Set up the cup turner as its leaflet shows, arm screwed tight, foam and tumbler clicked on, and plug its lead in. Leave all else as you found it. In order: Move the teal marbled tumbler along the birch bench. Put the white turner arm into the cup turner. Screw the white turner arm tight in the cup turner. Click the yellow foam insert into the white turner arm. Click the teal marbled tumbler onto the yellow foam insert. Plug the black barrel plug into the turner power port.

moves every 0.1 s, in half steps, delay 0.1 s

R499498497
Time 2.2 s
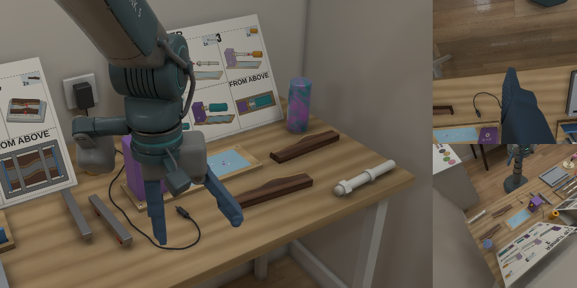C531 R477617379500600500401500487090e462492307

B501499500
B503495502
R498496499 B505489504
B508484506
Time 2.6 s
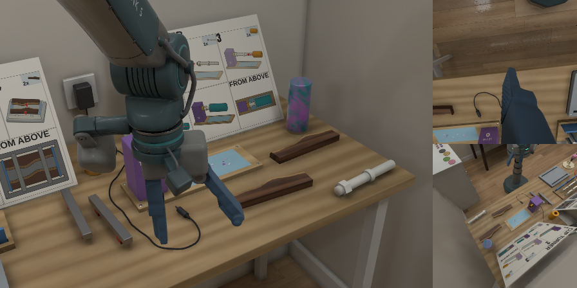C531 R478617380500600500401500487090e463492308

R501498498 B511478508
B515473509
B517468511
B520464513
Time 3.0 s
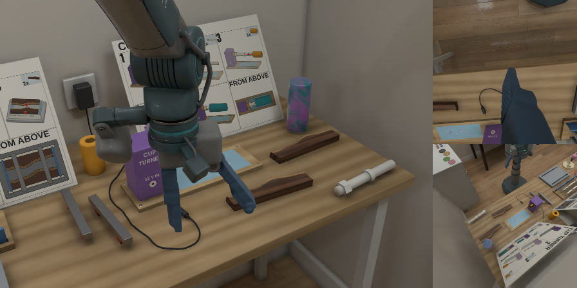C531 R483617387500600500401500485090e469492313

B522459515
B525454516
B527450518
B529447519
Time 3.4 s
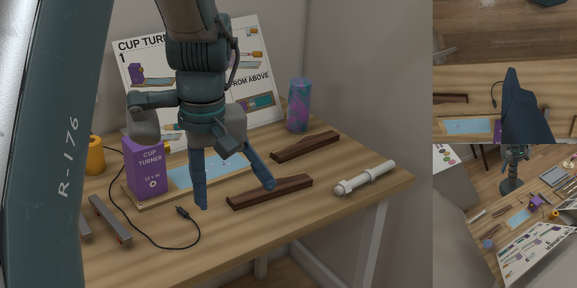C531 R492617400500600500402500480090e481492325

B530443520
B532440521
B534438523
B536436523
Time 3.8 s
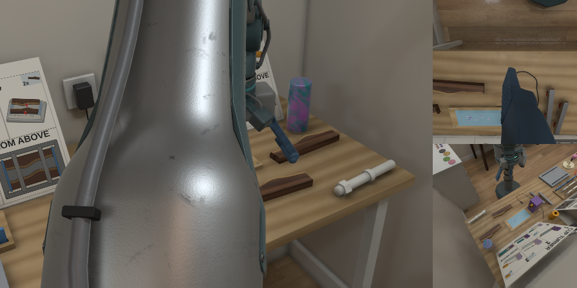C531 R504617418500600500403500474090e497492342

B536434524
B537433524
B537432524
B538431524
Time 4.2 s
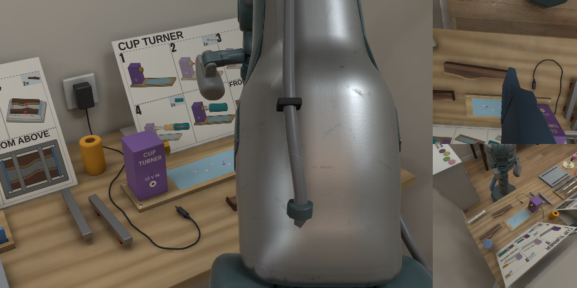C531 R516617440500600500405500468090e513492363

B537431525
B537432525
B537433524
B536435523
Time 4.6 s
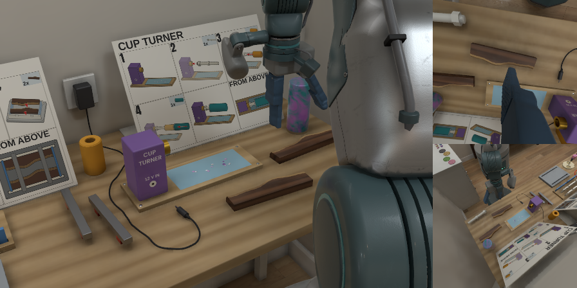C531 R527617463500600500408500461090e530492387

B535437523
B534438522
B532441521
B530444520
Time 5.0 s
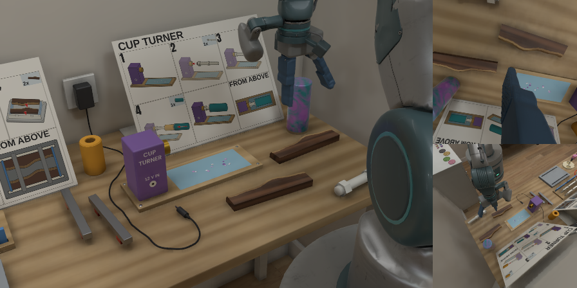C531 R535617486500600500411500455090e543492410

B529447519
B527451518
B524455516
B521460514
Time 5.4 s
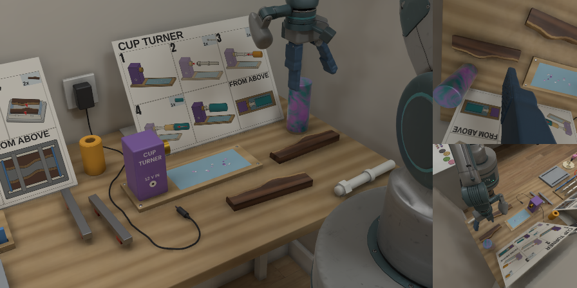C531 R541618504500600500413500451090e553492430

B519464513
B517469511
B514474509
B511479507
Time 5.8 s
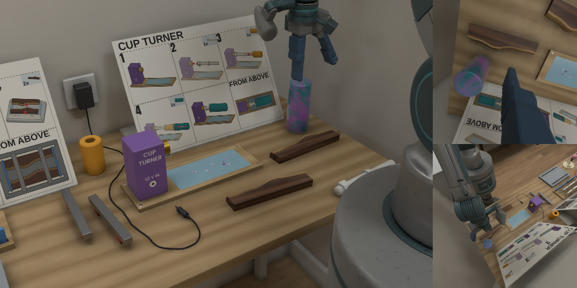C531 R544617517500600500415500448090e560492443

B508484506
B505490504
hold
hold
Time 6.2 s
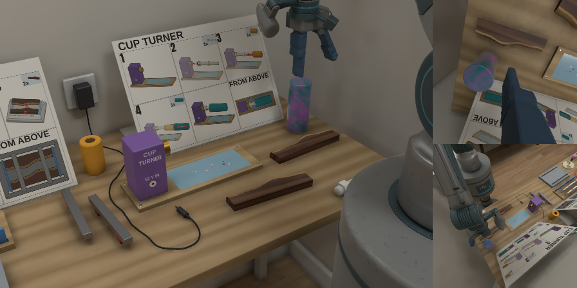C531 R546618522500600500416500446090e563492450

hold
hold
hold
R490514520500502500500
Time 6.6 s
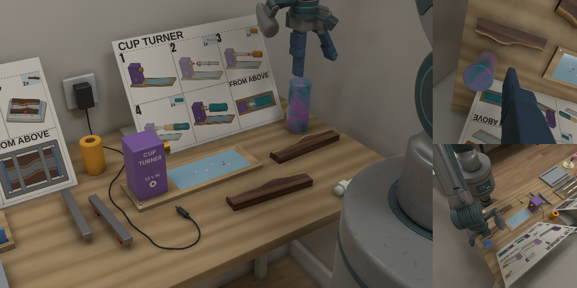C531 R546617522500600500416500446090e563492450

R482532540500504500500
R479548545
R484552535502502501500
R493558519
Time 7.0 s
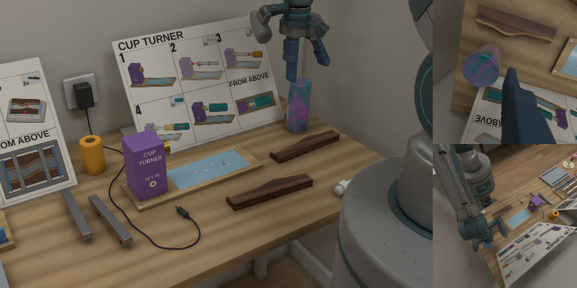C531 R542625529500600499415500448090e561499456

R499566506
R501570498
R501566498503500499487
R504544500
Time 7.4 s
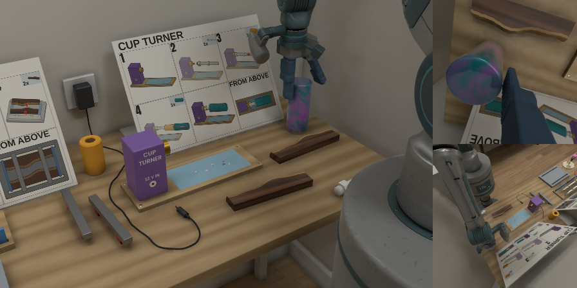C531 R542639531500600500414500448090e559508463

R508520502
hold
R503498499500502500500
hold
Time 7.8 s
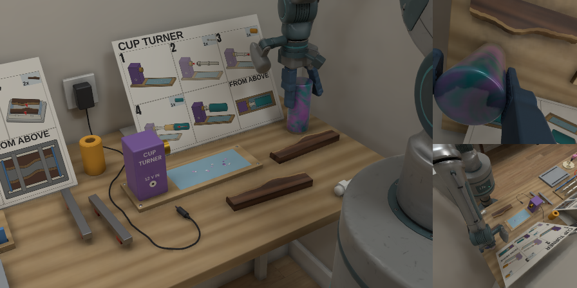C531 R543644532500600500414500448077e559512465

R499498497500500500460
R499498497500498500460
R499496497500500500460
R499496497500500500460
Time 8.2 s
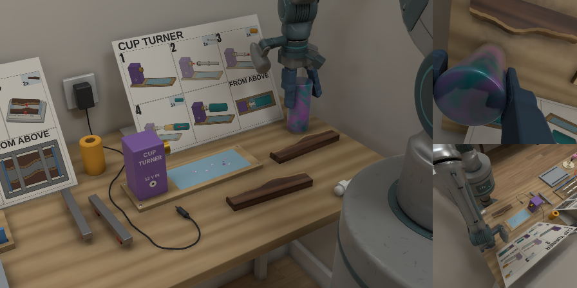C531 R543644532500600500414500448068e559512465

R499496497500500500490
R499496497500500500490
R499496497500500500490
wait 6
R500494496
hold
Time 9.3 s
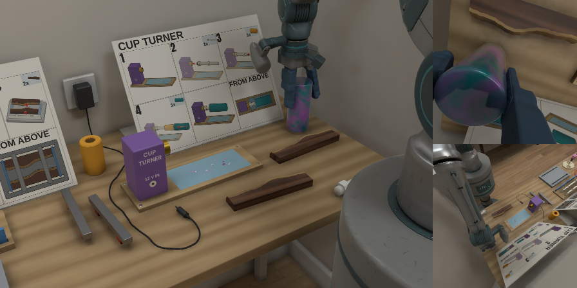C531 R543644532500600500414500448067e559512465

hold
hold
R504462493502500501500
R512432486504500502500
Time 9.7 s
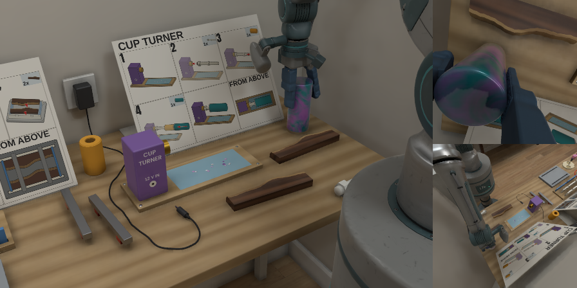C531 R543643531500600499414500448067e559512465

R531422466504502502500
R549440444502502501500
R561460430501502498500
R567478422
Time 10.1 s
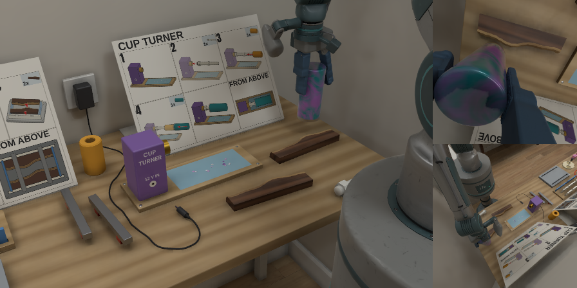C531 R551630524498600503414500449067e564499457

R567502422497500496500
R563520425
R559540429496498498500
R552550434
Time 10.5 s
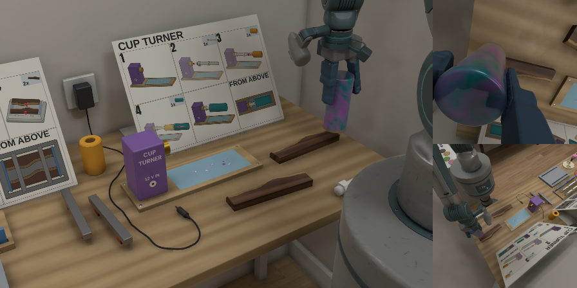C531 R564632509499600502414500449067e571491451

R533550456
R514542482
R499528497
R498516499
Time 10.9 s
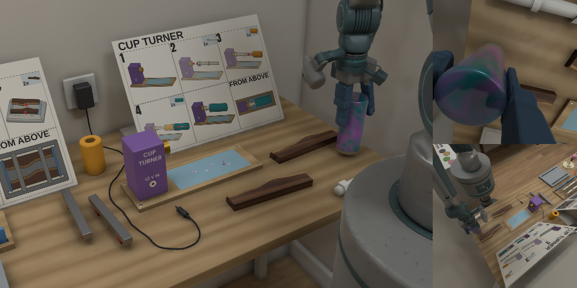C531 R570642502500600500414500449067e574494454

R499504497
hold
hold
R498498499500500500523
hold
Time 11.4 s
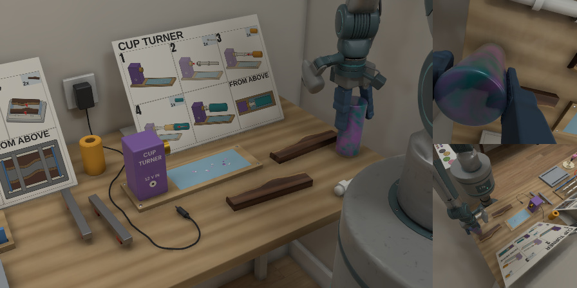C531 R570644502500600501414500449067e574496455

hold
hold
hold
hold
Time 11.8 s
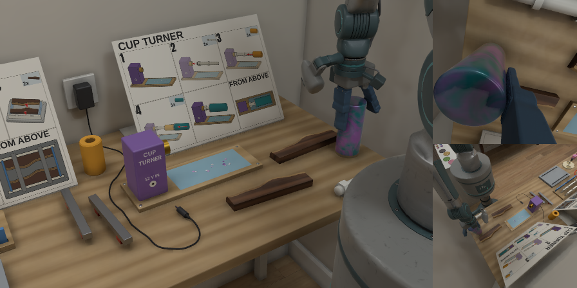C531 R570644502500600500414500449090e574496455

hold
R493496492
R488496489
R488498492
R496498495
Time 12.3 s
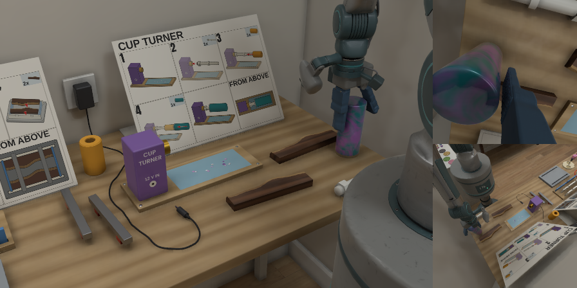C531 R568644501500600501414500449090e573495455

hold
hold
R499456497
R498414495500498500494
R498396486500492500500
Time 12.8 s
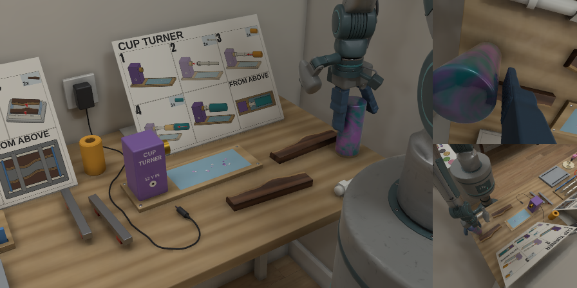C531 R568642501500600500414500449090e573494453

R497410471497482501475
R491432448495462502500
R489452425492442503481
R494474414492430503500
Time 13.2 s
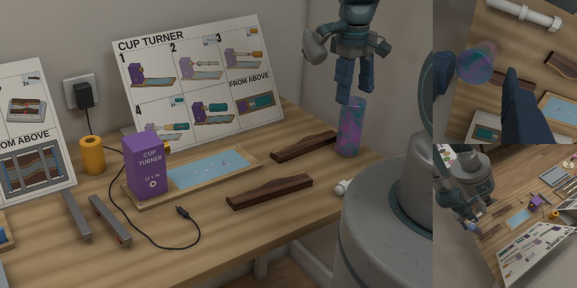C531 R567623496499600499422499437065e574482440

R505492420492426503494
R518514433495424502500
R533532449495422502500
R544550462495422502500
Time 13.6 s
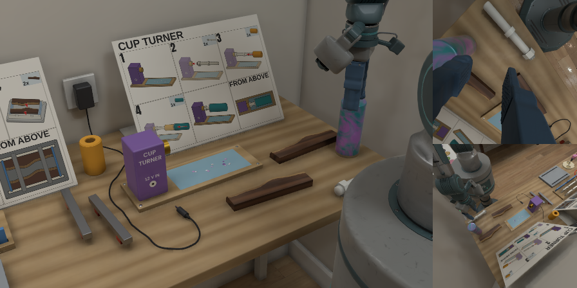C531 R569621480499600495464495407045e574477432

R550558472495424502500
R552564482496426500500
R552568491496428500500
R553574502493430496500
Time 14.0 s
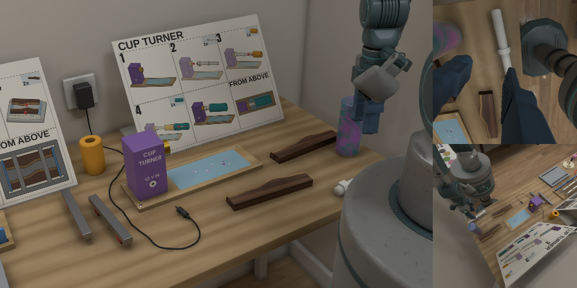C531 R578633474502600491518491402045e578482441

R548572511492436494500
R529548510496460495500
R510516503499484497500
hold
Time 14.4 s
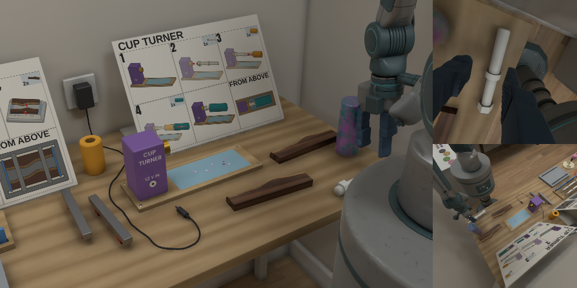C531 R588648476507599488556486419045e582493453

hold
R505530496500502500492
R508562493502500501491
R508572493
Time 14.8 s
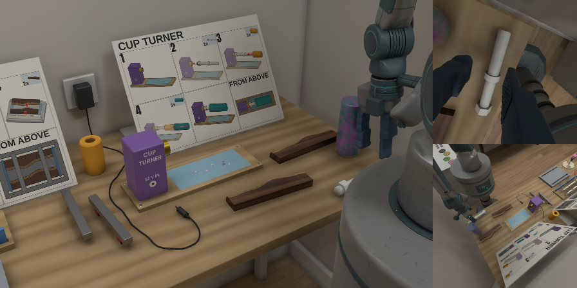C531 R588649476508599488557486419045e582495454

R502556496503500499490
R497534501
R495514504
hold
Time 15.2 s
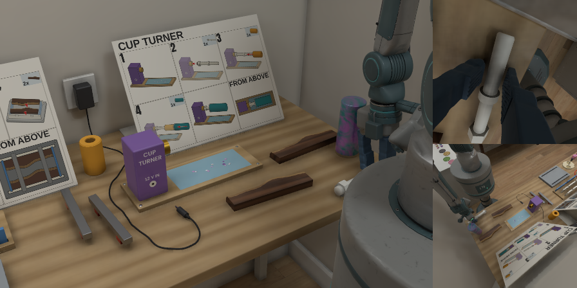C531 R589662476508599489557486419029e583505462

R498498499
R499498497500500500471
hold
hold
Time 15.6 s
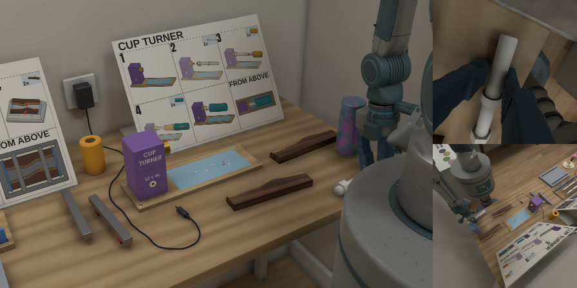C531 R589662476508599489557486419020e583505463

hold
hold
hold
R497466496
R488438494
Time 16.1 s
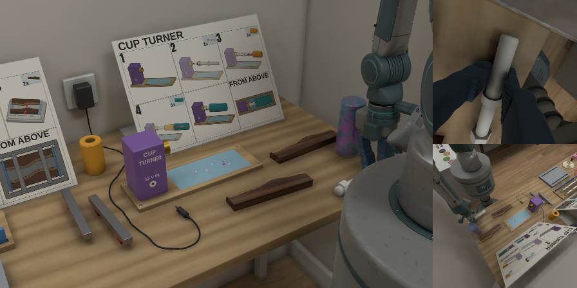C531 R589662476508599489557486419019e583505463

R461436484502502501500
R430456478504502502500
R406472490
R396478505501502503500
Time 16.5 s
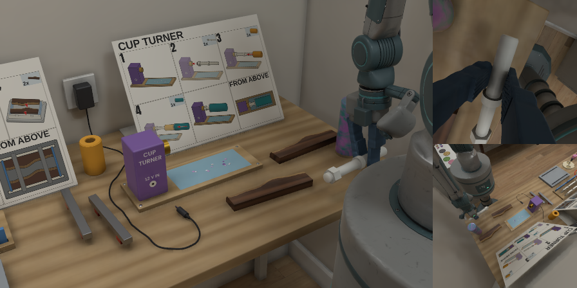C531 R579651473508599491557488418019e577496455

R393482515501502503500
R394482518
R393482517503502504500
R392482519503504504500
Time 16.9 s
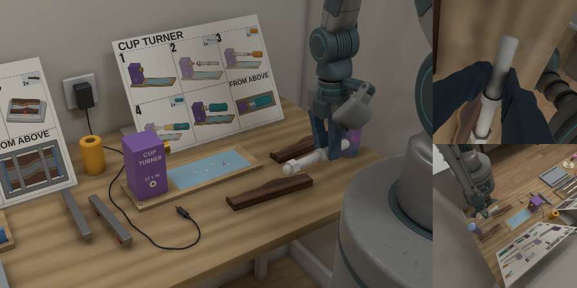C531 R557648477508599492556489418019e562494452

R392482521504504505500
R393482524
R393484524504502505500
R392484526504504506500
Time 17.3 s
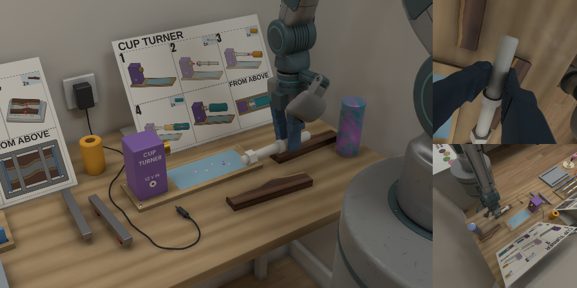C531 R535644481506600494554492416019e550494448

R393484529505504507500
R394484531505502507500
R394486531507502508500
R401486530508504506500
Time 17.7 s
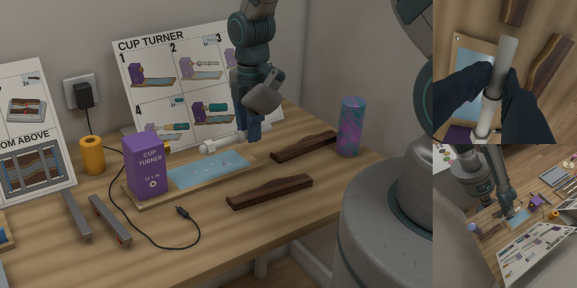C531 R513642487503600497553496415019e540496445

R438490520504502505500
hold
R500498500
hold
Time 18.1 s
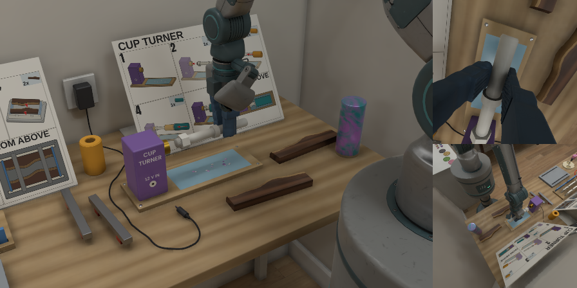C531 R502640490500600500552500414019e534499444

hold
hold
R502498501
hold
hold
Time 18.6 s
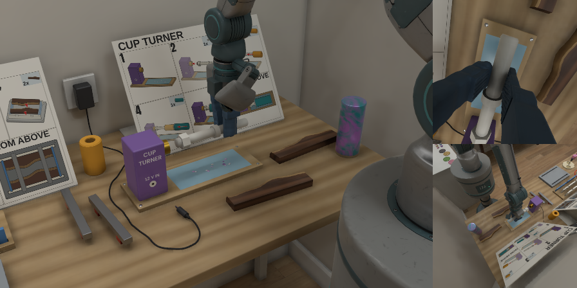C531 R502641490500600500552500414019e534499444

hold
R492496489
R480494481
R478494482
R482496486500502500500
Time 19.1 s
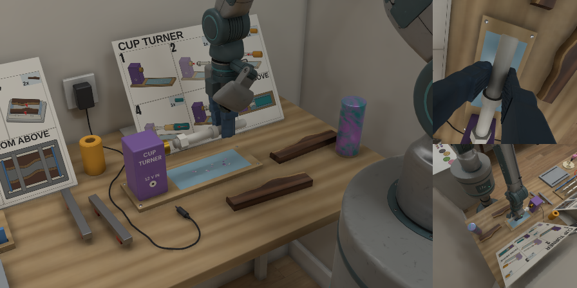C531 R500640489500600500552500414019e533498443

R486498488
R488498489
hold
hold
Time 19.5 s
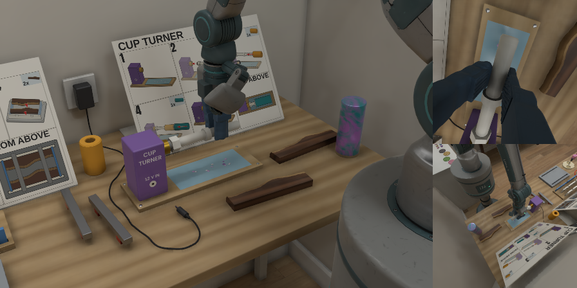C531 R497640486501600500551500414020e531498442

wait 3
R499496497
hold
hold
R500494496486500493500
R501492494472500484500
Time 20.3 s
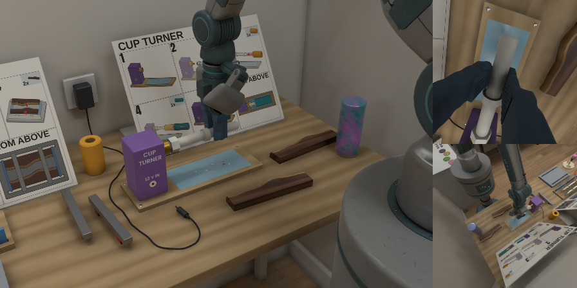C531 R497640486501600499551499414020e531498442

R501492494465500480500
R501490494467502481500
R501490494467502481500
R500490496466500478500
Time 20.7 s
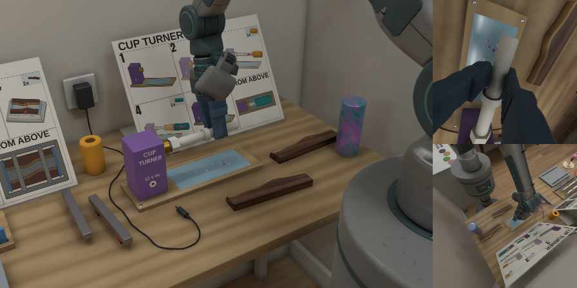C531 R497639486515596475549471418020e528507448

R500490496466500478500
R500490496466500478500
R500490496466500478500
R500490496470500480500
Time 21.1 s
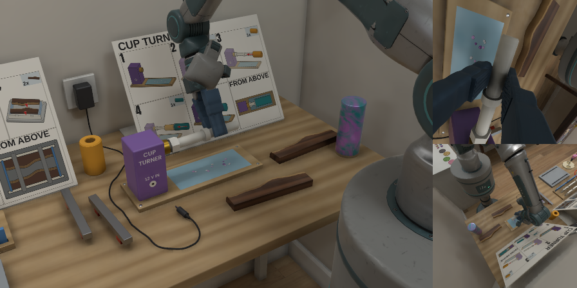C531 R497638485528583452543444429020e524522455

R501492498481500488500
R504494500494500495500
hold
hold
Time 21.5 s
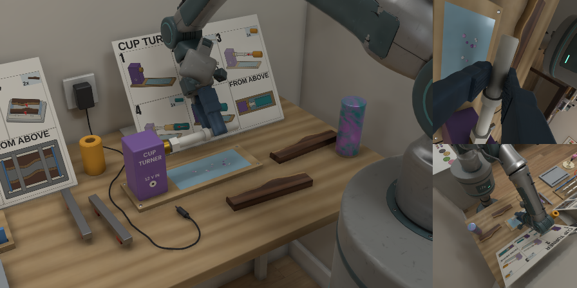C531 R497638485534575443539433436020e522534459

R504496500501500498518
hold
hold
hold
R501498498
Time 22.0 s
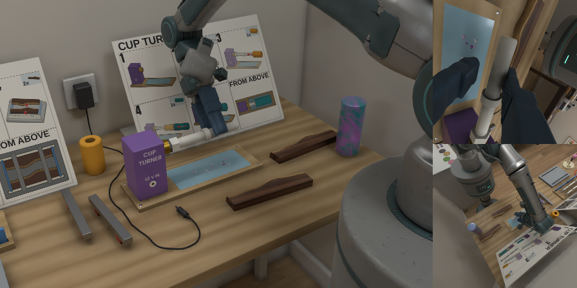C531 R498637485534575443538433436038e522534459

hold
R504496497500502504500
R507496495501506512500
R512496495502512519503
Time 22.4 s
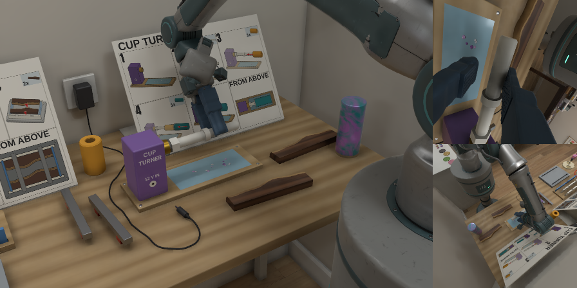C531 R498637485534575443538434436038e522534459

R512496495504518527500
R511496497503522533500
R507498499504522536500
R504502502501520537500
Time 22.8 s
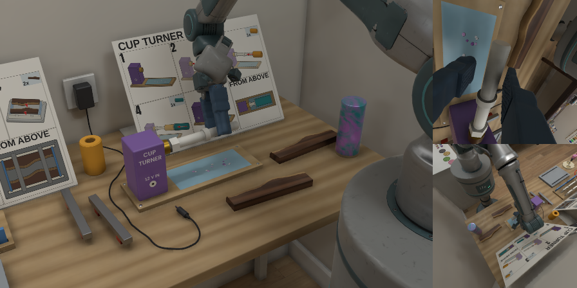C531 R500637484513580441542442430041e530524460

R502502501501518537500
R502500501503518538500
R502498501503516538500
R502500501501514537500
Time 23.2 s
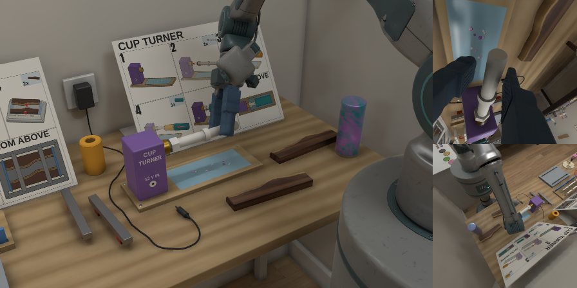C531 R500638485484580442546454424041e540518462

R500500500501514538500
R500500500501514538500
R500498500501512538500
R500498500501510538500
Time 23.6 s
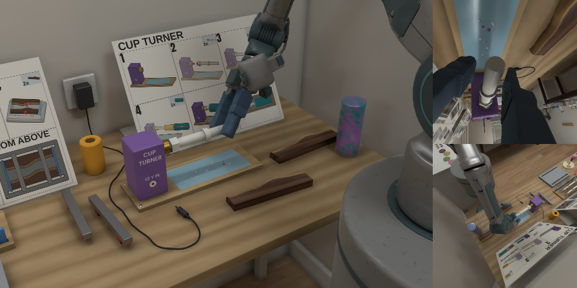C531 R500638485458573446549468419041e548517465

R500498500501510541500
R501498498501508541500
R500498500500506540500
R500496500500504540500
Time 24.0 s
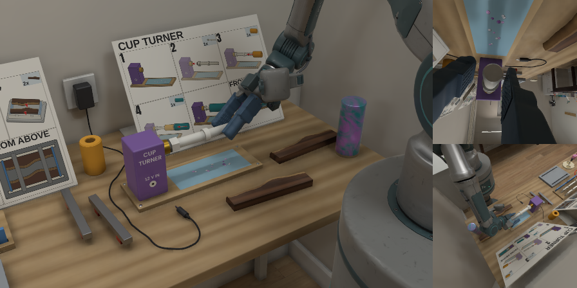C531 R500639486436558449551482416041e556521469

R500498500500504540500
R500496500500504540500
R498496499500502540500
R499494497500500540500
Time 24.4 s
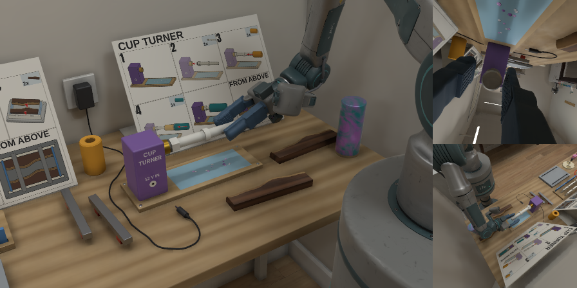C531 R500638486421537451551496414041e561531474

R501496498500498540500
R503496499499500533500
R501496498500500518500
hold
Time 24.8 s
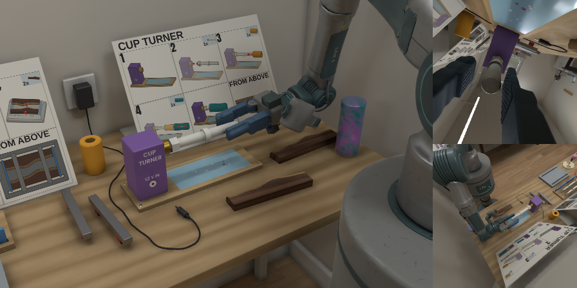C531 R500638487414514450551510415041e564543478

hold
hold
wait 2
R497500496
hold
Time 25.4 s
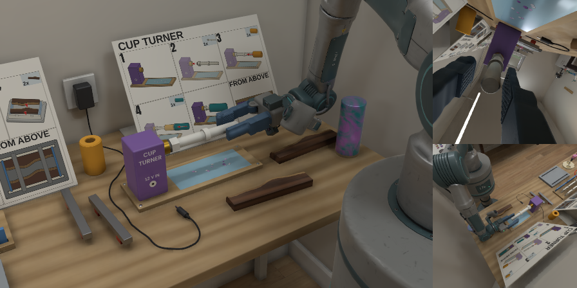C531 R500638486414512450551511415041e564544478

hold
hold
R494496504498500499492
R490494506496498498460
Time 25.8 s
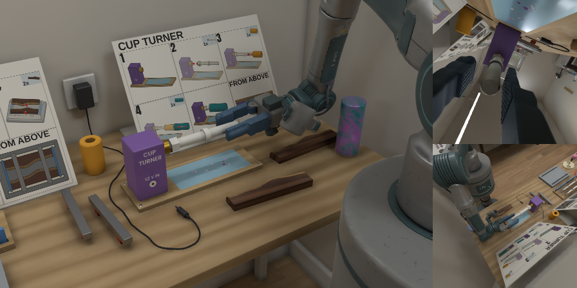C531 R500638486414512450551511415041e563544478

R491496504
hold
hold
R498498499494500495500
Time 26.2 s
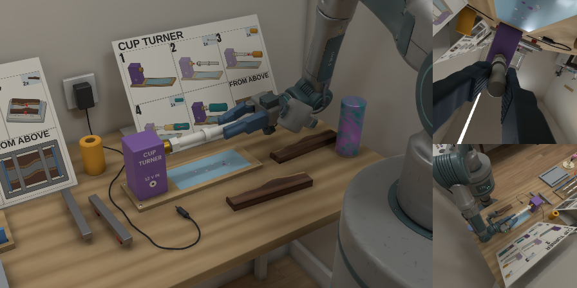C531 R499638487415512449552509415019e562545478

R499494497457500474500
R499490497419500452500
R498488499399500439500
R497488501393500436500
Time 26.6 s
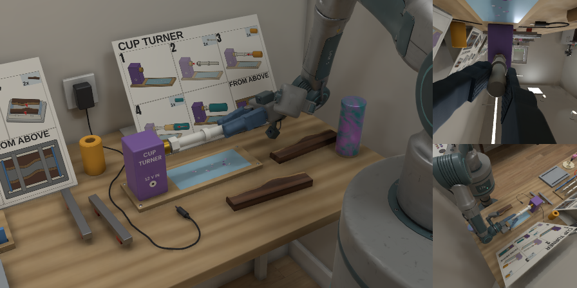C531 R499637487417511445549465420019e562546478

R496488503393500436500
R496490503393500436500
R495490504393500436500
R495492504393500436500
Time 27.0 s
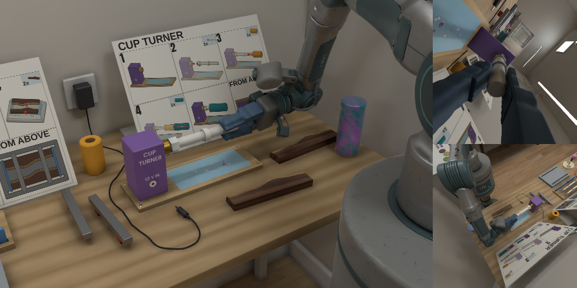C531 R498635489421504439516405473019e560551479

R495494506395500437500
R495496506394500439500
R495498506392500438500
R495500504399500442500
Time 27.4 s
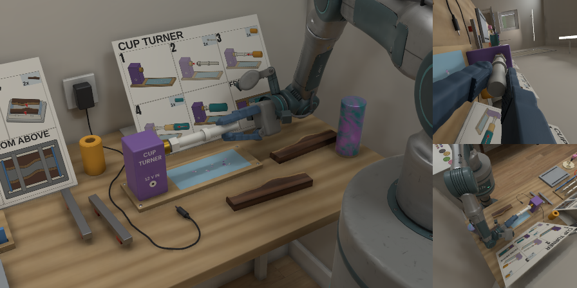C531 R497635490421494440472415545019e560558479

R498498504436500463500
R500496500474500485500
hold
hold
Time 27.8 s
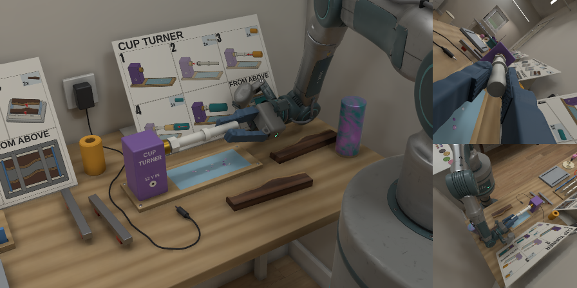C531 R496635491419490443456447572019e560561479

R501494498502500501513
hold
hold
R499498497500500500500
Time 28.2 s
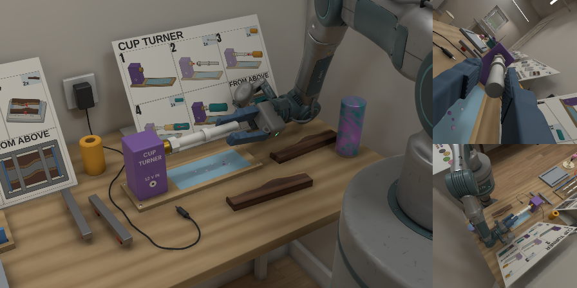C531 R497635491419490443456447572033e560560479

R497498496507500504500
R498494495543500526500
R499490493581500548500
R503490490604500560500
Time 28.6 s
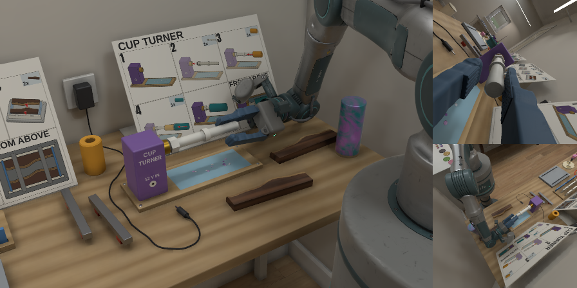C531 R497634491420491441464429560033e560560479

R505492485608500562500
R508496484607500564500
R507500486607500564500
R507504486608500562500
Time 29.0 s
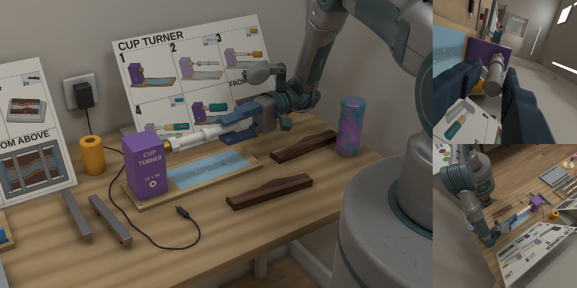C531 R498634489421501439506401491033e560553479

R506506488608500562500
R505508489608498562500
R502510492608498562500
R499512497608500562500
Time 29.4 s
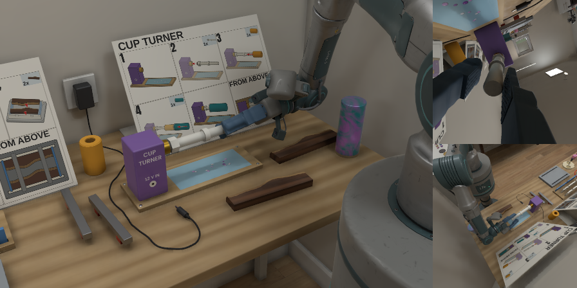C531 R499635487418510443543445428033e561547478

R496512503601500558467
R496506503567500536500
hold
hold
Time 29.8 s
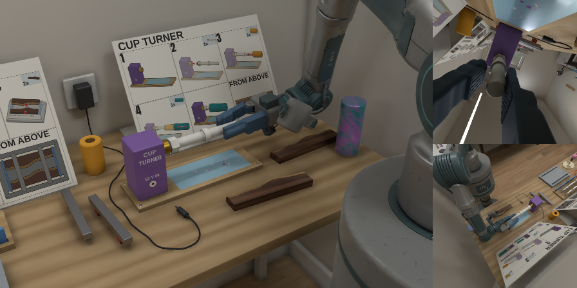C531 R499638487414512450551509415020e562545478

hold
hold
R498498499494500495500
R498494499459500475500
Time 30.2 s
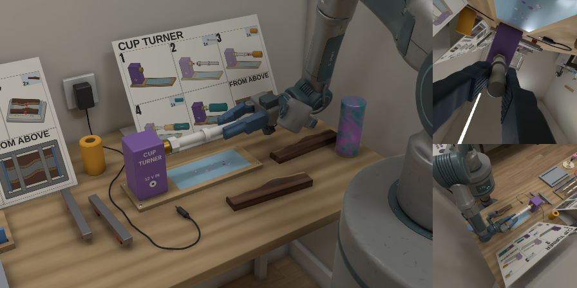C531 R499638487415512449552509415019e562545478

R499490497419500452500
R498488499397500438500
R497488501393500436500
R496488503393500436500
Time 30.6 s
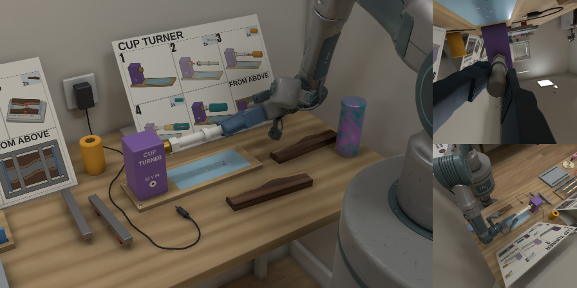C531 R498636487419510443543445428019e561546478

R495490504393500436500
R495492504392500438500
R495494506392500438500
R495494506393500436500
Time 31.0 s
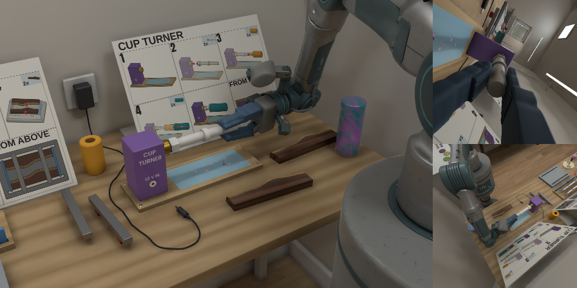C531 R498635489421501438505401491019e560553479

R496496507395500437500
R496500507394500439500
R496500507399500442500
R498500504434500462500
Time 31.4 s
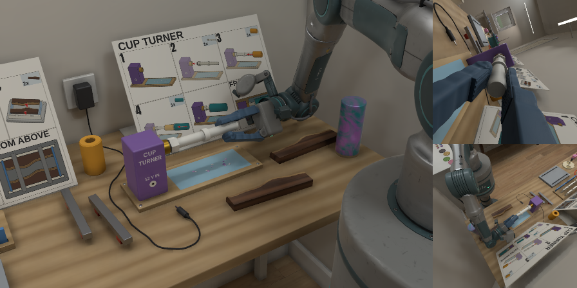C531 R496635491420492441463429560019e559559479

hold
hold
hold
R501496498500500500513
hold
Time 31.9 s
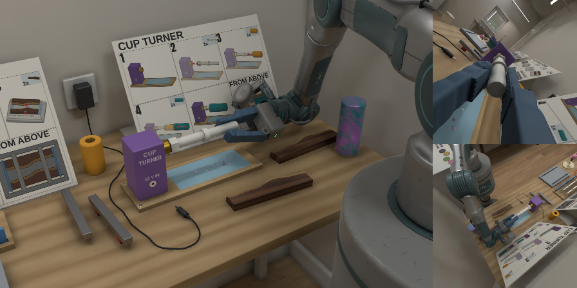C531 R496635491419490443456447572019e560561479

R501496498
hold
R499494497515500510500
R497490496543500526500
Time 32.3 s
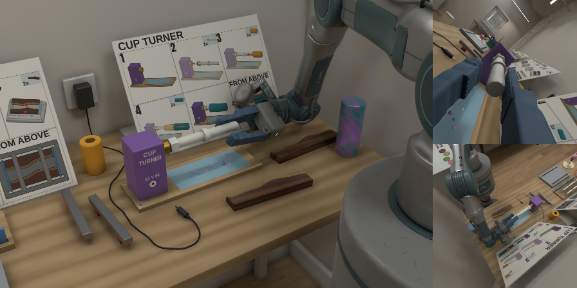C531 R496635491419490443456447572033e560561479

R498490495562500536500
R503496490569500540500
R505502489553500532467
R504500493528500516500
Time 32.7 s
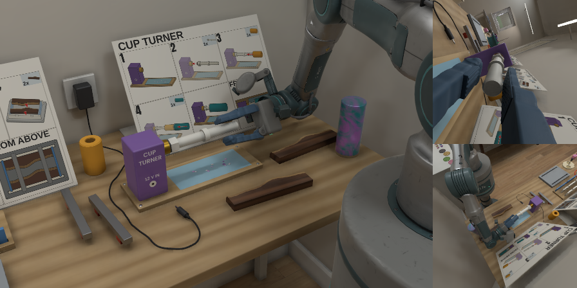C531 R496634491421493440472416546033e559558479

R500498496
hold
hold
hold
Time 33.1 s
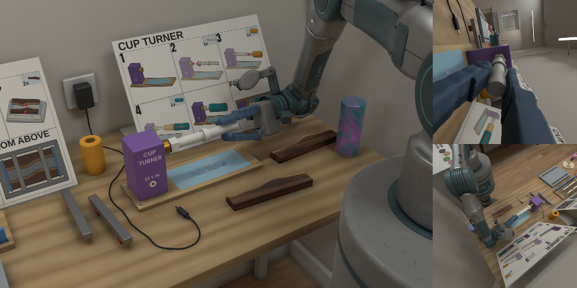C531 R497635490421495439478409536020e559558479

R499496497489500495500
R498498499472500484500
R497498501460500477500
R497498501456500473500
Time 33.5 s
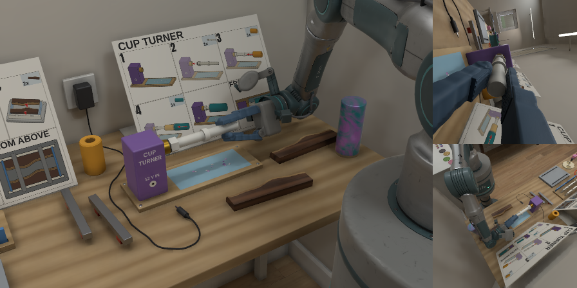C531 R497635490421494439473414544020e559558479

R497498501454500472500
R497500501453500474500
R497498501464500479500
hold
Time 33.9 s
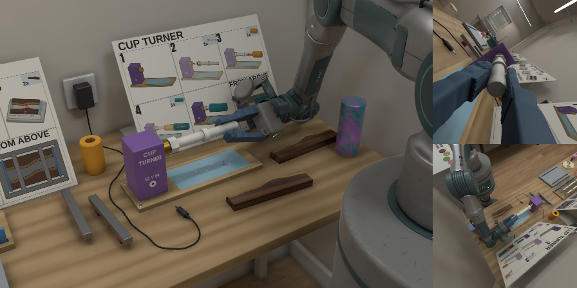C531 R496635491419490442459439568019e560561479

hold
hold
R498496499500500500513
hold
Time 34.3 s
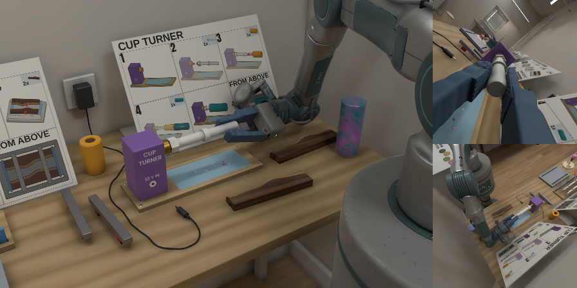C531 R496635491419490443456447572020e560561479

hold
R500498496
R500496496515500510500
R499490497542500524500
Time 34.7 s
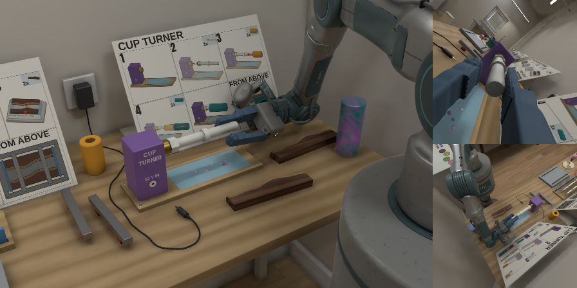C531 R496635491419490443456446572033e560561479

R500490496562500536500
R503494490569500540500
R505502489555500533467
R504500493528500516500
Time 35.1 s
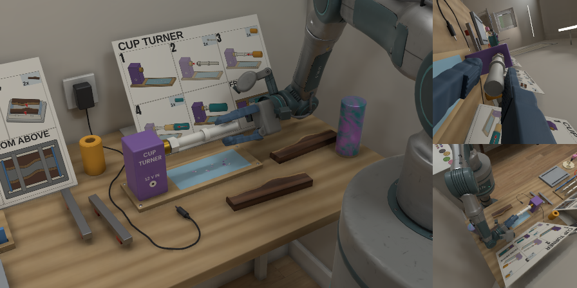C531 R497634490421494439474413542033e559558479

hold
R499496497500500500500
hold
R499496497
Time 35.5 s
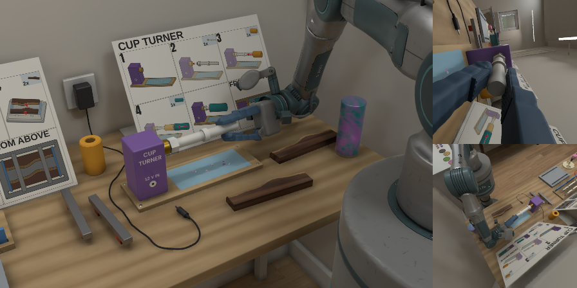C531 R497635490421495439478409536020e559558479

R499496497489500495500
R498498499472500484500
R497498501458500476500
R497498501455500475500
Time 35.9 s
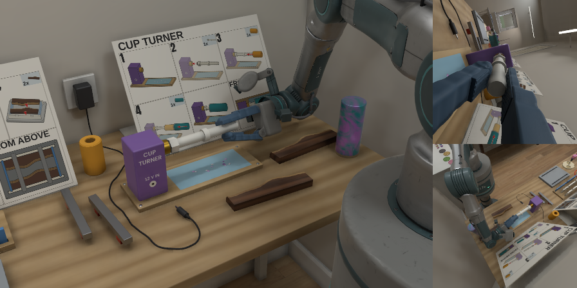C531 R497635490420493440472416547020e559558479

R497498501456500473500
R497498501455500475500
R497498501464500479500
hold
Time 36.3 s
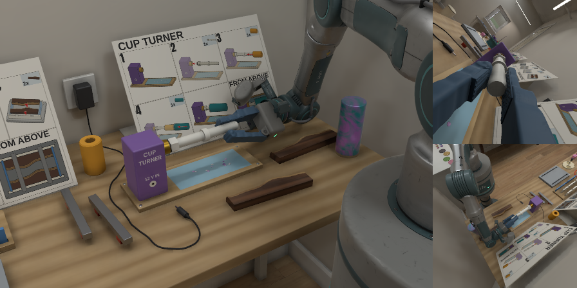C531 R496635491419490442458442570020e560560479

R498496499495500497500
hold
hold
R499496497502500501513
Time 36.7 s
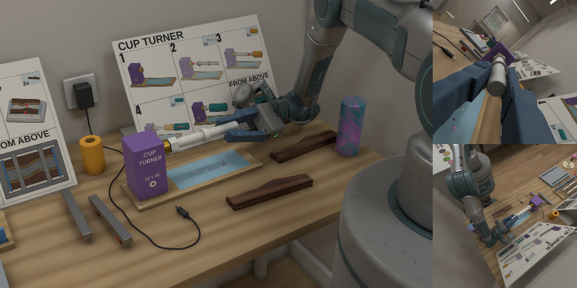C531 R496635491419490443456447573020e560561479

hold
hold
R499498497
R499496497515500510500
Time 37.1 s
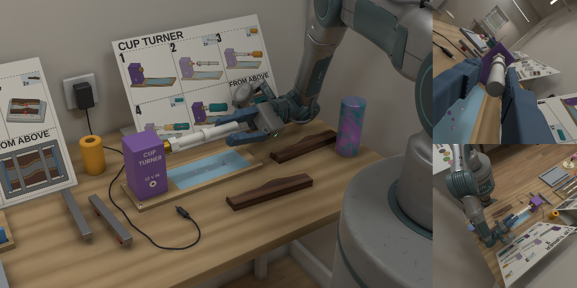C531 R496635491419490443456447572033e560561479

R499490497541500525500
R500490496561500535500
R503494490569500540500
R504500488556500531467
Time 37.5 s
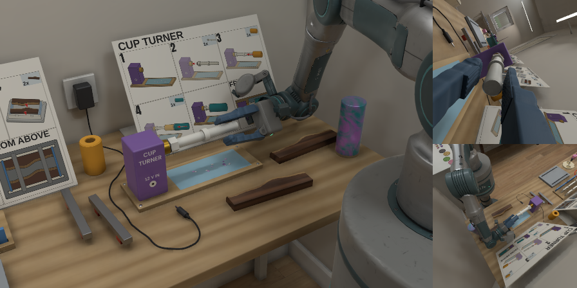C531 R496634491420492440469420552033e559559479

R502500492528500516500
hold
hold
hold
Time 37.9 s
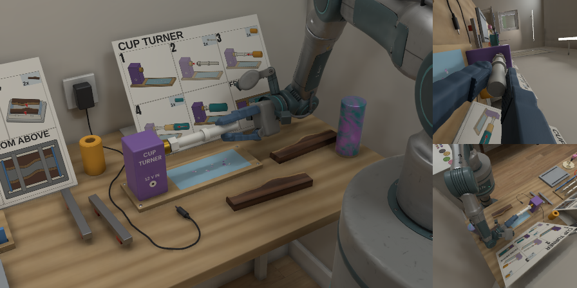C531 R497635490421495439478409536020e559558479

hold
R501496498489500495500
R500498500472500484500
R497498501460500477500
R497498501455500475500
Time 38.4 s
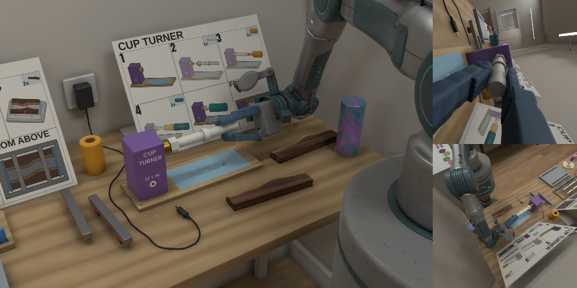C531 R497635490421494440474414544019e559558479

R497498501453500474500
R499498502453500474500
R499498502464500479500
hold
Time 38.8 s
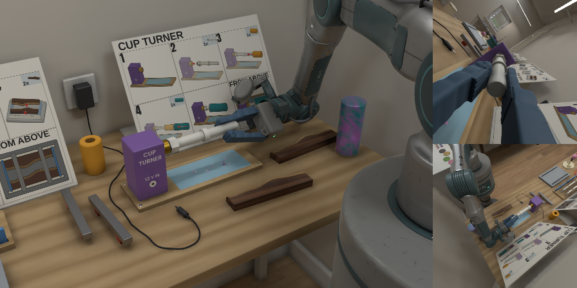C531 R496635491419491442460436565019e560560479

hold
R500496500500500500500
hold
hold
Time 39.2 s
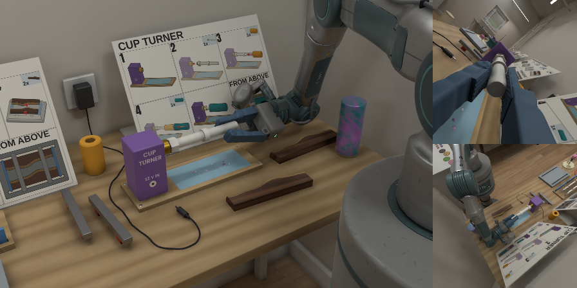C531 R496635491419490443456447572019e560561479

R500496500502500501513
hold
hold
hold
hold
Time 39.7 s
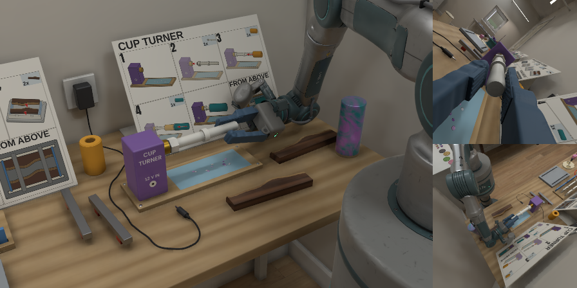C531 R496635491418490443456447572032e560561479

hold
R498494495515500510500
R498490495541500525500
R501490494562500536500
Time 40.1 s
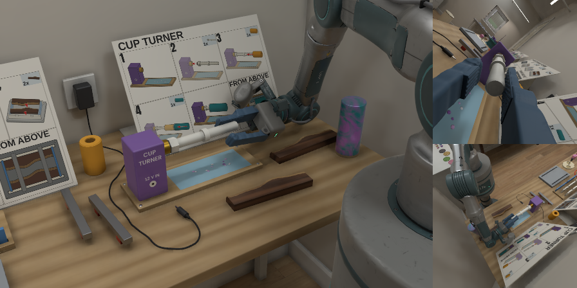C531 R496635491419490443457443570033e560561479

R505496491569500540500
R505500491554500530467
R501500494528500516500
R500498496
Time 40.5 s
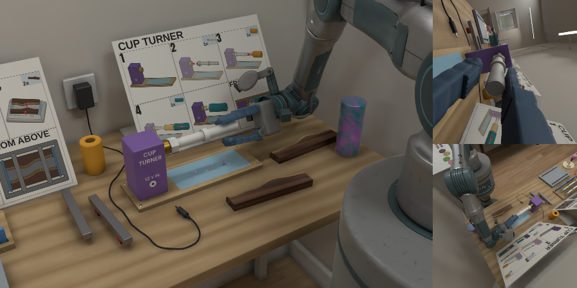C531 R497634490421495439476411539033e559558479

hold
hold
hold
R499496497489500495500
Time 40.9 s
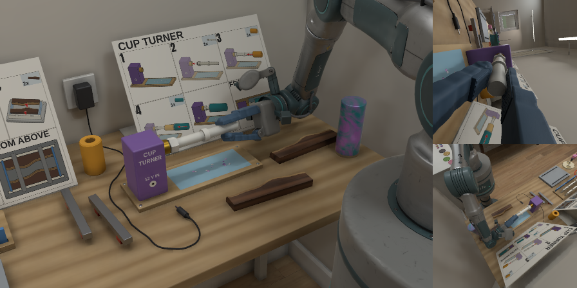C531 R497635490421495439478409536019e559558479

R498498499472500484500
R497498501458500476500
R497498501455500475500
R497498501453500474500
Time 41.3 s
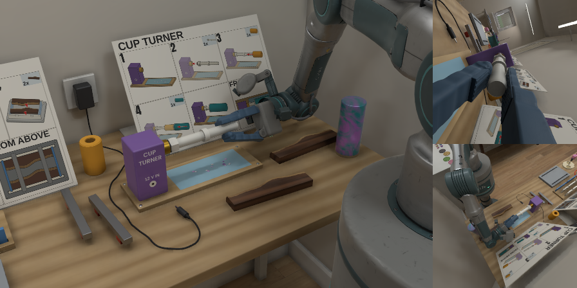C531 R496635490420492440468422553019e559559479

R497498501453500474500
R497498501464500479500
hold
R499496497496500498500
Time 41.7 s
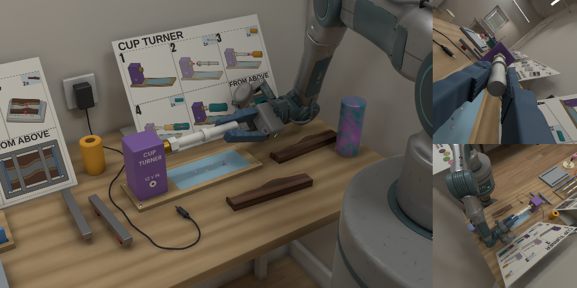C531 R496636491419490443456446572019e560561479

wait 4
R499494497
hold
hold
R499494497500500500513
hold
hold
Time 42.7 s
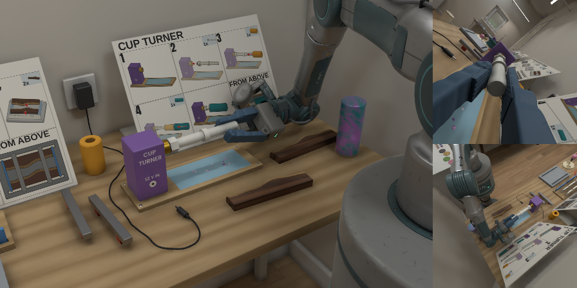C531 R496635491419490443456447572020e560561479

R499496497
hold
hold
R499496497513500509500
R499492497541500525500
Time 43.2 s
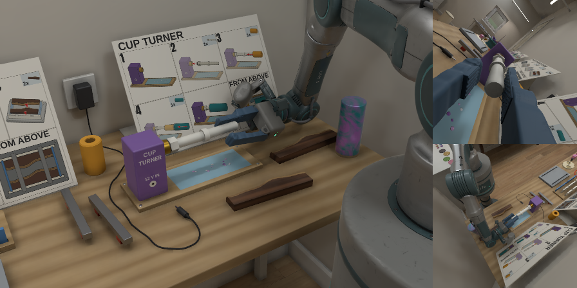C531 R496635491419490443456446572033e560560479

R501492494562500536500
R503494490569500540500
R505498489554500530467
R504500493528500516500
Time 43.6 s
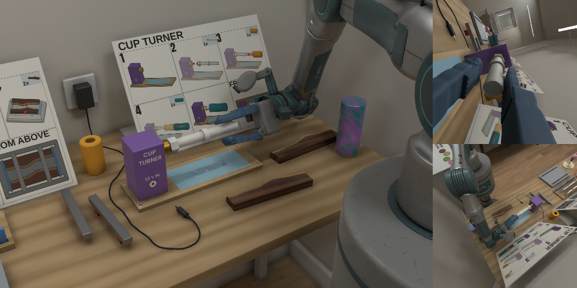C531 R496634490421494439475413542033e559558479

hold
hold
hold
hold
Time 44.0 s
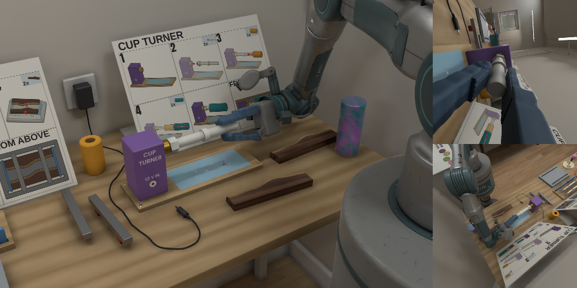C531 R497635490421495439478409536020e559558479

R498496499489500495500
R497496501472500484500
R497496501458500476500
R496498503455500475500
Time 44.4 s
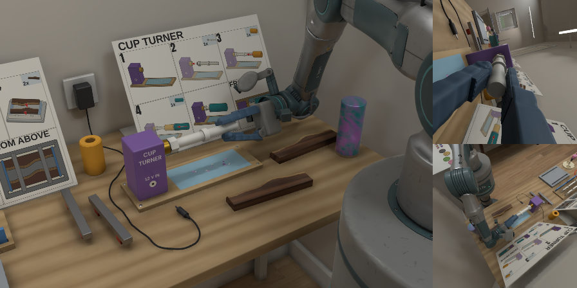C531 R497635490420494440471416547020e559558479

R496498503453500474500
R497498501453500474500
R497498501464500479500
hold
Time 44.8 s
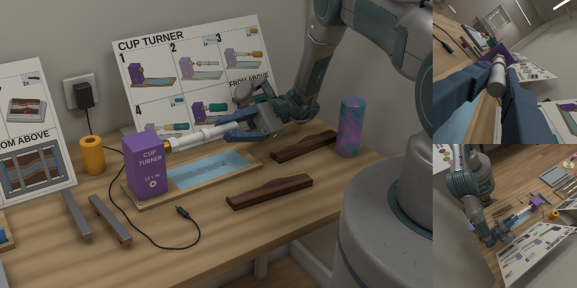C531 R496635491419490443457443570020e560560479

R498496499495500497500
hold
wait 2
R498496499502500501513
hold
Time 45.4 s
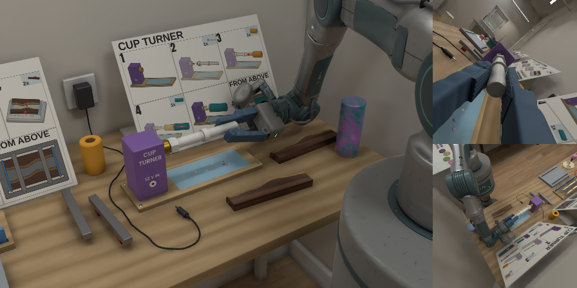C531 R496635491419490443456447573020e560561479

hold
hold
hold
hold
R500494496515500510500
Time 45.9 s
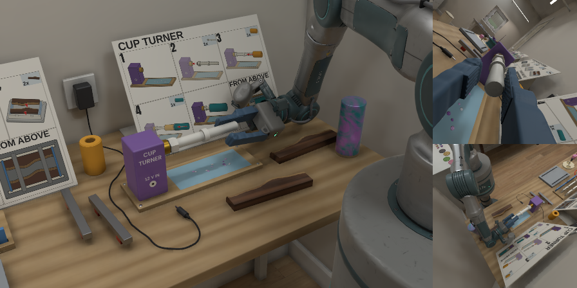C531 R496635491419490443456447572033e560561479

R500490496542500524500
R501490494562500536500
R503494490569500540500
R504500488553500532467
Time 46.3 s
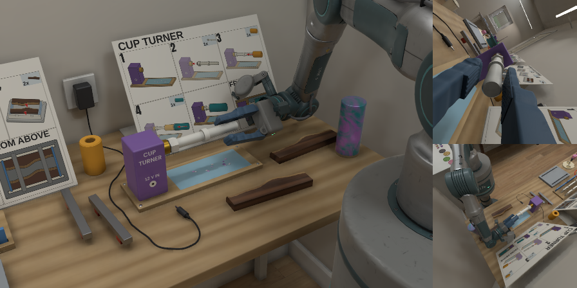C531 R496634491420492441466425556033e559559479

R504498493528500516500
R502498496
hold
hold
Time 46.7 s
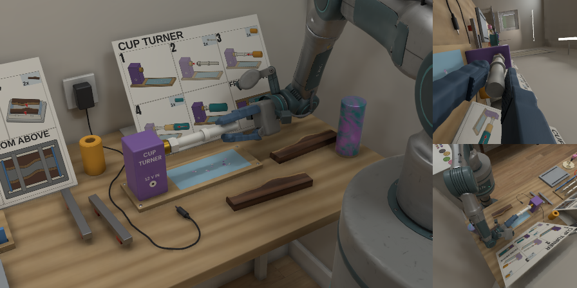C531 R497634490421495439478409536020e559557479

hold
R498496499489500495500
R497496501472500484500
R496496503458500476500
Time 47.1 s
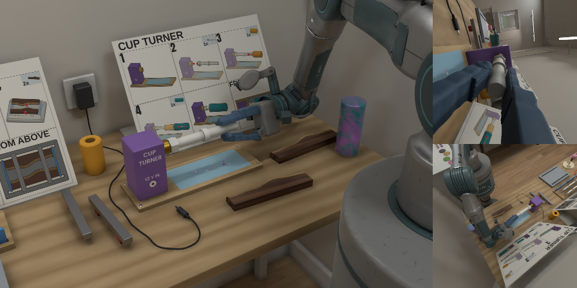C531 R497635490421495439477410538020e559557479

R496498503453500474500
R496498503453500474500
R496498503453500474500
R497498501464500479500
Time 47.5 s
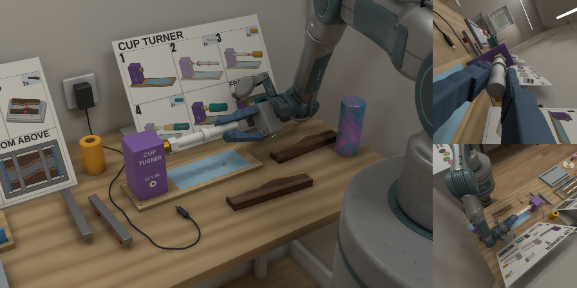C531 R496635490419491441462432562020e559560479

R499496502480500490500
R500496500
hold
hold
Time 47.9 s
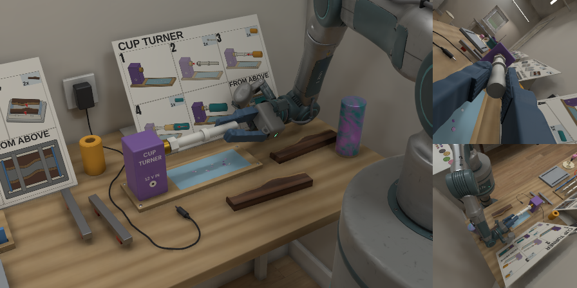C531 R496635491419490443456447572020e560560479

R498496499500500500513
hold
hold
hold
R500494496515500510500
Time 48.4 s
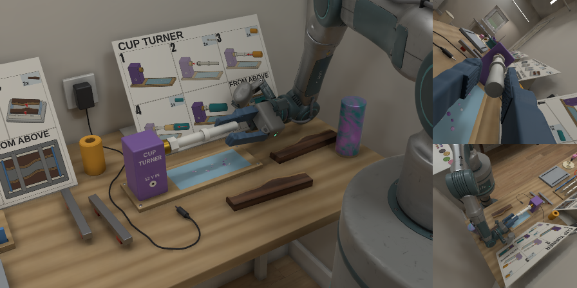C531 R496635491419490443456447572033e560560479

R500490496541500525500
R501490494562500536500
R503496490569500540500
R505500489553500532467
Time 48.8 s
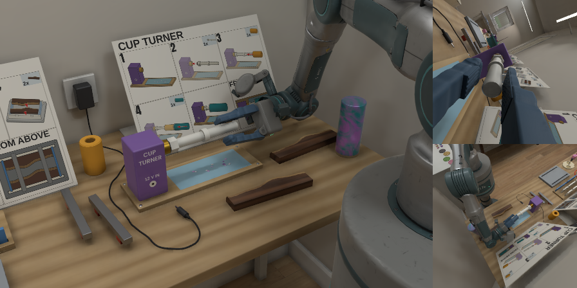C531 R496634491420493440469420551033e559559479

R504498493528500516500
hold
hold
hold
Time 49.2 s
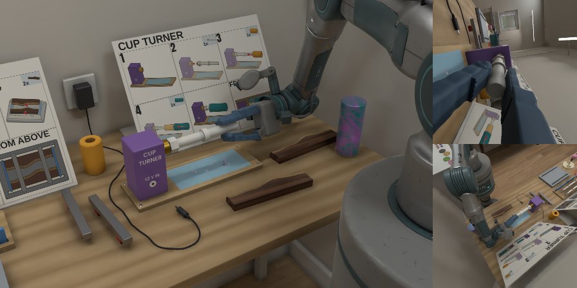C531 R497634489421495439478409536020e559557479

hold
R498496499489500495500
R497496501472500484500
R496496503458500476500
R496496503455500475500
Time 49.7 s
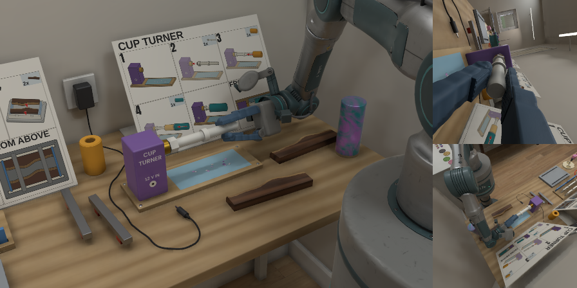C531 R497634490421494440474414543020e559558479

R496498503455500475500
R496498503453500474500
R497498501462500478500
hold
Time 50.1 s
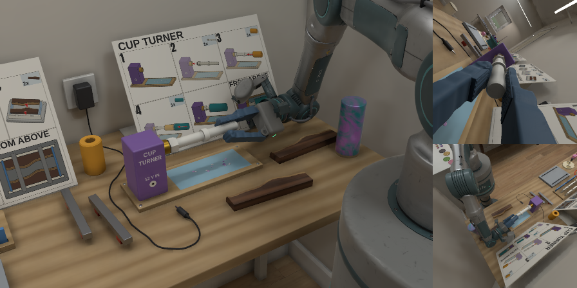C531 R496635490419491442459439567020e559560479

R500496500495500497500
hold
hold
R500496500500500500513
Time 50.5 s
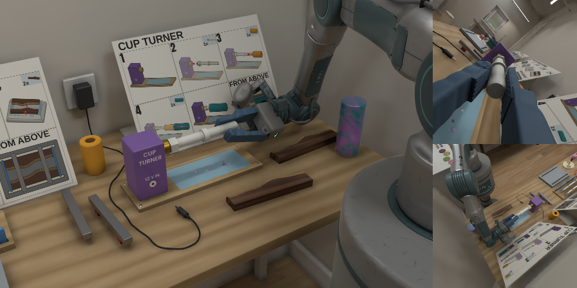C531 R496635491419490443456447572020e560560479

hold
hold
R500498496
R498494495515500510500
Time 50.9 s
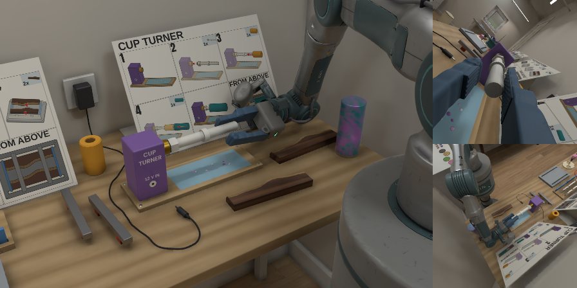C531 R496635491419490443456447572033e560560479

R497490496542500524500
R500490496562500536500
R503496490569500540500
R504500488553500532467
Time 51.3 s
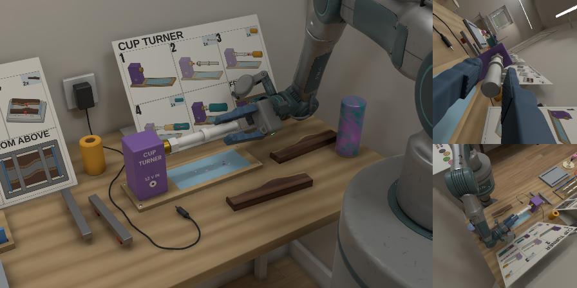C531 R496634491420492441466425556033e559558479

R502500492528500516500
R502498496
hold
hold
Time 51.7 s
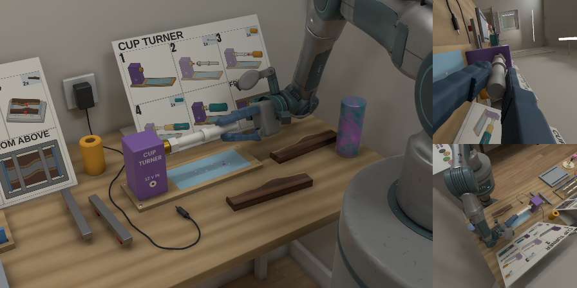C531 R497634489421495439478409536020e559557479

hold
R500494500489500495500
R499494502472500484500
R498496504458500476500
R498496504453500474500
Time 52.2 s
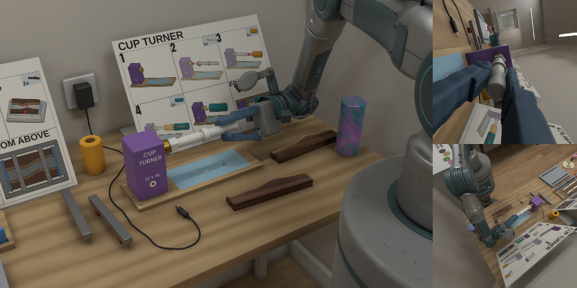C531 R496635490421494440474414543020e559558479

R498496504453500474500
R499496502453500474500
R499496502464500479500
R500496500480500490500
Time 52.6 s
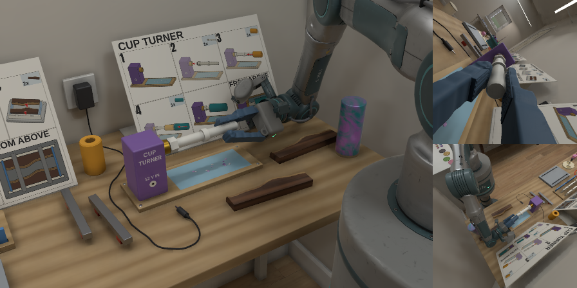C531 R496635490419491442459439567020e559560479

hold
hold
R503494499500500500513
hold
hold
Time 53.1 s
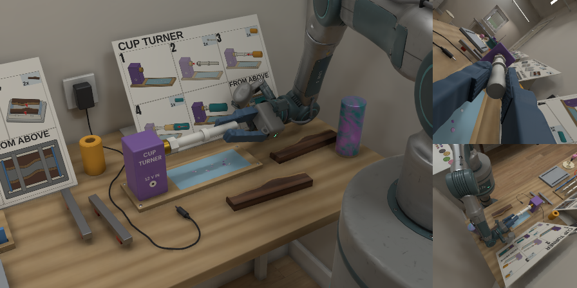C531 R496635490418490443456446572020e559560479

hold
R499498497
hold
R497498496504500502500
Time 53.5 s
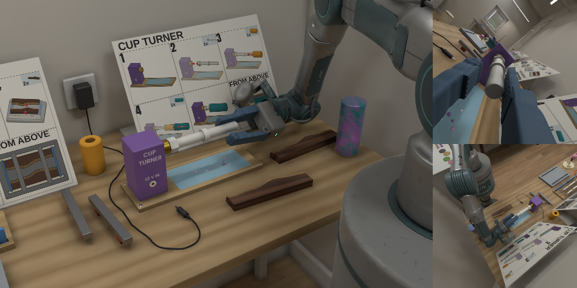C531 R496635491418490443456446572033e560560479

R499494497528500516500
R499490497553500532500
R501492494568500539500
R504498488564500537467
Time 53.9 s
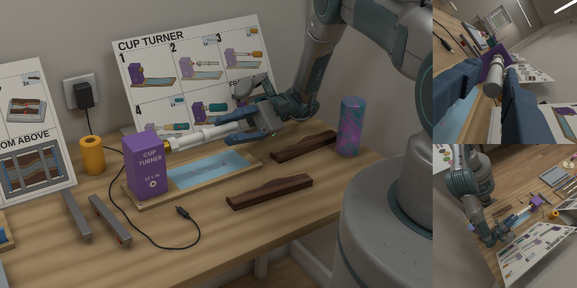C531 R496634491419491441463430561033e559559479

R504500488542500524500
hold
hold
hold
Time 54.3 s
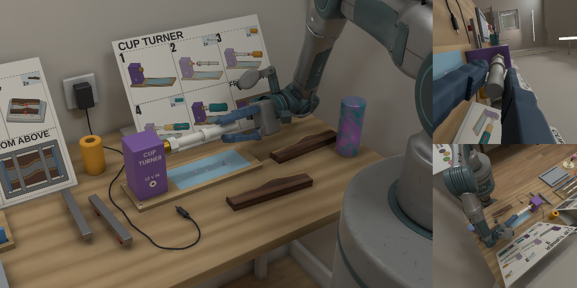C531 R497634489421495439478409536020e559557479

R500494500
R500494500496500498500
R499494502480500490500
R498496504465500480500
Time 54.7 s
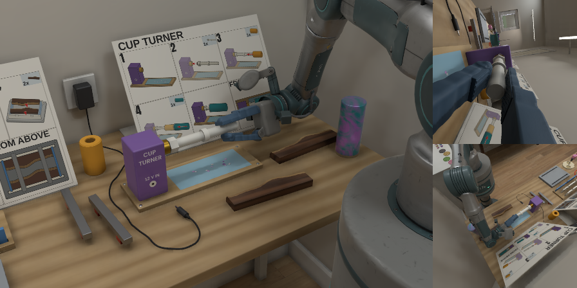C531 R497634489421495439477410538019e559557479

R498496504455500475500
R498496504453500474500
R498496504453500474500
R498498504456500475500
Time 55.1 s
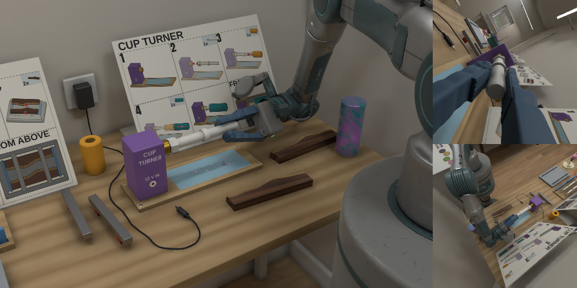C531 R496635490419492441462431562019e559559479

R499496502470500485500
hold
hold
hold
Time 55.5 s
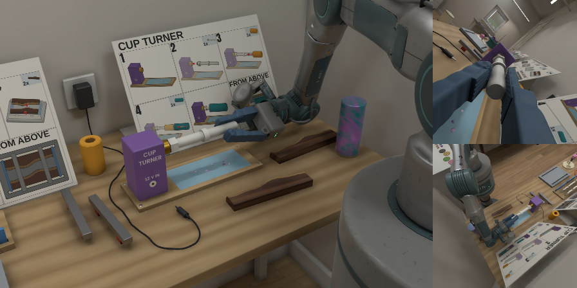C531 R496635490418490443456447572019e560560479

R500494500499500502513
hold
hold
hold
R500496496514500507500
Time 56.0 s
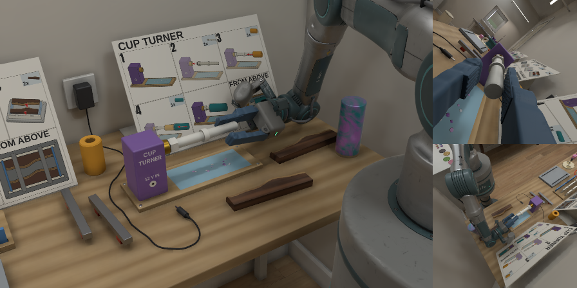C531 R496634491418490443456447572033e560560479

R500492496542500524500
R500490496562500536500
R503496490569500540500
R504500488553500532467
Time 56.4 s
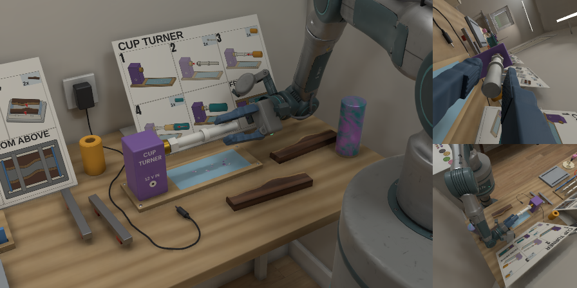C531 R496634491420493440469420552033e559558479

R504498493528500516500
hold
hold
R500494500
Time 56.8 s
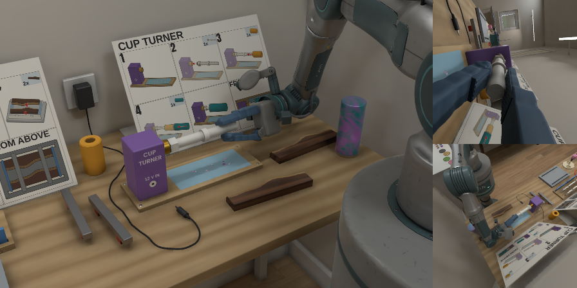C531 R497634489421495439478409536020e559557479

hold
R499494502489500495500
R498494504472500484500
R498494504458500476500
R498496504453500474500
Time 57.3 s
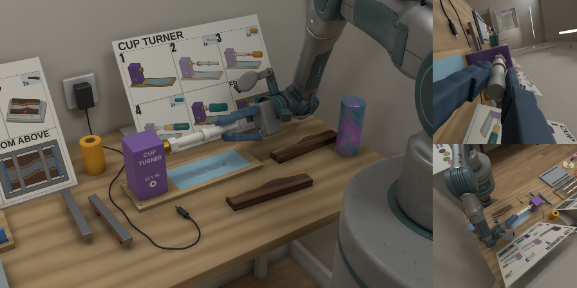C531 R497634490420494440472416546020e559557479

R498496504453500474500
R498496504453500474500
R499496502462500478500
hold
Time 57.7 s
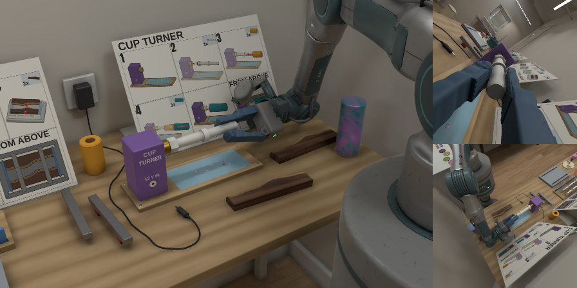C531 R496635490419491443458442569019e559559479

hold
hold
R500494500497500501513
hold
hold
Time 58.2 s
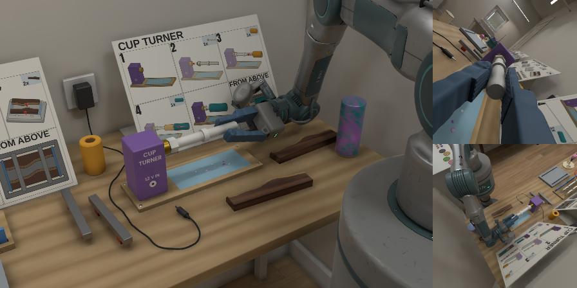C531 R496635490418490443456447572019e560560479

R501496498500500500500
hold
hold
R499496497513500509500
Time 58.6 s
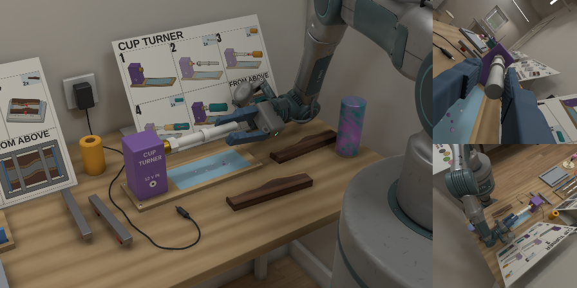C531 R496634491418490443456447572033e560560479

R499490497541500525500
R500490496562500536500
R503496490569500540500
R504500488554500530467
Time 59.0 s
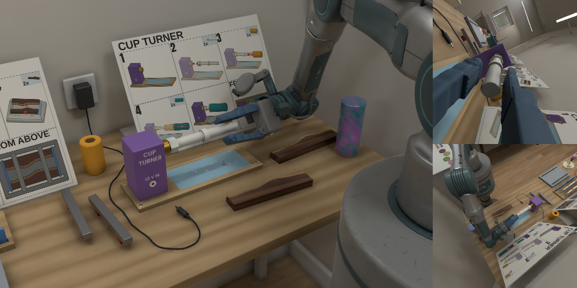C531 R496633490420493440469420552033e559558479

R502498492528500516500
hold
hold
hold
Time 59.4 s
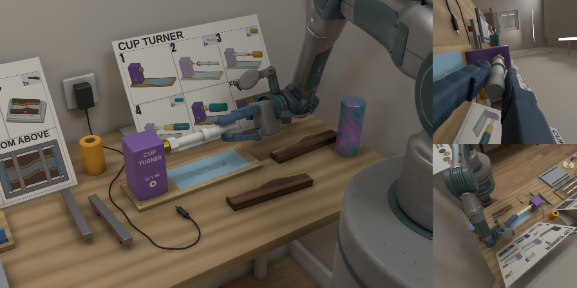C531 R497634489421495439478409536021e559557479

hold
R499494502489500495500
R498494504472500484500
R498494504460500477500
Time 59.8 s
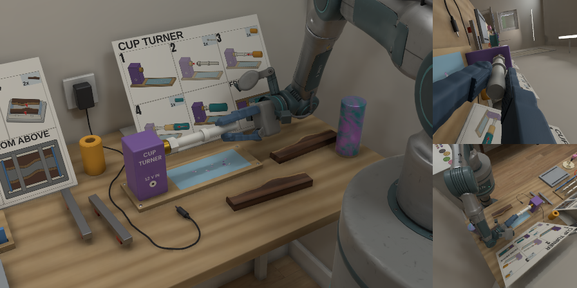C531 R497634489421494439475412540020e559557479

R498496504455500475500
R498496504453500474500
R498496504452500471500
R499496502462500478500
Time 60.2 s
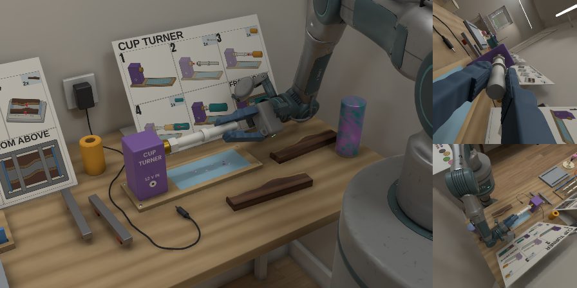C531 R496635490419491442461435565020e559559479

hold
R500494500495500497500
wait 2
R500494500500500500513
hold
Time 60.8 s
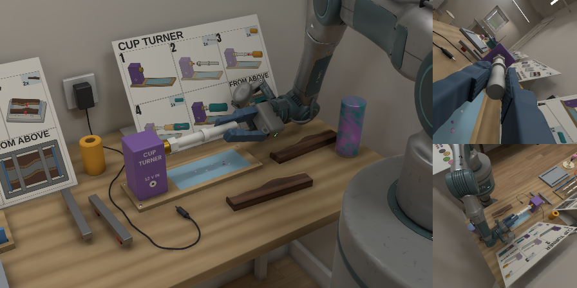C531 R496635490419490443456446572020e559560479

hold
hold
R499496497513500509500
R499492497539500524500
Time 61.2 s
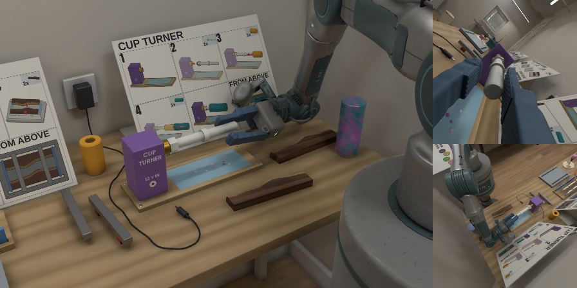C531 R496634491419490443456446572033e560560479

R501492494561500535500
R503496490569500540500
R504500488556500531467
R502498492528500516500
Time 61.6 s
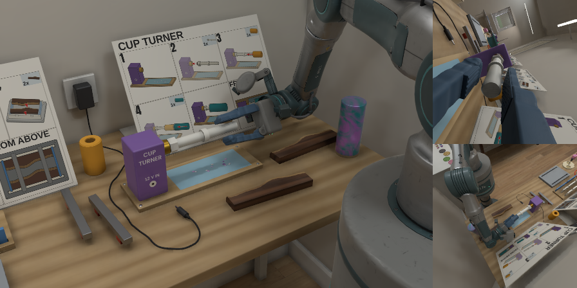C531 R496634490421493440472416547033e559558479

hold
R499498497500500500500
hold
hold
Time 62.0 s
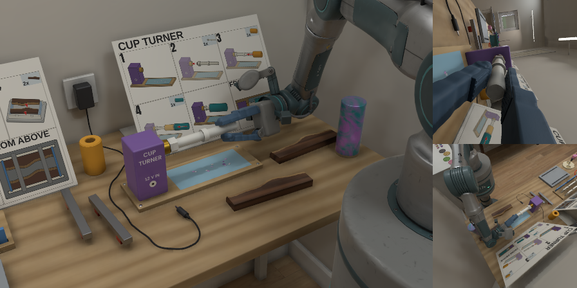C531 R497634489421495439478409536020e559557479

R499494502489500495500
R498494504472500484500
R498494504460500477500
R498494504455500475500
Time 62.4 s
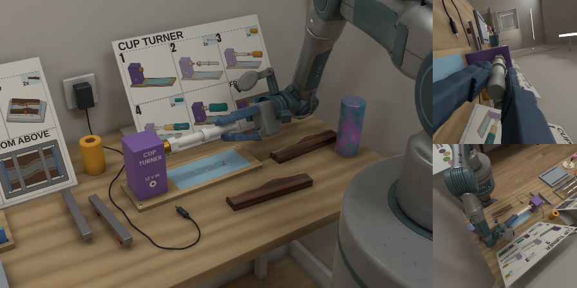C531 R497634489421494439473414543020e559558479

R498496504453500474500
R498496504451500473500
R499496502462500478500
hold
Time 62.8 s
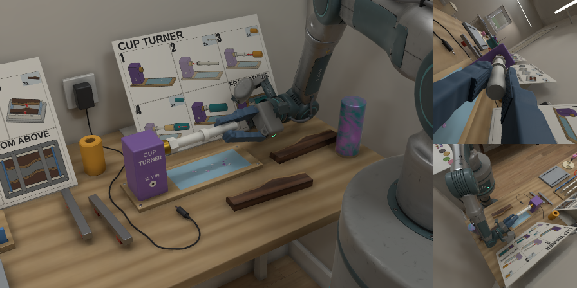C531 R496635490419491442461435565020e559559479

R500494500495500497500
hold
hold
R500494500500500500513
hold
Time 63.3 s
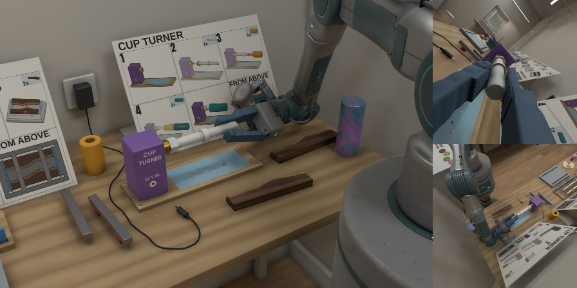C531 R496635490419490443456446572020e559560479

hold
hold
R499496497513500509500
R499492497540500523500
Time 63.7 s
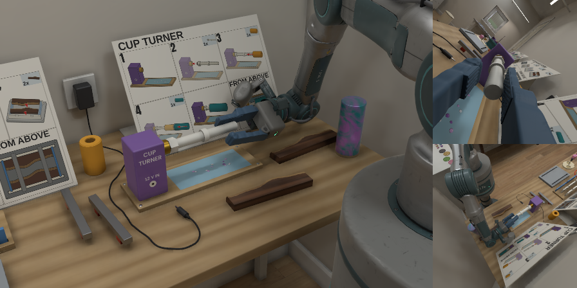C531 R496634491419490443456446572033e559559479

R501492494561500535500
R503496490569500540500
R504500488555500533467
R502498492528500516500
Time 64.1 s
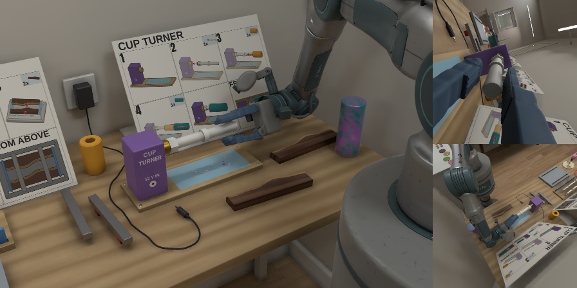C531 R496634490421494440474413542033e559557479

hold
R501498498500500500500
hold
hold
R499494502489500495500
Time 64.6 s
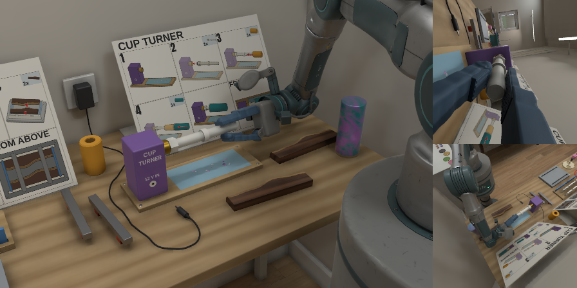C531 R497634489421495439478409536020e559557479

R499494502472500484500
R498494504460500477500
R498494504455500475500
R498494504453500474500
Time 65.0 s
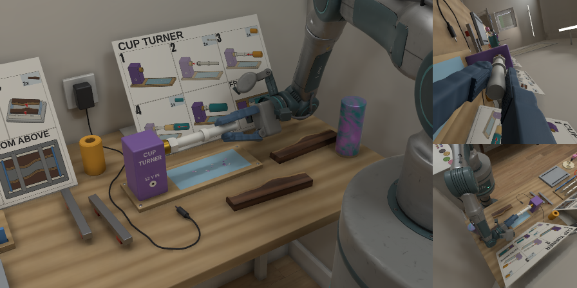C531 R496634489420493440470419550020e559558479

R498496504453500474500
R499496502464500479500
R500494500480500490500
R502494501493500496500
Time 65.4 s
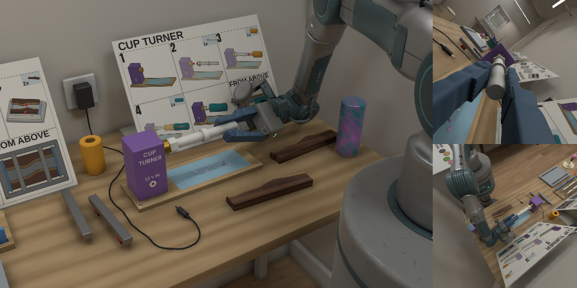C531 R496635490419490443457444571020e559559479

hold
hold
R501494498500500500513
hold
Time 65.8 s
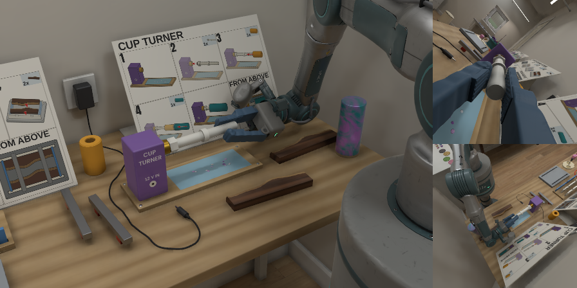C531 R496635490418490443456447572020e559560479

hold
R501498498
R499496497513500509500
R499492497541500525500
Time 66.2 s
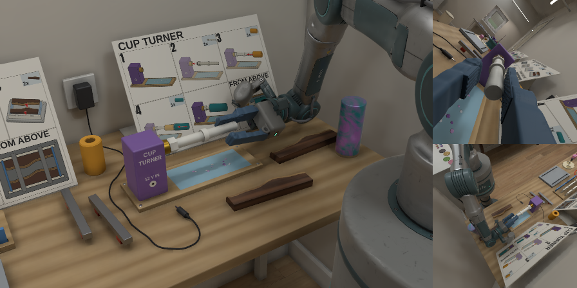C531 R496634491419490443456446572033e560559479

R498492495562500536500
R502496492569500540500
R504500488554500530467
R504498493528500516500
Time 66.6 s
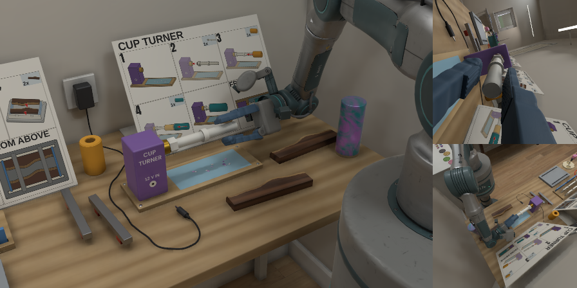C531 R496634490421494440475413542033e559557479

hold
hold
hold
hold
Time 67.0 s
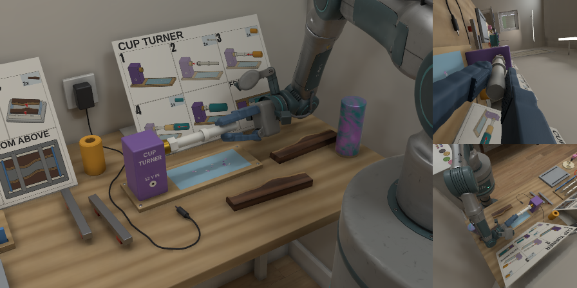C531 R497634489421495439478409536020e559557479

R499494502489500495500
R498494504472500484500
R498494504460500477500
R498494504455500475500
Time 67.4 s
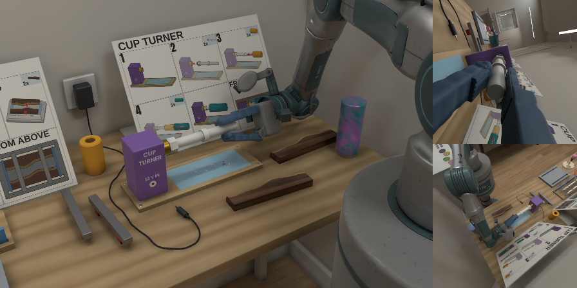C531 R496634489421494440472416546019e559558479

R498496504453500474500
R498496504451500473500
R499496502462500478500
hold
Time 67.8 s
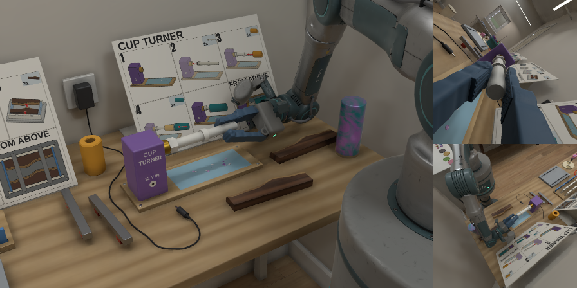C531 R496635490419490442458442570019e559559479

R500494500495500497500
R500494500498500499500
hold
hold
R500494500500500500513
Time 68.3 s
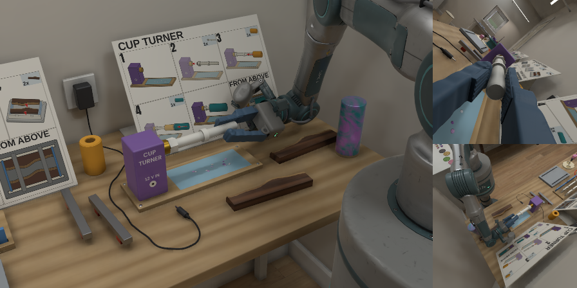C531 R496635490419490443456447572019e559560479

hold
hold
hold
R499496497513500509500
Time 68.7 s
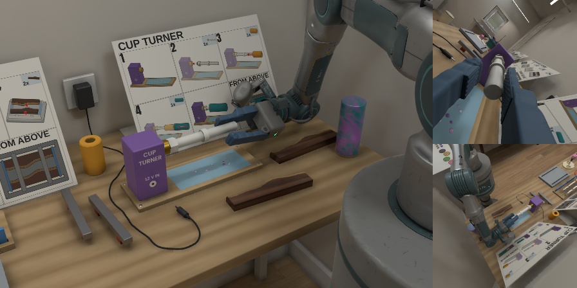C531 R496634491419490443456446572033e559559479

R499492497542500524500
R501490494562500536500
R503494490569500540500
R504500488553500532467
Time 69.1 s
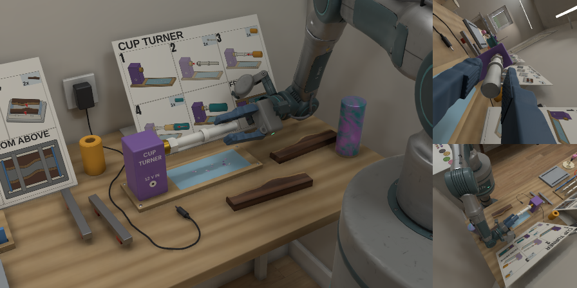C531 R496633491420492441466425556033e559558479

R502500492528500516500
hold
R500494500
hold
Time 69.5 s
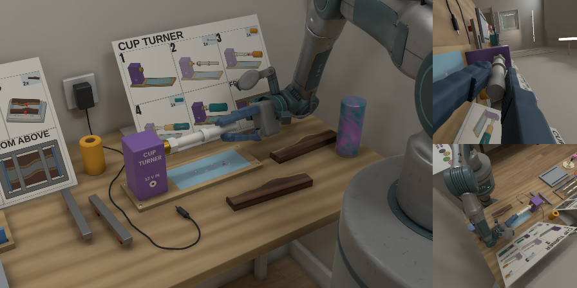C531 R497634489421495439478409536020e559557479

hold
R499494502489500495500
R498494504472500484500
R498494504458500476500
R498494504453500474500
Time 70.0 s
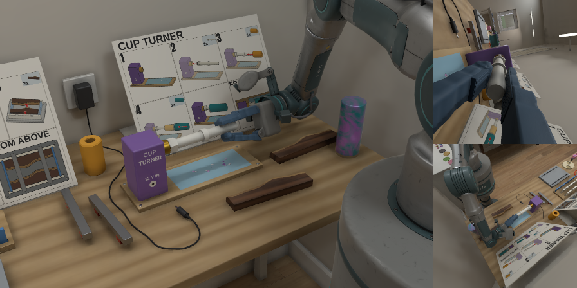C531 R496634489421494440474414543019e559557479

R498494504453500474500
R498496504453500474500
R499496502462500478500
hold
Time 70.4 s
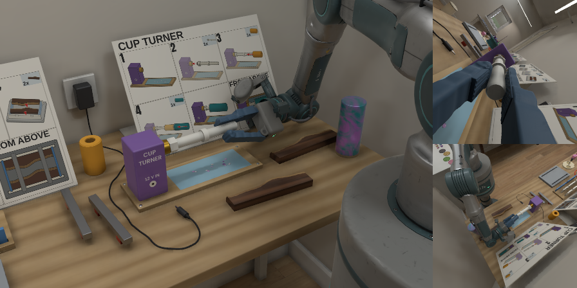C531 R496635490419491442459438567019e559559479

hold
hold
R500494500498500499513
hold
hold
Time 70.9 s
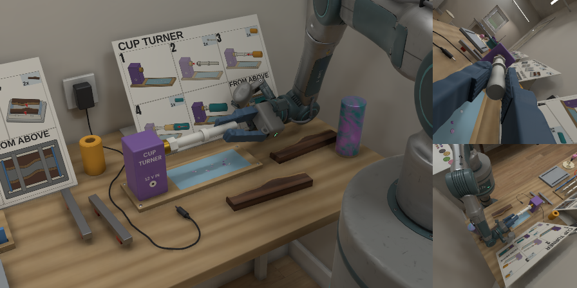C531 R496635490419490443456447572019e559559479

R501496498500500500500
hold
hold
R500496496515500510500
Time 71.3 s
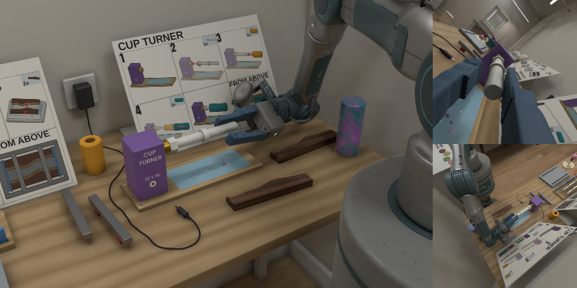C531 R496634491418490443456447572033e560559479

R499492497542500524500
R500492496561500535500
R503496490569500540500
R504500488555500533467
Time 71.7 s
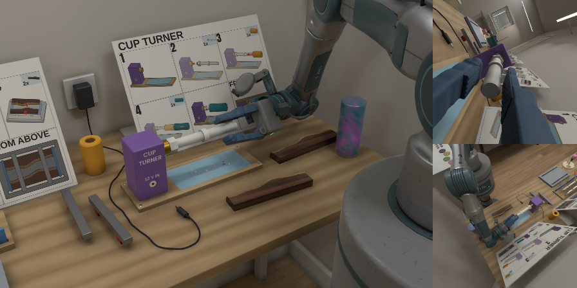C531 R496633490420492440469420552033e559558479

R502498492528500516500
hold
R500494500
hold
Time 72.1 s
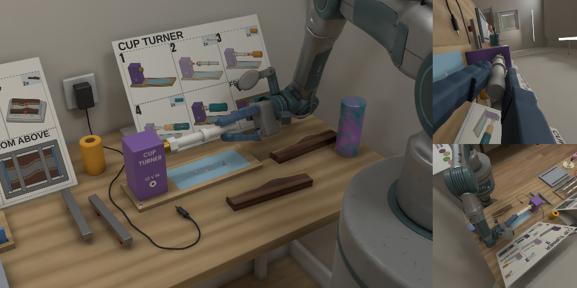C531 R497634489421495439478409536020e559557479

hold
R499492502489500495500
R499494502472500484500
R498494504460500477500
R498494504455500475500
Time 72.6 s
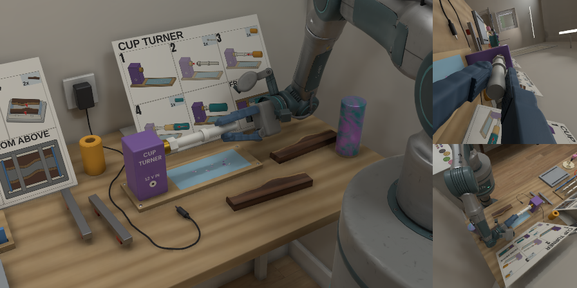C531 R496634489421494440474414543020e559557479

R498494504453500474500
R498496504453500474500
R499496502464500479500
R500494500480500490500
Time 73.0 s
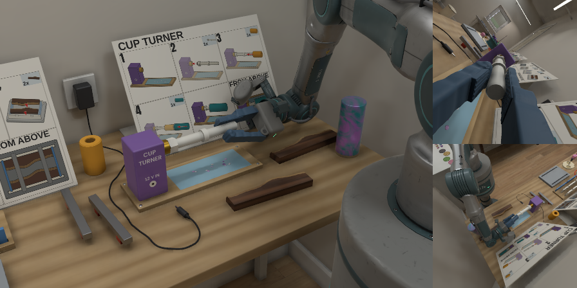C531 R496635490419490442458442569019e559559479

R500494500493500496500
hold
hold
R501494498500500500513
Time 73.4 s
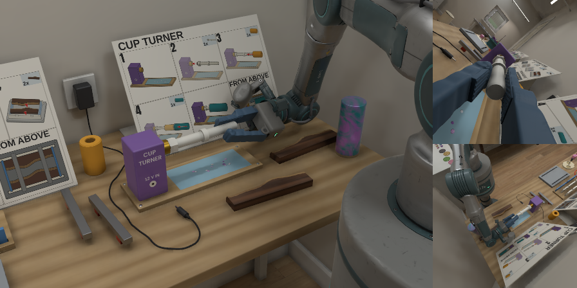C531 R496635490419490443456447572019e559559479

hold
hold
R499498497
R499496497513500509500
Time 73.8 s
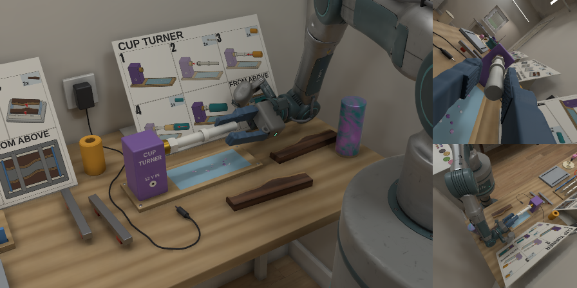C531 R496634490418490443456447572033e560559479

R499492497541500525500
R500492496562500536500
R502496492569500540500
R504500488553500532467
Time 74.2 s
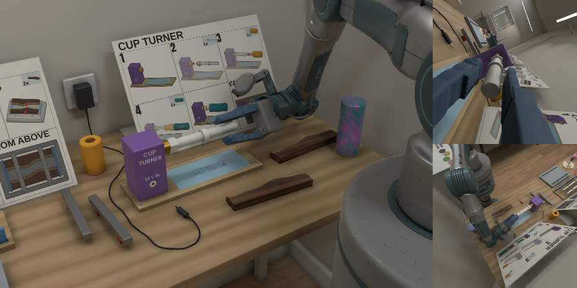C531 R496633490420493440469420552033e559558479

R502498492528500516500
hold
hold
hold
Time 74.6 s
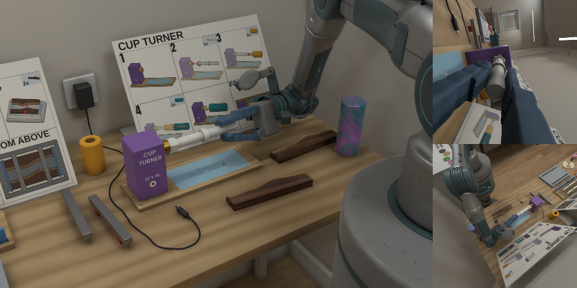C531 R496634489421495439478409536020e559557479

hold
R499494502489500495500
R499494502472500484500
R498494504458500476500
R498494504453500474500
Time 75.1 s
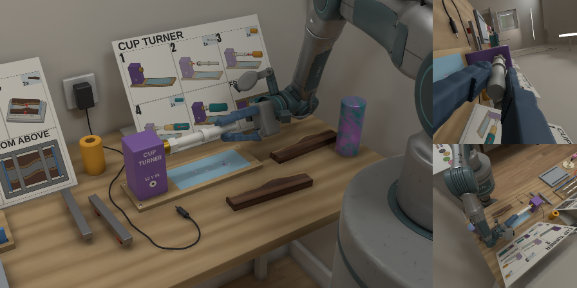C531 R496634489421494440474414543020e559557479

R498494504453500474500
R498496504453500474500
R499496502464500479500
hold
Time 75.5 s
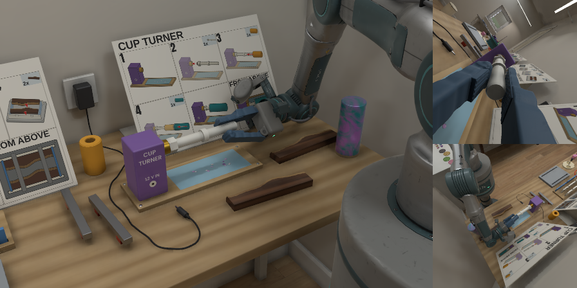C531 R496635490419491442459439568020e559559479

R500494500495500497500
hold
hold
R501494498500500500513
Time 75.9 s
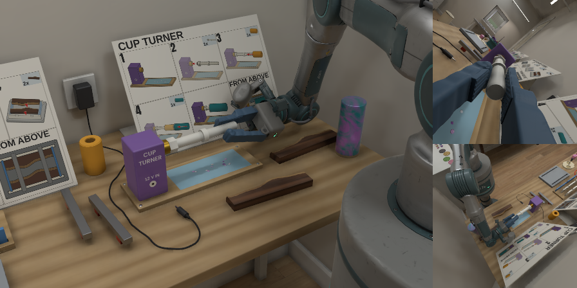C531 R496635490419490443456447572020e559560479

hold
R501496498
hold
R499496497513500509500
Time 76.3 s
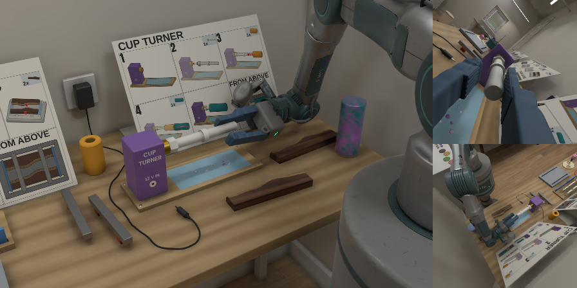C531 R496634490419490443456447572033e559559479

R499490497541500525500
R500490496562500536500
R503496490569500540500
R504502488553500532467
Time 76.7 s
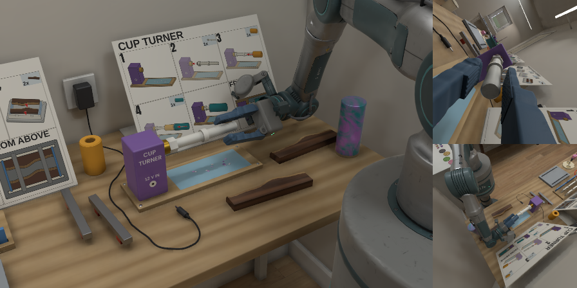C531 R496633490420492441466425556033e559558479

R501500494528500516500
hold
hold
hold
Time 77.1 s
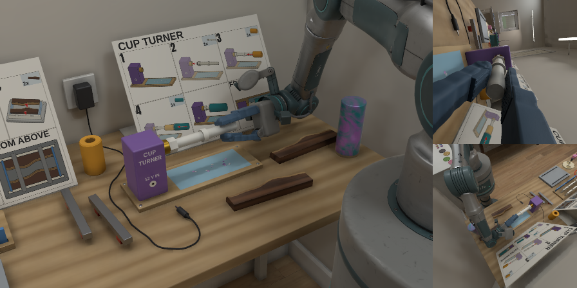C531 R496634489421495439478409536020e559557479

R500492500
R500492500489500495500
R499494502472500484500
R498494504458500476500
R498494504455500475500
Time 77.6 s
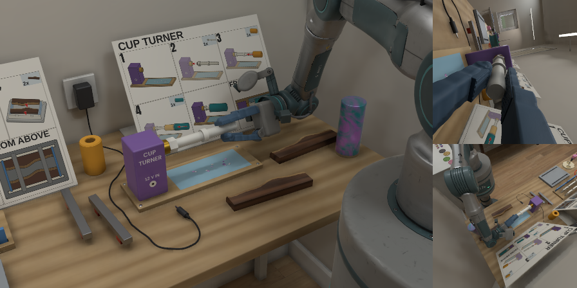C531 R496634489421494439474414543020e559557479

R498494504453500474500
R498496504453500474500
R499494502464500479500
R500494500480500490500
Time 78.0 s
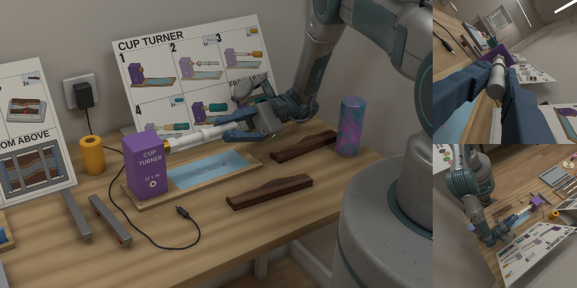C531 R496635490419491442459439568020e559559479

hold
hold
R501492498500500500513
hold
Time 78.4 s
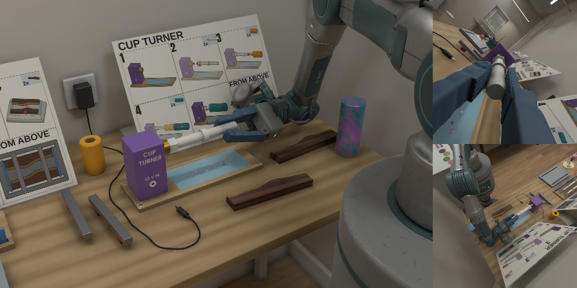C531 R496635490419490443456447572020e559560479

hold
R499500497
R499500497505500503500
R499494497528500516500
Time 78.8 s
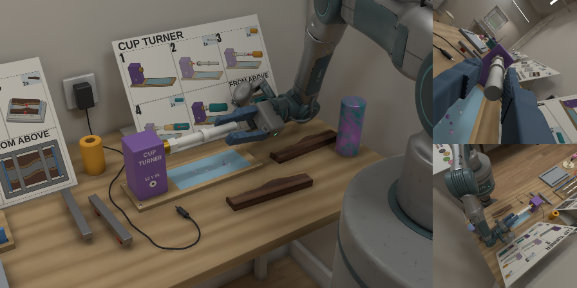C531 R496634490419490443456447572033e559559479

R499490497552500531500
R501494494566500538500
R504500488566500538467
R503500490542500524500
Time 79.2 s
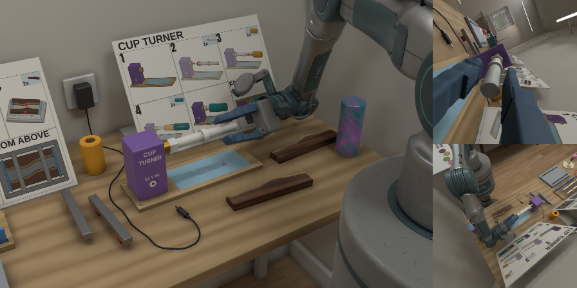C531 R496633490420493440469420552033e559558479

R500498496515500510500
hold
R500494500500500500500
hold
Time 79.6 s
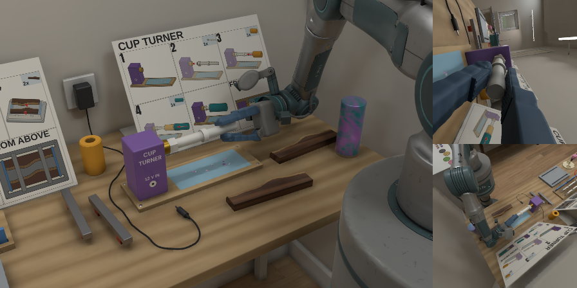C531 R496634489421495439478409536020e559557479

R500492500496500498500
R499494502482500491500
R498494504465500480500
R498494504455500475500
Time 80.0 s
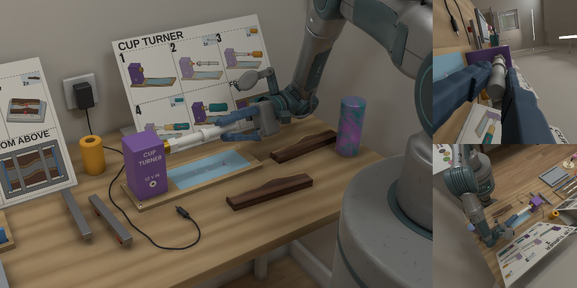C531 R496634489421494439476412540020e559557479

R498494504453500474500
R498496504453500474500
R498496504455500475500
R499494502471500483500
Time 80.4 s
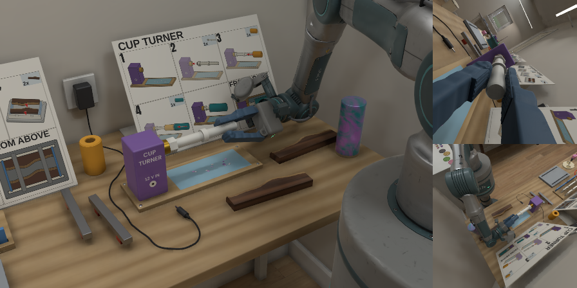C531 R496635490419491442461434564020e559559479

R500494500488500494500
hold
hold
R500494500500500500513
hold
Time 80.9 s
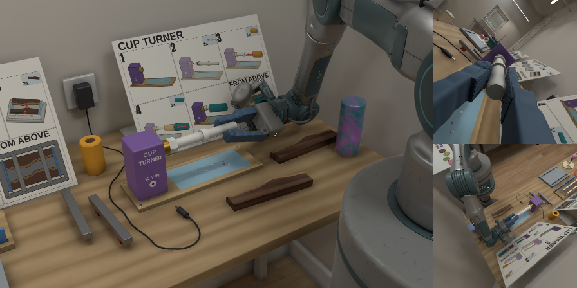C531 R496635490418490443456446572020e559559479

hold
hold
R500498496498500499500
R500498496
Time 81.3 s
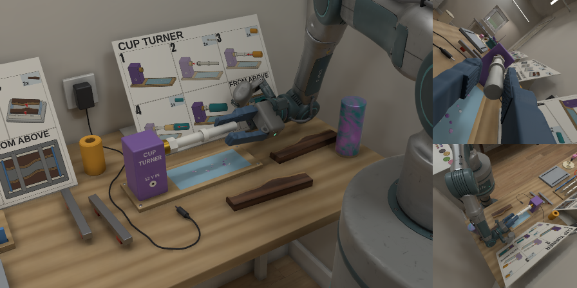C531 R496634491418490443456446572033e559559479

R499496497513500509500
R499490497541500525500
R500492496562500536500
R503496490569500540500
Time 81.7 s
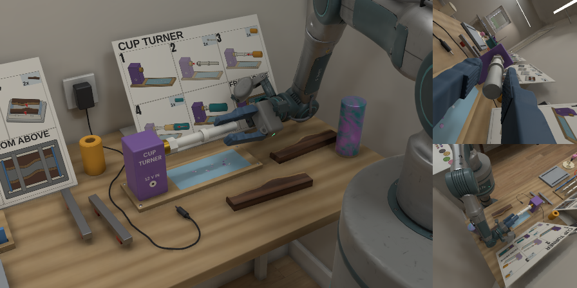C531 R496634490419490442461435565033e559559479

R504500488554500530467
R502498492528500516500
hold
hold
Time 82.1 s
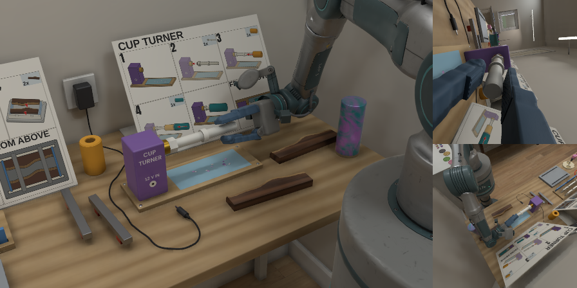C531 R496634489421495439478409536022e559556479

hold
hold
R499494502489500495500
R498494504472500484500
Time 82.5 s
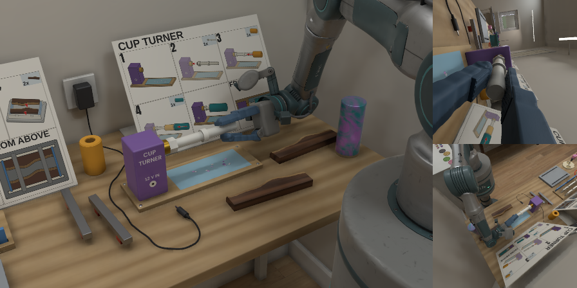C531 R496634489421495439478410536020e559557479

R498494504460500477500
R498494504455500475500
R498496504453500474500
R498496504451500473500
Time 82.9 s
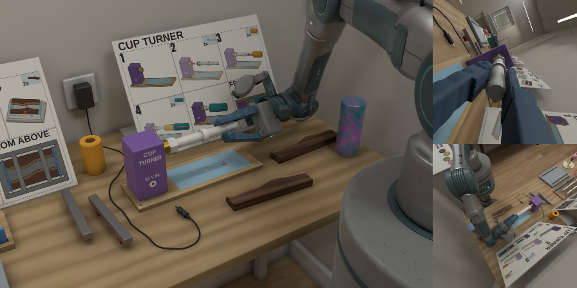C531 R496634490420492441464428559019e559558479

R499496502462500478500
hold
R502494501495500497500
hold
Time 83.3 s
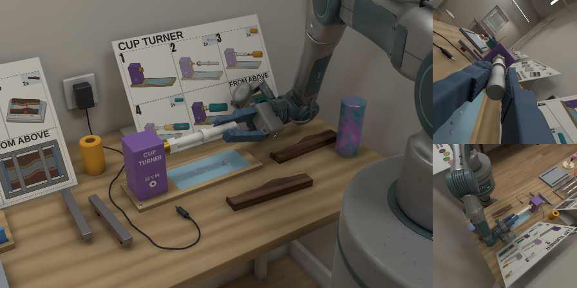C531 R496635490419490443456446572019e559559479

hold
R502494501500500500513
hold
hold
hold
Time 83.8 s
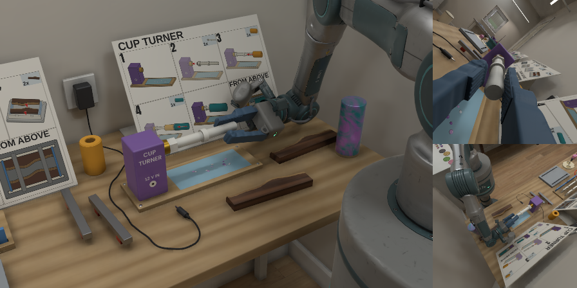C531 R496634490419490443456446572032e559559479

hold
hold
R497496496513500509500
R497490496541500525500
R501490494562500536500
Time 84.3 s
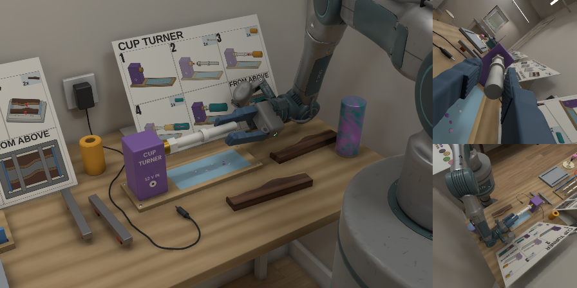C531 R496634491419490443457443571033e559559479

R505496491569500540500
R505500489554500530467
R501500494528500516500
R500498496
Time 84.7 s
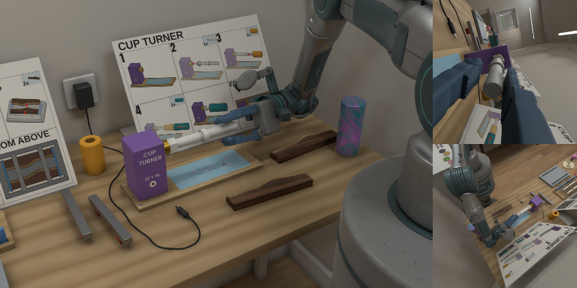C531 R496634489421495439476411539032e559557479

hold
hold
hold
R499492502489500495500
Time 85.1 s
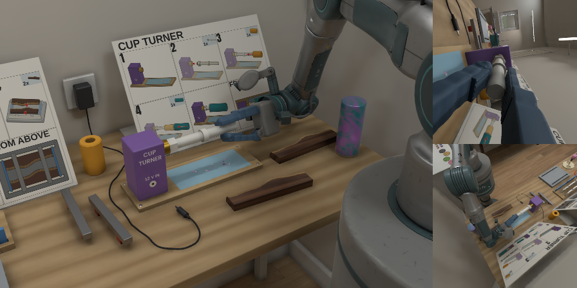C531 R496634489421495439478409536020e559557479

R499494502472500484500
R498494504458500476500
R498494504453500474500
R498494504453500474500
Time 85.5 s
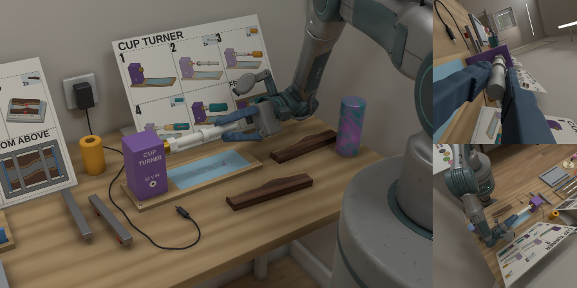C531 R496634489420493440467422553019e559558479

R498496504453500474500
R499496502464500479500
R500494500480500490500
hold
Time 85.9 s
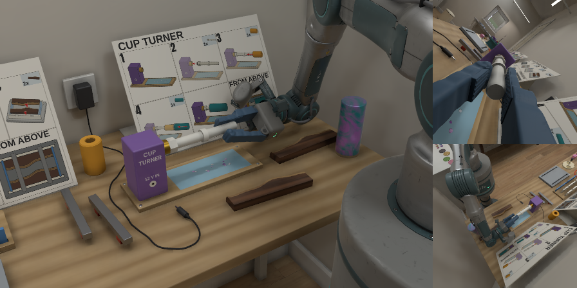C531 R496635490419490443456446572019e559559479

hold
R500494500500500500513
hold
hold
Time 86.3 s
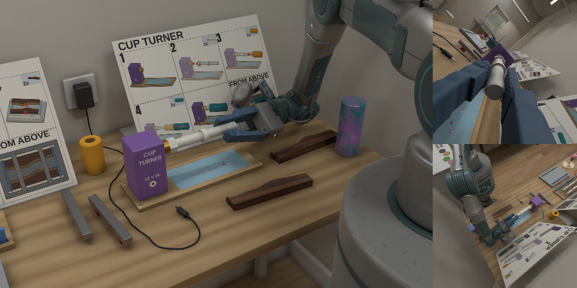C531 R496634490418490443456446572029e559559479

hold
R500498496504500502500
R500494496528500516500
R499490497553500532500
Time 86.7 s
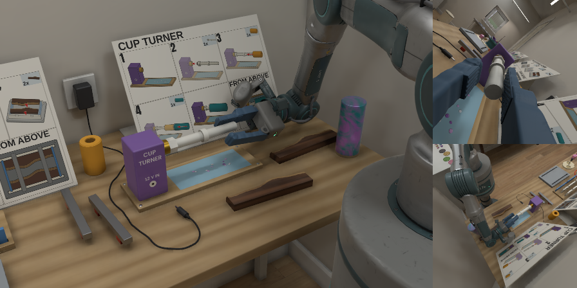C531 R496634490419490443457444571033e559559479

R499492493568500539500
R504498488564500537467
R503500490541500525500
hold
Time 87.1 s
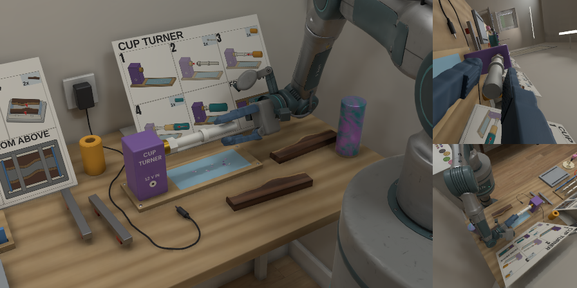C531 R496634489421495439477411539030e559557479

hold
R500494500
R500492500500500500500
R500492500496500498500
R499494502481500488500
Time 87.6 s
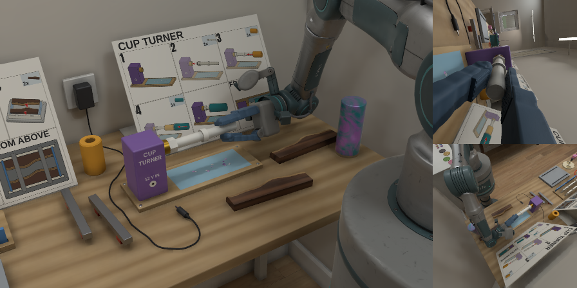C531 R496634489421495439478409536020e559557479

R498494504465500480500
R498494504455500475500
R498494504453500474500
R498496504453500474500
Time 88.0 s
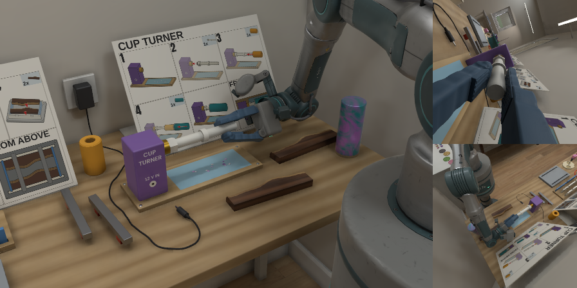C531 R496634489420492441466425556020e559558479

R498496504456500475500
R499496502471500483500
hold
hold
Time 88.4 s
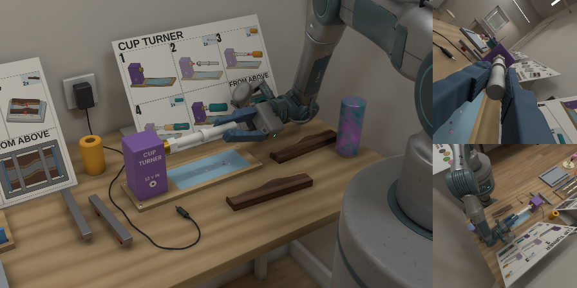C531 R496635490419490443456446572020e559560479

hold
R500494500498502499513
hold
hold
hold
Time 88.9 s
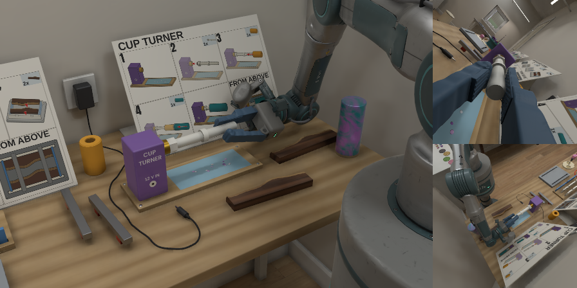C531 R496634490419490443456446572024e559559479

hold
hold
R499496497513500509500
R499492497542500524500
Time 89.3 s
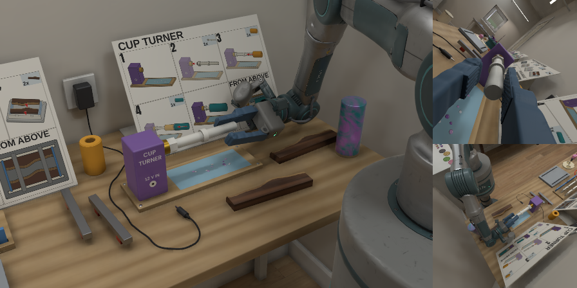C531 R496634490418490443457446572033e559559479

R501490494562500536500
R503494490569500540500
R504500488553498532467
R503500495528498516500
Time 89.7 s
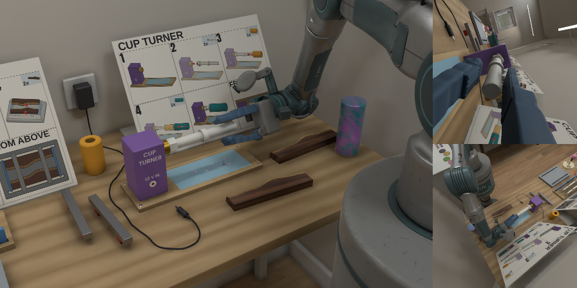C531 R496634489420494440475413542033e559557479

hold
hold
R500492500
hold
R499492502489500495500
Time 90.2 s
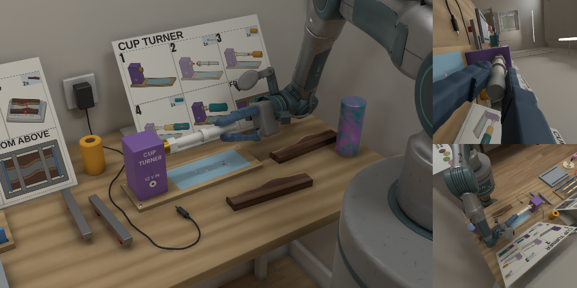C531 R496634489421495439478409536020e559557479

R498494504472502484500
R498494504458502476500
R498494504453500474500
R498494504451500473500
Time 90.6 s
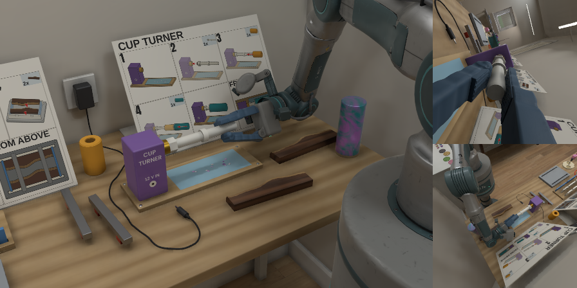C531 R496634489420493440468421553020e559558479

R498496504451500473500
R498496504462502478500
R498498504480502487500
hold
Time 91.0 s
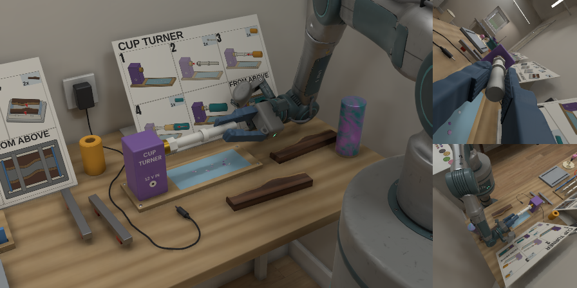C531 R496634490419490443456445571020e559559479

hold
R499496502498500499513
hold
hold
R500498500
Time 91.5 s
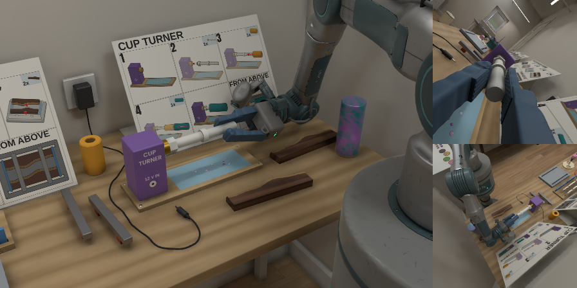C531 R496634490419490443456447572022e559559479

R500498496505500503500
R500492496528500516500
R500488496552500531500
R502492492566500538500
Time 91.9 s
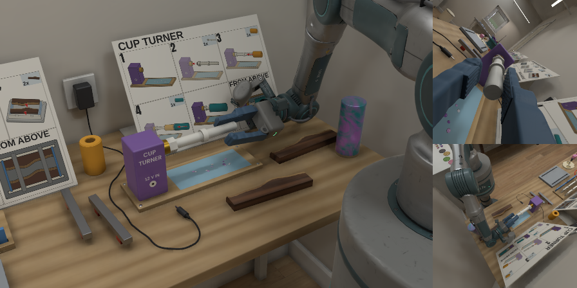C531 R496634490419490442459440568033e559559479

R504498488566500538467
R505500491541500525500
R503498495515500510500
R501496498
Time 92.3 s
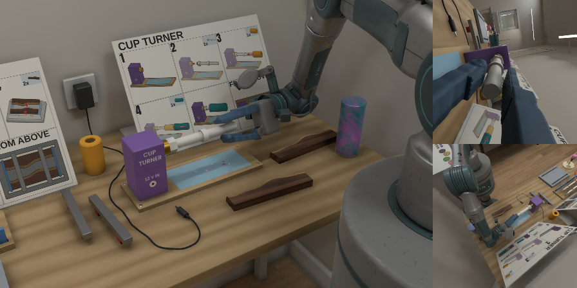C531 R496634489421495439478410537022e559556479

hold
hold
R499492502496500498500
R499492502483500489500
R498492504465500480500
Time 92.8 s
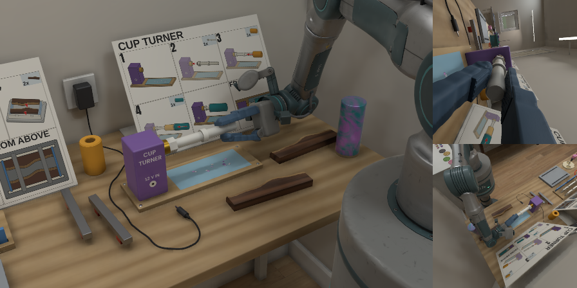C531 R496634489421495439477410537020e559557479

R497492505453500474500
R497494505451502473500
R497494505451502473500
R498496504453502474500
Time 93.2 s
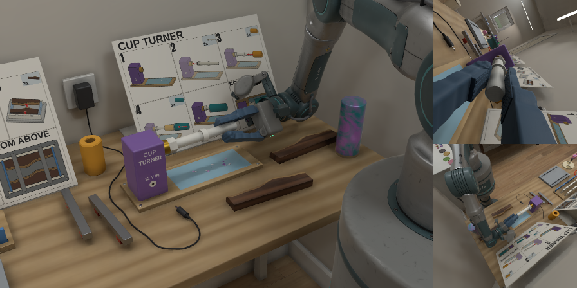C531 R496634489420492441462430561020e559558479

R498496504469500482500
hold
hold
hold
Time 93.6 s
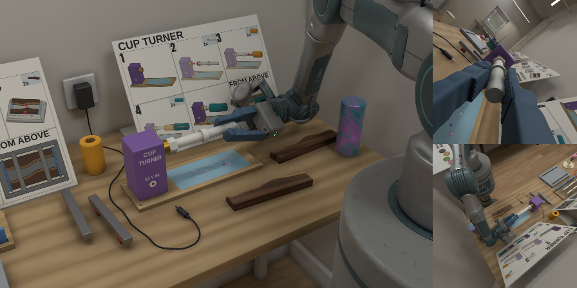C531 R496634490419490442456446572020e559559479

R499496502498502499516
hold
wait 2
R501498498498500499500
hold
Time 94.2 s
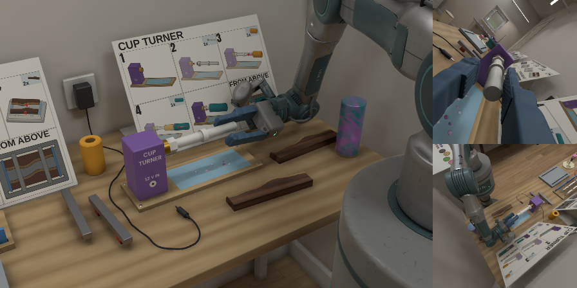C531 R496634490418490443456446572036e559559479

R498496499
R496492503
R495492504
hold
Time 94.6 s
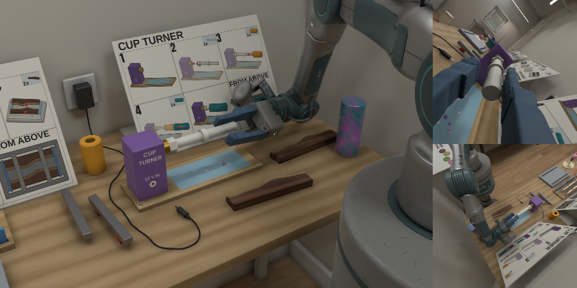C531 R495633491419490443456447572036e559559479

hold
hold
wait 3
R500498496
hold
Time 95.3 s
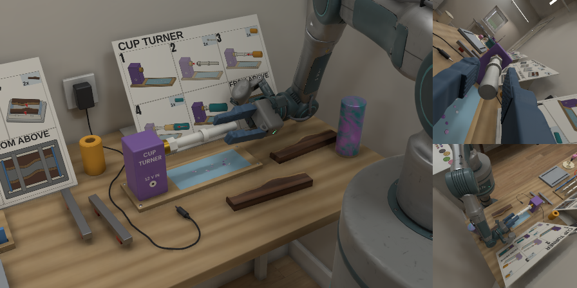C531 R495633491419490443456447572036e559559479

R499498497
hold
R506498501
R536502521
R564504542504498500507
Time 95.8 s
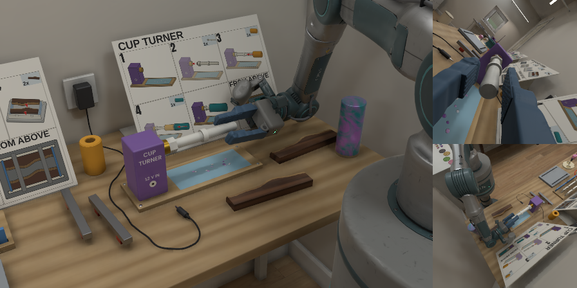C531 R496633492419490443456447572036e559559479

R557494543516494499500
R527482527528490498516
R496472512539484498500
R482468504544480498509
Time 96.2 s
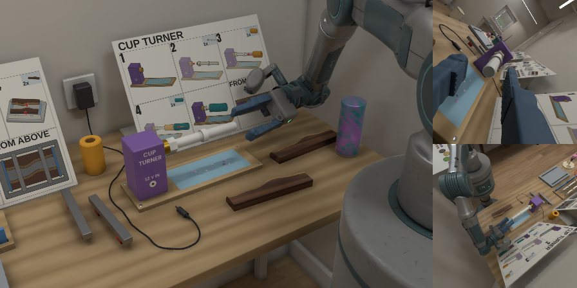C531 R506632500422498438452438562052e566561480

R478464504547480497500
R479464503548480498508
R479464503548480498500
R475466501548480498507
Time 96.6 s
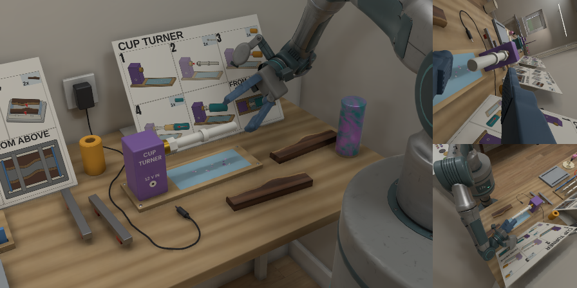C531 R502626501430518431445424535068e561548478

R470468498547480497500
R463470493547478497504
R455474486546474499500
R448476483546472499500
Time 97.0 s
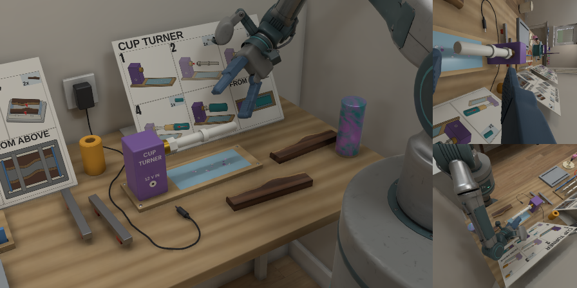C531 R495620501442545432442419495079e554533473

R440478476546472499500
R434480471543470499500
R428484465543468499500
R422490464543466499503
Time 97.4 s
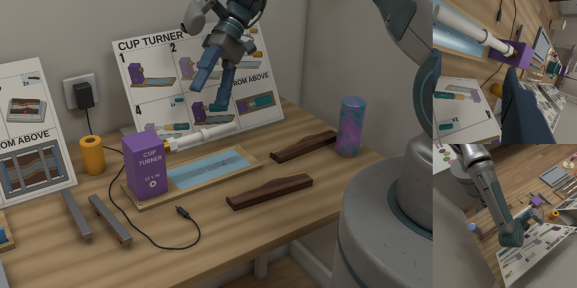C531 R482616496456566439447426458079e544520465

R420494464541464499503
R419500465539462498500
R419506470539460498500
R422514472538460499500
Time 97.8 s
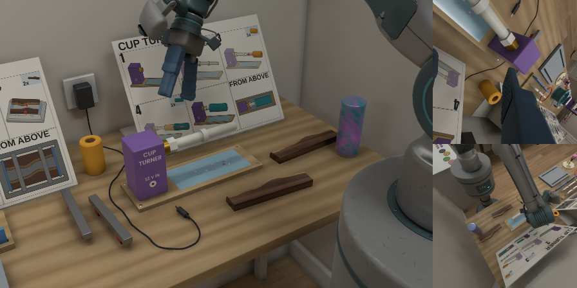C531 R465616489472582451463443427082e531513455

R423524474537458499500
R425528480536458496500
R423536483536456496500
R424540486536454496500
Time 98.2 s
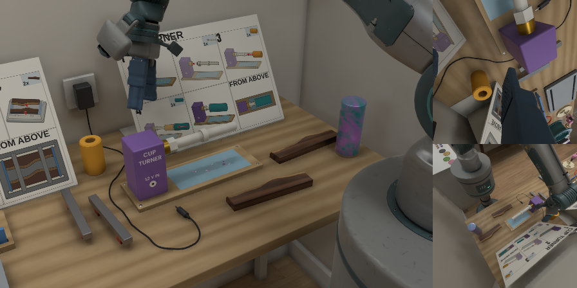C531 R451621485484592465484463409082e518515446

R426546487534454495500
R425546489534454495500
R424548490534454495500
R430542491531456496500
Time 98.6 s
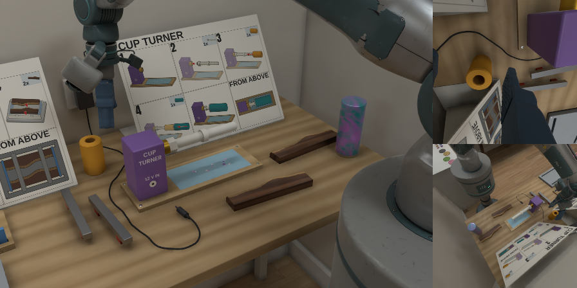C531 R435630482496599485516486402082e505524439

R458526494521472497500
R487508498
hold
hold
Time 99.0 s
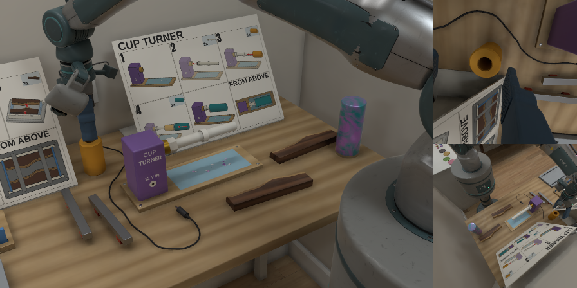C531 R424636481501600500536500407082e498532433

R503496499
hold
R504496500
R506496501
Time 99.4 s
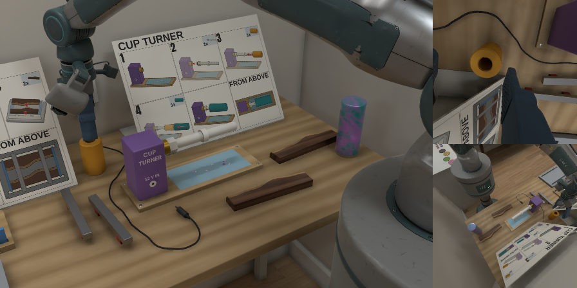C531 R425636481500600500536500407082e498532433

hold
hold
hold
R503522499
R502546501
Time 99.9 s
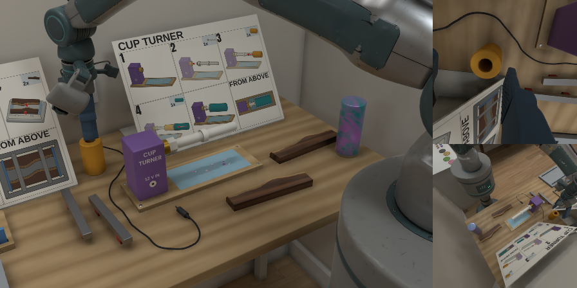C531 R425636481500600500535500407082e498532433

R502562501
R501558503
R502558501
R501554503499498502486
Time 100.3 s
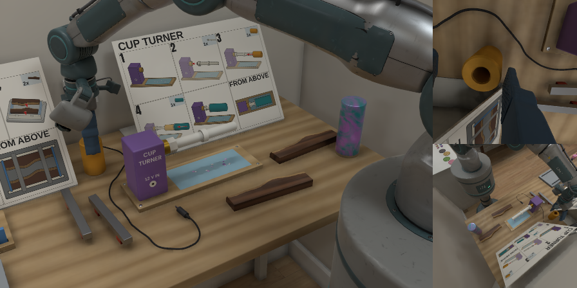C531 R425647482500600500535500407082e496540435

R500538504
R501518507
R502502505502500501500
hold
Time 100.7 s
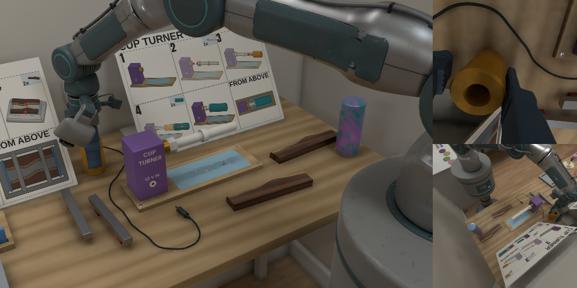C531 R424656483500600499536499407068e495548436

hold
R502496496500500500460
R502496496500500500460
R503496499500500500460
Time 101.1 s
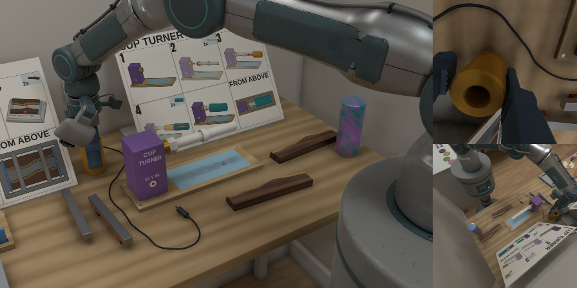C531 R424656483500600500536500407054e495548436

R504496500500500500490
R504498500500500500490
R504498497500500500490
hold
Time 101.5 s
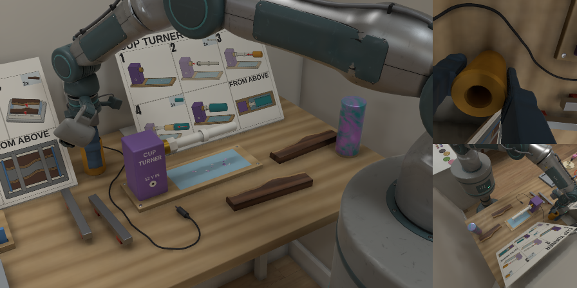C531 R424656483500600500536500407052e495548436

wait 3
R509464500497504501500
R517432502494508504500
R533414506485516508500
R550424508475524510500
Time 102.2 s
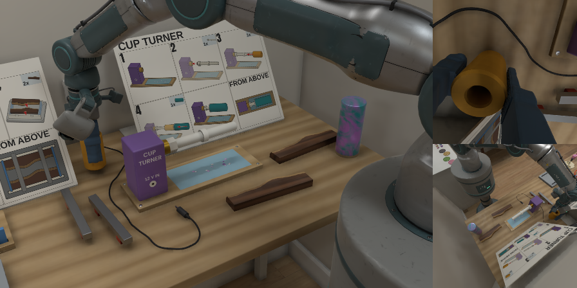C531 R425650483499600498534499406052e497542436

R563430512469532511500
R567432514467536512500
R570432513466538514500
R571436514464536513500
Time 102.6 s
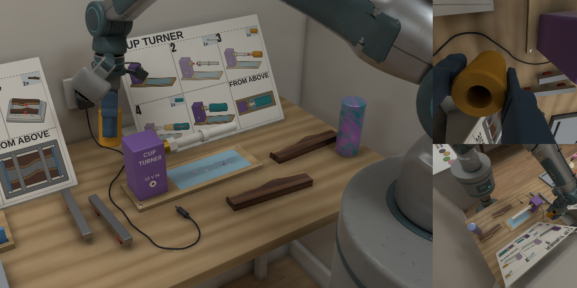C531 R436636486489598481514482403052e507527443

R575442516464534513500
R579448518464532513500
R584456520465530516500
R587464522465528516500
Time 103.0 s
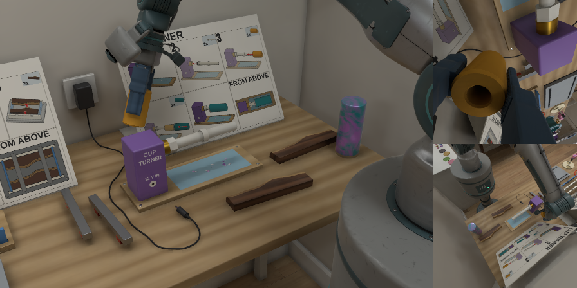C531 R449625488475590464495462408052e521518450

R591472524464526518500
R595480526466524518500
R600488529466524518500
R603494528466522518500
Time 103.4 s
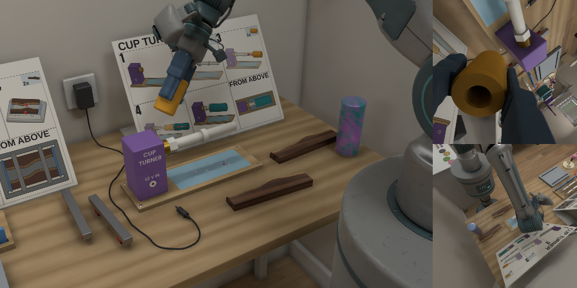C531 R469618494454573449483437424052e536516459

R603498530466520518500
R603498530468520519500
R603498530467520521500
R603498528467520521500
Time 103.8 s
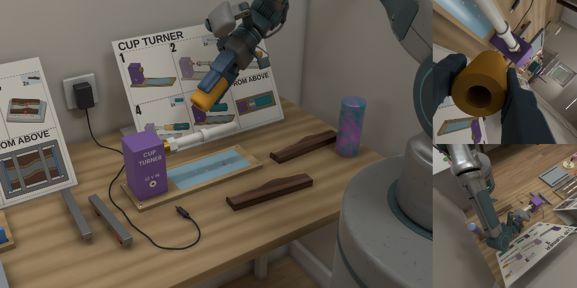C531 R490618501437552442483418445052e553522469

R596502524466520518500
R585508519466518518500
R566522502464518518500
R547536488461516518500
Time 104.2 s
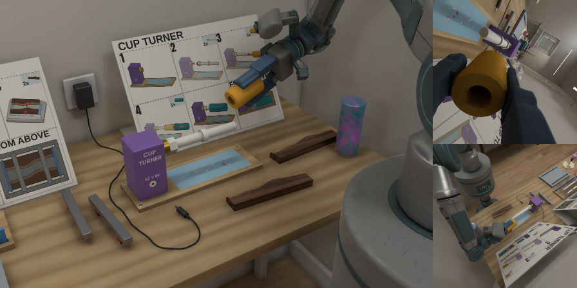C531 R511619507423529442489406468052e569534476

R522552466460516518500
R504560457461514514500
R495540466475508510500
R497514485
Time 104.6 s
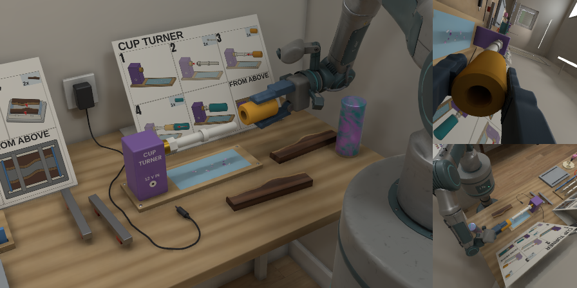C531 R517629503415503447498400497052e575550480

hold
R499498497501500498500
hold
R489500490
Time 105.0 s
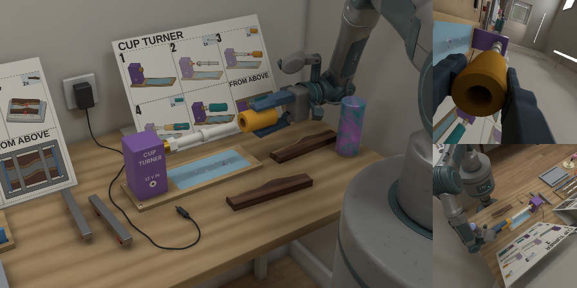C531 R516631501415499448500400501052e575553480

R479500485
R473500482
R477498484
R479498485
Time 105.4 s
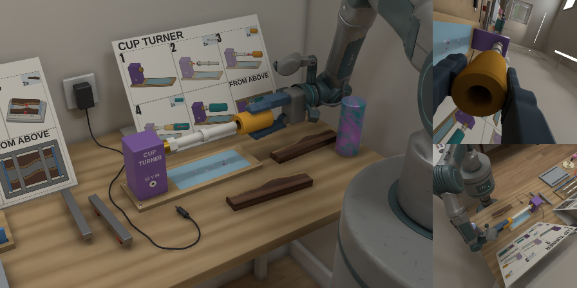C531 R513631499414500448500400501052e573552480

R480498486
R486498488
hold
R496500495
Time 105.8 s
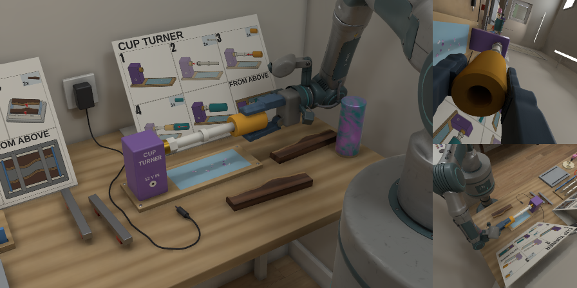C531 R510631497414499448500400502052e571551480

hold
R494500495
R473500482
R451500468
R437500461500500500500
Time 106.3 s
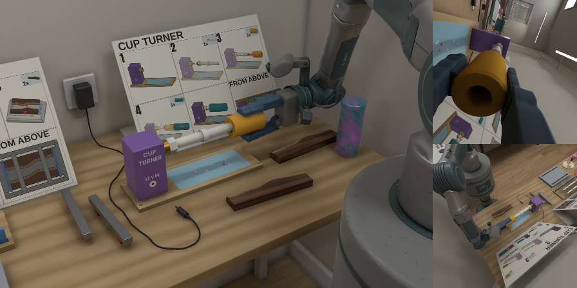C531 R508631496414500448500400501052e569550480

R439500462
R455500470
R473500482
R486500488
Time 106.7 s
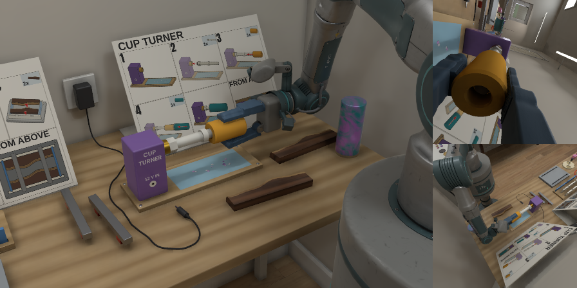C531 R497631489414499448500400501052e561548478

R488500489
R486500488
R484500487
hold
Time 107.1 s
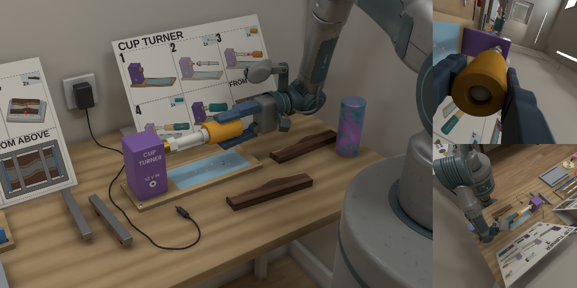C531 R495631488414499448500400501052e560547478

hold
R490502493
R497502496
R503502499
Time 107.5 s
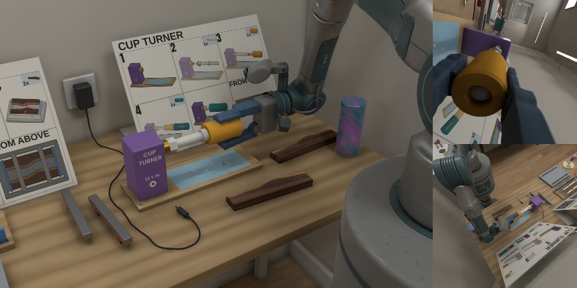C531 R495631488414499448500400501052e560547478

R508502502
R508502502
hold
hold
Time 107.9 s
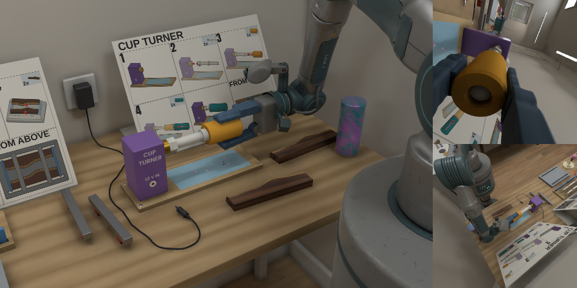C531 R495631488414499448500400501052e560547478

R508502502501500498522
hold
hold
R508502502
hold
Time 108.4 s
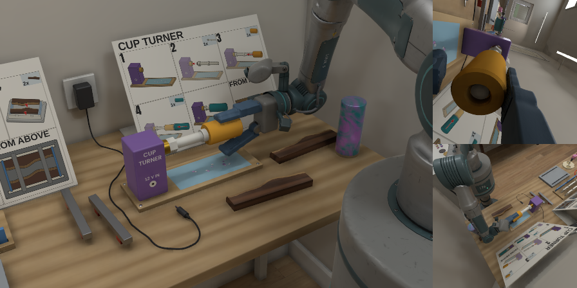C531 R496631488414500448500400501074e560547478

hold
R504498500
R504490500
R504486500
hold
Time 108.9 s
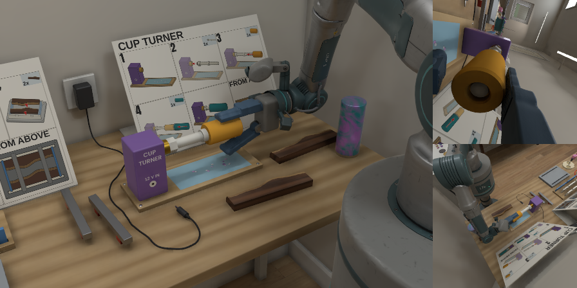C531 R496630489414500449499400501074e561547478

hold
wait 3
R497498496
hold
R497498496
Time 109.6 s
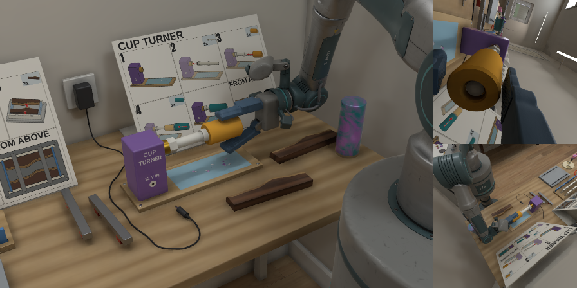C531 R496629489414500448499400501074e561546478

hold
hold
R537498519
R573498542
R584498547503500495500
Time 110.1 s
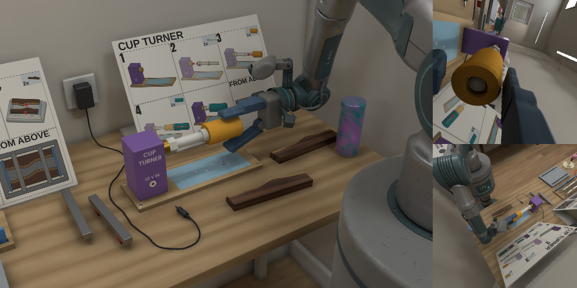C531 R500630491414500448499400501074e562546478

R565496535508500488504
R539494520514498478500
R522492509517498471507
R514490503521498468500
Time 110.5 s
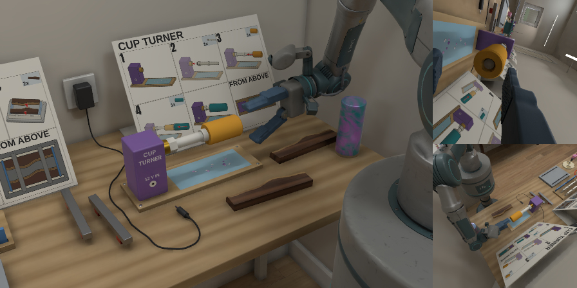C531 R512629499415513448489401495081e572544479

R514490503521498468503
R516490504521498468500
R516492504520498465500
R519490503520498465500
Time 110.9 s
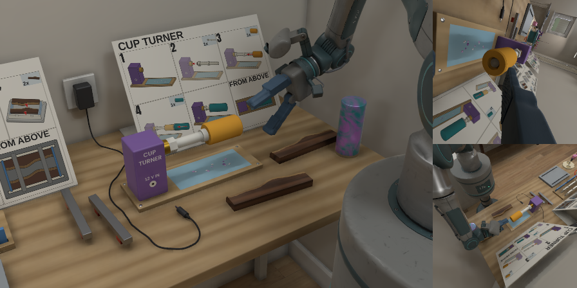C531 R516628500421538451467408480084e572529475

R521488502522498466504
R529488501521498468500
R534488499519498467500
R538486499520498465500
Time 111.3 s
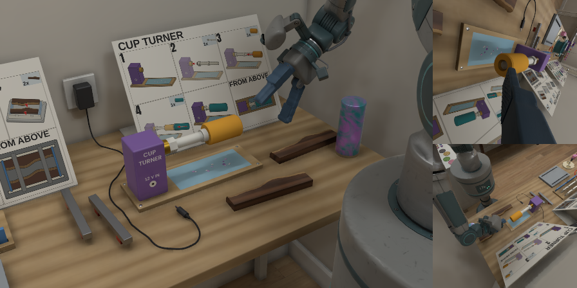C531 R521626501434562458447422467088e571514468

R543484499522498466500
R549484496521500468500
R555484494519500467500
R559484494520500465500
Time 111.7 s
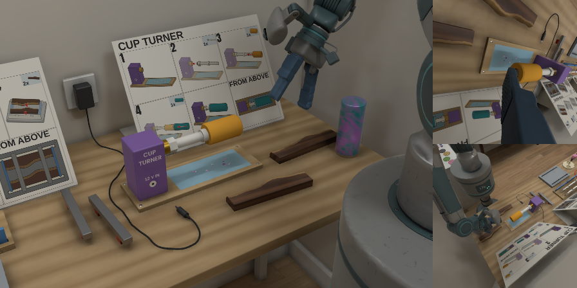C531 R530624501450581469431441457088e570501459

R561482495522500466500
R565484495521500468500
R570486495519500467500
R577492494520502465500
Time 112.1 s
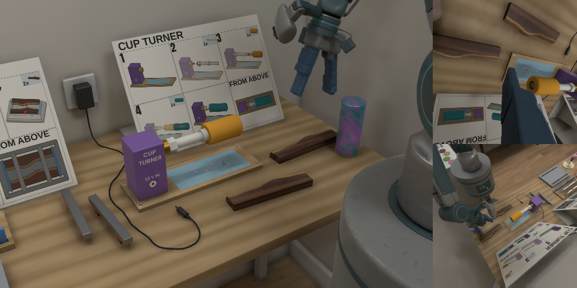C531 R544621501470594482420465450088e571490450

R586498494520502465500
R596506493520502465500
R597510495517500466500
R563508496511500479500
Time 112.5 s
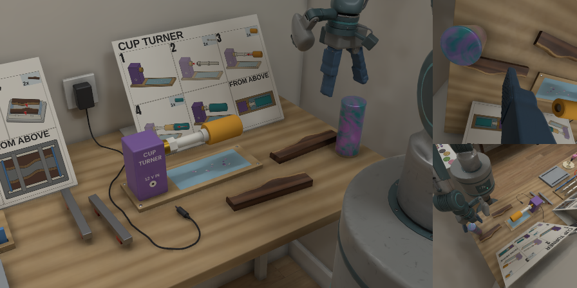C531 R562621500493600497415492449088e573484442

R524502497
hold
hold
hold
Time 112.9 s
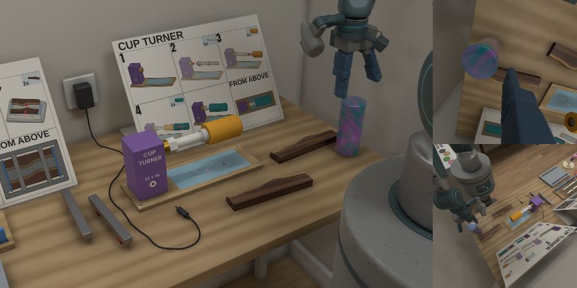C531 R567622501499600500414499448088e574483441

hold
R504524500501500498500
R510550503
R510566503499500497500
R506564501
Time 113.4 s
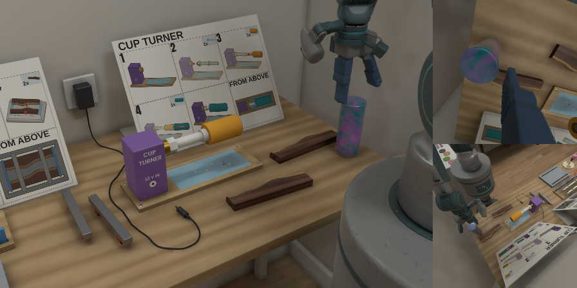C531 R568627501500600500414500448088e574486445

R503564499
R503560499503502499488
R504542500
R506518501
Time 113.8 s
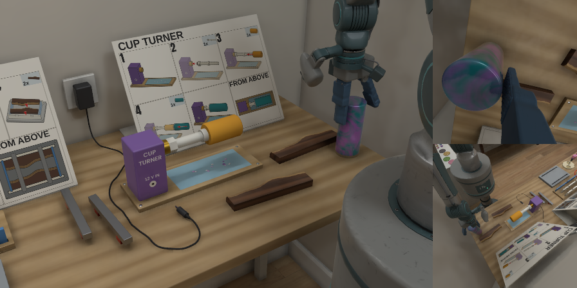C531 R569641502501600499414500449088e573494454

R506502501
hold
hold
R499498497500500500460
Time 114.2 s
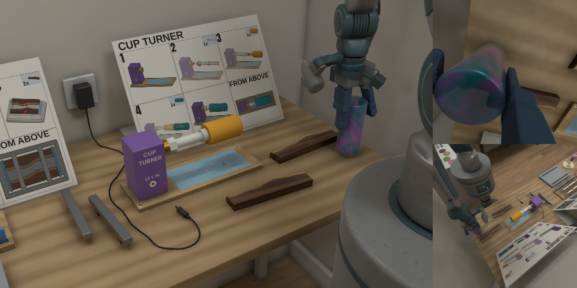C531 R570644502501600500414501449076e574496455

R499498497500500500460
R499498497500500500490
R499498497500500500490
R499498497500500500490
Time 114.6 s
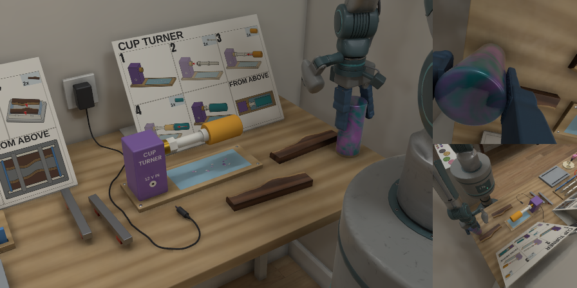C531 R570644502501600500414501449067e574496455

hold
hold
hold
hold
R496470498499498502500
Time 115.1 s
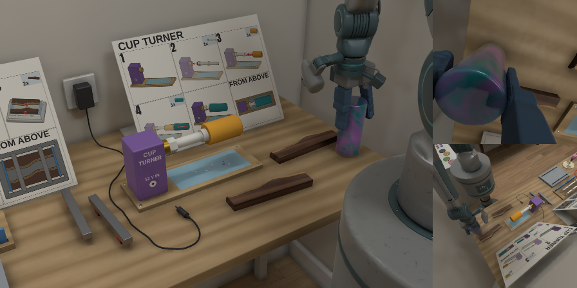C531 R570644502501600500414501449067e574496455

R493444496496498507500
R486440497492500516500
R477458497485500524500
R470472502483500529500
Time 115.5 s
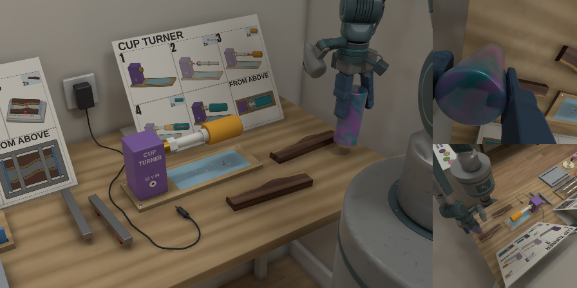C531 R568635502493600496414492449067e575492451

R465478502481500533500
R463480501480500535500
R463482501479500536500
R463484501481500537500
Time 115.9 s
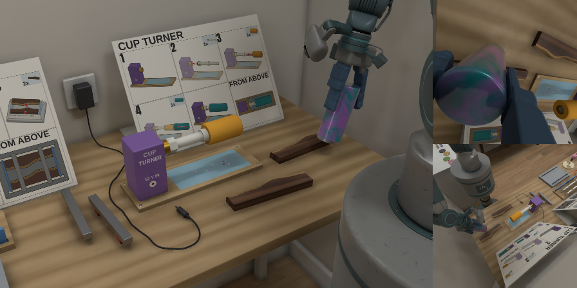C531 R561631502471594482419466452067e579494454

R463486501479500536500
R462488501480500535500
R461490502480500535500
R460492504480502535500
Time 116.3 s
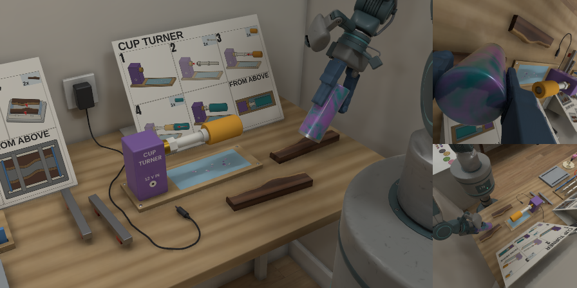C531 R554629503450580468431441458067e583503461

R460494504479502536500
R460496504480502535500
R460498504480502535500
R460500504480500535500
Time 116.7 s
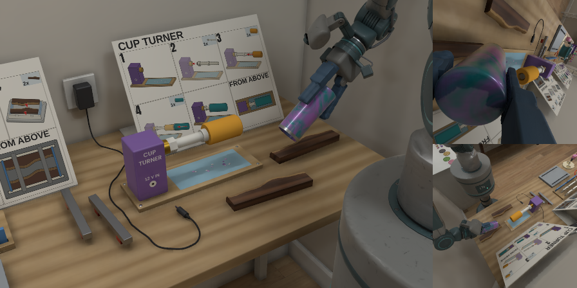C531 R545628504432560458448420470067e586515468

R460500504480500535500
R460502504480502535500
R460502504480502535500
R462504503479500536500
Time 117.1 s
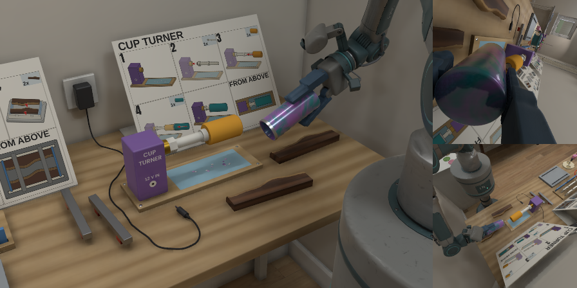C531 R538628506421539452466408481067e586530475

R461504505480500535500
R462506503480500535500
R465504502483500534500
R479502501488502523500
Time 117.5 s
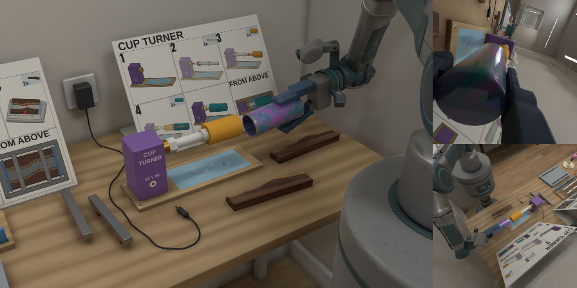C531 R529630507415507447493400497067e583549480

R491498500
hold
hold
R492496494
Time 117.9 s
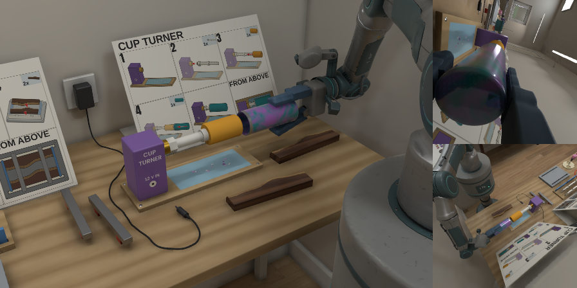C531 R528630508415499448500400501067e582557481

R485492490501500498500
R480492486
R480496486
R479498485
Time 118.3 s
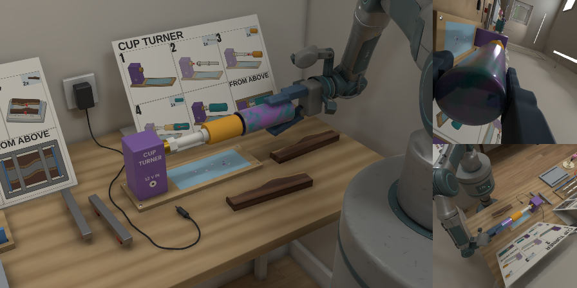C531 R525630506415500448500400500067e581555481

R479496485
R486496488
hold
hold
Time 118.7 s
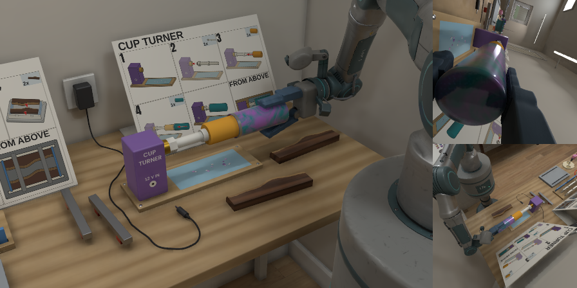C531 R521630504415500448500400500067e578553481

R477498484
R453496469
R437496461
R439496462
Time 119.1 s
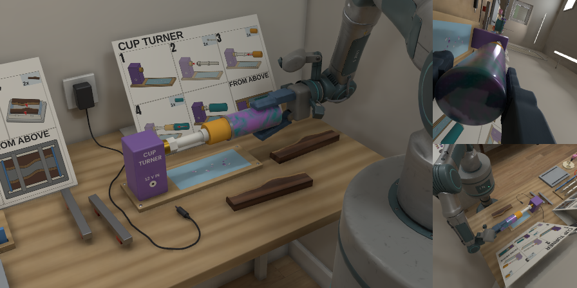C531 R515630500415500448500400500067e575551480

R440496463
R440498463
R440498463
R444498465
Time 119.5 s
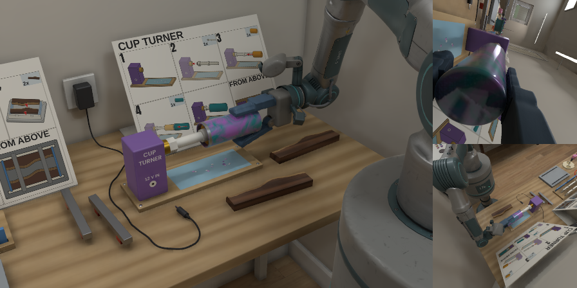C531 R503630493415500448500400500067e567548479

R462496474
R477496484
R489496490
R489498490
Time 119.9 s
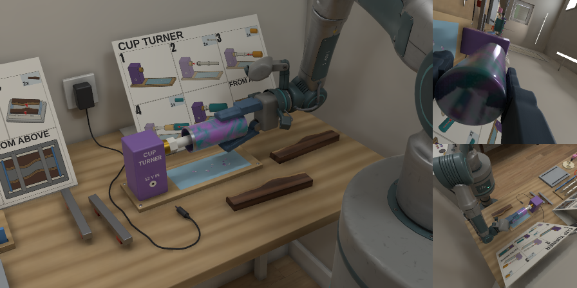C531 R495630488415500448500400500067e561546478

R486498488
R482498486
R477498484
R473498482
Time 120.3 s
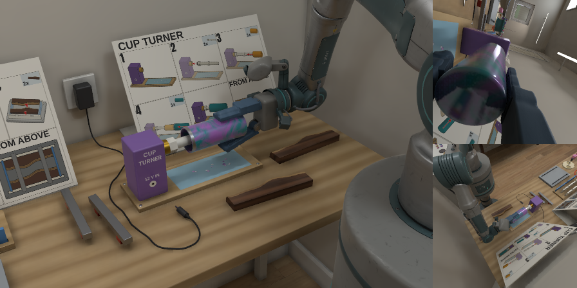C531 R495630488415501448499400500067e560545478

hold
hold
R484498487
R492498494
R501498498
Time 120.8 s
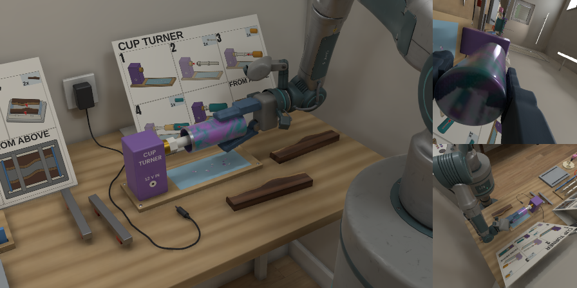C531 R495630488414501448499400500067e560545478

R506498501
R506498501
hold
hold
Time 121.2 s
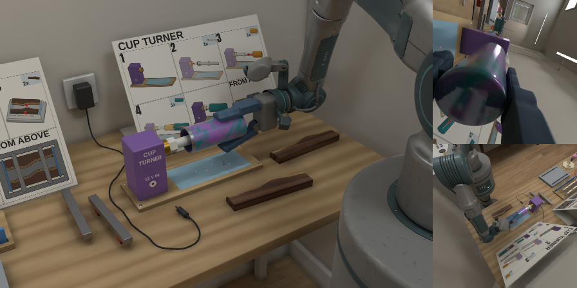C531 R495630488415500448500400500067e560546478

R506498501500500500523
R506498501
hold
hold
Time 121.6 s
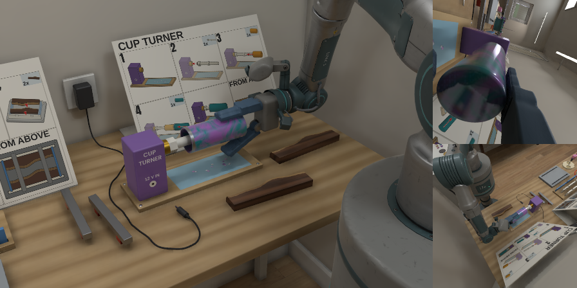C531 R496630489414500448500400500083e561546478

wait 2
R499494497
R499484497
R500482496
R500488496
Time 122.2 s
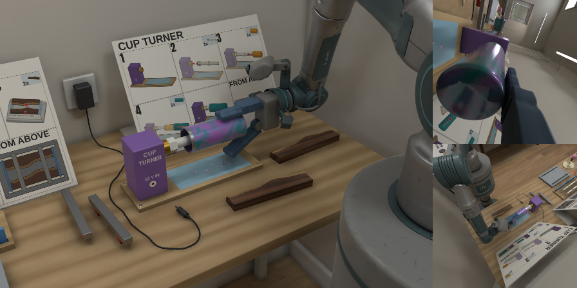C531 R496629489414500448500400501090e561545478

hold
hold
R538498522
R577498542501500498492
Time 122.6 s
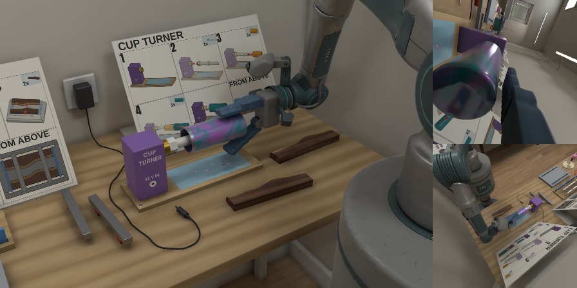C531 R496628489414500448500400500090e561544478

R593498543505500496500
R575498520511498492473
R549500487520498483500
R528500458526498475475
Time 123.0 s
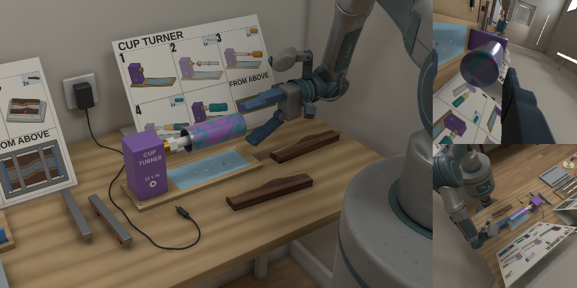C531 R512628496415504448497400497071e572545479

R515502440529496470500
R506504436529496470489
R492508433527496469500
R478510428524496465500
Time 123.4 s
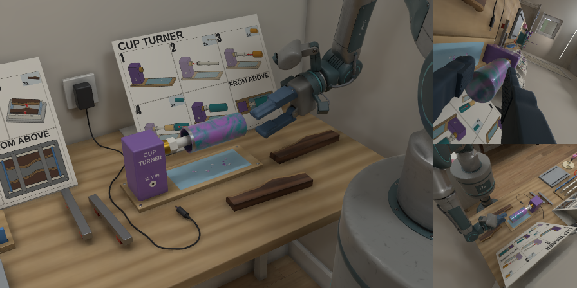C531 R516629486418529450479405478038e573526474

R462514425523498464500
R451516421521498464500
R443522422521498464500
R437526425521498464497
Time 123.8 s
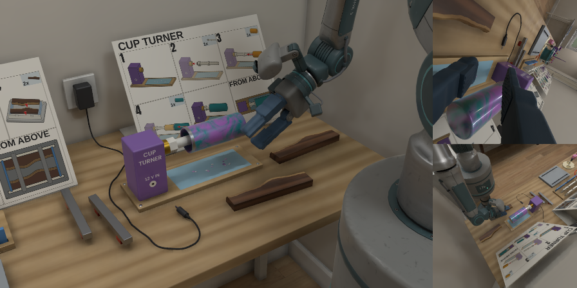C531 R510632471429556456458417463038e563508464

R434532431518500464497
R430536435518500464500
R426542442520498465500
R424546446520498465500
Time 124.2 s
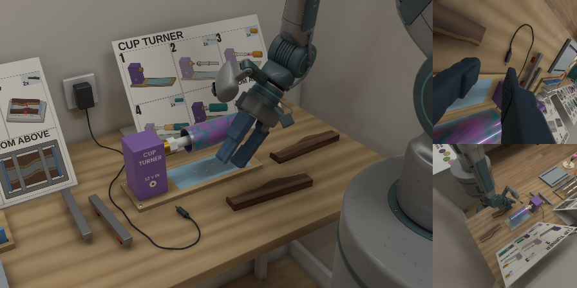C531 R496639457447577465439436452035e545500451

R423548449520498465500
R429546455519498467500
R455528470513500480500
R483508489
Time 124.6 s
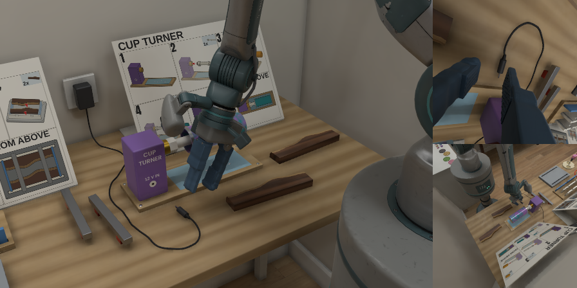C531 R480650447469592476427461444035e524501438

hold
hold
R503498499500500500500
hold
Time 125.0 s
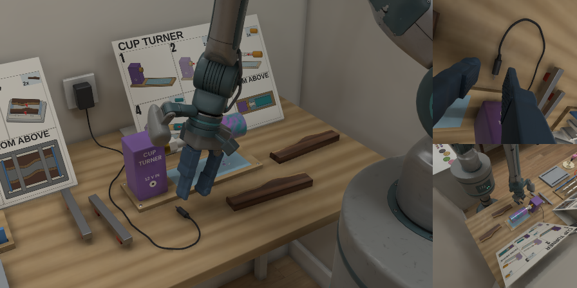C531 R478651445471593479426464443035e521501436

R498510495500498500492
R492530489500496500500
R489546486500496500489
R492548489
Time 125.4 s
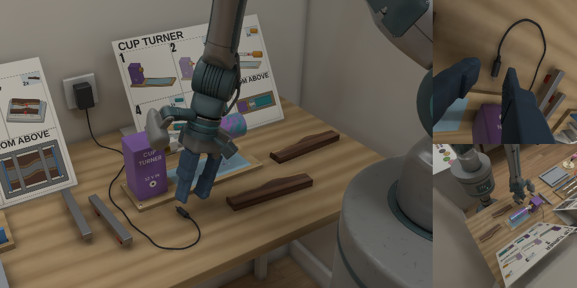C531 R477654444472594478426465442031e519504437

R500536496499498502494
R504522500
R505512503500500500497
R504512500
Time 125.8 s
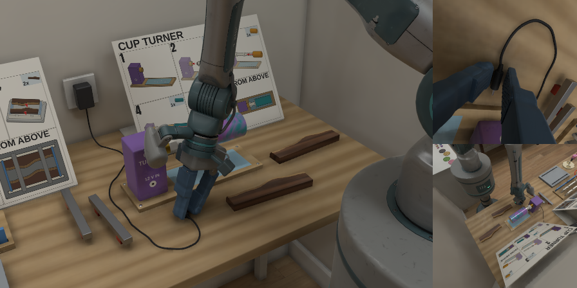C531 R476662443472593477427464441018e515511439

R504510500
hold
hold
R502506496499500502494
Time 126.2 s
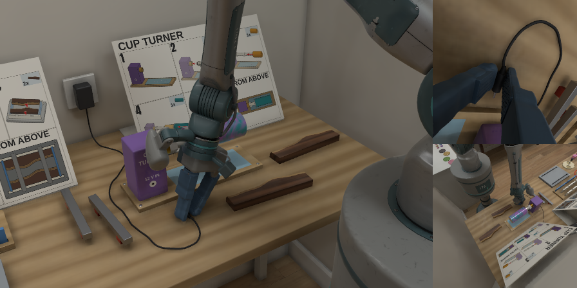C531 R477663444473594478427465441013e515512440

R502506496499500502494
R502506496500500500495
R502506496500500500495
R502506496500500500495
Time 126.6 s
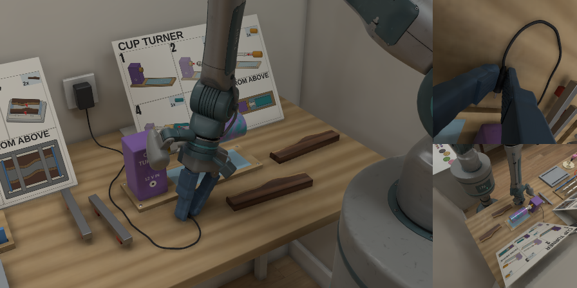C531 R477663444472593478427464441010e515512440

hold
hold
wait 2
R509484491501500498500
R516462486503502495500
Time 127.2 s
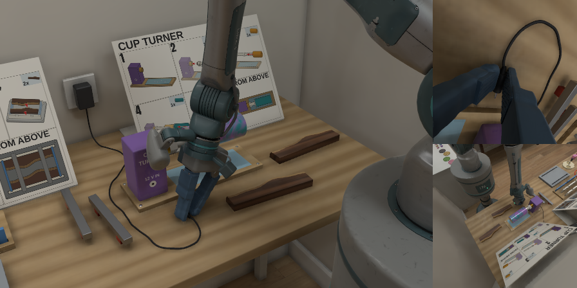C531 R477663444472593477427464441010e515512440

R500452491509508487500
R478460500513512480500
R461472505516512477500
R459480506516512477500
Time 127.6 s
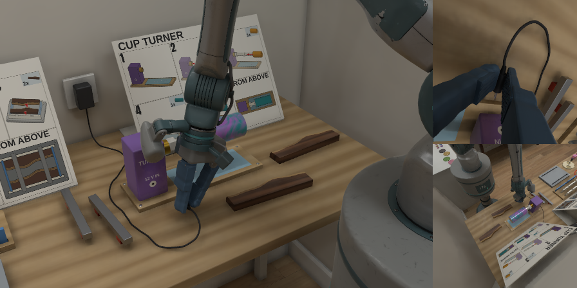C531 R476656442479596483422473444010e515504433

R461486510516510477500
R465494520517508475500
R475500523515506479500
R488500514
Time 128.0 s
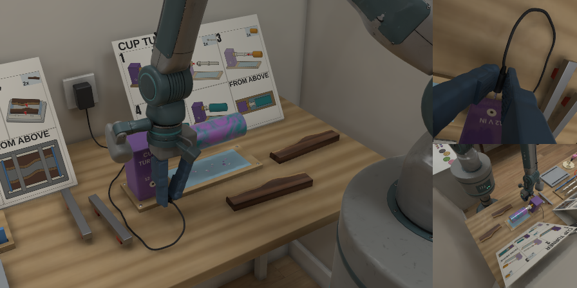C531 R468654445495600496416493447010e509504424

R501498503504502497500
hold
hold
hold
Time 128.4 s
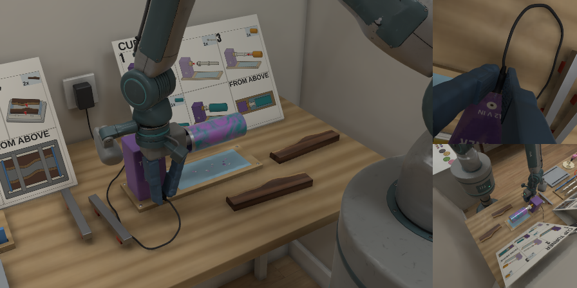C531 R466654446500600500414500448010e506506423

hold
hold
R504498502
R505498503
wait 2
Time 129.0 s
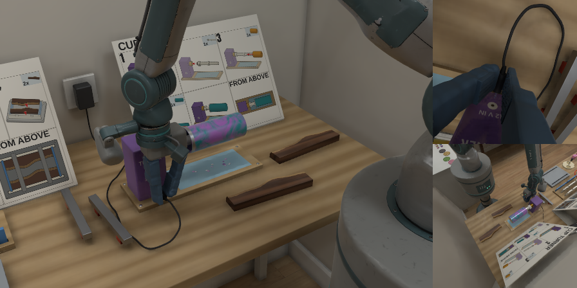C531 R466654447500600500414500448010e507506423

hold
R497496505
R493496514
R492496516
R494496512
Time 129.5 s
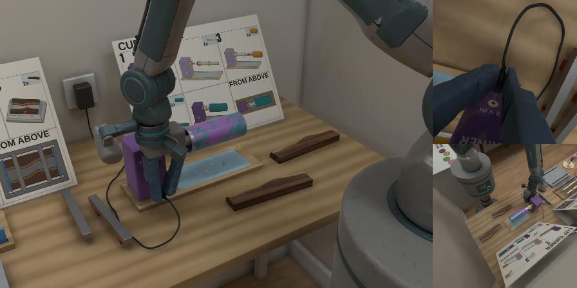C531 R465654448500600500414500448010e506507424

R497496510
R497498510
hold
hold
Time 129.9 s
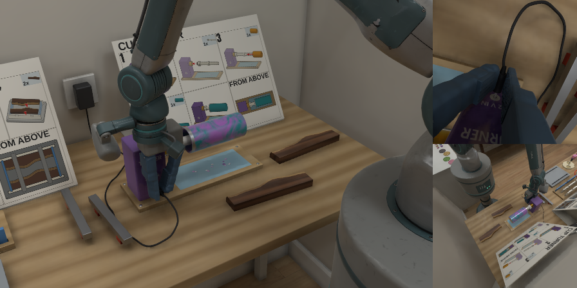C531 R464654450500600500415500448010e506508425

hold
R498496508
R495496515
R490496520
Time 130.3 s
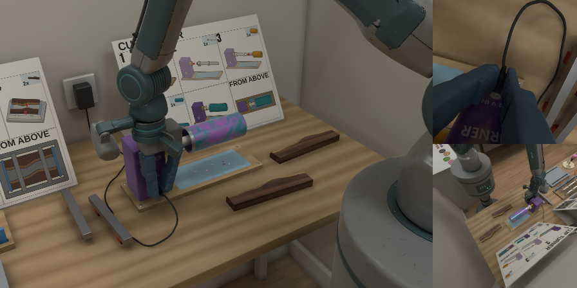C531 R463654451500600499415500448010e506508425

R493496519
hold
R495496513
hold
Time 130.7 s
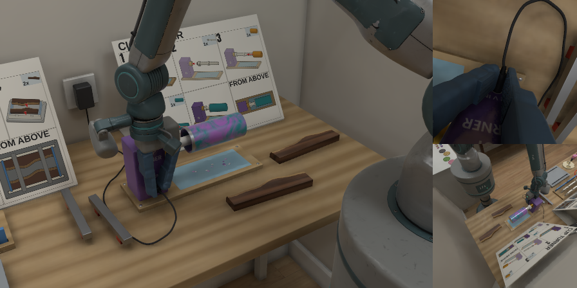C531 R462654453501600499414500448010e506509426

hold
R501496503
R504496497
R505496496
R506496496
hold
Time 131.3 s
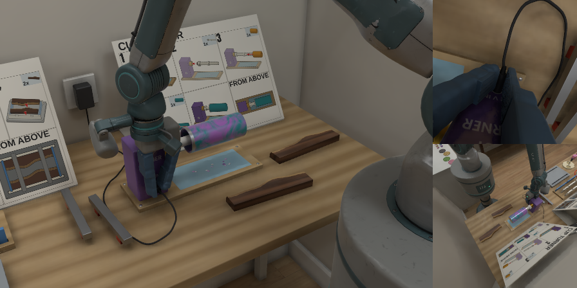C531 R462654453500600500414500448010e506508426

hold
R506496496500500500519
hold
hold
hold
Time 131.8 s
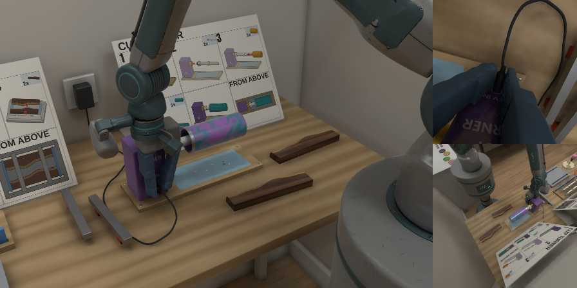C531 R462654452500600500415500448022e506508426

hold
hold
R501498498
R497498496
R496498495
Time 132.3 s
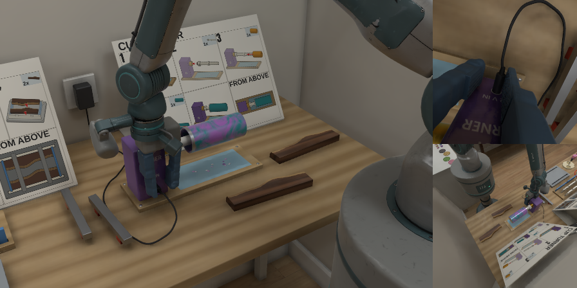C531 R462654452500600500415500448029e506508426

hold
R501498498
hold
hold
R512458486500500500503
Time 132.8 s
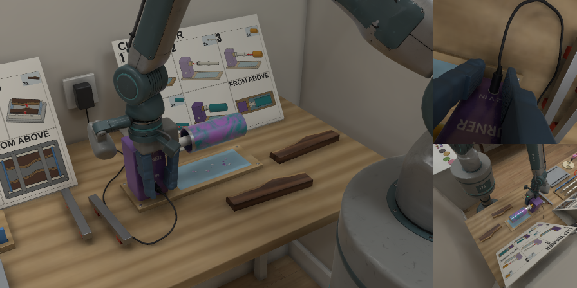C531 R462654452500600500415500448029e506509425

R522422471500500500517
R538408456
R551422449500500500511
R559430447
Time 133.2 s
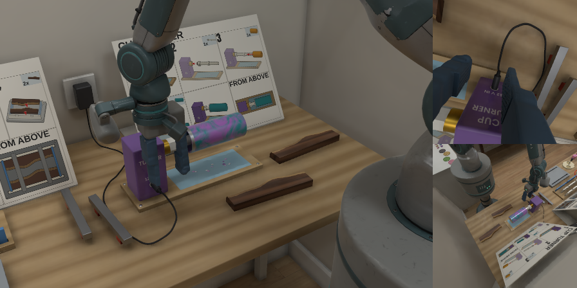C531 R467640445500600500415500448050e512498420

R563434442
R566434442
R566434442
R566436442
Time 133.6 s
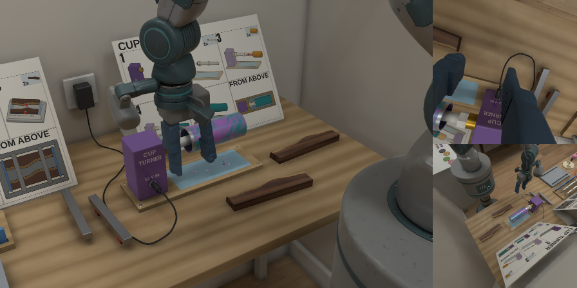C531 R480627434499600500414500448054e524483410

R560440443
R541460465
R516484486
hold
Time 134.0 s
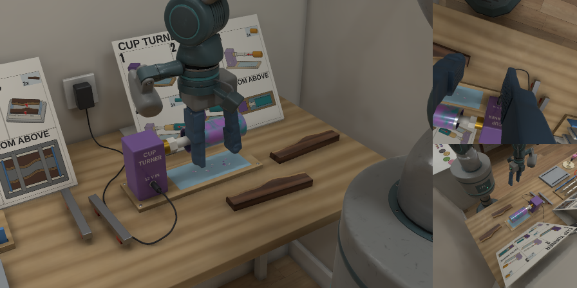C531 R490617425499600500415500448054e537473401

hold
hold
hold
hold
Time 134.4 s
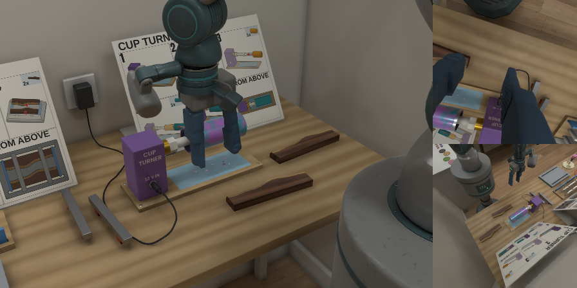C531 R489617425500600500414500448054e536473401

hold
hold
hold
hold
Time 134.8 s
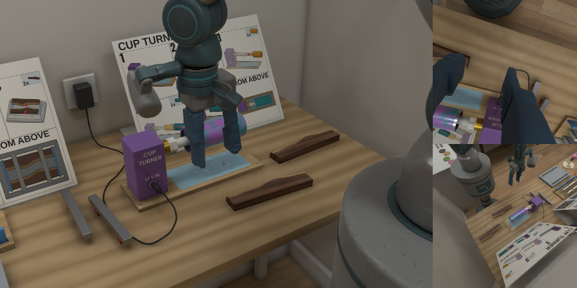C531 R489617425500600500415500448054e536473401

hold
hold
hold
hold
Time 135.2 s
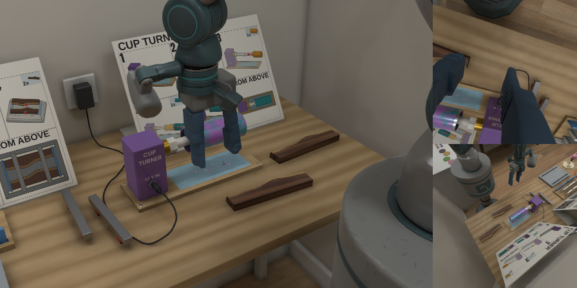C531 R489617425500600500415500448054e536473401

done
